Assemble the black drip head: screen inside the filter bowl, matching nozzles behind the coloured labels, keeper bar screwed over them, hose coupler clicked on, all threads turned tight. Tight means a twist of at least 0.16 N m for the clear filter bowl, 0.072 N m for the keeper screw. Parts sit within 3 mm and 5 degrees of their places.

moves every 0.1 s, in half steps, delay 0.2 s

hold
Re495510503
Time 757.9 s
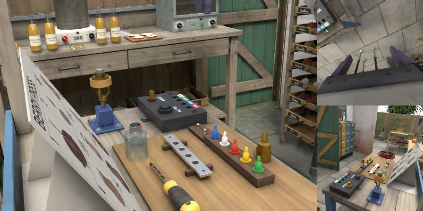C521 R538537563500600501487499599110e613497610

Re488526508
hold
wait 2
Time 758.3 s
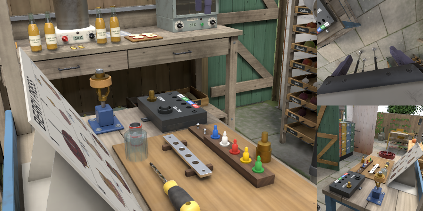C521 R538537563500600501487499599110e612500610

hold
B506502500
B519506500
B536511500
B548515500
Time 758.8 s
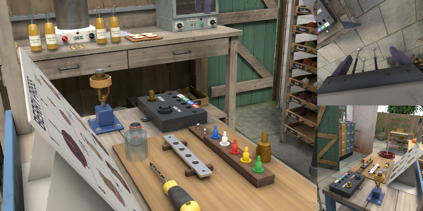C521 R537536563499600501487499599110e611501610

B554517500
B552517500
B545514500
B532510500
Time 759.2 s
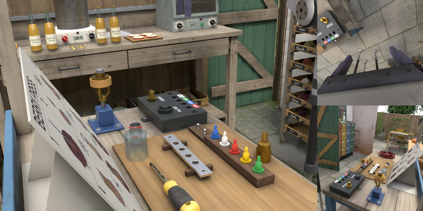C521 R518537554500600501487499599110e595501603

B516505500
hold
hold
hold
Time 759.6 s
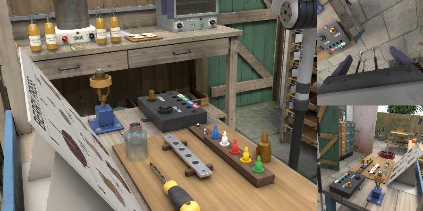C521 R507537549500600501487499599110e581501596

hold
hold
hold
R493506467500494500460
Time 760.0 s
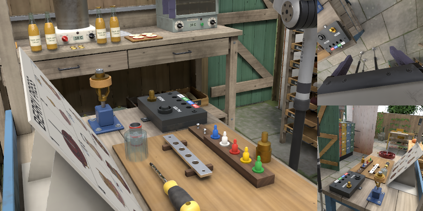C521 R508537549500600501487499599110e581501596

R482514429498488499460
R476520402498484499460
R475520393500482500460
R475520390500482500460e423490456
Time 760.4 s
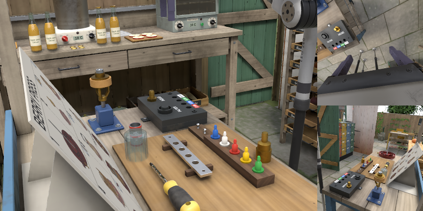C521 R505539540500600500481500598100e577501595

R473522389500484500465e422492450
R472522391500484500500e421496445
R473522389499484502500e423498439
R475524390499484502500
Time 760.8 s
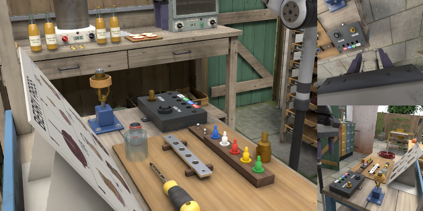C521 R500543518500600500470500595044e561499586

R475526390499484502500
R474526392500484500500
R474528392500484500500
R474530392500484500500
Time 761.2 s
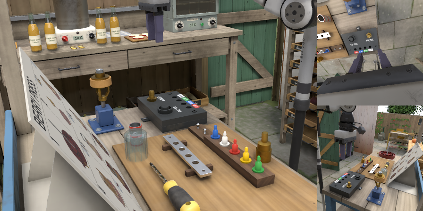C521 R495548495500600500459500591044e545499573

R474532392499482502500
R474536395499482502500
R476540396499484502500
R476544396500484500500e460522409
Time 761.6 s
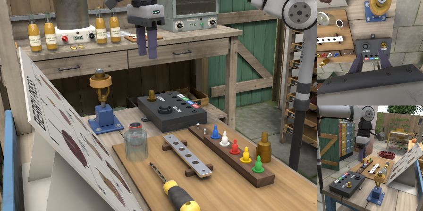C521 R489554473500600500448500585044e531502555

R476548399500484500500
R477558404499484502500
R479566414499484502500
R483572432499484502500
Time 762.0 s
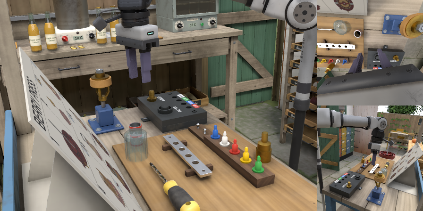C521 R484564452501600501439500579044e522507536

R488572452499484502500
R493560474499486502500
R498544490500488500500
R500524497
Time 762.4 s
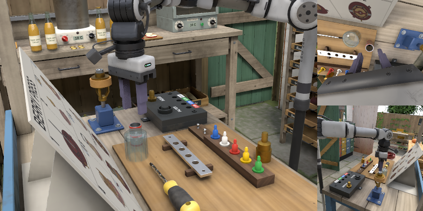C521 R481578439500600500430500572044e518516522

R500514500
hold
hold
R500500500
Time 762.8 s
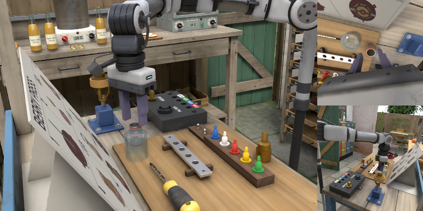C521 R481583438500600500427500569044e517520520

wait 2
R500512503
R499524504
R499530504
R499526502
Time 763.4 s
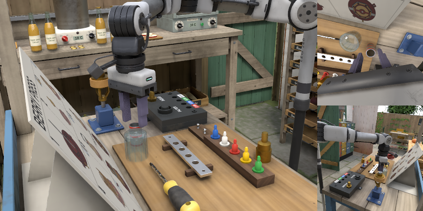C521 R481584438500600500427500569044e517520520

R500518500
R500512500
hold
R500504500
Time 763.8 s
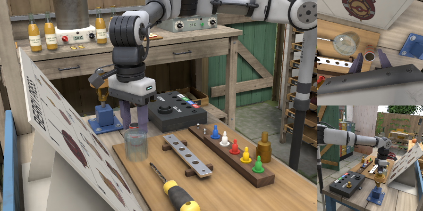C521 R481589439500600500427500569044e517523521

R500502500500498500483
hold
hold
hold
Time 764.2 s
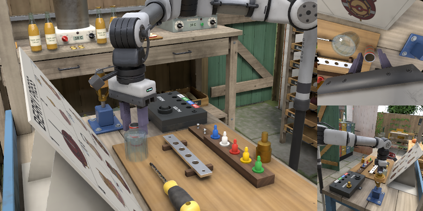C521 R481590439500600500427500568044e517523521

hold
hold
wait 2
R500486500
R503470502500502500500
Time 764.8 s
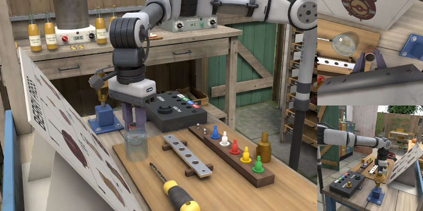C521 R481590439500600500427500568028e517523521

R511452519500512500500
R521444537500522500500
R532448562500526500500
R544460579500526500500
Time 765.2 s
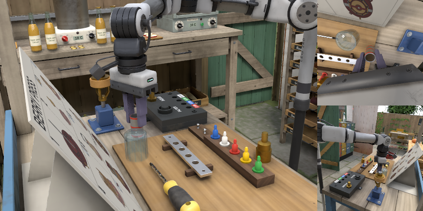C521 R482583441500600500430500572028e517520522

R550472591500526500500
R553482594498526499500
R549490586498528499500
R542500575501528498500
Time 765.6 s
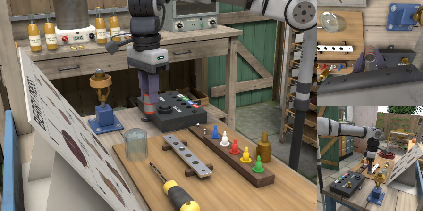C521 R491576457499600500445500584028e521513539

R530510552501524498500e527486550
R519516533501518498500
R509514515501512498500
R503510505
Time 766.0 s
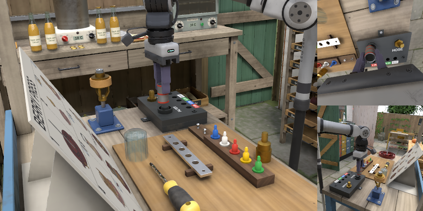C521 R499576471499600500461500592028e528510555

R500506500
R500504500
hold
hold
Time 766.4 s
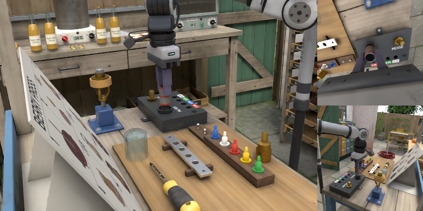C521 R500578472500600500464500593028e529510556

hold
R497504500
R497506500
R498512499
R500516500
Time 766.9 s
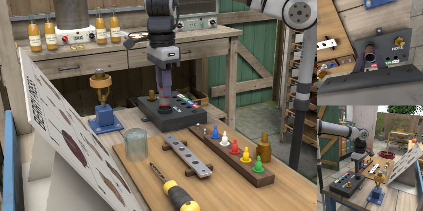C521 R499579472500600500464500593028e529510556

R500520500
R500518500
R500516500
R500512500
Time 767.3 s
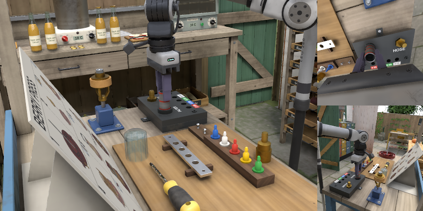C521 R499582472500600500464500593028e529512556

R500508500
hold
hold
R500504500500500500515
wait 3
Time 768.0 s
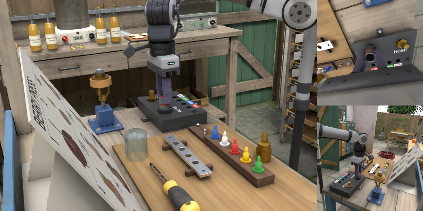C521 R499584472500600500464500593028e528513556

hold
hold
R500486500
R500466500
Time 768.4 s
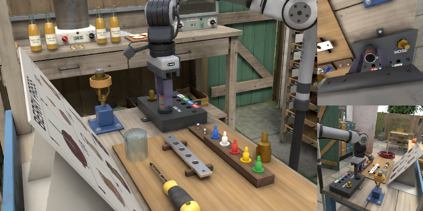C521 R499584472500600500464500593043e528513556

R494448488500504500500
R488440467500512500500
R477448438500518500522
R470466412500522500500
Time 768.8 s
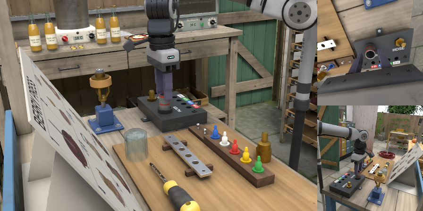C521 R499578471500600500465500594043e529510556

R466484396500522500500
R462496390500522500500
R461506389500522500500
R461512389499522502500
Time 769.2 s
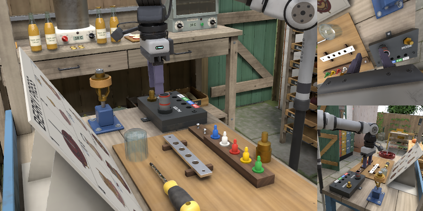C521 R493570455500600500479500598058e523507540

R464520397500522503500
R467526410500522503500
R475530432500522500500
R484528456499518502500
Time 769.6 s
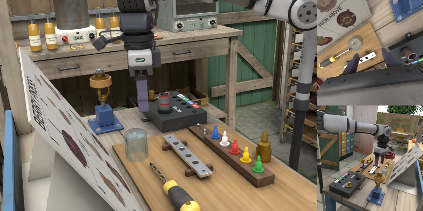C521 R486572433500600500494500600065e519511517

R491524480499512502500
R495516493499506502500
R498510499
R500506500
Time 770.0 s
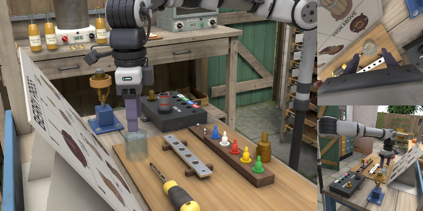C521 R482577423500600500507500600065e519515505

hold
hold
hold
hold
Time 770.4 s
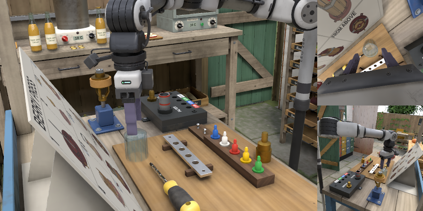C521 R482579422500600500508500600065e519516505

R500520500
R499540502
R499548502
R500542500
R501532498
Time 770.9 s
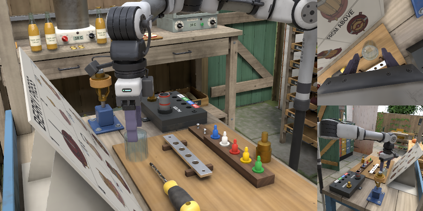C521 R482584423500600500508500600065e518518505

R500522500
R500510500
R500504500
hold
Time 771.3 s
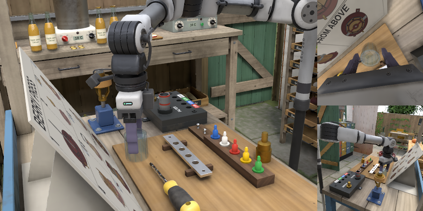C521 R481590423500600500508500600065e518521505

R500500500500500500482
hold
hold
hold
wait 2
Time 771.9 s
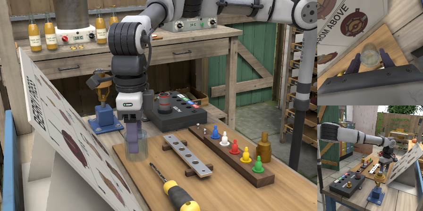C521 R482590423500600500508500600050e518522505

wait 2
R500486500
R500470503
R504450511500494500500
R508438525500486500500
R517432547500480500500
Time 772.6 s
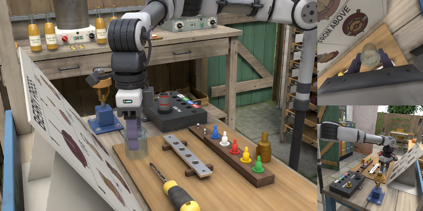C521 R482587423500600500508500600050e518520505

R525436568500480500500
R529448582500482500500e511456588
R530458588501482498500
R532466592501482498500
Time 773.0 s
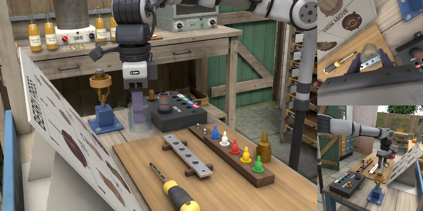C521 R485575431499600500496500600050e519513515

R533472593501482498500
R535480597498480499500
R535486594498480499500
R530494588501482498500
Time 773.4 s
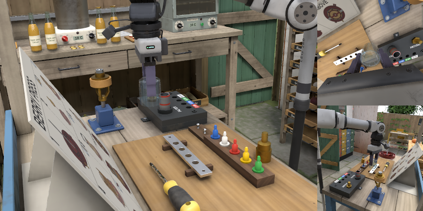C521 R491567450499600500484500599050e522506534

R527500575501482498500
R520510555501484498500
R512518536500486500500
R506518515
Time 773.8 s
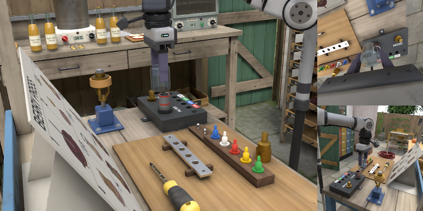C521 R498566467500600500470500595050e529505552

R502512504
hold
R498502499
hold
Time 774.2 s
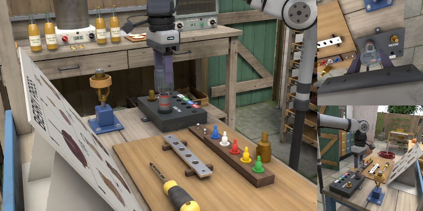C521 R500569472500600500464500593050e531507557

hold
R500500500
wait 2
R500506500
R500512500
R500518500
R500522500
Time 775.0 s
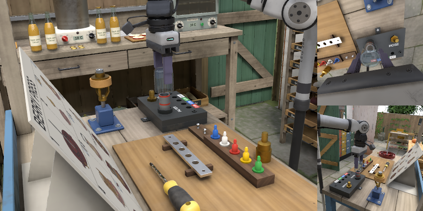C521 R499569472500600500464500593050e530507557

R500530500
R500534500
R500536500
R500532500
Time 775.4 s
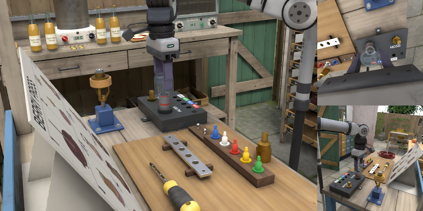C521 R499574472500600500464500593050e530509557

R500524500
R500516500
R500510500
R500508500
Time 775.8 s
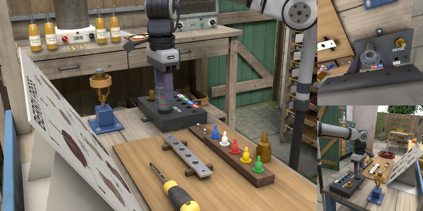C521 R499581472500600500464500593050e529512557

hold
hold
R500506500500542500500e502486497
R500506500501586498500
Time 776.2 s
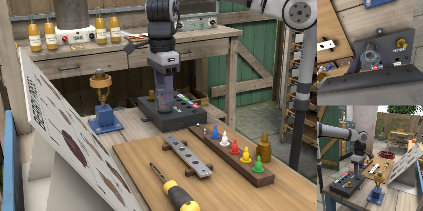C521 R499582472500600500464500593050e528513557

R500506500501610498500
R500506500500612500500
R500504500500612500500
R500504500500612500500
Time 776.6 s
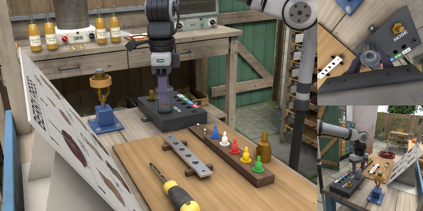C521 R499582472500600500521500598050e529509556

R500504500501612498500e499504502
R500504500501612498500
R500504500500612500500
R500504500500612500500e499506502
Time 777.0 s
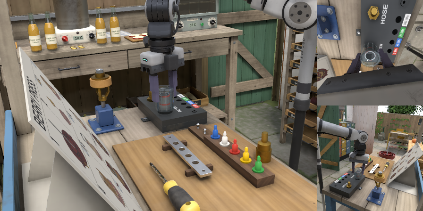C521 R499582472500600500584500555050e530506555

R498504499501612498500e496514502
R498504499501612498500
R498502499501612498500e500498497
R498502499501612498500e497508500
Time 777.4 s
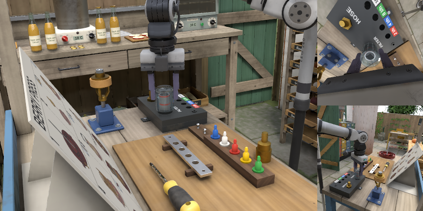C521 R500582472500600500598500480050e530507556

R498502499500612500500
R498502499500612500500e500496497
R498502499501612498500e497510500
R497502500501612498500
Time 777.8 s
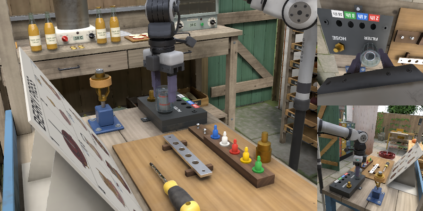C521 R500582472500600500555500417050e530506555

R497502500500612500500e501492496
R497502500502612501500e497506500
R497502500501612498500
R497500500501610498500e501494498
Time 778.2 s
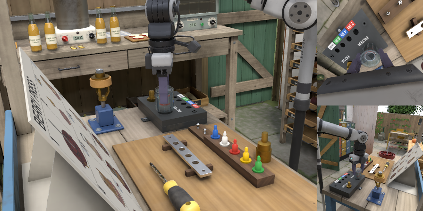C521 R500582472500600500480500402050e530506555

R499500502502610501500e500500500
R499500502502612501500e497510500
R499500502501612498500
R499500502501604498510
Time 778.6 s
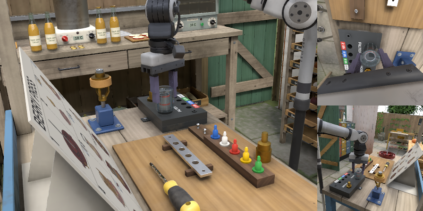C521 R500582472500600500417500444050e530506555

R499500502501568498500
hold
hold
hold
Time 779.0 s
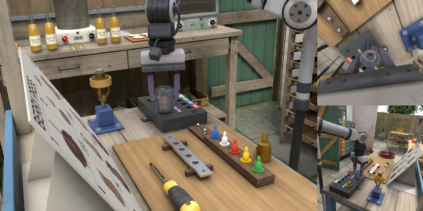C521 R499582472500600500400500501059e530504555

hold
hold
R500500500500454500500
R500500500500408500500
R500500500499386502500
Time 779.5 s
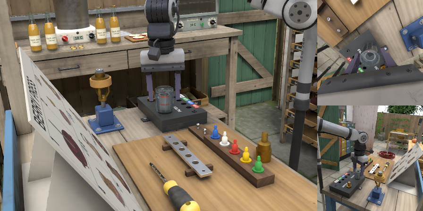C521 R499582472500600500400500499060e530504555

R500500500499384502500
R500500500499384502500
R500500500500384500500e493530505
R500500500500382500500
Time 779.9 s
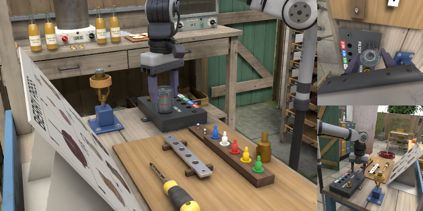C521 R499582472500600500431500427060e529509556

R500500500500382500500
R500502500500384500500
R500500500499384502500
R500500500497384500500
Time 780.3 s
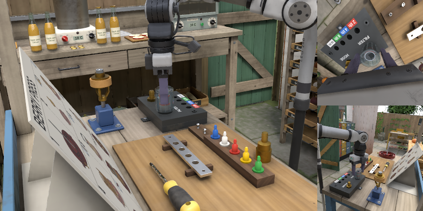C521 R499582472500600500507500400060e528514557

R500500500500382500500
R500500500500382500500
R501500498500384500500
R500500500498384499500
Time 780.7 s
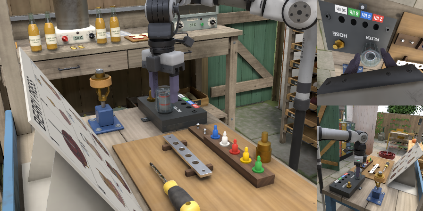C521 R499582472500600500578500438060e528518558

R500500500498384499500
R500502500499384502500
R500500500499382502500e499520504
R500500500500382500500
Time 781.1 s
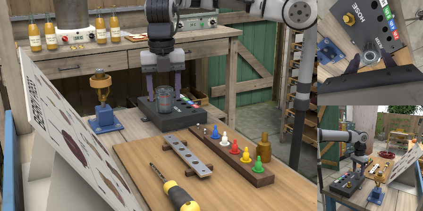C521 R499582472500600500599500514060e527521558

R500500500500384500500
R500500500500384500500
R500500500500384500500
R500500500498382499500
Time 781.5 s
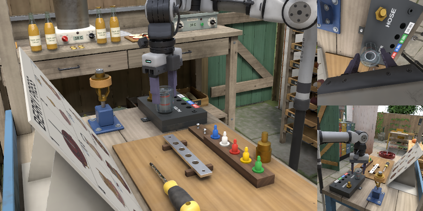C521 R499582472500600500556500583060e527525558

R500500500498382499500
R500500500499384502500
R500500500499384502500
R500500500500384500500
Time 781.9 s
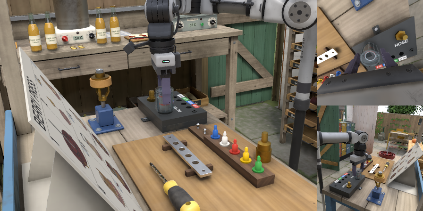C521 R499582472500600500477500597060e526527558

R500500500500390500500
R500502500500428500500
hold
R500500500500496500500
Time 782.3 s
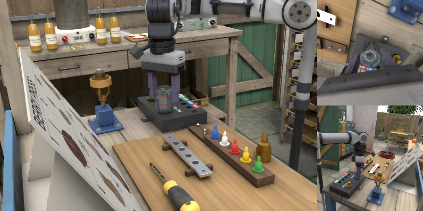C521 R499582472500600500415500553060e526528558

R500500500500500500488
hold
hold
hold
hold
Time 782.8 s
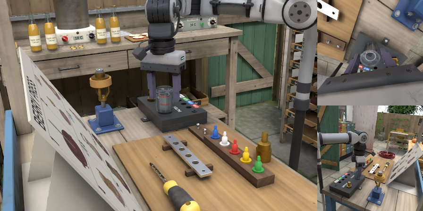C521 R499582472500600500413500548057e526529558

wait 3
R500500500500544500500e500504500
R500500500500586500500
R500500500500608500500
R500500500500610500500
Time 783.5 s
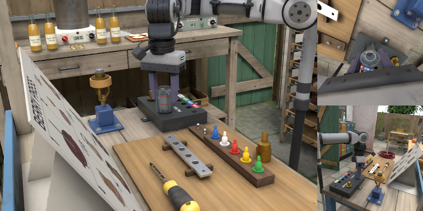C521 R499582472500600500418500557049e526529558

R500500500501610498500
R500500500501610498500
R500500500501610498500
R500500500502610501500e500496500
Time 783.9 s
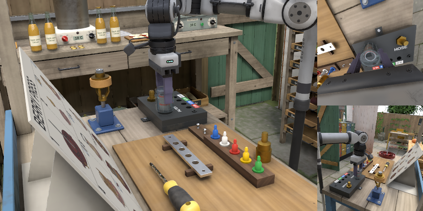C521 R499582472500600500480500598049e527527558

R500500500502610501500
R500500500501610498500
R500500500501610498500
R500500500501610498500
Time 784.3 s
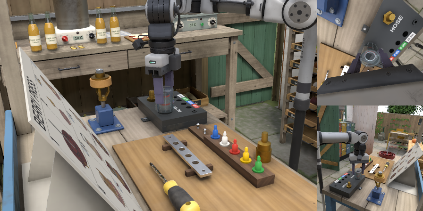C521 R499583472500600500555500584049e527526558

R500500500503610500500
R500500500503610500500
R500500500501610498500
R500500500500610500500
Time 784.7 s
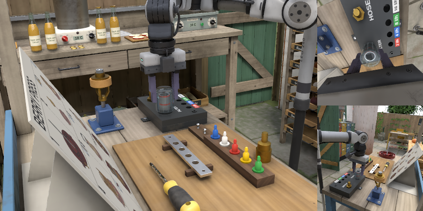C521 R499583472500600500598500521049e527523558

R500500500501610498500
R500500500501610498500
R500500500501610498500
R500500500500610500500
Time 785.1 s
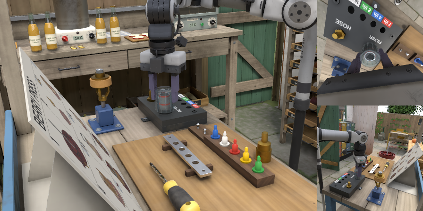C521 R499583472500600500585500447049e527519558

R500500500500610500500e503488500
R500500500501608498500
R500500500501608498500
R500500500500610500500
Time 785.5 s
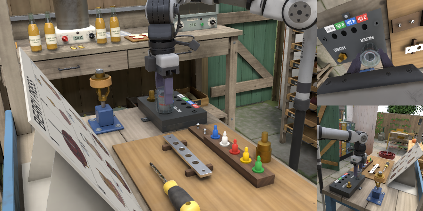C521 R499583472500600500523500403049e528516557

R500500500502610501500
R500500500501610498500
R500500500501610498500
R500500500501610498500e504480495
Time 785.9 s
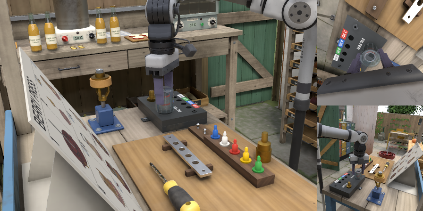C521 R499583472500600500448500414049e529512557

R499500502503610500500
R500500500501602498511
R500498500501566498500
R500498500501528498500
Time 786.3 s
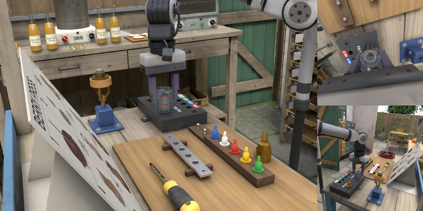C521 R499583472500600500403500475049e529507555

hold
R500500500500500500500
hold
hold
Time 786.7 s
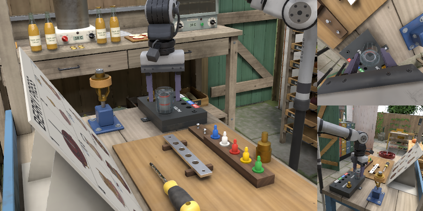C521 R499583472500600500400500505060e530505555

hold
R500500500500456500500
R500500500500414500500
R500500500500392500500e492532507
R500500500500390500500
R500500500500390500500
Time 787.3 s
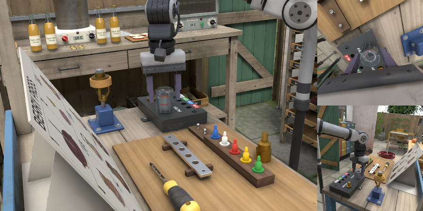C521 R499583472500600500403500476060e529507555

R499500502499390502500
R500500500497390500500
R500502500498390499500
R500502500500390500500
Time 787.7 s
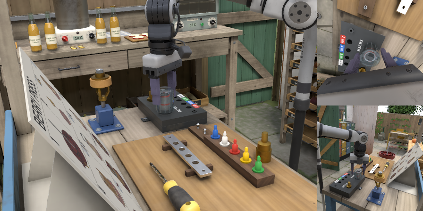C521 R499583472500600500448500415060e528512556

R500500500499390502500
R500498500499390502500
R500500500500390500500
R500500500500390500500
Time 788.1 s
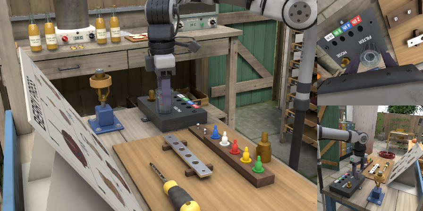C521 R499583472500600500522500403060e528516557

R500500500500390500500
R500500500499390502500
R501500498499390502500e497522500
R500500500500392500500
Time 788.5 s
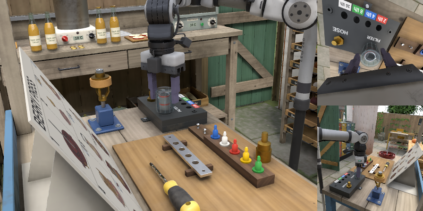C521 R499583472500600500584500446060e527519558

R500500500500392500500
R500500500498390499500
R500500500498390499500
R500500500500390500500
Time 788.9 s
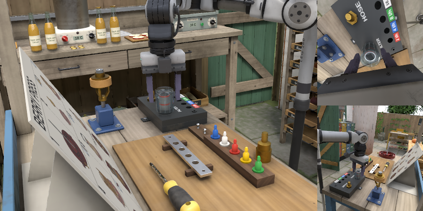C521 R499583472500600500598500520060e527523558

R500500500499390502500
R500500500500390500500
R499500502500390500500
R500500500500390500500
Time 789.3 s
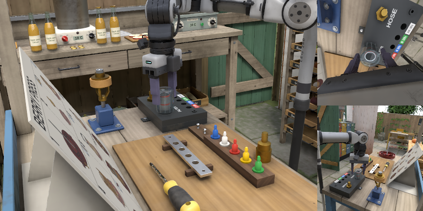C521 R499583472500600500555500583060e527525558

R500500500497390500500
R500500500500390500500
R500500500500390500500
R501502498500390500500
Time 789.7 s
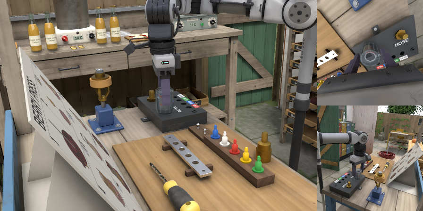C521 R499583472500600500481500598060e527527558

R500502500500398500500
R500500500500434500500
R500500500500472500500
R500500500
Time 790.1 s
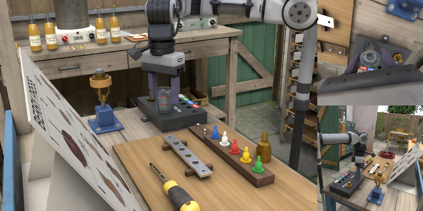C521 R499583472500600500418500558060e526529558

R500500500500500500487
hold
hold
hold
hold
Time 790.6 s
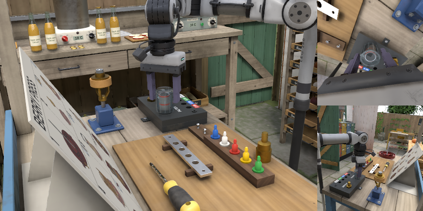C521 R499583472500600500412500547060e526529558

hold
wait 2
R500500500500544500500e500504500
R500500500500586500500
R500500500500608500500
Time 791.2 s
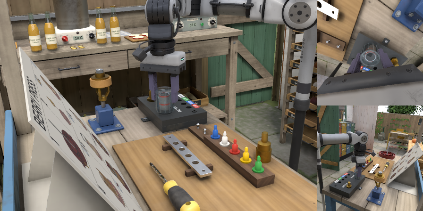C521 R499583472500600500412500547049e526529558

R500500500500610500500
R500500500500610500500
R500500500501610498500
R500500500501610498500e500494500
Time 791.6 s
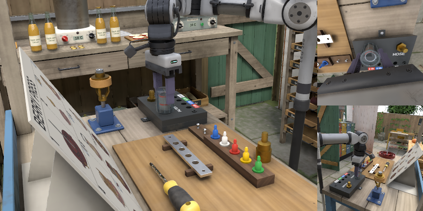C521 R499583472500600500461500592049e526528558

R500500500503610500500
R500500500502610501500
R500500500502610501500
R500500500501610498500
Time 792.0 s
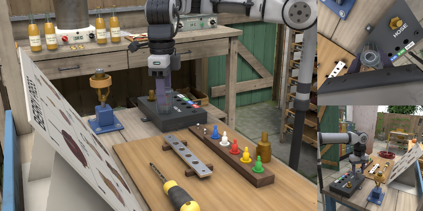C521 R499583472500600500536500593049e527526558

R500500500501610498500
R500500500501610498500e500492497
R500500500501610498500
R500500500501610498500
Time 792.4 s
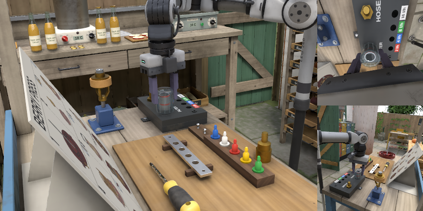C521 R499583472500600500591500541049e527524558

R500500500501610498500
R500500500501610498500
R500500500501610498500
R500500500501610498500
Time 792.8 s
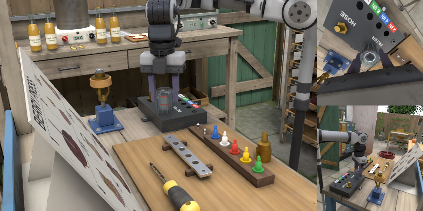C521 R499583472500600500594500465049e527521558

R500500500501610498500e501490498
R500500500501610498500
R500500500501610498500
R498500499500610500500
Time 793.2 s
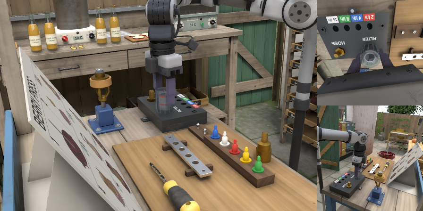C521 R500583472500600500542500409049e528518558

R497500500500610500500
R499500502501610498500
R499500502501610498500
R499500502503610500500e501484493
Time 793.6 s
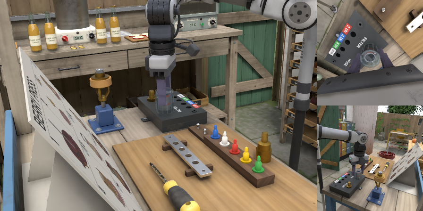C521 R500584472500600500467500406049e528514557

R499500502503610500500
R499500502501610498500
R499500502501602498511
R499500502501566498500
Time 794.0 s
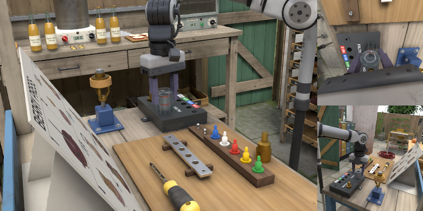C521 R500584472500600500410500456049e529511556

hold
hold
R500500500500500500500
hold
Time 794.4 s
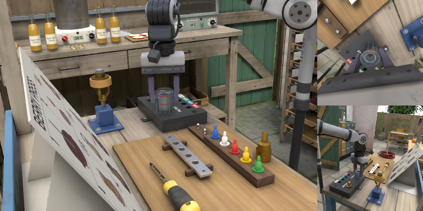C521 R499584472500600500400500503059e529507555

hold
hold
R500500500500456500500
R500500500500414500500
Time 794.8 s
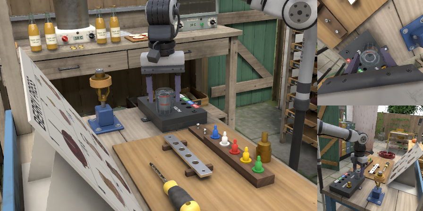C521 R499584472500600500400500503060e529507555

R500500500500392500500
R500500500500390500500
R500500500500390500500
R500500500500390500500
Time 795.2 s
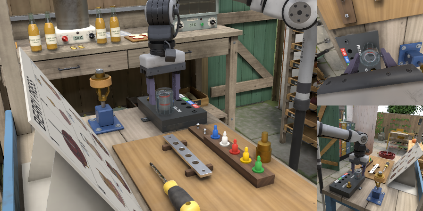C521 R499584472500600500414500448060e529510556

R500500500500390500500e497526507
R500500500499390502500
R500500500497390500500
R500500500500390500500
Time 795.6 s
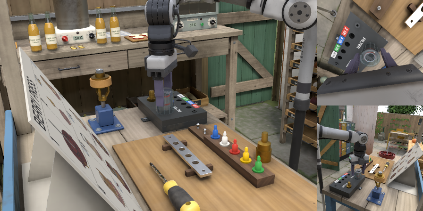C521 R499584472500600500475500403060e528514557

R500500500500390500500
R500500500500390500500
R500500500500390500500
R500500500499390502500
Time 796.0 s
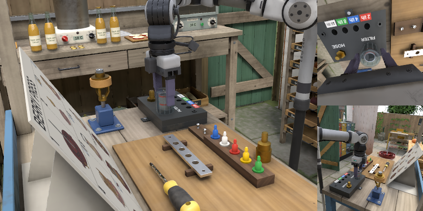C521 R499584472500600500551500414060e527518557

R501500498497390500500
R500500500498390499500
R500500500500390500500
R500500500500390500500
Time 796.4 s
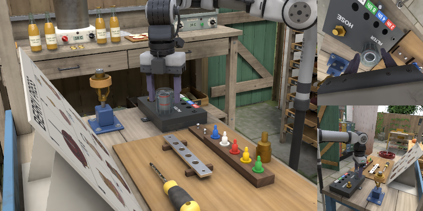C521 R499584472500600500597500474060e527521558

R500500500500390500500
R500500500500390500500
R500500500499390502500e499520502
R500500500497388500500
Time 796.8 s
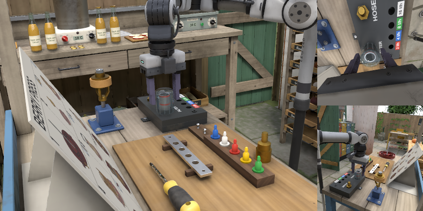C521 R499584472500600500587500550060e527523558

R500502500498390499500
R500500500500390500500
R500500500500390500500
R500500500500390500500
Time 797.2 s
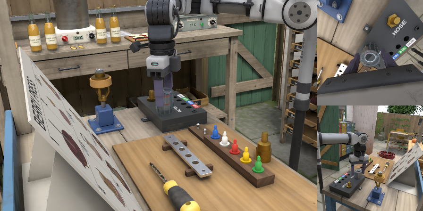C521 R499584472500600500527500596060e527527558

R500500500499390502500
R500500500499390502500
R500500500500390500500
R500500500500396500500
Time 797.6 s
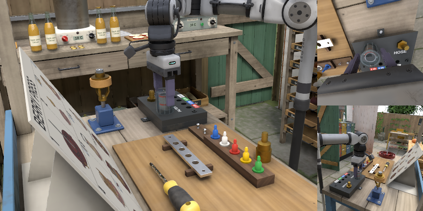C521 R499584472500600500451500587060e526528558

R500500500500432500500
hold
R500500500500496500500
R500500500500500500487
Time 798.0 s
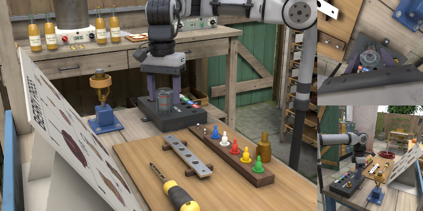C521 R499584472500600500411500545060e526529558

hold
hold
hold
hold
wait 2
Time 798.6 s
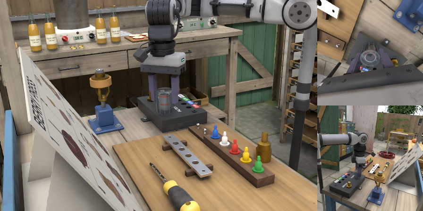C521 R499584472500600500411500545049e526529558

R500500500500500500497
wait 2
R500500500500546500500
R500502500500590500500
R500502500500612500500e500500500
R500500500501614498500
R500500500501614498500
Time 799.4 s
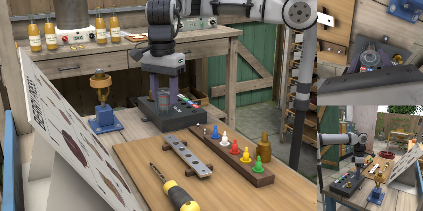C521 R499584472500600500428500569049e526528558

R500500500501614498500
R500500500502614501500
R500500500503616500500
R500500500501616498500
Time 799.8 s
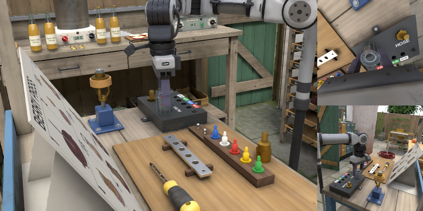C521 R499584472500600500500500600049e526528558

R500500500501610498500
R500500500501592498500
R500500500501572498500
R500500500501560498500e500500500
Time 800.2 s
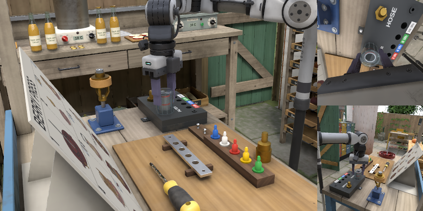C521 R499584472500600500572500570049e527525558

R500500500501556498500
R499500502501558498500
R499500502501556498500
R500500503503536500500
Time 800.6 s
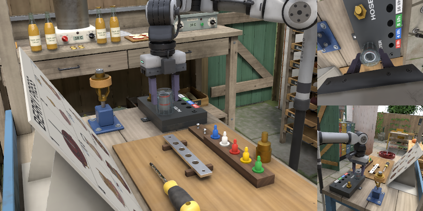C521 R500584472500600499595500531050e527525558

hold
R500500500501506498500
hold
hold
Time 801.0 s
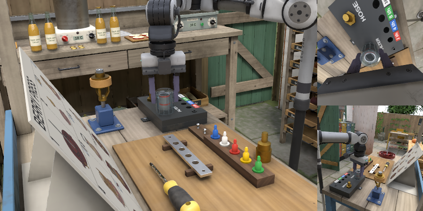C521 R499584472499600500600501507050e527523558

R499500502500502500512
hold
hold
hold
R501494498
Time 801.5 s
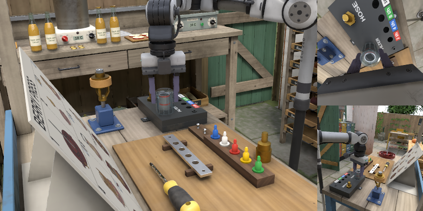C521 R499584472500600500600500506055e527523558

R501466498
R501438498500498500500
R505440491500484500500
R512460482500470500464
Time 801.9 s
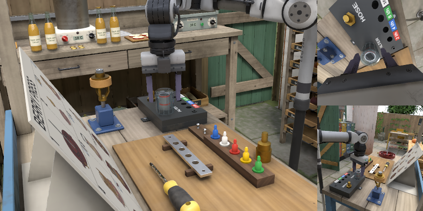C521 R499581472500600500600500505062e527522558

R521478468500464500500
R525484459500462500500
R526490454501460498500
R526494454500460500500
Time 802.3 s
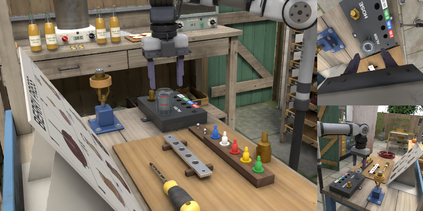C521 R502572469499600500598501522059e526518555

R528496456500462500500
R529496454500462500500
R529498454498462499500
R526500454498462499500
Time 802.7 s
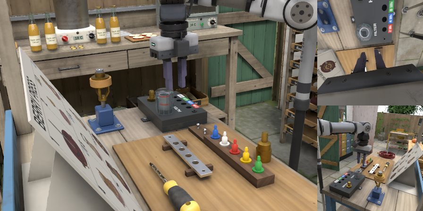C521 R507570459500600500588500548026e523518548

R526502454500462500500
R526502454500462500500
R529504454500462500500
R528504456500462500500
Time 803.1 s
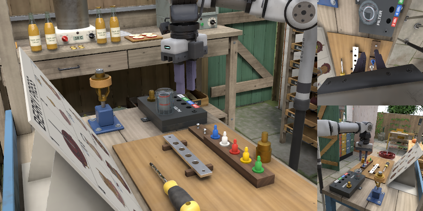C521 R513570450500600500571500570026e520518539

R528504456500462500500
R528504456500462500500
R528506456498462499500
R528506456498462499500
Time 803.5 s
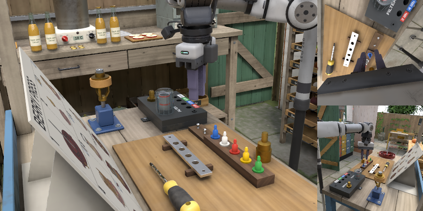C521 R518571440500600500550500587026e518519530

R528508456500462500500
R528508456499462502500
R528510456499462502500
R526512454500462500500
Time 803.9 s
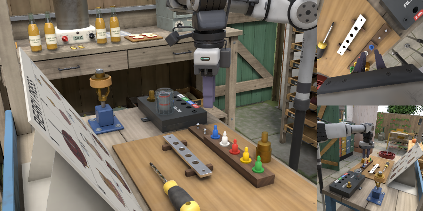C521 R524572431500600500524500597026e517520521

R528514456500462500500
R527516457500462500500
R522518463498462499500
R518520468498462499500
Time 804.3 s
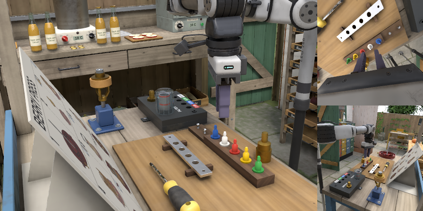C521 R530574422500600500497500600026e517522511

R514522476500466500500
R512524482500472500500
R507522491500484500500
R502514497
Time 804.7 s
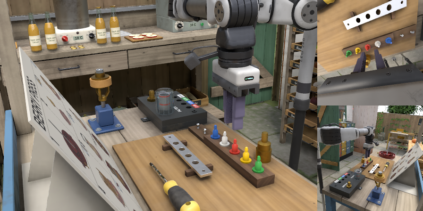C521 R534578415500600500471500596026e517525504

R500506500
hold
hold
hold
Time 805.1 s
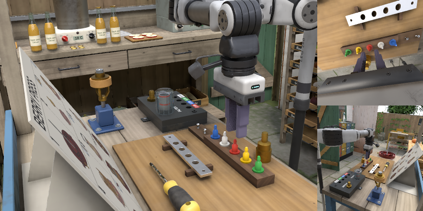C521 R535582414500600500464500593026e517526502

hold
R498516499
R495532496
R497538498e498530499
R498534499e499524502
R500526500
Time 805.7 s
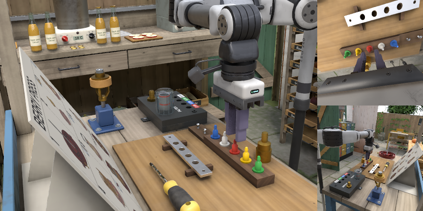C521 R534585414500600500465500593026e517528502

R500518500
R500508500
hold
hold
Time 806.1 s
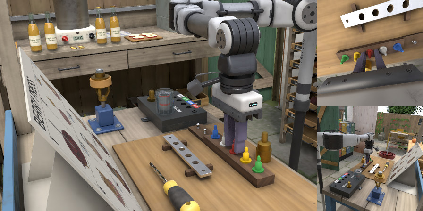C521 R534590413500600500465500594026e517532502

R500500500500498500483
hold
hold
hold
hold
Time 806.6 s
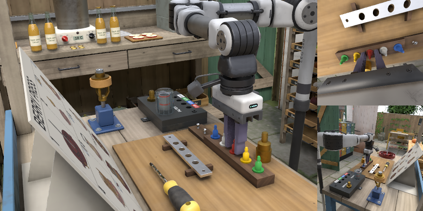C521 R534591413500600500464500593026e517532502

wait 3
R500500500500500500497
hold
hold
R500482500
R499460502
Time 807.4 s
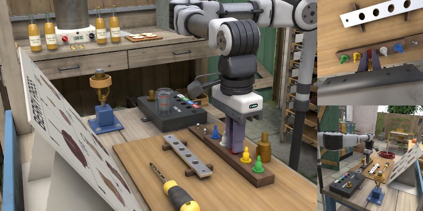C521 R534591413500600500464500593011e517532502

R497436510
R493426525
R484428552
R477440577
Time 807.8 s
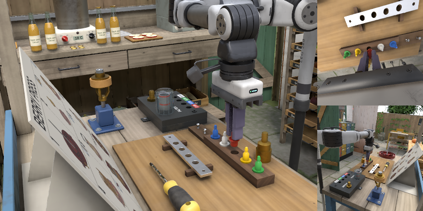C521 R534582415500600500464500593011e517528503

R472456596
R470472602
R469488606500500500500
R471498607
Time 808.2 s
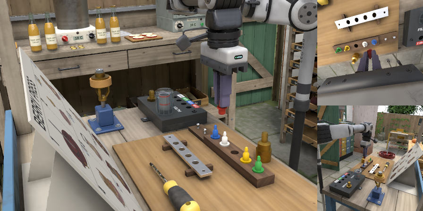C521 R529570431500600500464500593011e517522517

R471506607e519522610
R469512606e526524605
R470522604
R470530602
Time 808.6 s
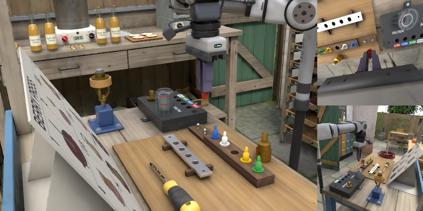C521 R523570453500600500464500593011e520524540

R474536590
R480540573
R487538548500500500500
R493532525
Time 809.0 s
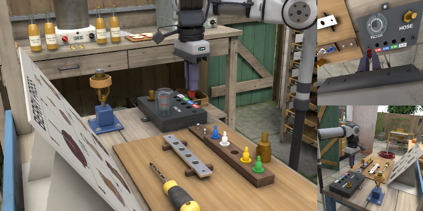C521 R517577473500600500464500593011e527529560

R497522507
R499514502
hold
R500502500
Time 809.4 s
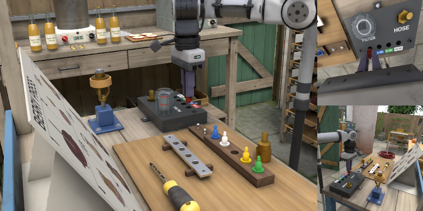C521 R516582478500600500464500593011e531533566

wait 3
R501508498
R503514500
R503518500
R500518500
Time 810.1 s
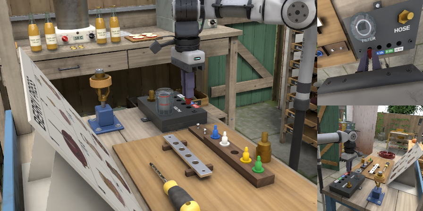C521 R516583478500600500464500593011e531533566

R500518500
R500518500
R500514500
R500510500
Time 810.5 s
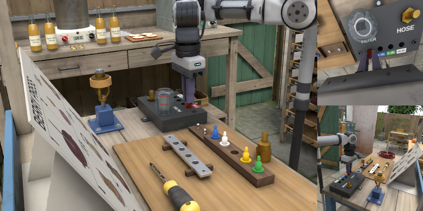C521 R516587478500600500464500593011e531535566

R500506500
hold
hold
R500502500500500500509
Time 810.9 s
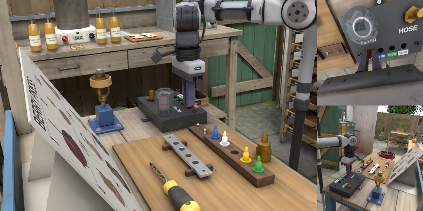C521 R516589478500600500464500593011e531536566

hold
hold
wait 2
R500498500
R500484500
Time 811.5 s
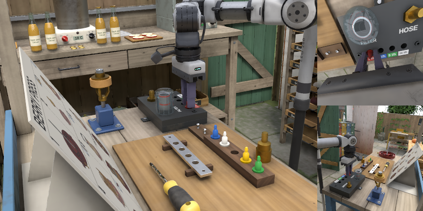C521 R516590478500600500464500593020e531536566

R499460502
R502446488
R507444469
R515456443500500500506
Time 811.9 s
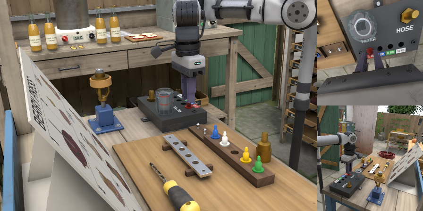C521 R516585478500600500464500593020e531534566

R520470421
R522482408
R523492403e461496405
R525498402
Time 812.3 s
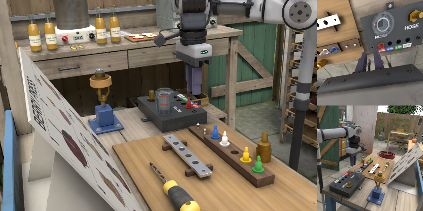C521 R519576465499600500464500593026e526528557

R526504403
R524510409
R521516419500500500500
R516520436
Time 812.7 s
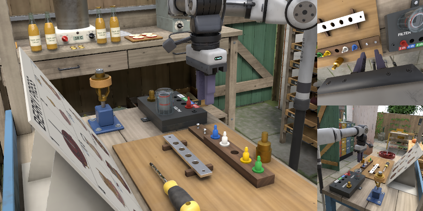C521 R524576445500600500464500593026e519527537

R509522456
R506520477
R503514493
R501508498
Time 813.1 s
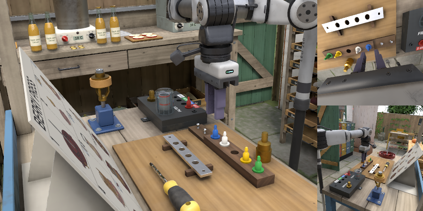C521 R527580433500600500464500593026e516528523

hold
R500502500
hold
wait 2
R498516499
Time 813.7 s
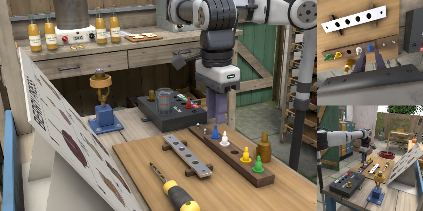C521 R527582432500600500464500593026e516529522

R497530498
R498538499
R500534500
R500526500
R500518500
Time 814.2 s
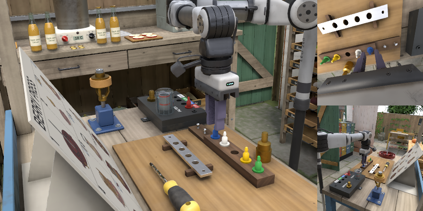C521 R527587432500600500464500593026e516531522

R500510500
hold
hold
R500500500500500500482
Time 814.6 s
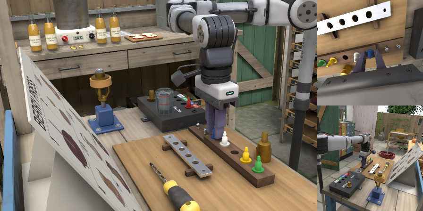C521 R527591432500600500464500593026e516533522

hold
hold
hold
hold
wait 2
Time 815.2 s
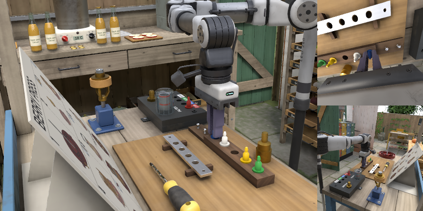C521 R527591432500600500464500593011e516533522

hold
R500480500
R499460504
R494442521
R488436544
R481436569
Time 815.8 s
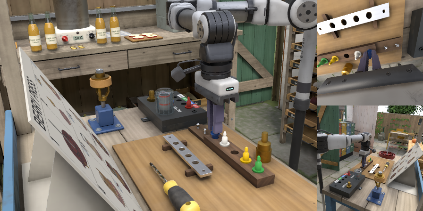C521 R527587432500600500464500593011e516531522

R476442588
R474452600e524488598
R473460604e530496601
R471470607
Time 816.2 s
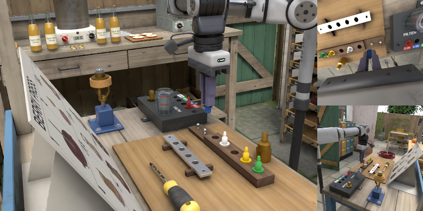C521 R523574445499600500464500593011e518525535

R469480609e546484603
R472502608e554480602
R473524601e555496595
R479548581e542524569
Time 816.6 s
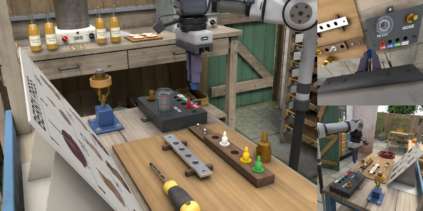C521 R518568467500600500464500593011e526524556

R486562553e528538545
R493560525e514530524
R497544510500502500500
R500526503
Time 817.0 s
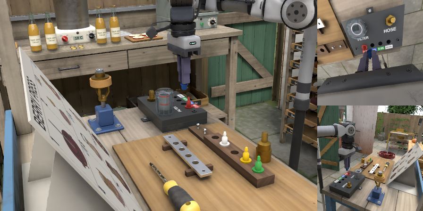C521 R513576484500600500464500593011e535527571

R500514500500500500500
hold
R500502500
R500502500
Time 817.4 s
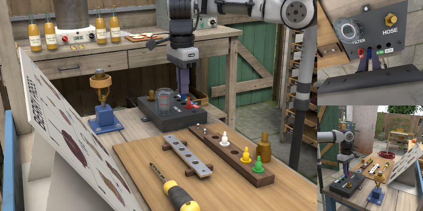C521 R513583485500600500464500593011e536530572

hold
hold
hold
R500506500
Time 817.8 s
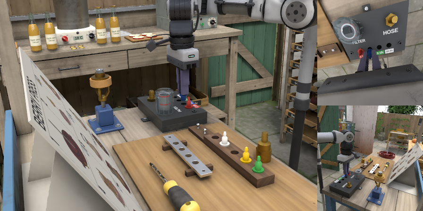C521 R513583485500600500464500593011e536530572

R503514500
R503518500
R500518500
R500518500
R500518500
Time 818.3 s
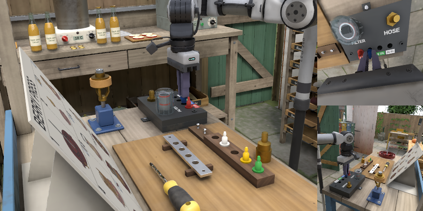C521 R513585485500600500464500593011e536531572

R500516500
R500510500
R500506500
R500502500
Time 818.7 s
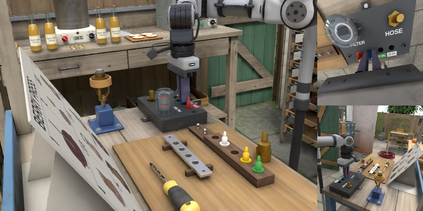C521 R513589485500600500464500593011e536533572

hold
hold
R500502500500500500509
hold
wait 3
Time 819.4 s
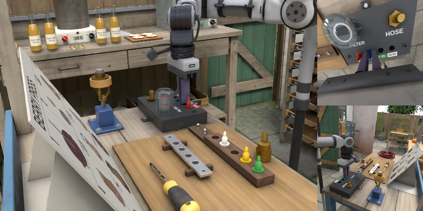C521 R513590485500600500464500593011e536533572

hold
R500486500
R500460500
R504444488
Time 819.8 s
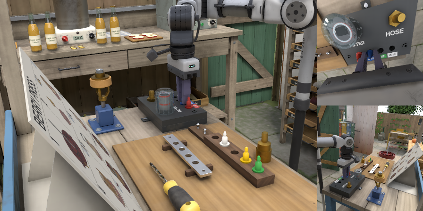C521 R513590485500600500464500593020e536533572

R510444465
R520456437500500500506
R526466416
R532476403
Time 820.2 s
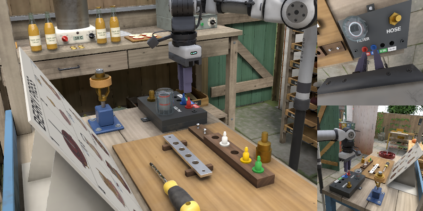C521 R515579481500600500464500593020e534528570

R531482397
R532488395
R533492398
R533494398
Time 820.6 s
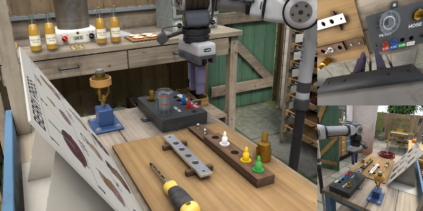C521 R521574461500600500464500593026e524523553

R533496398
R534498397
R533500398
R531502397500500500500
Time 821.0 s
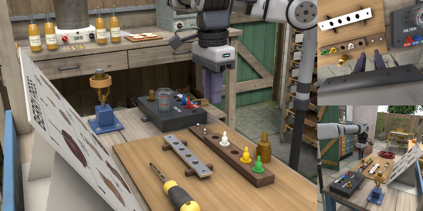C521 R528573440500600500464500593026e518521532

R531506397
R534508397
R533512398
R531516404
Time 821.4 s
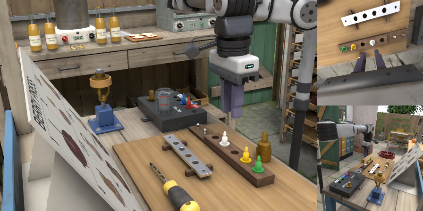C521 R534574418500600501464500593026e517520509

R526520416
R521522435
R512526459
R506524479
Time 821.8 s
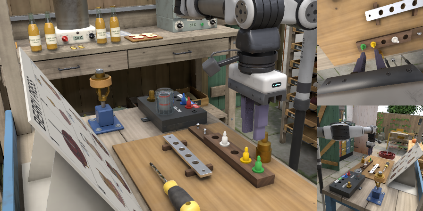C521 R540577399500600500464500593026e521521489

R502516491
R501508498
R500504500
R499502502
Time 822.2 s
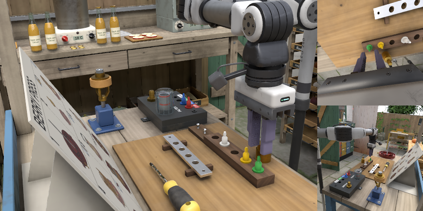C521 R542581395500600500464500593026e523523483

hold
hold
hold
R498516499
R495532496
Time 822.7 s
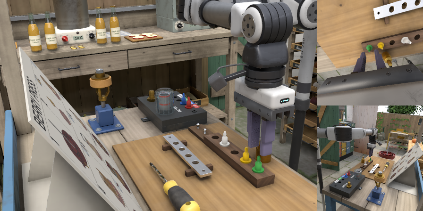C521 R541582395500600500464500593026e523524483

R497538498
R500532497
R500526500
R500518500
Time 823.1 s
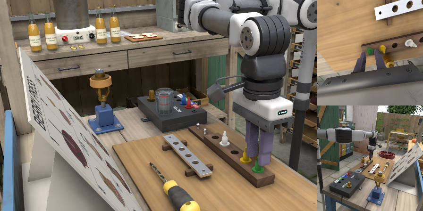C521 R541587395500600500464500593026e523526483

hold
hold
R500500500500500500482
hold
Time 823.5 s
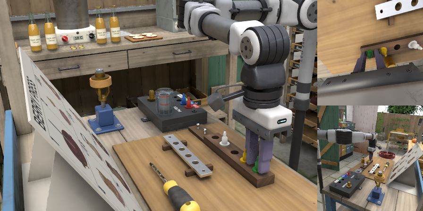C521 R541590395500600500464500593026e523528483

hold
hold
hold
hold
hold
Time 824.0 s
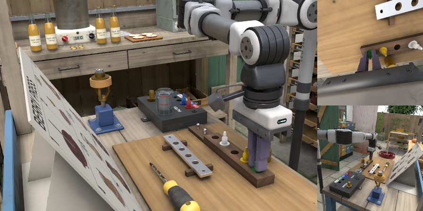C521 R541591395500600500464500593011e523528483

hold
R500482500
R500460500
R497436507
R494424521e495472522
R486418543e490466541
R480420563
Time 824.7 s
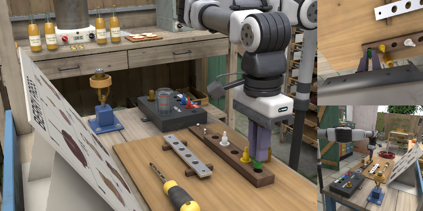C521 R541583395500600500464500593011e523525484

R473430581
R470444592
R468458597
R467466602
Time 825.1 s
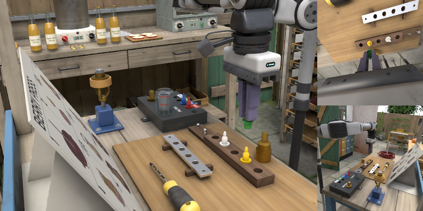C521 R537567407500600499464500593011e520517495

R468474605
R466480606
R466488606
R466494606
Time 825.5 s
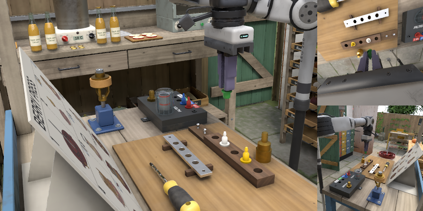C521 R531560428500600500464500593011e518514516

R466500606
R466504606e529502608
R466510606e539490608
R468516605500500500500e544498605
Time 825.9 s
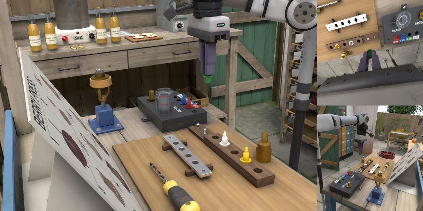C521 R524558450500600500464500593011e521516539

R469526603e545516597
R468536600
R469546596
R471558587
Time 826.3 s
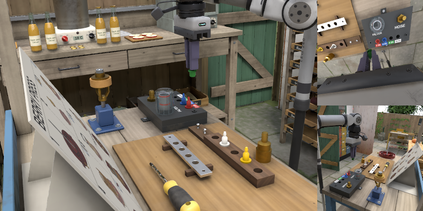C521 R517562471500600500464500593011e529516560

R478566569
R485568547
R493558525
R497542510
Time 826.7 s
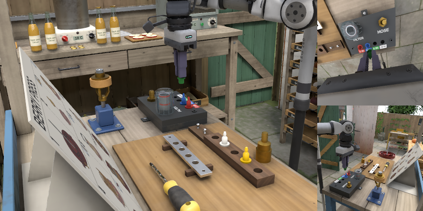C521 R511573489500600500464500593011e538525575

R500526503
R500514500
R500506500
hold
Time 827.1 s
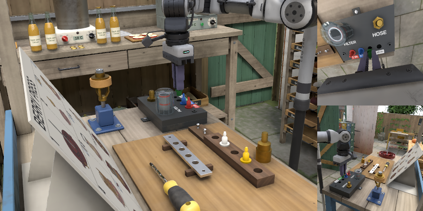C521 R510582493500600500464500593011e540530578

hold
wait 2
R500506500
R498514499
R498518499
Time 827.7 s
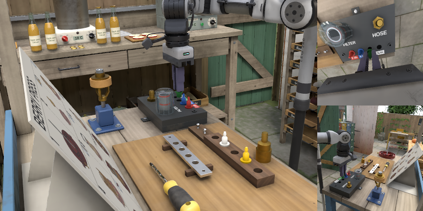C521 R510583493500600500464500593011e540530578

R498518499
R500518500
R502518501
R500514500
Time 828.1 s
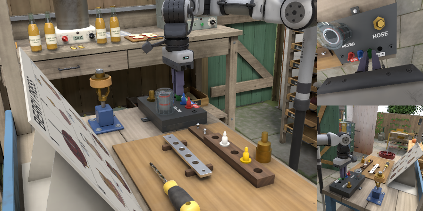C521 R510586493500600500464500593011e540531578

R500510500
hold
hold
R500502500500500500510
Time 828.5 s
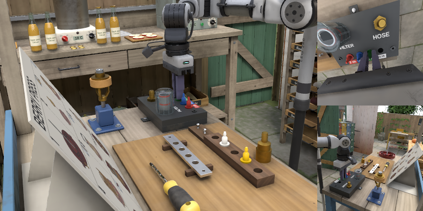C521 R510589493500600500464500593011e540533578

R500502500500500500509
hold
R500500500
R500494500
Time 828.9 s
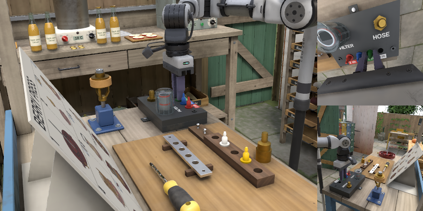C521 R510590493500600500464500593021e540533578

R500474500
R501452496
R507442475
R516450451498500499506
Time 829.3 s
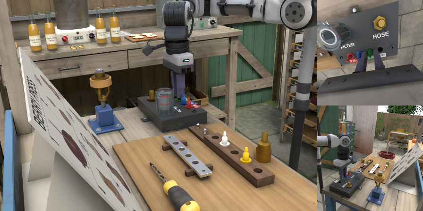C521 R510586493500600500464500593020e540532578

R522462425
R527472409
R530482398
R531488397
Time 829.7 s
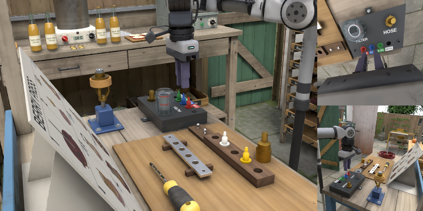C521 R514577481500600499464501593020e535526571

R532492395500500500500
R531496397
R531500397500500500500
R531502397
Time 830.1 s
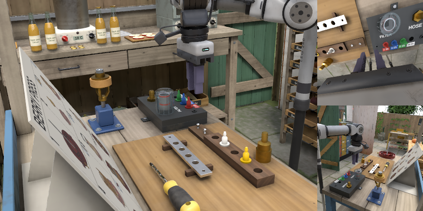C521 R520574460500600500464500593026e524522553

R531506397
R530510398e483506397
R528516407e489512402
R524522422
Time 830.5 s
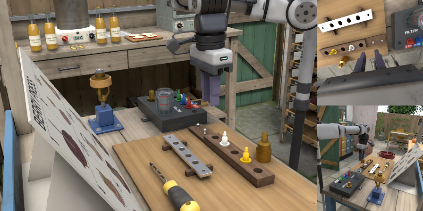C521 R526575439500600500464500593026e518521531

R517526447500500500500
R511524470
R504520488
R501512496
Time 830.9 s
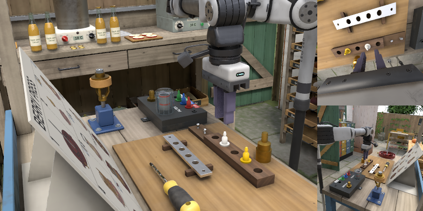C521 R531579424500600500464500593026e517523514

R500506500
hold
hold
hold
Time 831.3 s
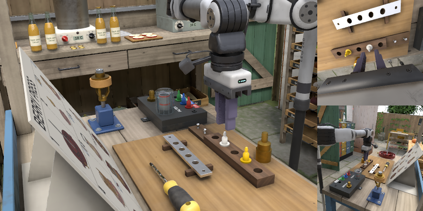C521 R531582423500600500464500593026e517524512

hold
R497516498
R497532495
R498538496
R498534499
R500526500
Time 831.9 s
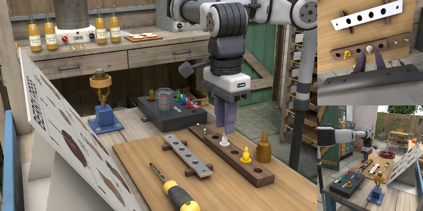C521 R531585423500600500464500593026e516526512

R500518500
R500508500
hold
hold
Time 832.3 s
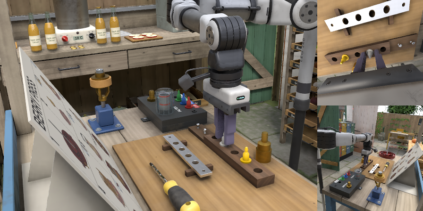C521 R530590423500600500464500593026e516529512

R500500500500500500482
hold
hold
hold
hold
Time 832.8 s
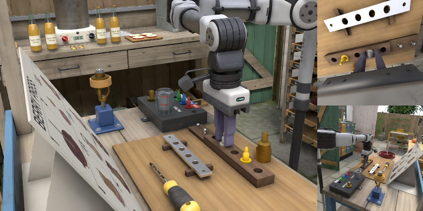C521 R530591423500600500464500593019e516529512

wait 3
R500480500
R499460504
R493442522
R487438546
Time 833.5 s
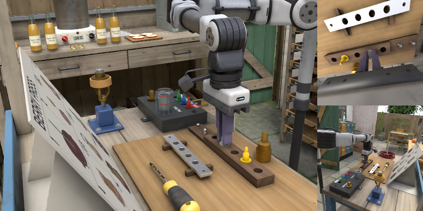C521 R530590423500600500464500593011e516528512

R478438572
R473444591
R469452603500500500500
R466460606
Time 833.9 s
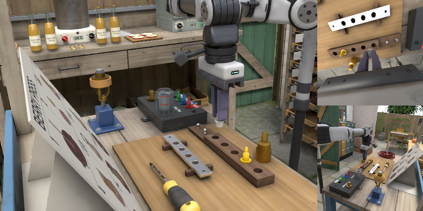C521 R528577431500600500464500593011e517522521

R467466609
R467472609
R467478612
R467486612
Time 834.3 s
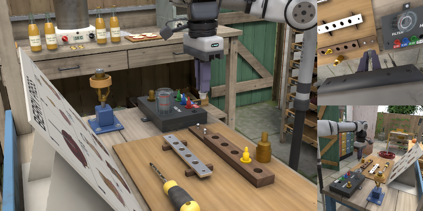C521 R521569453500600500464500593011e521519543

R467496612500500500500
R465506611
R467522609
R469538603
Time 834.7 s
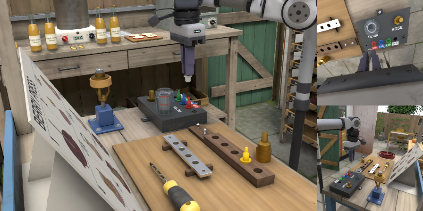C521 R515566476500600499464500593011e531520564

R476556581
R485566554e529546534
R492560527
R497544510
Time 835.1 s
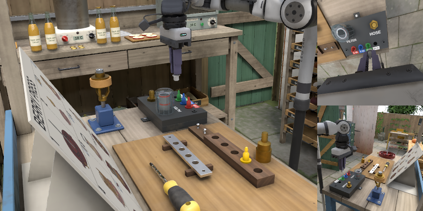C521 R509573497500600499464501593011e542527580

R499526502
R500514500
hold
R500502500
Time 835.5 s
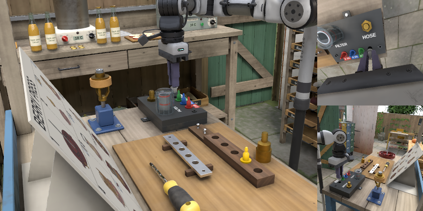C521 R508582500500600500464500593011e544533582

hold
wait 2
R500506500
R501514498
R501518498
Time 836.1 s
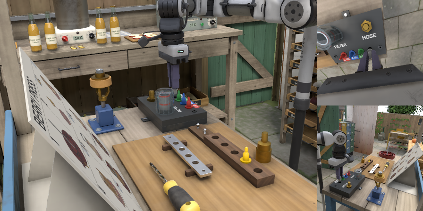C521 R507583500500600500464500593011e544533582

R500518500
R500518500
R500518500
R500514500
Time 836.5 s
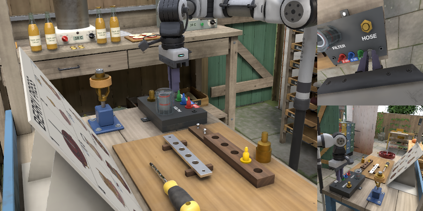C521 R508586500500600500464500593011e544535582

R500510500
R500506500
hold
hold
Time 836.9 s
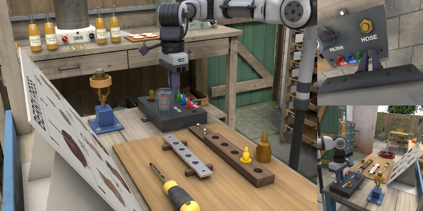C521 R508589500500600500464500593011e545536582

R500502500500500500509
hold
hold
hold
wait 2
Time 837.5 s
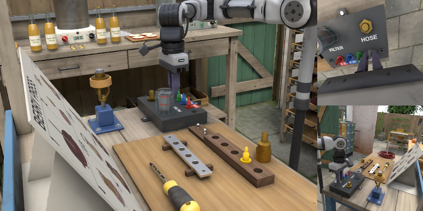C521 R508589500500600500464500593019e545536582

R500484500
R500460500
R499442494500508500500
R500436484500524500500
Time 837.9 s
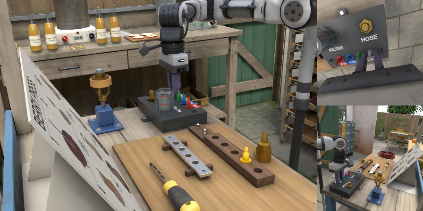C521 R508589500500600500464500593020e545536582

R499440466500536500522
R499448443501540498500
R502460424501542498500
R500474413500542500500
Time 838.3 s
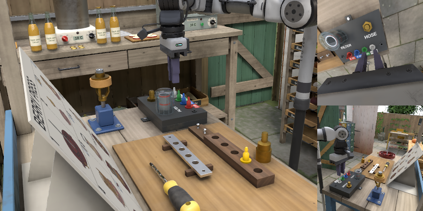C521 R507576497500600500478500598020e542529580

R501486409500540500500
R501496409500540500500
R501502409500542500500
R501506409500542500500
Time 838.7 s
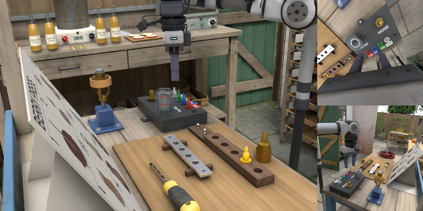C521 R508570480500600500507500600042e532522566

R502510407500540500500
R501512409499540502500
R501516409499542502500
R500520410500542500500
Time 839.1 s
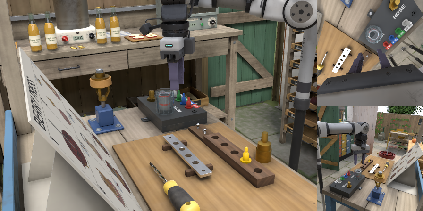C521 R508571461500600500536500593042e523520549

R500524410500540500500
R502526412500540500500
R502530414499540502500
R502532414499542502500
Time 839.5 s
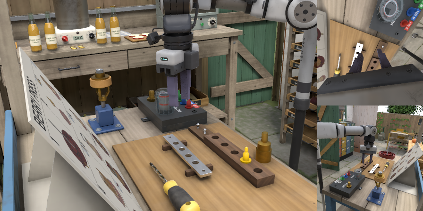C521 R508575442500600500561499579042e518519532

R501536422500542500500
R501538432500540500500
R500538449500538500500
R499536469499534502500
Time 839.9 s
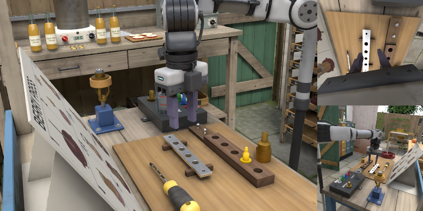C521 R508582425500600500582500558042e517522515

R500528484499524502500e500518487
R501518496e499514494
R501508498e500508497
R500502500
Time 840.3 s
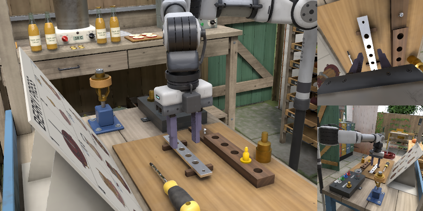C521 R508589417500600500593500537042e517525507

hold
R499502502
hold
hold
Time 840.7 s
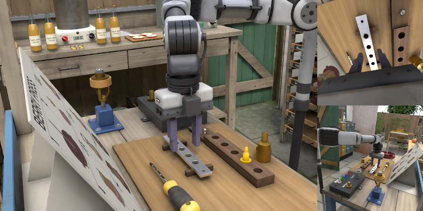C521 R508590417500600500593500536042e517526507

hold
R500510500
R500522500
R500526500
R498520499
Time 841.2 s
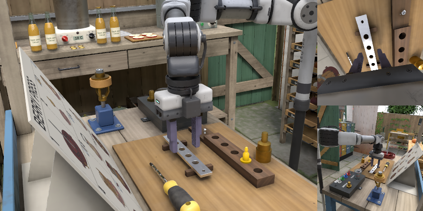C521 R508591417500600500593500536042e517527507

R498510499
hold
hold
R500500500500502500479
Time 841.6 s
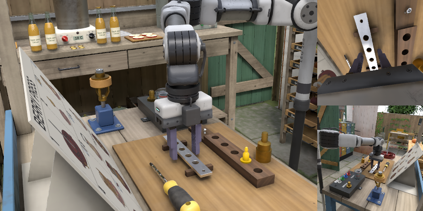C521 R508595417500600500593500536042e517529507

hold
hold
hold
hold
hold
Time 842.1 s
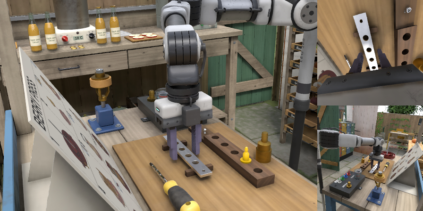C521 R508595417500600500593500536038e517529507

hold
hold
R500500500500500500494
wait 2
R500488500
R500474503
R500450513
R502434527
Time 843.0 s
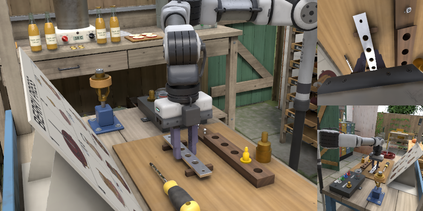C521 R508594417500600500593500535026e517528507

R504428549
R504434572
R504444588
R505454596
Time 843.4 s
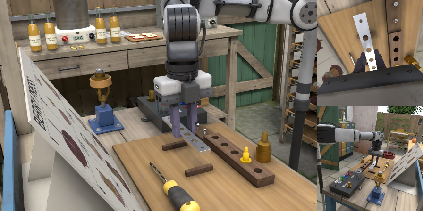C521 R508582422500600499593500536026e517522513

R504464601
R504474603
R504480603
R506486605
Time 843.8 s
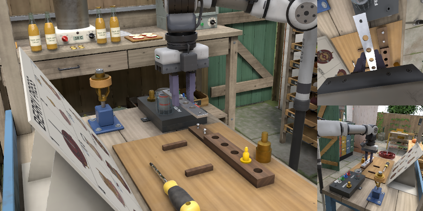C521 R509573442500600499593501535026e519516531

R506492605e535506597
R505498606
R504510603
R506520602
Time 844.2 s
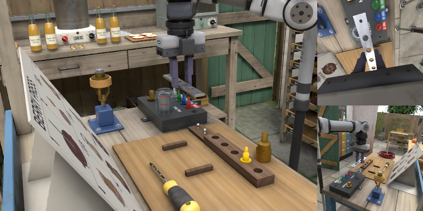C521 R511570463500600500593500536026e526515552

R505532586
R503542567
R502544540
R501536518
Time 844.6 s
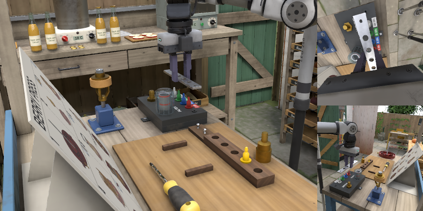C521 R512573483500600500593500535026e536519570

R501524506
R502514501
R500506500
hold
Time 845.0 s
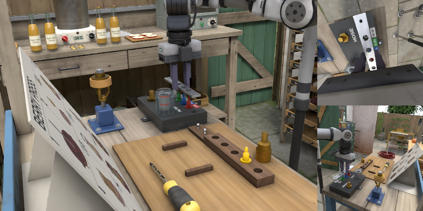C521 R512581489500600500593500536026e539523575

hold
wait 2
R500508500
R498514499
R498518499
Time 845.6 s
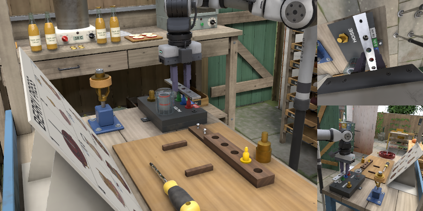C521 R512582489500600500593500535026e539523575

R500518500
R500520500
R500522500
R500520500
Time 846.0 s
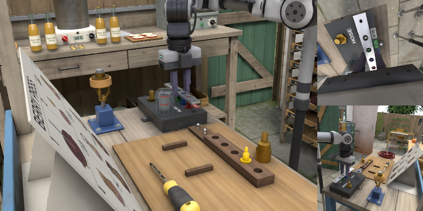C521 R512586489500600500593500536026e538525575

R500518500
R500516500
R500512500
R500506500
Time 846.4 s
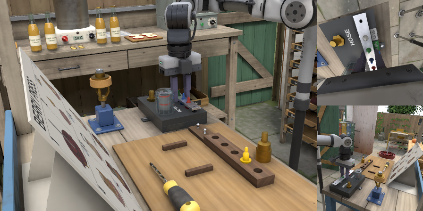C521 R512590489500600500593500535026e538527575

hold
hold
R500500500500500500510
hold
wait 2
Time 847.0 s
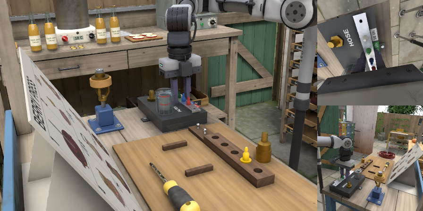C521 R512591489500600500593500536026e538527575

R500494500
R500480500
R500458500500492500500
R500436500500478500500
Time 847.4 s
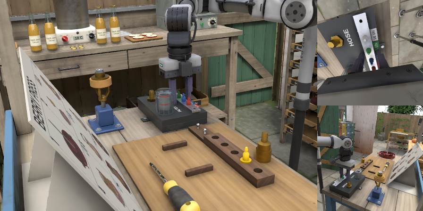C521 R512591489500600500593500536036e538527575

R505432481500470500484
R512446446500466500500
R517468414500464500500
R520490401500464500500
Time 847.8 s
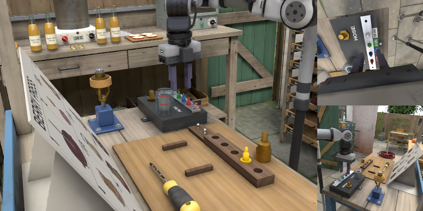C521 R512579488500600500588500547036e538522574

R522510399500466500500e446512413
R523524401498466499500
R518536410498466499500
R516546426500466500500
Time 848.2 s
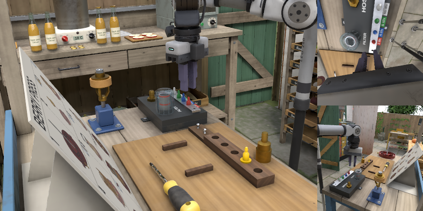C521 R516576469500600501574500567020e527520558

R512548450499468502500
R506542474499472502500
R502532491497480500500
R501520498
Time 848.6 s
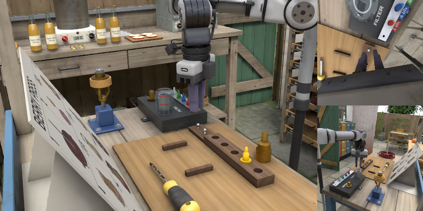C521 R519585453500600501556499583020e521525543

R500510500500498500500
hold
hold
hold
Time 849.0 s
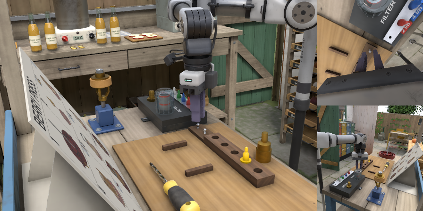C521 R520589452500600500548500588020e520528542

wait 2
R500510500
R499520502
R500522500
R500518500
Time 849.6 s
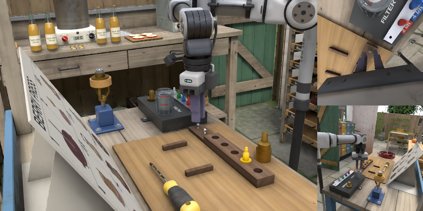C521 R520590452500600500548500588020e520528542

R500510500
hold
hold
R500500500500500500487
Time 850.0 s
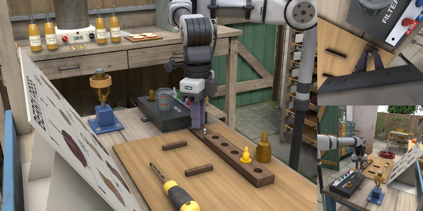C521 R520594452500600500548500588020e520530542

hold
hold
hold
hold
hold
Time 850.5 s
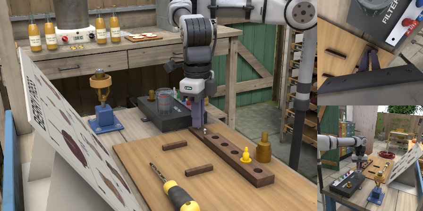C521 R519594452500600500548500588008e520530542

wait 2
R500484500
R498464503500498500500
R494446521500486500500
R489438542500472500500
R481438569500464500500
R476444588500464500500
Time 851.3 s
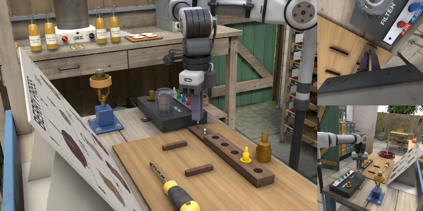C521 R519588454500600500545500589008e521527544

R473452601500464500500
R471460607500464500500
R469472609500464500500
R469482609500464500500
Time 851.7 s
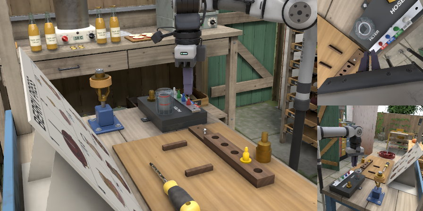C521 R514576470500600500521500598008e528522560

R470496612500464500500
R471510607500464500500e560528569
R476532591500464500500e552536554
R480548566502464501500e538538538
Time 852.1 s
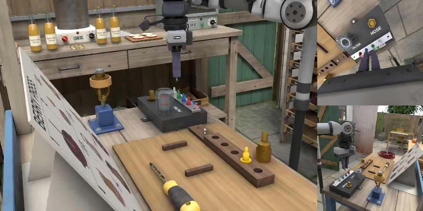C521 R508572493500600499495501600008e540524577

R490550538502468501500e521536519
R495540516503472500500e508524509
R499524504500484500500
R500514500500494500500
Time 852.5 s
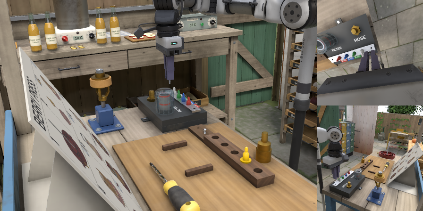C521 R505580508500600499471500596008e549532586

R500506500
hold
hold
hold
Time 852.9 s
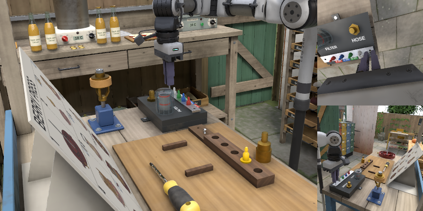C521 R504583508500600500464500593008e549534586

hold
R500502500
R503506500
R503508500
R502506501
R500508500
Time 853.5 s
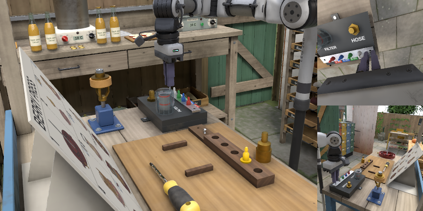C521 R505584508500600500464500593008e549534586

R500510500
hold
hold
hold
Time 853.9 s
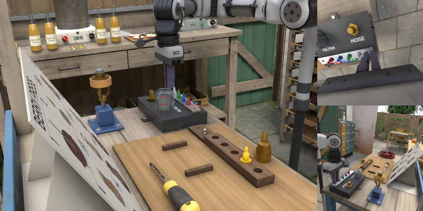C521 R505586508500600500464500593008e549535586

R500500500
R500502500
R500506500
R500508500
R500508500
R500508500
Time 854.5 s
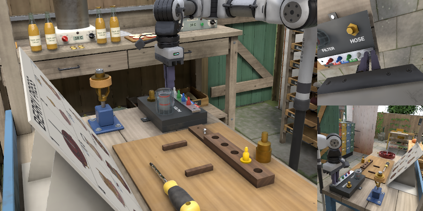C521 R505587508500600500464500593008e549535586

R500508500
R500506500
R500504500
hold
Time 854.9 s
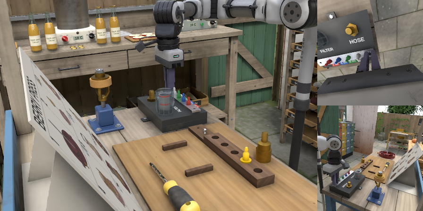C521 R505588508500600500464500593008e549536586

hold
R500502500500546500500
R500502500501590498500
R500502500501614498500
R500502500501614498500e498504499
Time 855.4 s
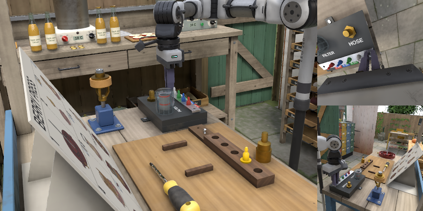C521 R505588508500600500484500599008e549536586

R499502502500614500500
R499502502500616500500
R499502502501616498500
R499502502501616498500e500502500
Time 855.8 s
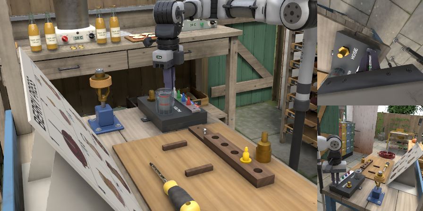C521 R505588508500600500560500580008e549536586

R499502502503614500500
R499502502503614500500
R499502502503616500500
R502502501500616500500e503500502
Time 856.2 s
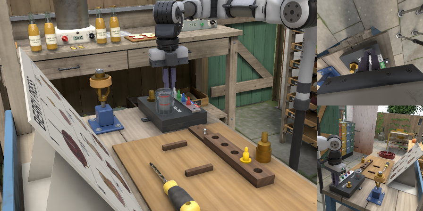C521 R504588508500600500599500512008e549536586

R502502501500614500500
R502502501501614498500
R502502501501616498500e500498500
R502502501501616498500
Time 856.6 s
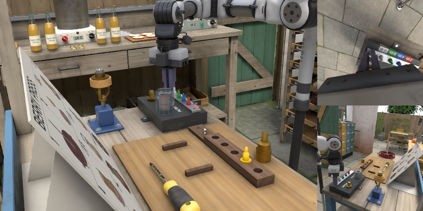C521 R504588508500600499577500436008e549535586

R502502501501614498500e502500501
R502500501501614498500
R502500501501614498500e500500500
R502500501501616498500
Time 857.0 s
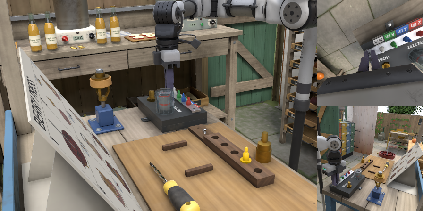C521 R504588508500600500506500400008e549535586

R500500500501616498500
R500500500501614498500e497498498
R500500500501614498500
R500500500501614498500
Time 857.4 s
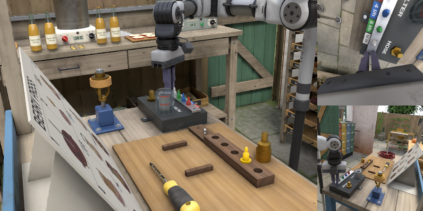C521 R504588508500600500432500427008e550534587

R500500500501616498500e498498499
R500500500501608498506
R500500500500570500500
R500500500500528500500
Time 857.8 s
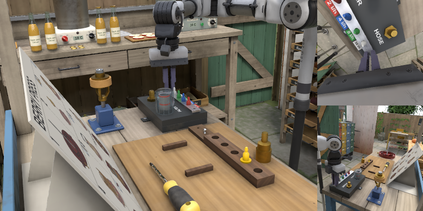C521 R504588508500600500400500499008e549534586

hold
hold
hold
hold
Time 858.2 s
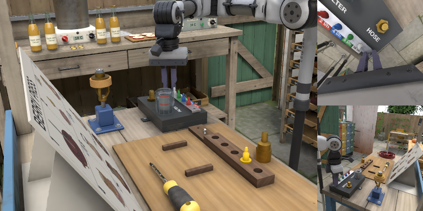C521 R504588508500600500402500520014e549533586

hold
R500500500500458500500
R500500500500414500500
R500500500499392502500
R500500500499390502500e500506500
R500500500499390502500
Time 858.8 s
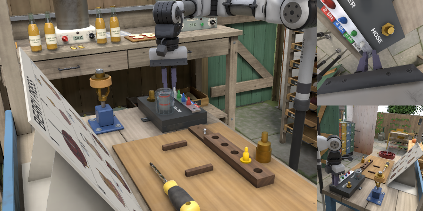C521 R504588508500600500400500492014e549533586

R501500498500390500500
R501500498500390500500
R500500500500390500500
R500500500499392502500e500510497
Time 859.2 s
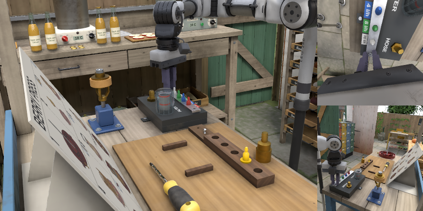C521 R505588508500600500435500424014e549534586

R500500500499392502500
R500500500499390502500
R499502502500390500500
R500500500500390500500
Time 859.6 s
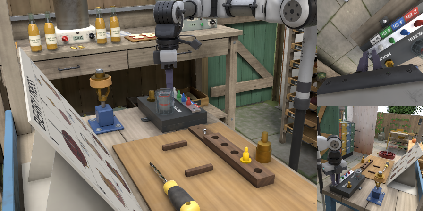C521 R505588508500600500506500400014e549535586

R500500500500390500500e498508499
R500500500500390500500
R500500500498390499500
R500498500499390502500
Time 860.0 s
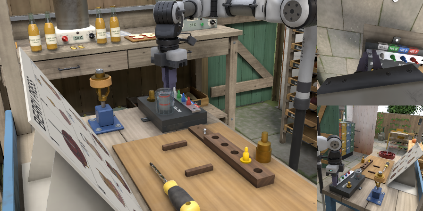C521 R505588508500600500574500433014e549535586

R500500500499392502500
R500500500500392500500
R500502500500390500500
R500500500500390500500e500508500
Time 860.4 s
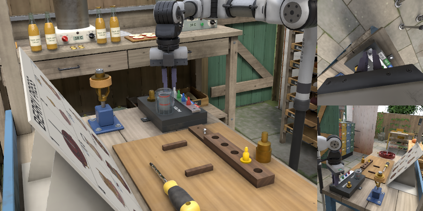C521 R505588508499600500600501504014e549535586

R500500500500390500500
R500500500500390500500
R500502500498390499500
R500500500498390499500
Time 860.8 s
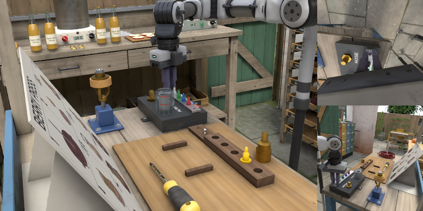C521 R504588508500600500569500573014e549536586

R500500500499390502500e502504501
R500500500499390502500
R500500500500392500500
R500498500500392500500
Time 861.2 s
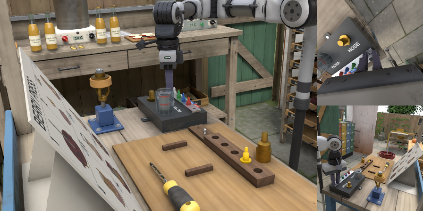C521 R505589508500600500498500600014e549536586

R500500500500398500500
R500500500500432500500e500508500
hold
hold
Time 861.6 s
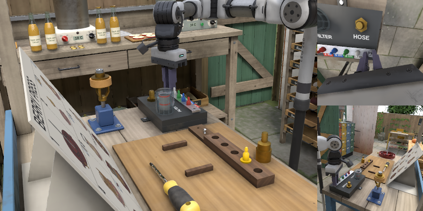C521 R505588508500600500430500571014e549536586

R500500500500500500493
R500500500
hold
hold
hold
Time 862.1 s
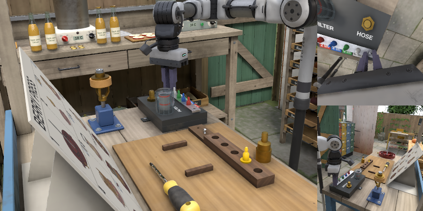C521 R505588508500600500421500562014e549537586

hold
hold
R500500500500500500497
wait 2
R500500500500544500500
R500500500500586500500
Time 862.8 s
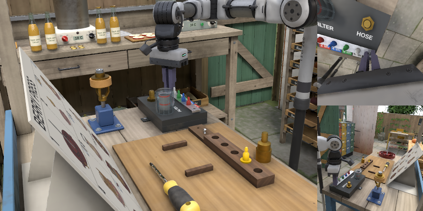C521 R504589508500600500422500562008e549537586

R500500500500608500500
R500500500500610500500
R500500500501610498500
R500500500501610498500
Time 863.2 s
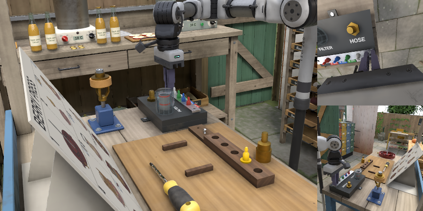C521 R504589508500600500468500595008e549536586

R500500500500610500500e502504501
R500500500500610500500
R500500500501610498500
R500500500501610498500
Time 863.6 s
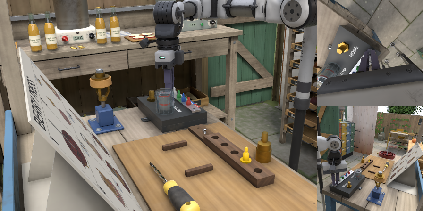C521 R504589508500600500544500590008e549536586

R500500500500610500500
R500500500502608501500e500502500
R500500500501608498500
R500500500501610498500
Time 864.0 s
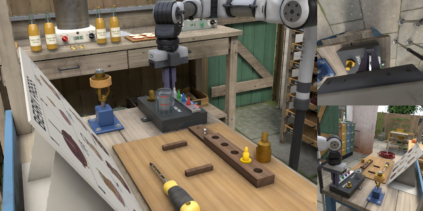C521 R504589508500600500594500533008e549535586

R500500500500610500500
R500500500502610501500
R500500500500610500500e502500501
R500500500501610498500
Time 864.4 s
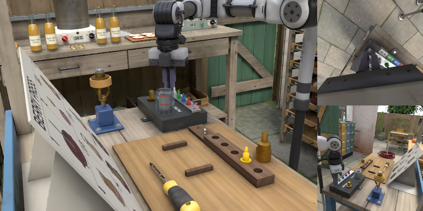C521 R504589508500600500591500458008e549535586

R500500500501610498500e498504499
R500500500501610498500
R500500500500610500500
R500500500500610500500
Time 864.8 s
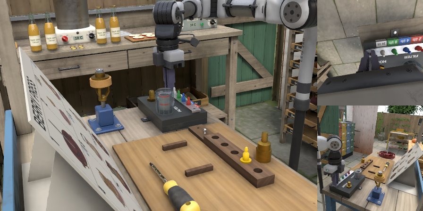C521 R504589508500600500535500406008e549535586

R500500500501610498500
R500500500501610498500e498498499
R500500500503610500500
R500500500502610501500
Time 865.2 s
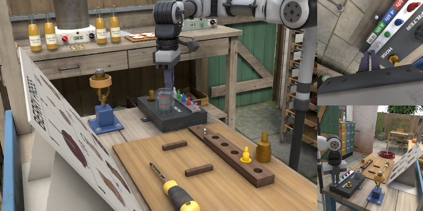C521 R504589508500600500460500409008e549534586

R500500500500608500500e500498500
R500498500500608500500
R500498500501610498500e497502500
R500498500501604498506
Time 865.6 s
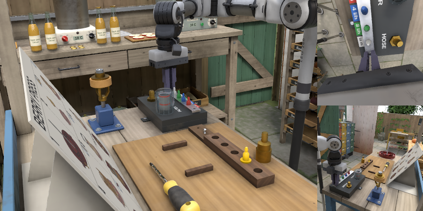C521 R504589508500600500407500463008e550534586

R500498500500568500500
hold
R500498500500504500500
hold
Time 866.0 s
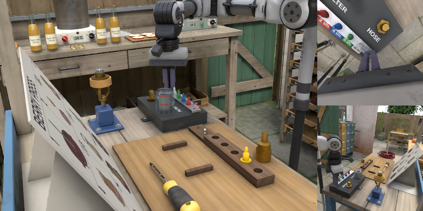C521 R504589508500600500402500521008e549534586

hold
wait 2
R500502500500456500500
R500502500500414500500
R500500500500392500500
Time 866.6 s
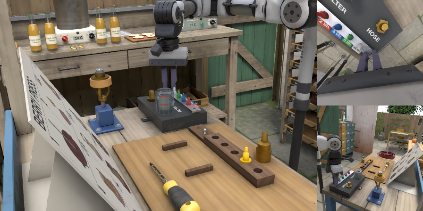C521 R504588508500600500402500521014e549534586

R500498500500390500500e499504502
R500500500500390500500
R500500500497390500500
R500500500497390500500
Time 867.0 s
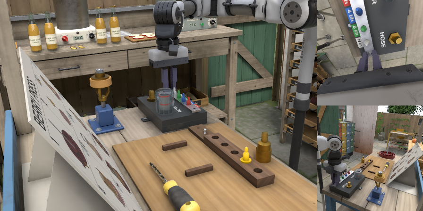C521 R504588508500600500411500455014e549534586

R500500500499390502500
R500500500500390500500e498506499
R500500500500390500500
R500500500499390502500
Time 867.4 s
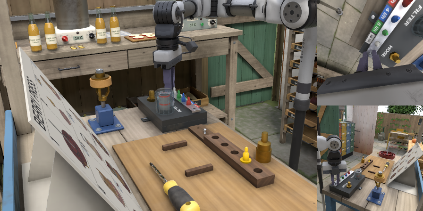C521 R504589508500600500468500405014e550534586

R500502500499390502500
R500500500500390500500
R500500500500390500500e498506499
R500500500499390502500
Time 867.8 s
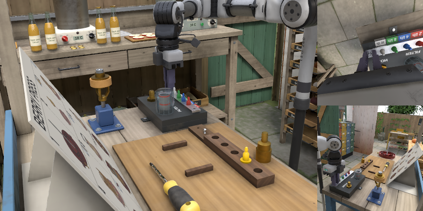C521 R505589508500600500544500410014e549535586

R500500500499392502500
R500498500500392500500
R500500500500390500500
R500500500500390500500e498508499
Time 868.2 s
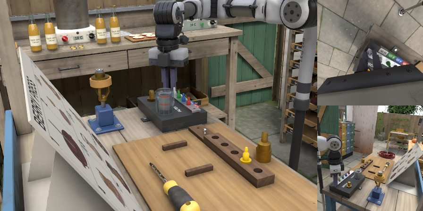C521 R504589508500600500594500466014e549535586

R500500500499390502500
R500500500500390500500
R500500500500390500500
R500500500500390500500
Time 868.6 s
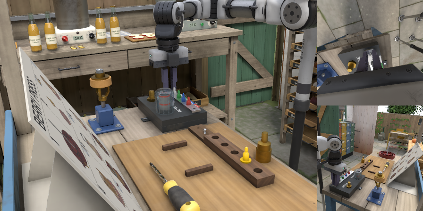C521 R505589508500600500591500542014e549536586

R500500500498390499500
R500500500498390499500
R500500500500390500500
R500500500499390502500
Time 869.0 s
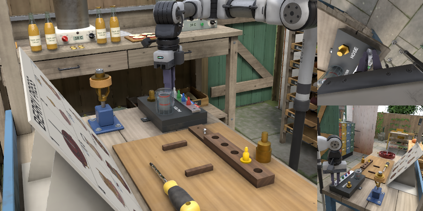C521 R504588508500600500535500594014e549536586

R500500500499390502500
R500500500500390500500
R500500500500398500500
R500500500500434500500e500508500
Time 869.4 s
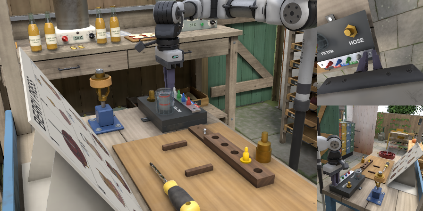C521 R504588508500600500460500591014e549536586

R500500500500474500500
hold
R500502500500500500493
hold
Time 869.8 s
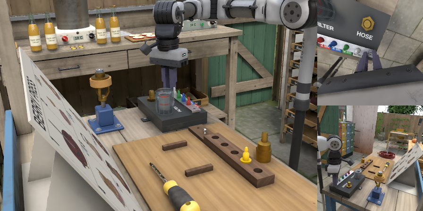C521 R504588508500600500421500562014e549537586

hold
hold
hold
hold
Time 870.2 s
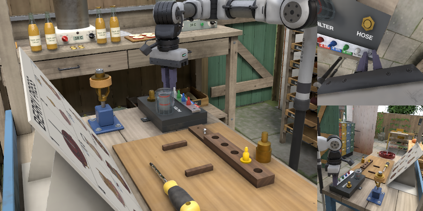C521 R504589508500600500421500562011e549537586

hold
R500500500500500500497
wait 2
R500500500500544500500
R500500500500586500500
R500500500500608500500
R500500500500608500500
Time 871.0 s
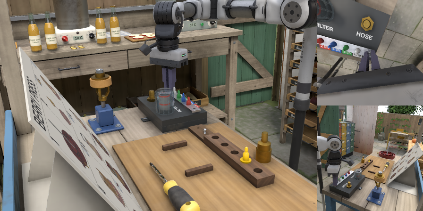C521 R504589508500600500428500569008e549537586

R500500500501610498500e498502499
R500500500501610498500
R500500500500610500500
R500500500500610500500
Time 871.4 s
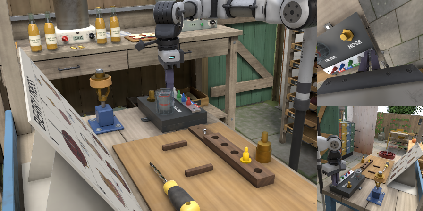C521 R504589508500600500496500600008e549536586

R500500500500610500500e502504501
R500500500501610498500
R500500500501610498500
R500500500501610498500
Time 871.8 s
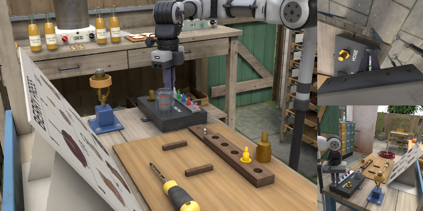C521 R504589508500600500567500574008e549536586

R500500500500610500500
R500500500502610501500e500500500
R500500500503610500500
R500500500501608498500
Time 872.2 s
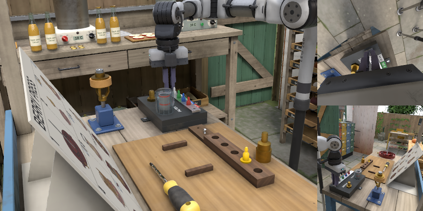C521 R504589508500600500600500506008e549535586

R500500500500608500500
R500500500500610500500e502500501
R500500500500610500500
R500500500500610500500
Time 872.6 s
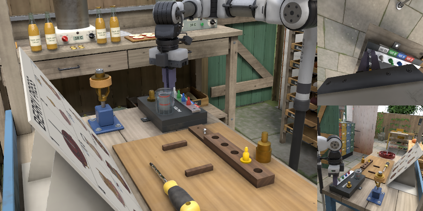C521 R504589508500600500576500435008e549535586

R500500500501610498500e498500499
R500500500501610498500
R500500500501610498500
R500500500502610501500e498498499
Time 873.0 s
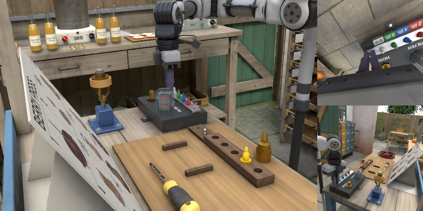C521 R504589508500600500508500400008e549535586

R500500500502610501500
R500498500500610500500
R500498500501610498500
R500498500501610498500
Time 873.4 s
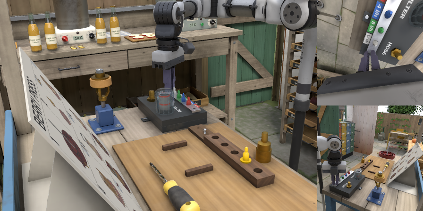C521 R504589508500600500436500423008e549535586

R500498500501610498500e499502502
R500498500500602500506
R500498500500566500500
hold
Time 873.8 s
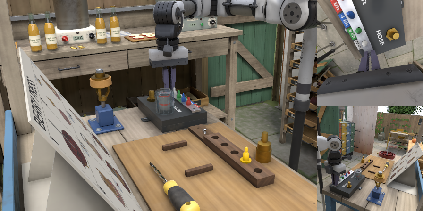C521 R504589508500600500400500491008e549534586

R500498500500504500500
hold
hold
hold
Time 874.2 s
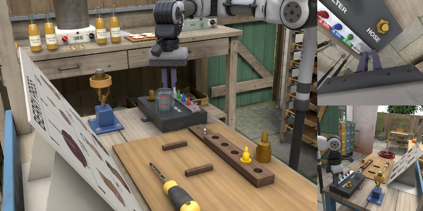C521 R504589508500600500402500520014e549534586

hold
R500500500500458500500
R500500500500414500500
R500500500500392500500
R500500500500390500500e499506502
R500500500500390500500
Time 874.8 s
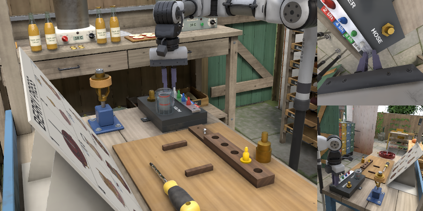C521 R504588508500600500400500491014e549534586

R500502500499390502500
R500500500499390502500
R500500500500392500500
R500500500500392500500e500508500
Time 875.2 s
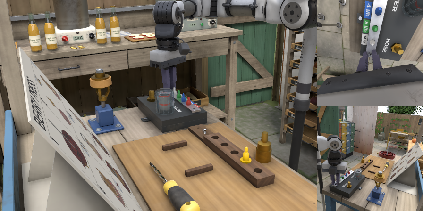C521 R504589508500600500435500424014e549534586

R500500500498390499500
R500500500497390500500
R500500500499390502500
R500500500499390502500
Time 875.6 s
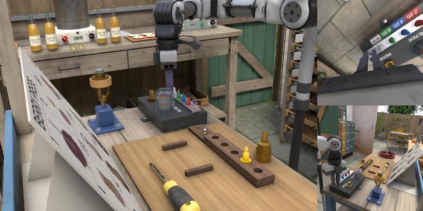C521 R505589508500600500506500400014e549535586

R500500500500390500500
R500500500500390500500e498506499
R500500500500390500500
R500500500499390502500
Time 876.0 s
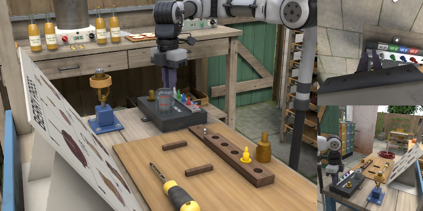C521 R505589508500600500574500433014e549535586

R500500500499392502500
R500500500500392500500
R500500500500390500500
R500500500500390500500e498506499
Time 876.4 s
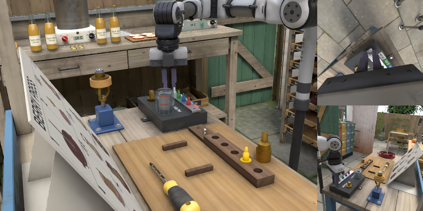C521 R505589508500600500600500504014e549536586

R500500500499390502500
R500500500500390500500
R500500500500390500500
R500500500500390500500
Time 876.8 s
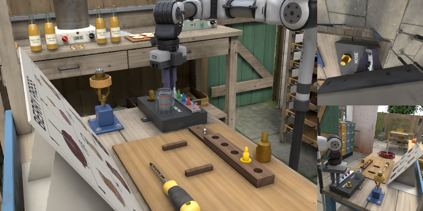C521 R505589508500600500568500573014e549536586

R500500500498390499500
R500500500498392499500
R500500500499392502500
R500500500499390502500
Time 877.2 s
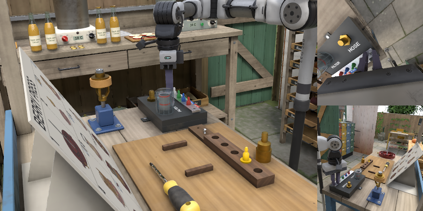C521 R505589508500600500497500600014e549536586

R500500500500396500500
R500500500500434500500e500508500
R500500500500474500500
hold
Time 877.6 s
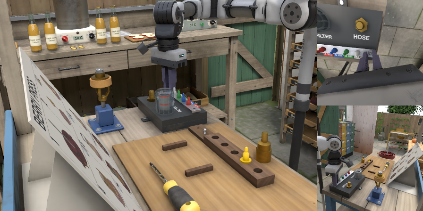C521 R504589508500600500429500571014e549536586

R500502500500500500493
hold
hold
hold
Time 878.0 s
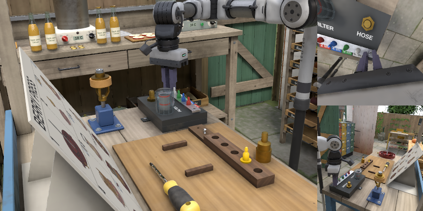C521 R504589508500600500421500562014e549537586

hold
hold
R500500500500500500497
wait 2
R500500500500542500500
R500500500500586500500
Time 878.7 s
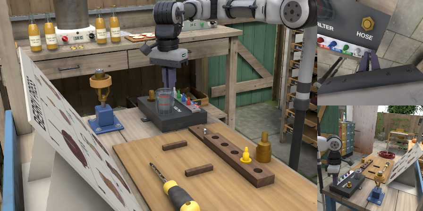C521 R504589508500600500422500562008e549537586

R500500500501608498500
R500500500501610498500
R500500500501610498500e498502499
R500500500500610500500
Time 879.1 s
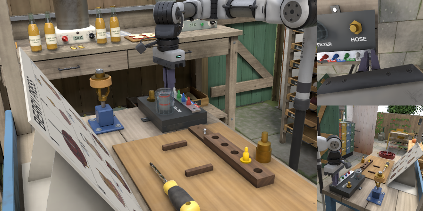C521 R504589508500600500459500591008e549536586

R500500500500610500500
R500500500502610501500
R500500500501610498500e498500499
R500500500501610498500
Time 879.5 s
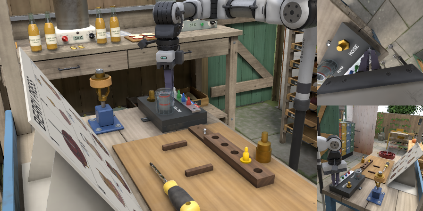C521 R504589508500600500535500594008e549536586

R500500500500610500500
R500500500502610501500
R500500500500610500500
R500500500501608498500e500506500
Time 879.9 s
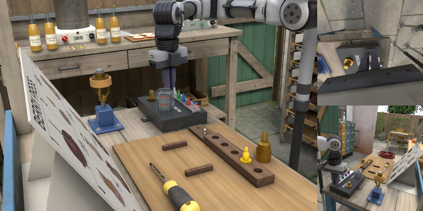C521 R504589508500600500590500543008e549535586

R500498500501608498500
R500498500500610500500
R500498500500610500500
R500498500500610500500e502502501
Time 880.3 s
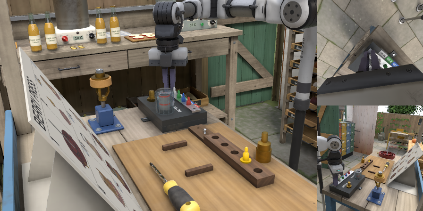C521 R504589508500600500595500468008e549536586

R500498500501610498500
R500498500501610498500
R500498500503610500500
R500498500502610501500e500498500
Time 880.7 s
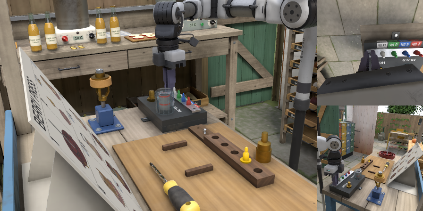C521 R505589508500600500545500411008e549536586

R500498500500610500500
R500498500500610500500
R500498500501610498500
R500498500501610498500e498500499
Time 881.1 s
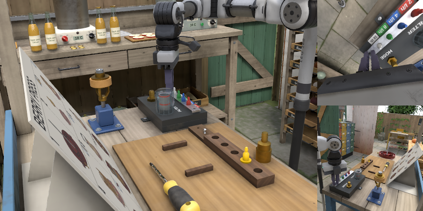C521 R505589508500600500469500405008e549535586

R500498500501610498500
R500498500500610500500
R500498500500610500500e498496499
R500498500501602498506
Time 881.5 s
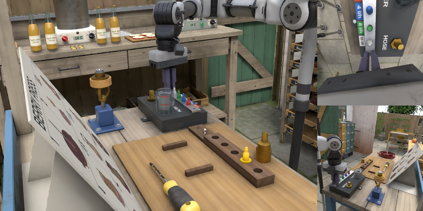C521 R505589508500600500411500454008e549535586

R500498500501566498500
hold
R500498500500504500500
hold
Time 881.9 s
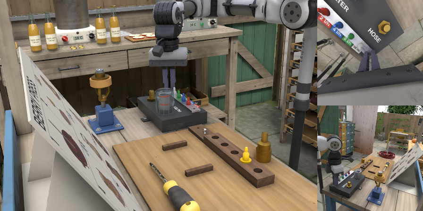C521 R504589508500600500402500518010e549534586

hold
R500502500500458500500
R500502500500414500500
R500500500500392500500e499506502
R500500500500390500500
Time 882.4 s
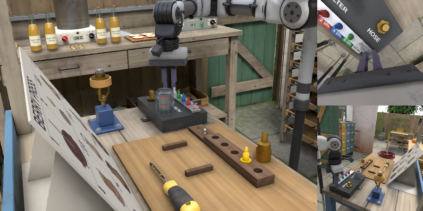C521 R504589508500600500401500511014e549534586

R500500500499390502500
R500500500499390502500
R500500500500390500500
R500500500500390500500e500506500
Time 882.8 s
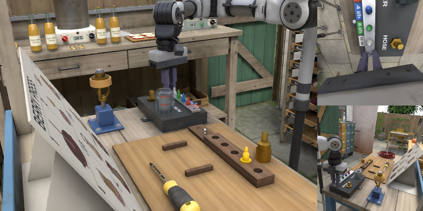C521 R504589508500600500421500438014e549534586

R500500500500390500500
R500500500498390499500
R500500500500390500500
R500500500499390502500
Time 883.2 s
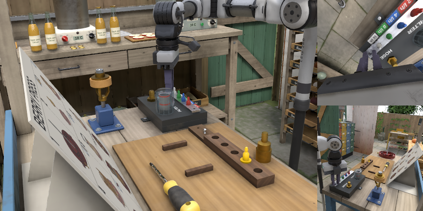C521 R504589508500600500487500401014e549535586

R500500500499390502500e502504501
R500500500500390500500
R500500500500390500500
R500500500500390500500
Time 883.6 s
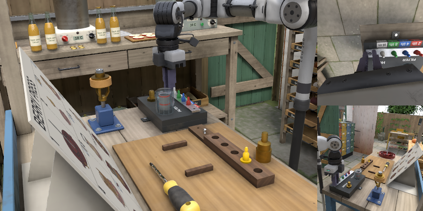C521 R504589508500600500560500420014e549535586

R502500501498390499500
R500500500498390499500e500510500
R500500500499390502500
R500500500499390502500
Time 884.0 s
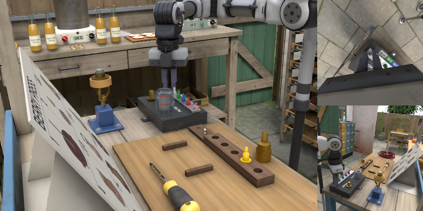C521 R505589508500600500599500486014e549535586

R500500500500390500500
R500500500500390500500
R500500500500390500500
R499500502500390500500
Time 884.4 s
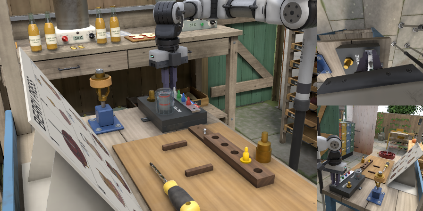C521 R505589508500600500581500559014e549536586

R500500500500390500500
R500500500499390502500e503510502
R500500500497390500500
R500500500500390500500
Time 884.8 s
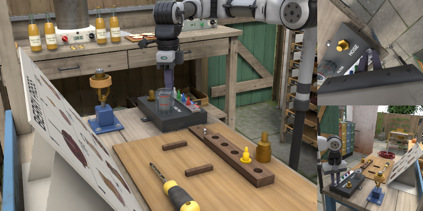C521 R504589508500600500516500599014e549535586

R500502500500390500500
R500500500500396500500
R500500500500432500500
R500500500500472500500
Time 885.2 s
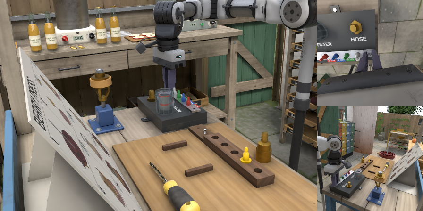C521 R504589508500600500442500581014e549536586

hold
R500500500500500500486
hold
hold
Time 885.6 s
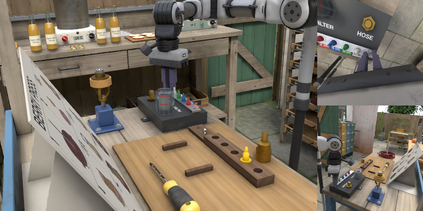C521 R504589508500600500420500560014e549536586

hold
hold
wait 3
R500500500500542500500e500506500
R500500500500584500500
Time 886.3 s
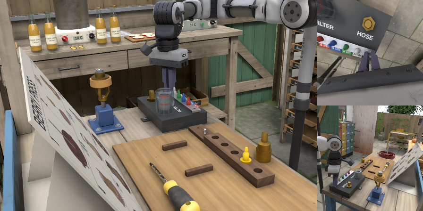C521 R504589508500600500420500560008e549536586

R500500500500604500500
R500500500500604500500
R500500500501606498500e498500499
R500500500501606498500
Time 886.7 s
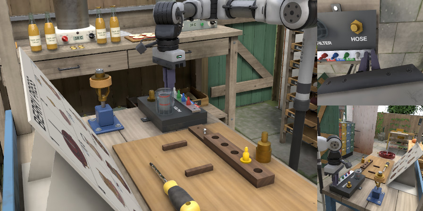C521 R504589508500600500455500590008e549536586

R500500500501606498500
R500500500500606500500
R500500500500606500500e502504501
R500500500500606500500
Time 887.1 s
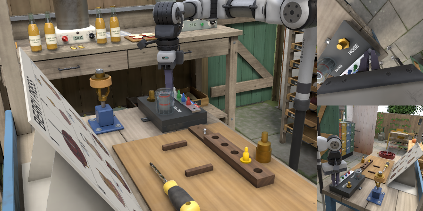C521 R504589508500600500528500596008e549536586

R500500500500606500500
R500500500501602498500
R500500500501584498500
R500500500500564500500e502508501
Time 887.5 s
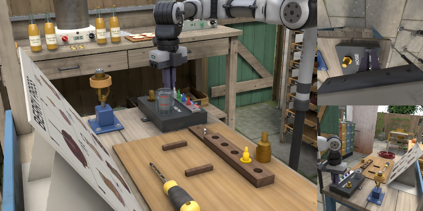C521 R504589508500600500586500551007e549536586

R500500500500554500500
R500500500500552500500
R500500500500552500500
R500500500498550499500
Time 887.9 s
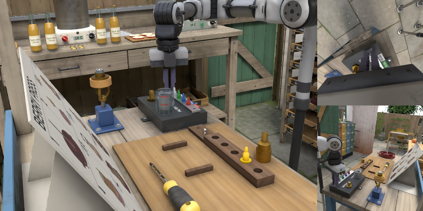C521 R504589508500600500600500503008e549536586

R500500500500550500500
R500500500500552500500
R500500500500552500500
R500500500500548500500
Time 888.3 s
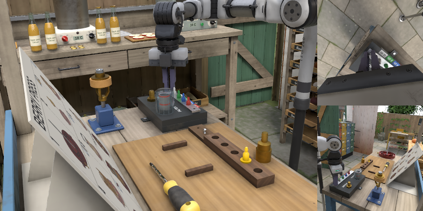C521 R504589508500600500595500468008e549536586

R500500500500530500500
R500500500500512500500
hold
hold
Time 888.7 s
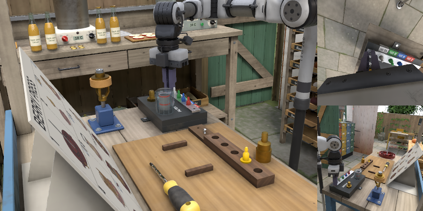C521 R505589508500600500581500441008e549536586

R500500500500500500510
R500500500500500500506
hold
hold
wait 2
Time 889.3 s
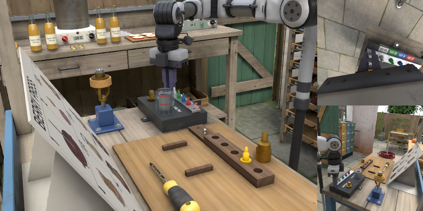C521 R505589508500600500580500440017e550536586

R500492500
R500480500
R500460497500492500500
R501440496500478500500
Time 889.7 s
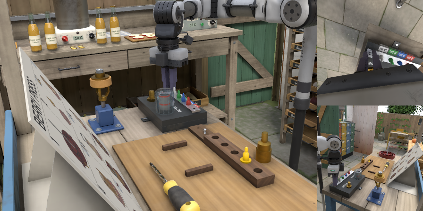C521 R505588508500600500580500440014e550535586

R506430479500466500506
R515434453500460500500
R520450427500458500500
R524470412500460500500
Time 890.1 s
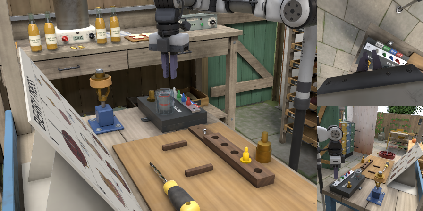C521 R505576506500600500589500454014e548530585

R527490406501460498500e442494435
R528502404500460500500e443506431
R526510403500460500500
R528516404498462499500
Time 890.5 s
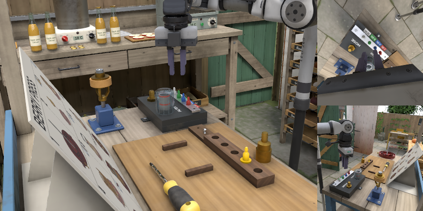C521 R511571488500600501598500482020e538525574

R528524404498462499500
R528528407500460500500
R527532409500460500500
R526536410499460502500
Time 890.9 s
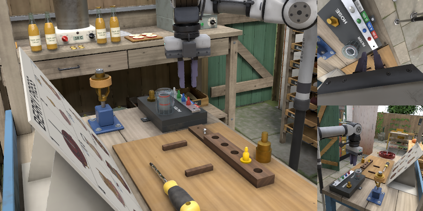C521 R516574468500600500600500510020e527527559

R524542419497460500500
R521544429498460499500
R516540448500464500500
R509536469500468500500
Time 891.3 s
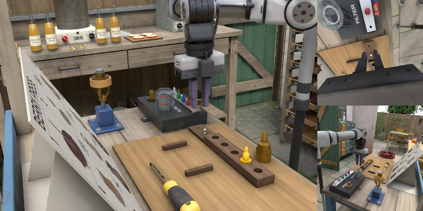C521 R521582450500600500593500538020e520530542

R504528485499478502500
R502518494
R501508498500496500500
R499504502
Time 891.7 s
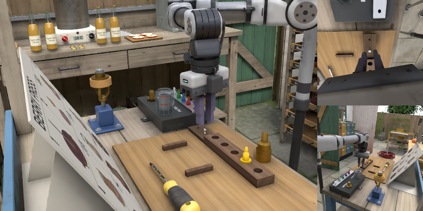C521 R523589444500600500583500555020e518533534

hold
hold
R500500500
hold
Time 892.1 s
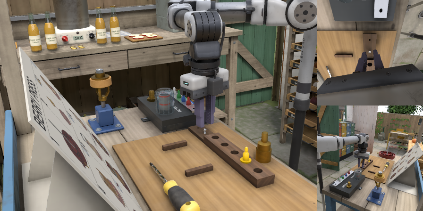C521 R523590444500600501583500556020e518534534

hold
R500510500
R498520499
R498522499
R498516499
R500508500
hold
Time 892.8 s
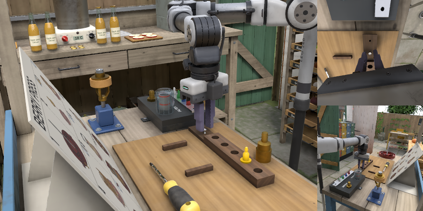C521 R522593444500600501583500556020e518535534

hold
R500500500498502499487
hold
R500500500500500500500
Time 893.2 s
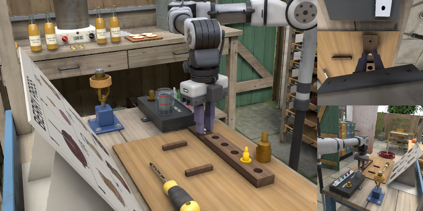C521 R522594444500600500583500556020e518536534

hold
hold
hold
hold
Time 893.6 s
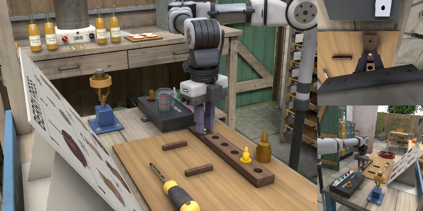C521 R522594444500600500583500556020e518536534

hold
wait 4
R500484500
R500468500500498500500
R501462506499486502500e501488506
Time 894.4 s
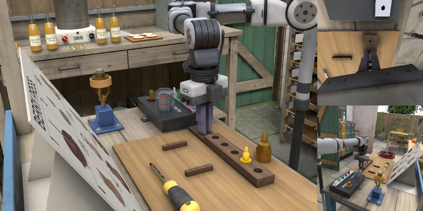C521 R522594444500600500583500556008e518536534

R499468514500472500500
R496474525500464500500
R495476532500462500500
R494480539500462500500
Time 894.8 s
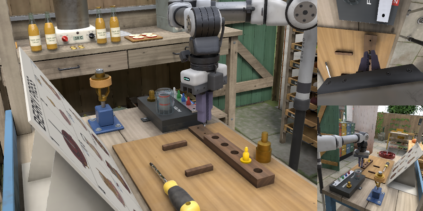C521 R522587446500600500575500566008e518533535

R495482542500462500500
R493486543500462500500
R495490545500464500500
R495494545500464500500
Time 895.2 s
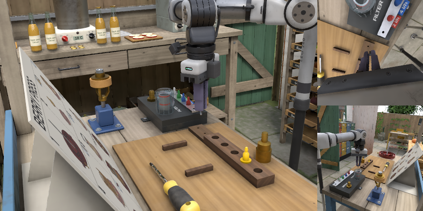C521 R521582454500600500555500584008e520532543

R495496545500462500500
R494496539501462498500
R495500535501464498500
R495506532500468500500
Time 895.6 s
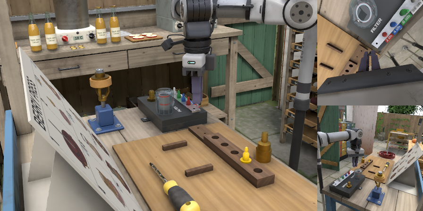C521 R520581463499600500531500595008e523532552

R498512529500474500500
R498512519500484500500
R499510507
R500506500
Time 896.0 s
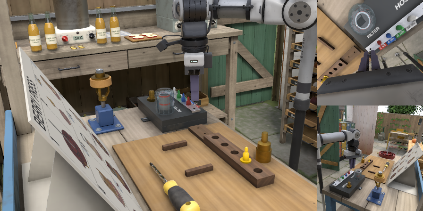C521 R519583469500600500510500599008e526533558

hold
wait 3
R498502499
R498506496
R498506496
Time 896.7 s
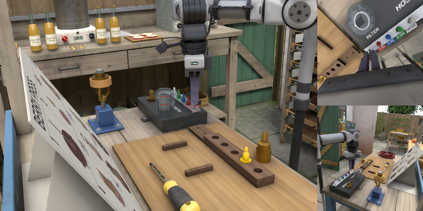C521 R519584470500600500509500600008e527534559

R498506499
R500508500
R500508500
R500506500
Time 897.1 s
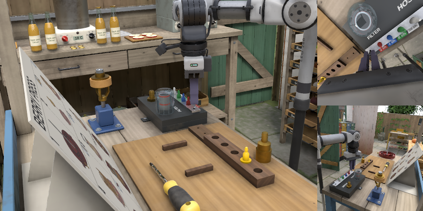C521 R519585469500600500509500600008e526534558

hold
hold
hold
Re500508500
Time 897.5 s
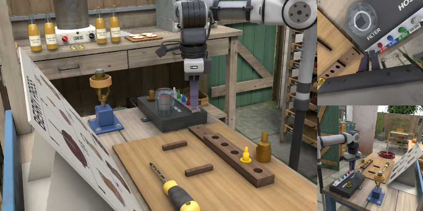C521 R519586469500600500509500600008e526535559

R502502501
R502506501
R502510501
R500510500
R500508500
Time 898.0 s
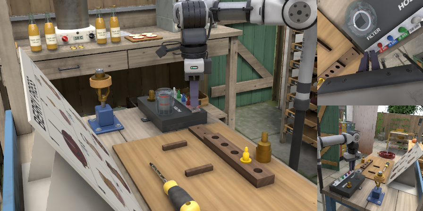C521 R519586469500600500509500600008e527536559

R500506500
R501506498
hold
hold
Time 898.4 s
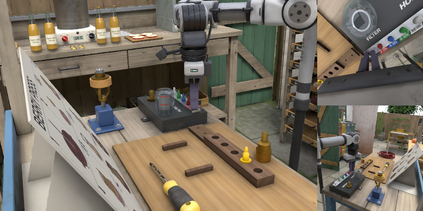C521 R519588469500600500509500600008e527537559

R501502498498544499500
R500502500500588500500
R501502498500612500500
R501502498500612500500e500504497
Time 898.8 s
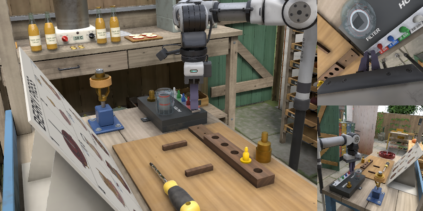C521 R519588469500600500519500598008e527537559

R501502498500612500500
R501502498501612498500
R501502498501614498500
R501502498500614500500
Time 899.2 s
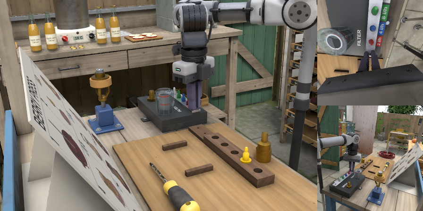C521 R519588469499600500583500556008e527537559

R501502498500612500500e500508500
R501502498500612500500
R501502498500612500500
R501502498500614500500
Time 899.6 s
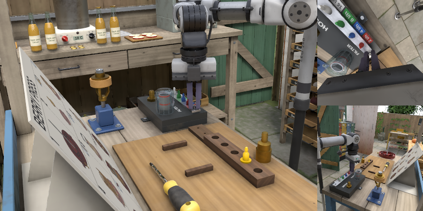C521 R519588469500600500598500480008e527536559

R501502498500614500500
R501502498501612498500e500502503
R501502498500612497500
R501502498500612500500
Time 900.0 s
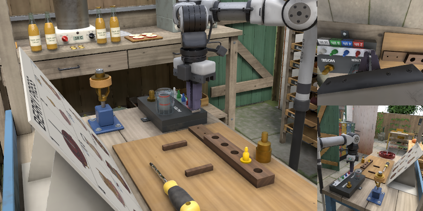C521 R519588469499600500553500415008e527535559

R501502498500614500500
R501502498501612498500
R501502498501612498500
R501500498500612500500e498504499
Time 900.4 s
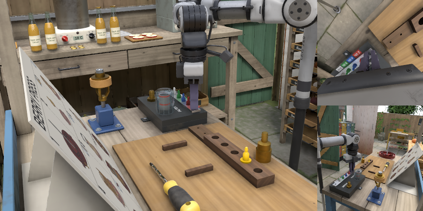C521 R519588469499600500477500403008e527535559

R501500498500614500500
R501500498500606500506
R501500498501568498500
R501500498498528499500
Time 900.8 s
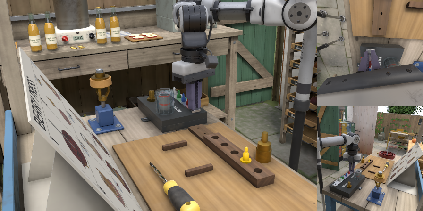C521 R519588469500600500414500448008e527535559

hold
hold
hold
hold
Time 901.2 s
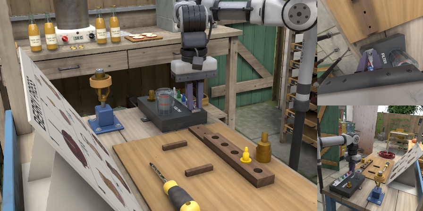C521 R519588469500600500403500477014e527535559

hold
R500500500500456500500
R500500500500414500500
R500500500500392500500
R500502500499390502500
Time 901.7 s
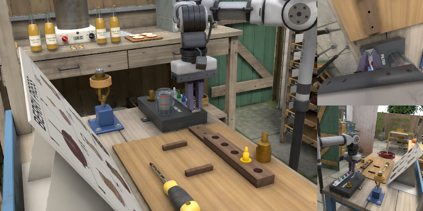C521 R519588469500600500409500458014e527535559

R500502500499390502500
R500500500499390502500
R500500500500390500500
R500500500500390500500
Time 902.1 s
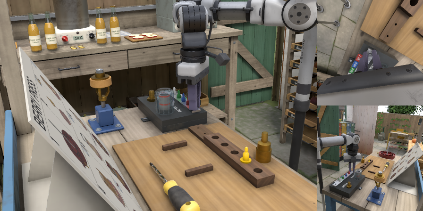C521 R519589469500600500464500407014e527535559

R500500500500390500500
R500500500499390502500
R500500500497392500500e502516501
R500500500498392499500
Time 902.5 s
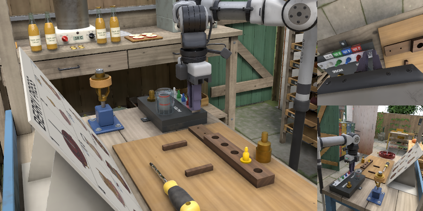C521 R519589469500600500540500408014e527535559

R500500500500390500500
R500500500499390502500
R500500500499390502500
R500500500500390500500
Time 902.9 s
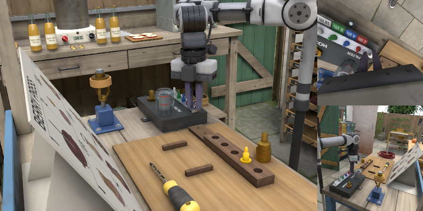C521 R519589469500600500593500462014e527536559

R500500500500390500500e500506500
R500500500500390500500
R500500500499390502500
R500502500500390500500e498502499
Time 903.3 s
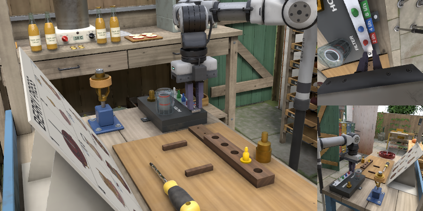C521 R519588469500600500593500538014e527536559

R499498502498392499500
R500498500498392499500
R498498499499390502500
R501502498499390502500
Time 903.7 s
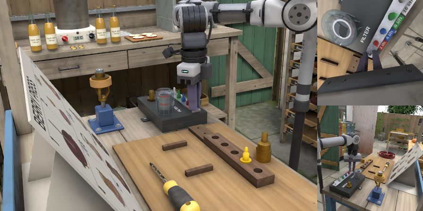C521 R519588469500600500540500592014e527537559

R500500500500390500500
R500500500500390500500
R500500500500390500500
R500500500500390500500e500508503
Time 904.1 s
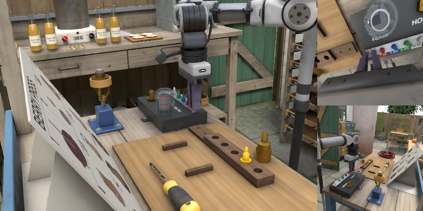C521 R519588469500600500464500593014e527537559

R500500500500390500500
R500500500499398502500
R500502500500434500500
R500500500500474500500
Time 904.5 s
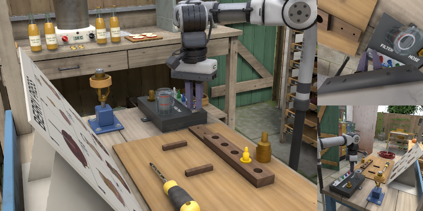C521 R519588469500600500409500542014e527537559

hold
R500500500500500500493
hold
hold
hold
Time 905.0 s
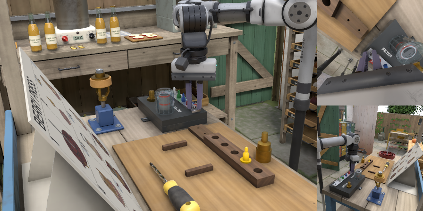C521 R519588469500600500403500522014e527537559

hold
hold
R500500500500500500497
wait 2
R500500500500544500500
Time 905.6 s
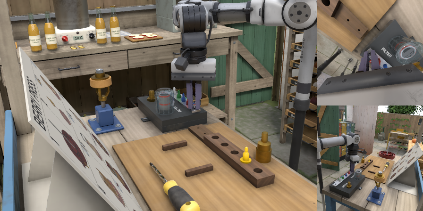C521 R519589469500600500403500522008e527537559

R500500500500586500500
R502500501500608500500e502504504
R503500500500610500500
R503500500501610498500
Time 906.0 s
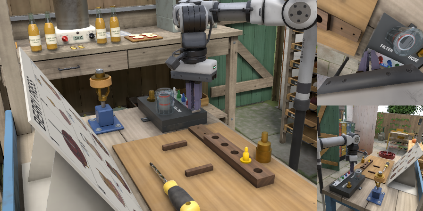C521 R519589469500600500418500557008e527537559

R503500500501608498500
R503500500501608498500
R503500500500610500500e500504497
R503500500500610500500
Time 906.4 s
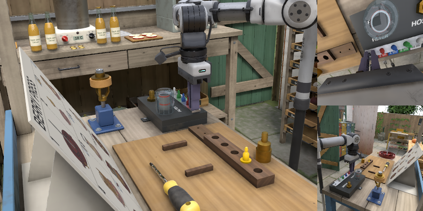C521 R519589469500600500481500598008e527537559

R501500498500610500500
R502500497500610497500
R502500497500610497500
R502500497500610500500e500504503
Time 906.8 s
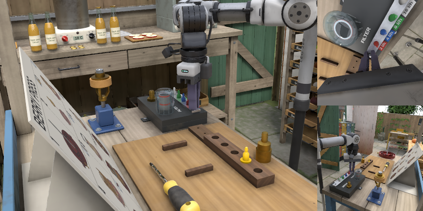C521 R519589470499600500556500583008e527537559

R502500497500610500500
R502500497500608500500
R502498497500608500500
R501498496500610500500
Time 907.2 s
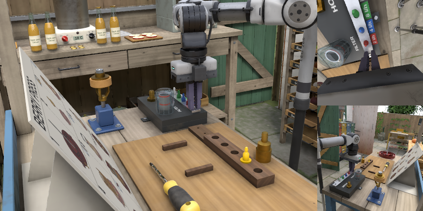C521 R519589470500600500598500520008e527537559

R501498496498610499500e500504500
R500498497498610499500
R500498497500610500500
R500498497500610500500
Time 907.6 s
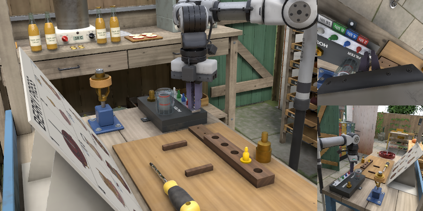C521 R519589470500600500584500446008e527536559

R500498497500610500500e500504500
R500498497500610500500
R500498497500608500500
R500498497500608500500
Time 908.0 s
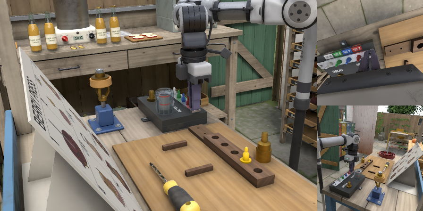C521 R519589469500600500522500402008e527536559

R498498499500610500500
R498498499500610500500
R498498499501610498500
R500498500501610498500
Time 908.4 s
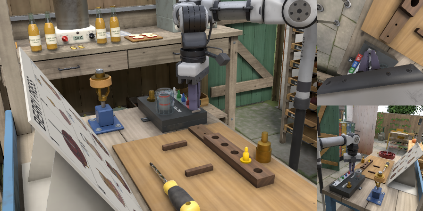C521 R519589469500600500448500415008e527536559

R500498500500602500506e500500497
R500498500502566501500
R500498500500528500500
hold
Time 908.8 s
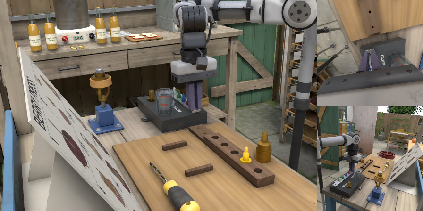C521 R519589469500600500404500472008e527535559

R500500500500500500500
hold
hold
hold
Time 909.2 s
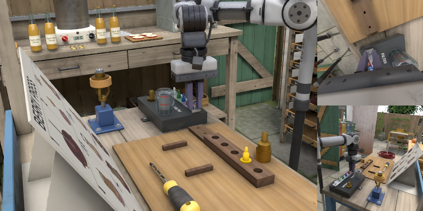C521 R519588469500600500403500477014e527535559

R502500501500456500500
R500500500500414500500
R500500500500392500500
R500500500500390500500e500508503
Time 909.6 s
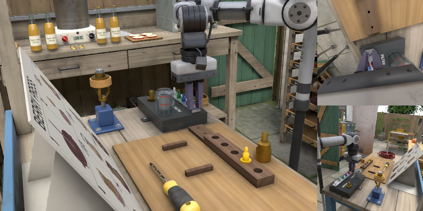C521 R519589469500600500409500458014e527535559

R500500500499390502500
R500500500497390500500
R500502500500390500500
R500500500500390500500e498504496
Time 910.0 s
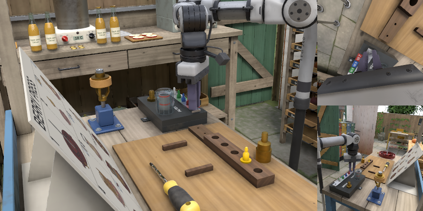C521 R519588469500600500464500407014e527536559

R500500500500390500500
R500498500498392499500
R500498500497392500500
R500500500499390502500
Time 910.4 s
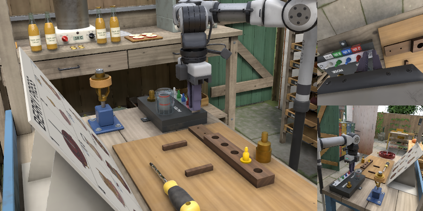C521 R519589469500600500540500408014e527536559

R500500500499390502500
R500500500500390500500
R500500500500390500500
R500500500500390500500
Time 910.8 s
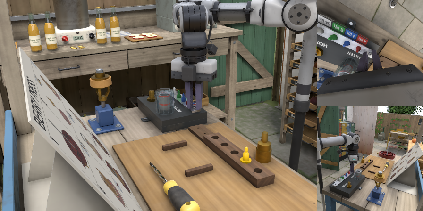C521 R519588469500600500592500462014e527536559

R500500500498390499500
R500500500498390499500
R500500500499390502500
R500500500499390502500e501508498
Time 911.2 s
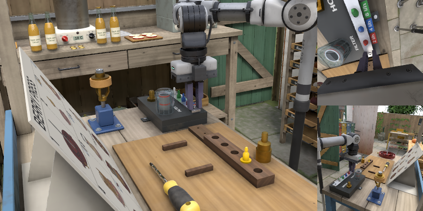C521 R519588469500600500593500538014e527536559

R500500500500390500500
R500502500500392500500
R500504500500392500500
R500500500497390500500e502506504
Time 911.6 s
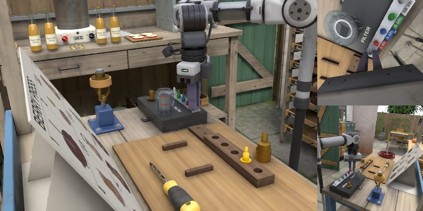C521 R519588469500600500540500592014e527537559

R500498500498390499500
R500498500500390500500
R500498500499390502500
R500502500499390502500e500506497
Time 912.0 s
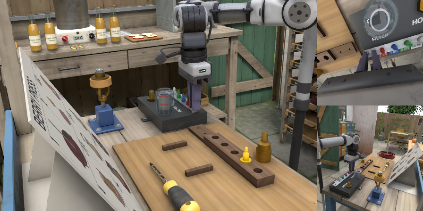C521 R519588469500600500464500593014e527537559

R500502500500390500500
R500500500500398500500
R500498500500434500500
R500500500500472500500
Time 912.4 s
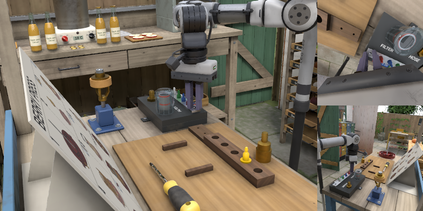C521 R519589469500600500409500542014e527538559

hold
R500500500500500500493
hold
hold
hold
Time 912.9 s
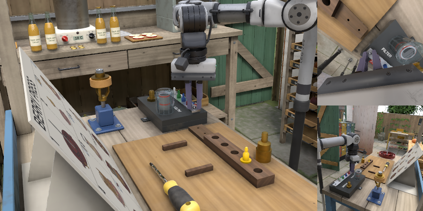C521 R519589469500600500402500522014e527537559

hold
hold
R501500498500500500497
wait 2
R501500498500544500500
R501500498500586500500
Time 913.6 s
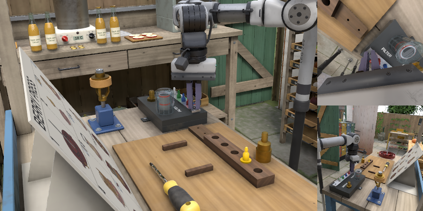C521 R519588469500600500403500522008e527537559

R501500498500608500500
R501500498500610500500
R501500498500612500500e500502500
R501500498500612500500
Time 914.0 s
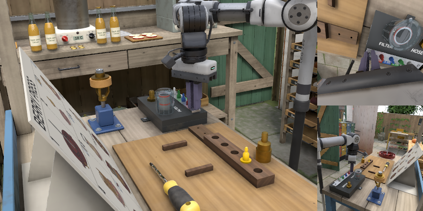C521 R519588469500600500430500571008e527536559

R501500498498612499500
R501500498498610499500
R501500498501610498500
R501500498501610498500e498498499
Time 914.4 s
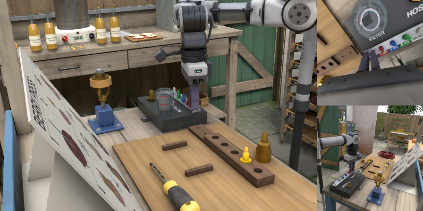C521 R519589469500600500501500600008e527536559

R501500498500612500500
R501500498500612500500
R501500498500610500500
R501500498500610500500e500500503
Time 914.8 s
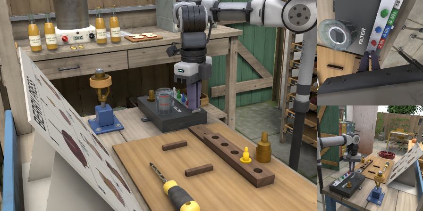C521 R519589469500600500570500571008e527535559

R501500498500610500500
R501500498500612500500
R501500498500612500500
R500500497500610500500
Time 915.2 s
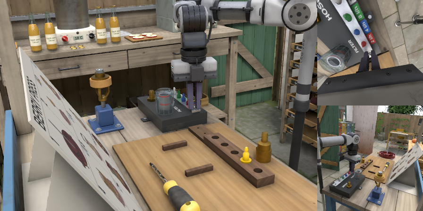C521 R519589470500600500600500502008e527534559

R500500497500610500500e498502499
R500500497500610500500
R500500497500610500500
R500500497500610500500
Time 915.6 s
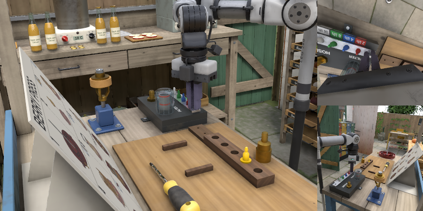C521 R519589469500600500572500431008e527533559

R500500497500610500500
R500500497500612500500
R500500497500612500500
R500500497500610500500
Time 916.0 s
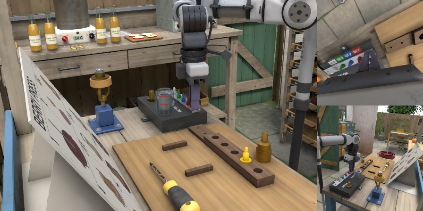C521 R519589469500600500504500400008e527532559

R501500498500610500500
R500500500500610500500
R500500500501610498500
R501500498501604498506
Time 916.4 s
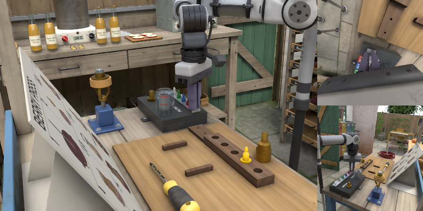C521 R519589469499600500432500426008e527530559

R501500498500568500500
hold
hold
hold
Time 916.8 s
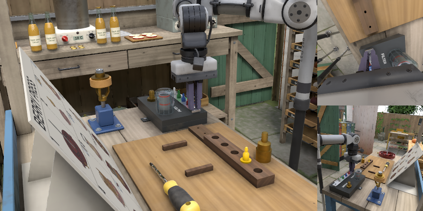C521 R519589469500600500403500477008e527529559

hold
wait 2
R500500500500458500500
R500500500500414500500
R500500500500392500500
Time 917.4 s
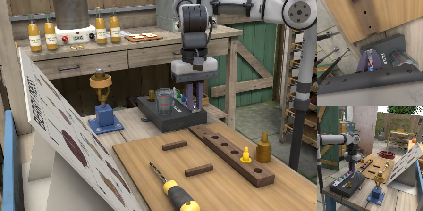C521 R519589469500600500403500476014e527529559

R500500500498390499500
R498500499498390499500e500512503
R499500502499390502500
R500500500499390502500
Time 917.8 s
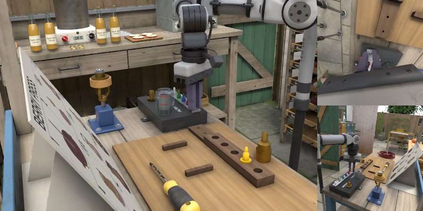C521 R519589469500600500439500421014e527529559

R500498500499390502500
R500500500500390500500
R500500500500390500500
R500500500500392500500
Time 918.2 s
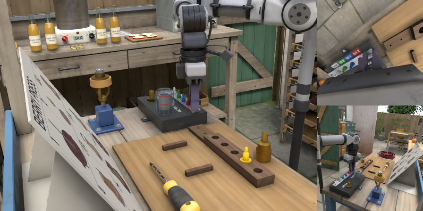C521 R519589469500600500512500401014e527531559

R500500500499392502500
R500500500499390502500
R500500500498390499500
R500500500500390500500
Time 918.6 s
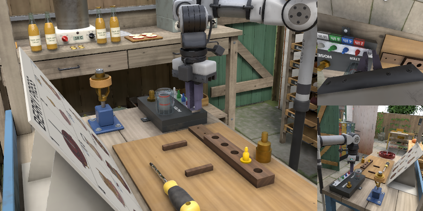C521 R519589469500600500577500437014e527531559

R500500500500390500500e498512499
R500500500499390502500
R500500500498390499500
R500502500500390500500
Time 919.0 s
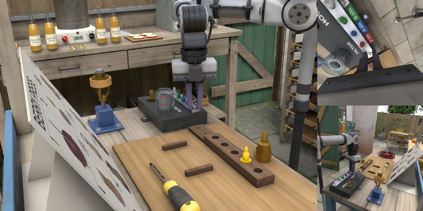C521 R519588469500600500600500510014e527532559

R500500500500390500500
R500500500499390502500
R500500500498392499500
R500500500500392500500e499506502
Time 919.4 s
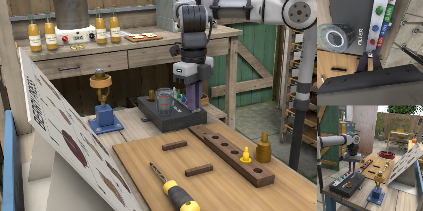C521 R519589469500600500564500577014e527533559

R500500500500390500500
R500500500499390502500
R500500500500390500500
R500500500500390500500
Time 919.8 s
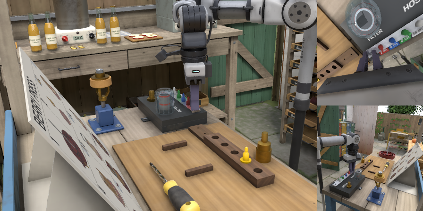C521 R519589469500600500493500600014e527534559

R500500500500390500500e500508503
R500500500498390499500
R500500500498398499500
R500500500500434500500
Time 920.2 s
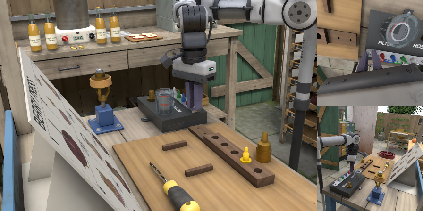C521 R519589469500600500425500566014e527534559

hold
hold
R500500500500500500493
hold
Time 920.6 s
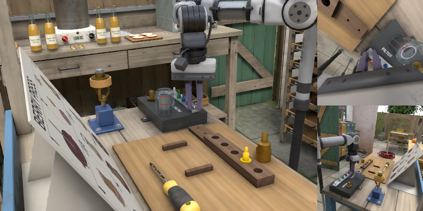C521 R519589469500600500403500523014e527535559

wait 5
R500500500500500500497
hold
hold
R501500498500542500500
R501500498500586500500
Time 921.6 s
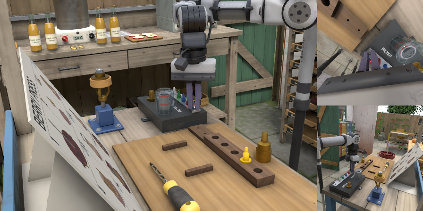C521 R519589469500600500403500523008e527535559

R501500498500608500500e500500500
R501500498500610500500
R501500498500610500500
R501500498500610500500e499498502
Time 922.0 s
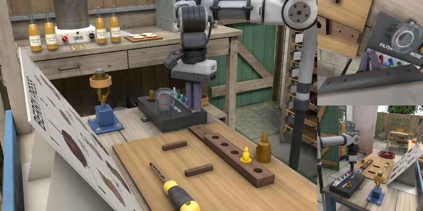C521 R519589469500600500424500565008e527534559

R501500498501610498500
R501500498501610498500
R501500498500610500500e499500502
R501500498500608500500
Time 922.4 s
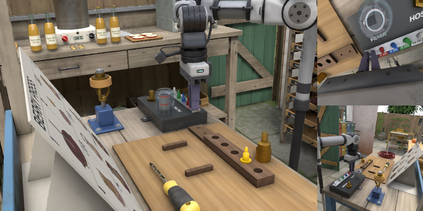C521 R519589469500600500492500600008e527534559

R501500498500608500500
R502500497500610500500
R502500497500610500500e498504499
R502500497498610499500
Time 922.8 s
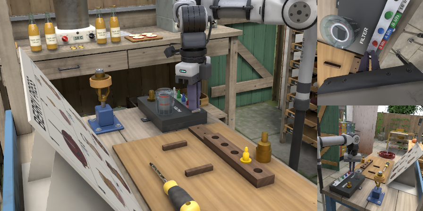C521 R519589470500600500563500577008e527533559

R501500498498610499500
R501500498500610500500
R500498497500610500500
R500498497500610500500
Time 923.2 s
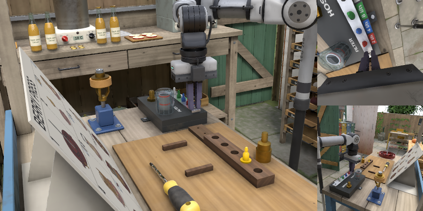C521 R519589470500600500599500510008e527533559

R500498497500610500500
R500498497500608500500e500498500
R500498497500608500500
R500498497500610500500
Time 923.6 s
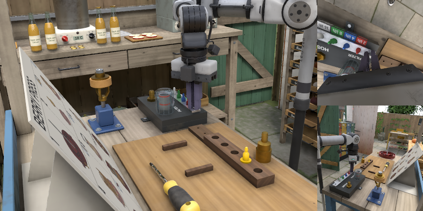C521 R519589470500600500578500438008e527531559

R500498497500610500500e498498499
R500498497500610500500
R500498497500610500500
R498498499500610500500
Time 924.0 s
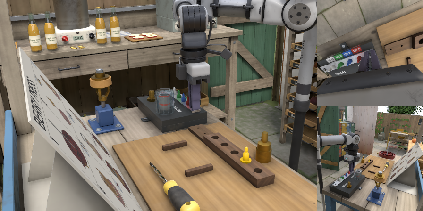C521 R519589469500600500513500401008e527531559

R498498499500610500500
R500498500500610500500
R500498500500610500500
R500498500501602498506
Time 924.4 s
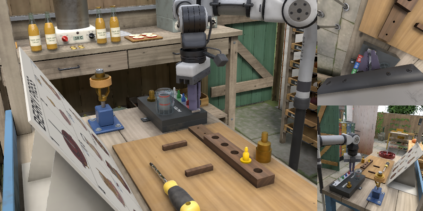C521 R519589469500600500439500420008e527530559

R500498500501566498500
R500498500500528500500
hold
hold
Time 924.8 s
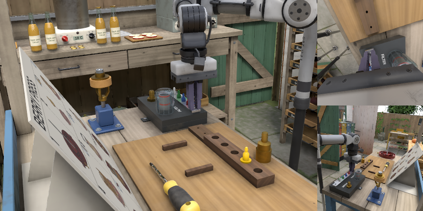C521 R519589469500600500403500475013e527528559

hold
R500500500500456500500
R500500500500412500500
R500500500500390500500
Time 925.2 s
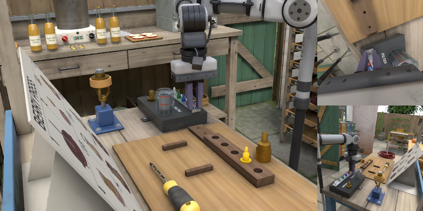C521 R519589469500600499403500477014e527528559

R500500500500390500500
R500500500499390502500
R500500500499390502500e500508500
R500500500499390502500
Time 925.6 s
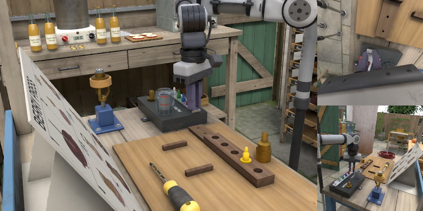C521 R519589469500600500439500421014e527528559

R501500498500390500500
R500500500500390500500
R500500500500390500500
R500500500497390500500e502510504
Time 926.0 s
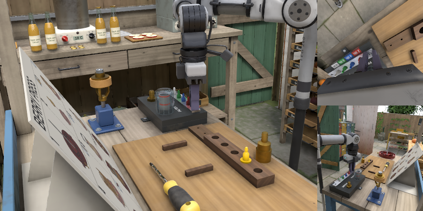C521 R519589469500600500512500401014e527529559

R500500500498390499500
R500500500500390500500
R500500500499390502500
R500502500499390502500
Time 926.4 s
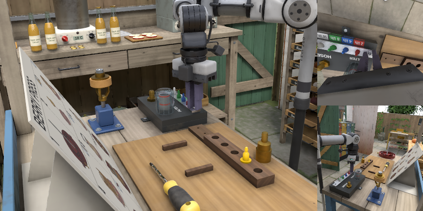C521 R519589469500600500578500438014e527531559

R500500500500390500500e498512499
R500500500500390500500
R500500500498390499500
R500502500500390500500
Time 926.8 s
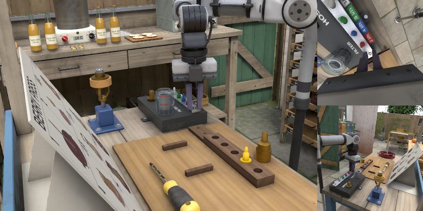C521 R519589469500600500599500510014e527531559

R500500500500390500500
R500500500499390502500
R500500500497390500500
R500500500498390499500e500508500
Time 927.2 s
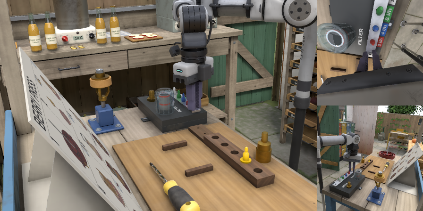C521 R519589469500600500563500577014e527532559

R500500500500390500500
R500500500500390500500
R500500500499390502500
R500500500500390500500
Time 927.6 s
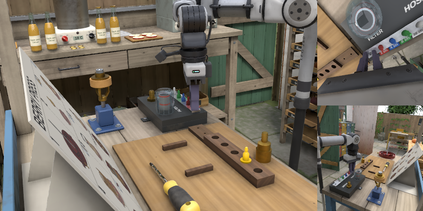C521 R519589469500600500491500600014e527533559

R500500500500390500500e498504499
R500500500500390500500
R500500500499396502500
R500500500499432502500
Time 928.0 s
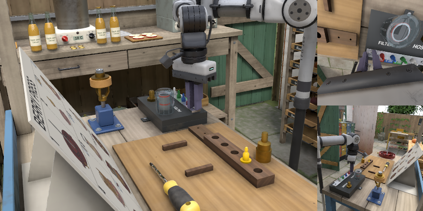C521 R519589469500600500424500565014e527532559

R500500500
hold
R500500500501500498486
hold
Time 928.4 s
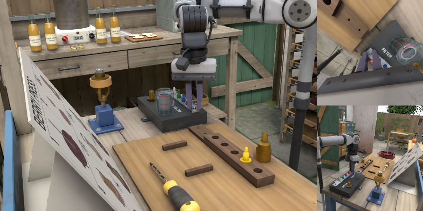C521 R519589469500600500402500520014e527533559

R500500500500500500500
hold
hold
hold
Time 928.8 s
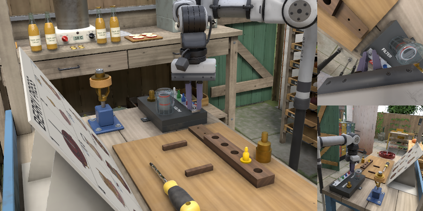C521 R519589469500600500402500520013e527533559

hold
hold
R500500500500544500500
R500500500500588500500e500502500
R500500500501610498500
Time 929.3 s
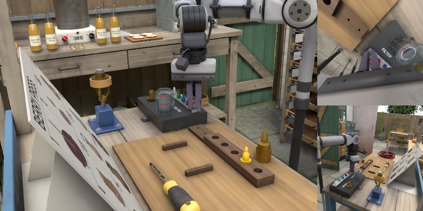C521 R519589469500600500403500522008e527533559

R503500500501610498500
R503500500501610498500
R503500500500610500500e500502500
R503500500501610498500
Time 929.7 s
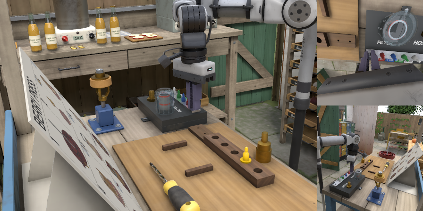C521 R519589469500600500445500583008e527533559

R503500500501610498500
R501500498501610498500
R501500498500610500500e499504502
R501500498500612500500
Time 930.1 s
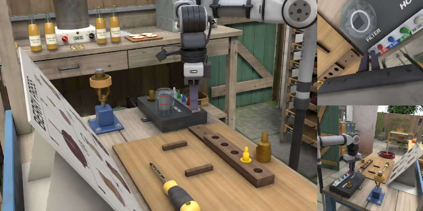C521 R519589469500600500519500598008e527532559

R502500497500612500500
R502500497500610500500
R502500497500610500500
R502500497498610499500
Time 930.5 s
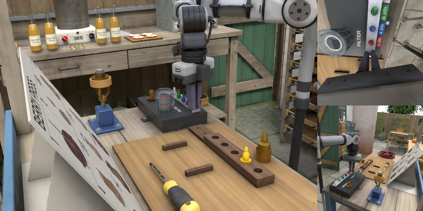C521 R519589470500600500583500555008e527532559

R501500496498608499500
R500500497500588500500e498504499
R500500497500566500500
R500500497500554500500
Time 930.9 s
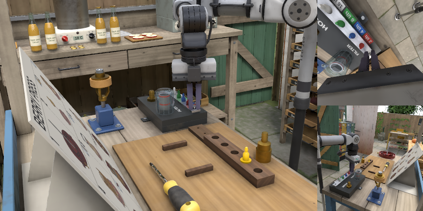C521 R519589470500600500599500483008e527531559

R500500497498550499500
R500500497498550499500
R501500498500550500500
R501500498500552500500
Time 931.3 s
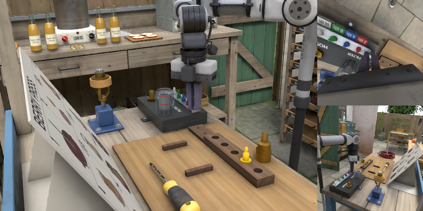C521 R519589469500600500585500447008e527531559

R501500498500552500500
R501500498500552500500
R501500498500548500500
R501500498500530500500
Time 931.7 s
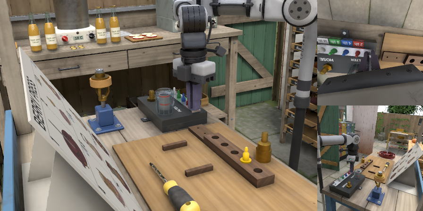C521 R519589469500600500561500421008e527531559

hold
hold
R503500500498500499510
R503500500498500499506
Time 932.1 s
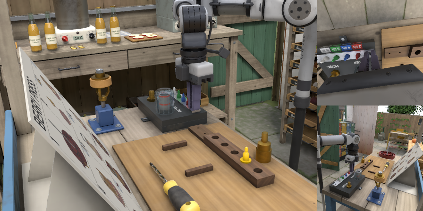C521 R519589469499600500545500411008e527530559

hold
hold
R500498500
R498486499
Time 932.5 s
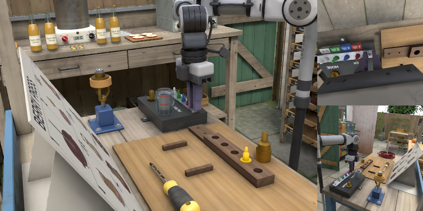C521 R519589469500600499545500411014e527530559

R498472499500498500500
R506462489500484500500
R513458477500468500530
R521460461500460500500
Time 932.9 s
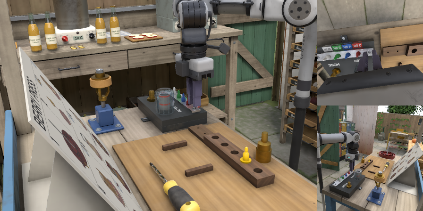C521 R519585469500600499546499411014e527529559

R528466448502458501500
R533474439500458500500
R534480438500458500500
R536484436500460500500
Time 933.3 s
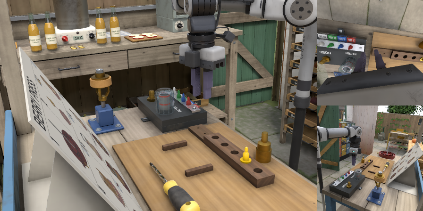C521 R524577460500600500569500428032e524525552

R536486436500460500500
R534490435500460500500
R534492435500460500500
R537494435498458499500e489506424
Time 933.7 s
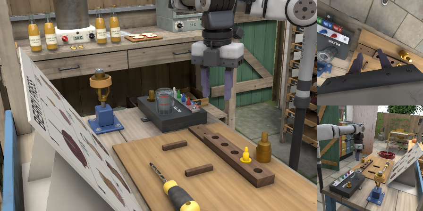C521 R531574447500600500587500451044e519522538

R537496435498458499500
R537498435500460500500
R534500435500460500500
R536502436500458500500
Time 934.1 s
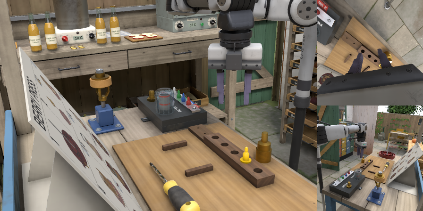C521 R539573434500600500598500479044e517523523

R536506436498458499500
R532510441497460500500
R527514450499460502500
R522518463500464500500
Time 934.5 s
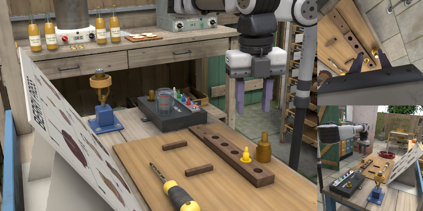C521 R546574420500600500600500508044e517523507

R513522474500470500500
R504520488
R502512497498494499500
hold
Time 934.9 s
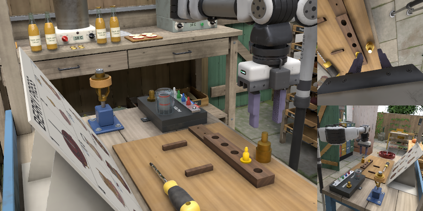C521 R550578413500600500595500531044e518525498

R500502500
hold
hold
hold
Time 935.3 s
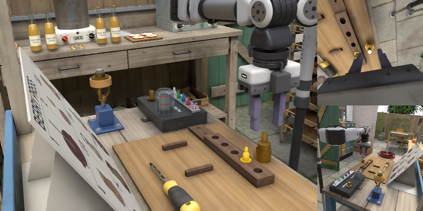C521 R550579413500600500595500532044e518526498

R498520499
R497540498
R496550499502500501500
R499544502
R500534500
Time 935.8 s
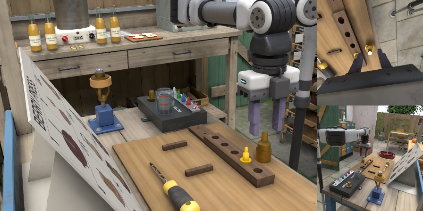C521 R549582413500600500595500532044e518528498

R501524498
R500512500
hold
hold
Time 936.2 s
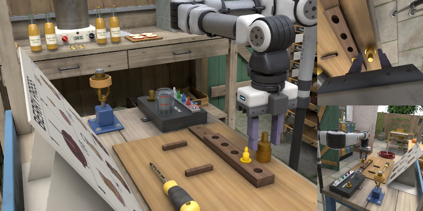C521 R549590413500600500595500532044e518531497

R500500500500500500460
R500500500500500500460
R500500500500500500460
R500500500500500500466
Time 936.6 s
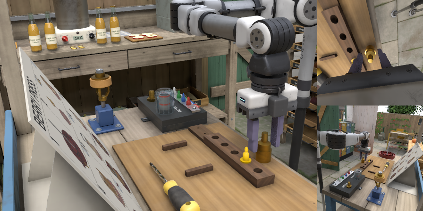C521 R549590413500600500595500532041e518531497

hold
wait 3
R500486500e499502502
R499470502500498500500
R490454512500484500500
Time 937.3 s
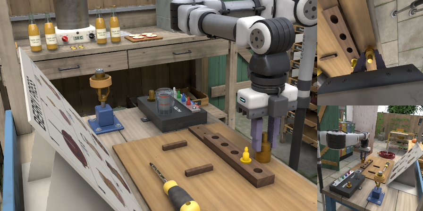C521 R549590413500600500595500532026e518531497

R480442525500470500500
R467442548498464499500
R456448562498462499500
R448456571500462500500
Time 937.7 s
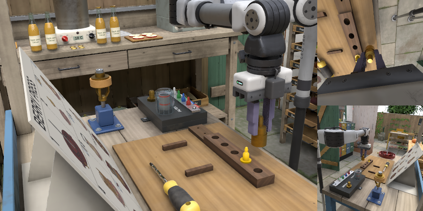C521 R547580416500600500589500545026e517528500

R447462573500462500500
R446470577500462500500
R445474579500462500500
R445476579500462500500
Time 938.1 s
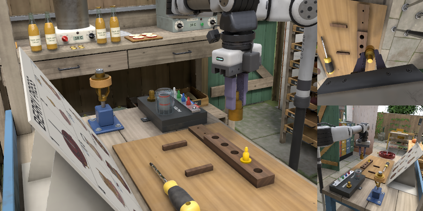C521 R536572431500600499574500567026e516524516

R443478577500460500500e517478585
R443482577502460501500e521472583
R443484580502462501500
R443488580500462500500
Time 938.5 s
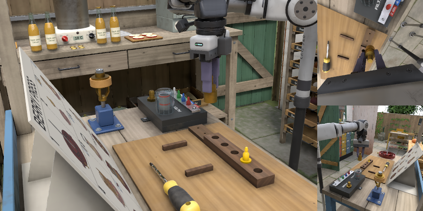C521 R525567447500600499553500585026e518523535

R442490579500462500500e528494574
R442492579500462500500e532480569
R443494580500462500500e533486565
R443498580500460500500
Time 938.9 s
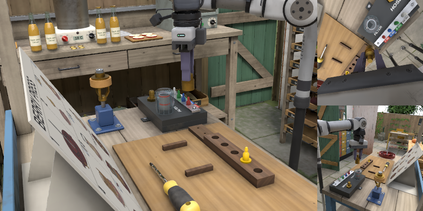C521 R513565464500600500528500596026e523521551

R442502582500460500500
R442506579500462500500
R443512577502462501500
R449520570500460503500
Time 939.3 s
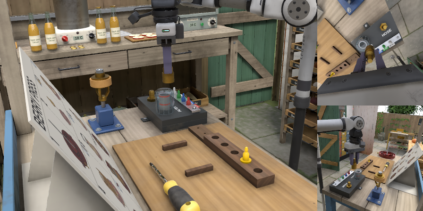C521 R501565481500600500501500600026e530521563

R459526557499462502500
R474532538500466500500
R487530520502472501500
R495522506502482501500
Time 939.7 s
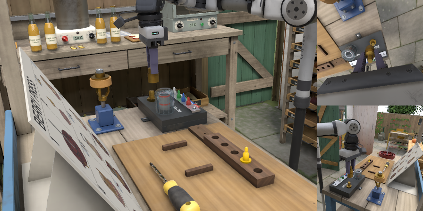C521 R492569494500600499474501597026e535526571

R499512502
R500506500
hold
hold
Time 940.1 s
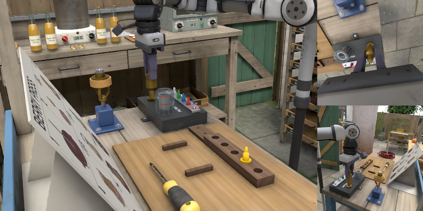C521 R491573495500600500464500593026e536528572

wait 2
R500506500
R500512500
R500518500
R500518500
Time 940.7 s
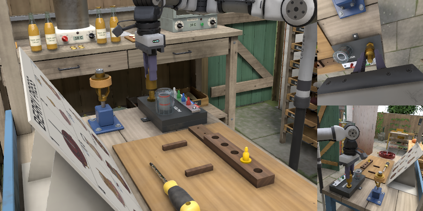C521 R491575495500600500464500593026e536529572

R502520501
R502522501
R500522500
R500520500
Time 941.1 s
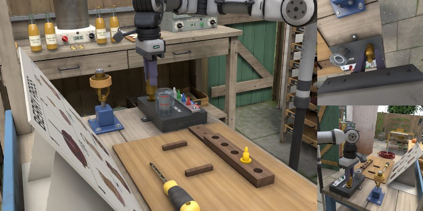C521 R491579496500600500464500593026e536531573

R500516500
R500514500
R500518500
R500522500
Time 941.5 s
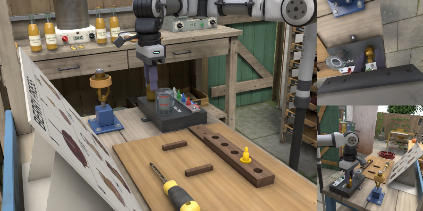C521 R491582496499600500464500593026e536532573

R500528500
R500530500
R500536500
R500540500
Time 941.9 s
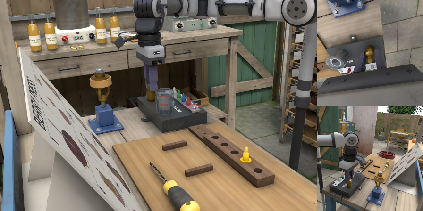C521 R491582496499600500464500593026e536533573

hold
hold
R500526500
R500516500
R500508500
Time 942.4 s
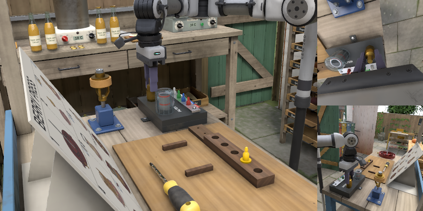C521 R491582496498600500464500593026e536533573

R500500500
R500498500
R500496500
R500494500
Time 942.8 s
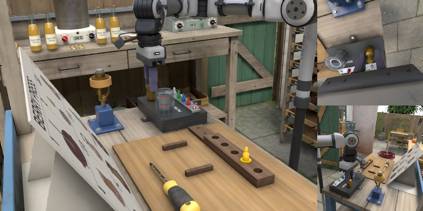C521 R491582496499600500464500593026e536533573

hold
hold
R500496500
R500498500500500497518
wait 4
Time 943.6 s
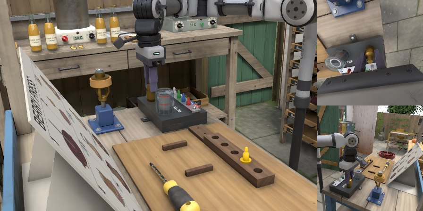C521 R491582496500600500464500593026e536532573

hold
R500498500
R500480500
R500458500
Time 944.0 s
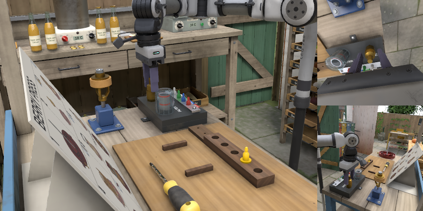C521 R491582496500600500464500593044e536532573

R500434500
R502420501e503448500
R507408503e510426503
R515404507e515424504
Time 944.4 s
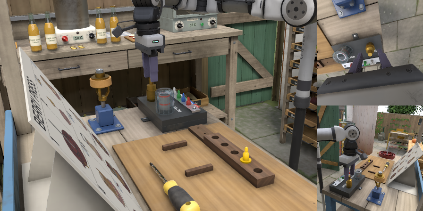C521 R491572496500600500464500593044e536528572

R522410510e525418507
R527422511500500500500e528428510
R525444510e524452509
R521464506
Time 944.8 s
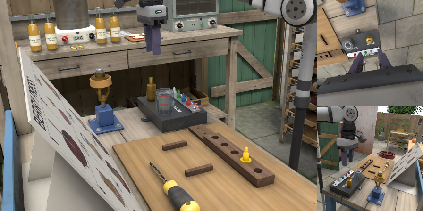C521 R494554497500600500464500593044e539513573

R512484504
hold
hold
hold
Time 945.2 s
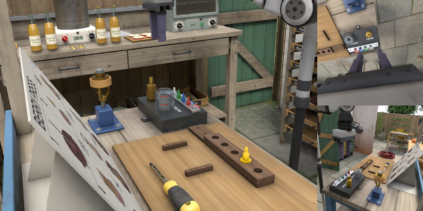C521 R498547498500600500464500593044e542506575

hold
hold
hold
hold
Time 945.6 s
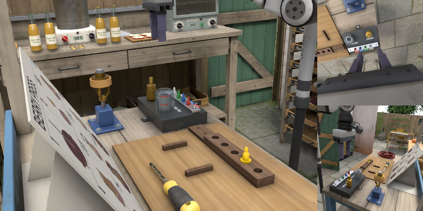C521 R498547498500600500464500593044e542506575

hold
hold
hold
hold
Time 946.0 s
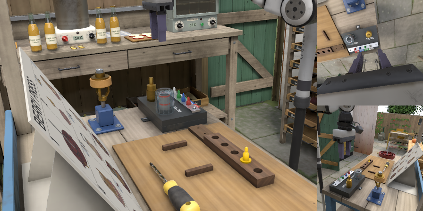C521 R498547498500600500464500593044e542506575

done
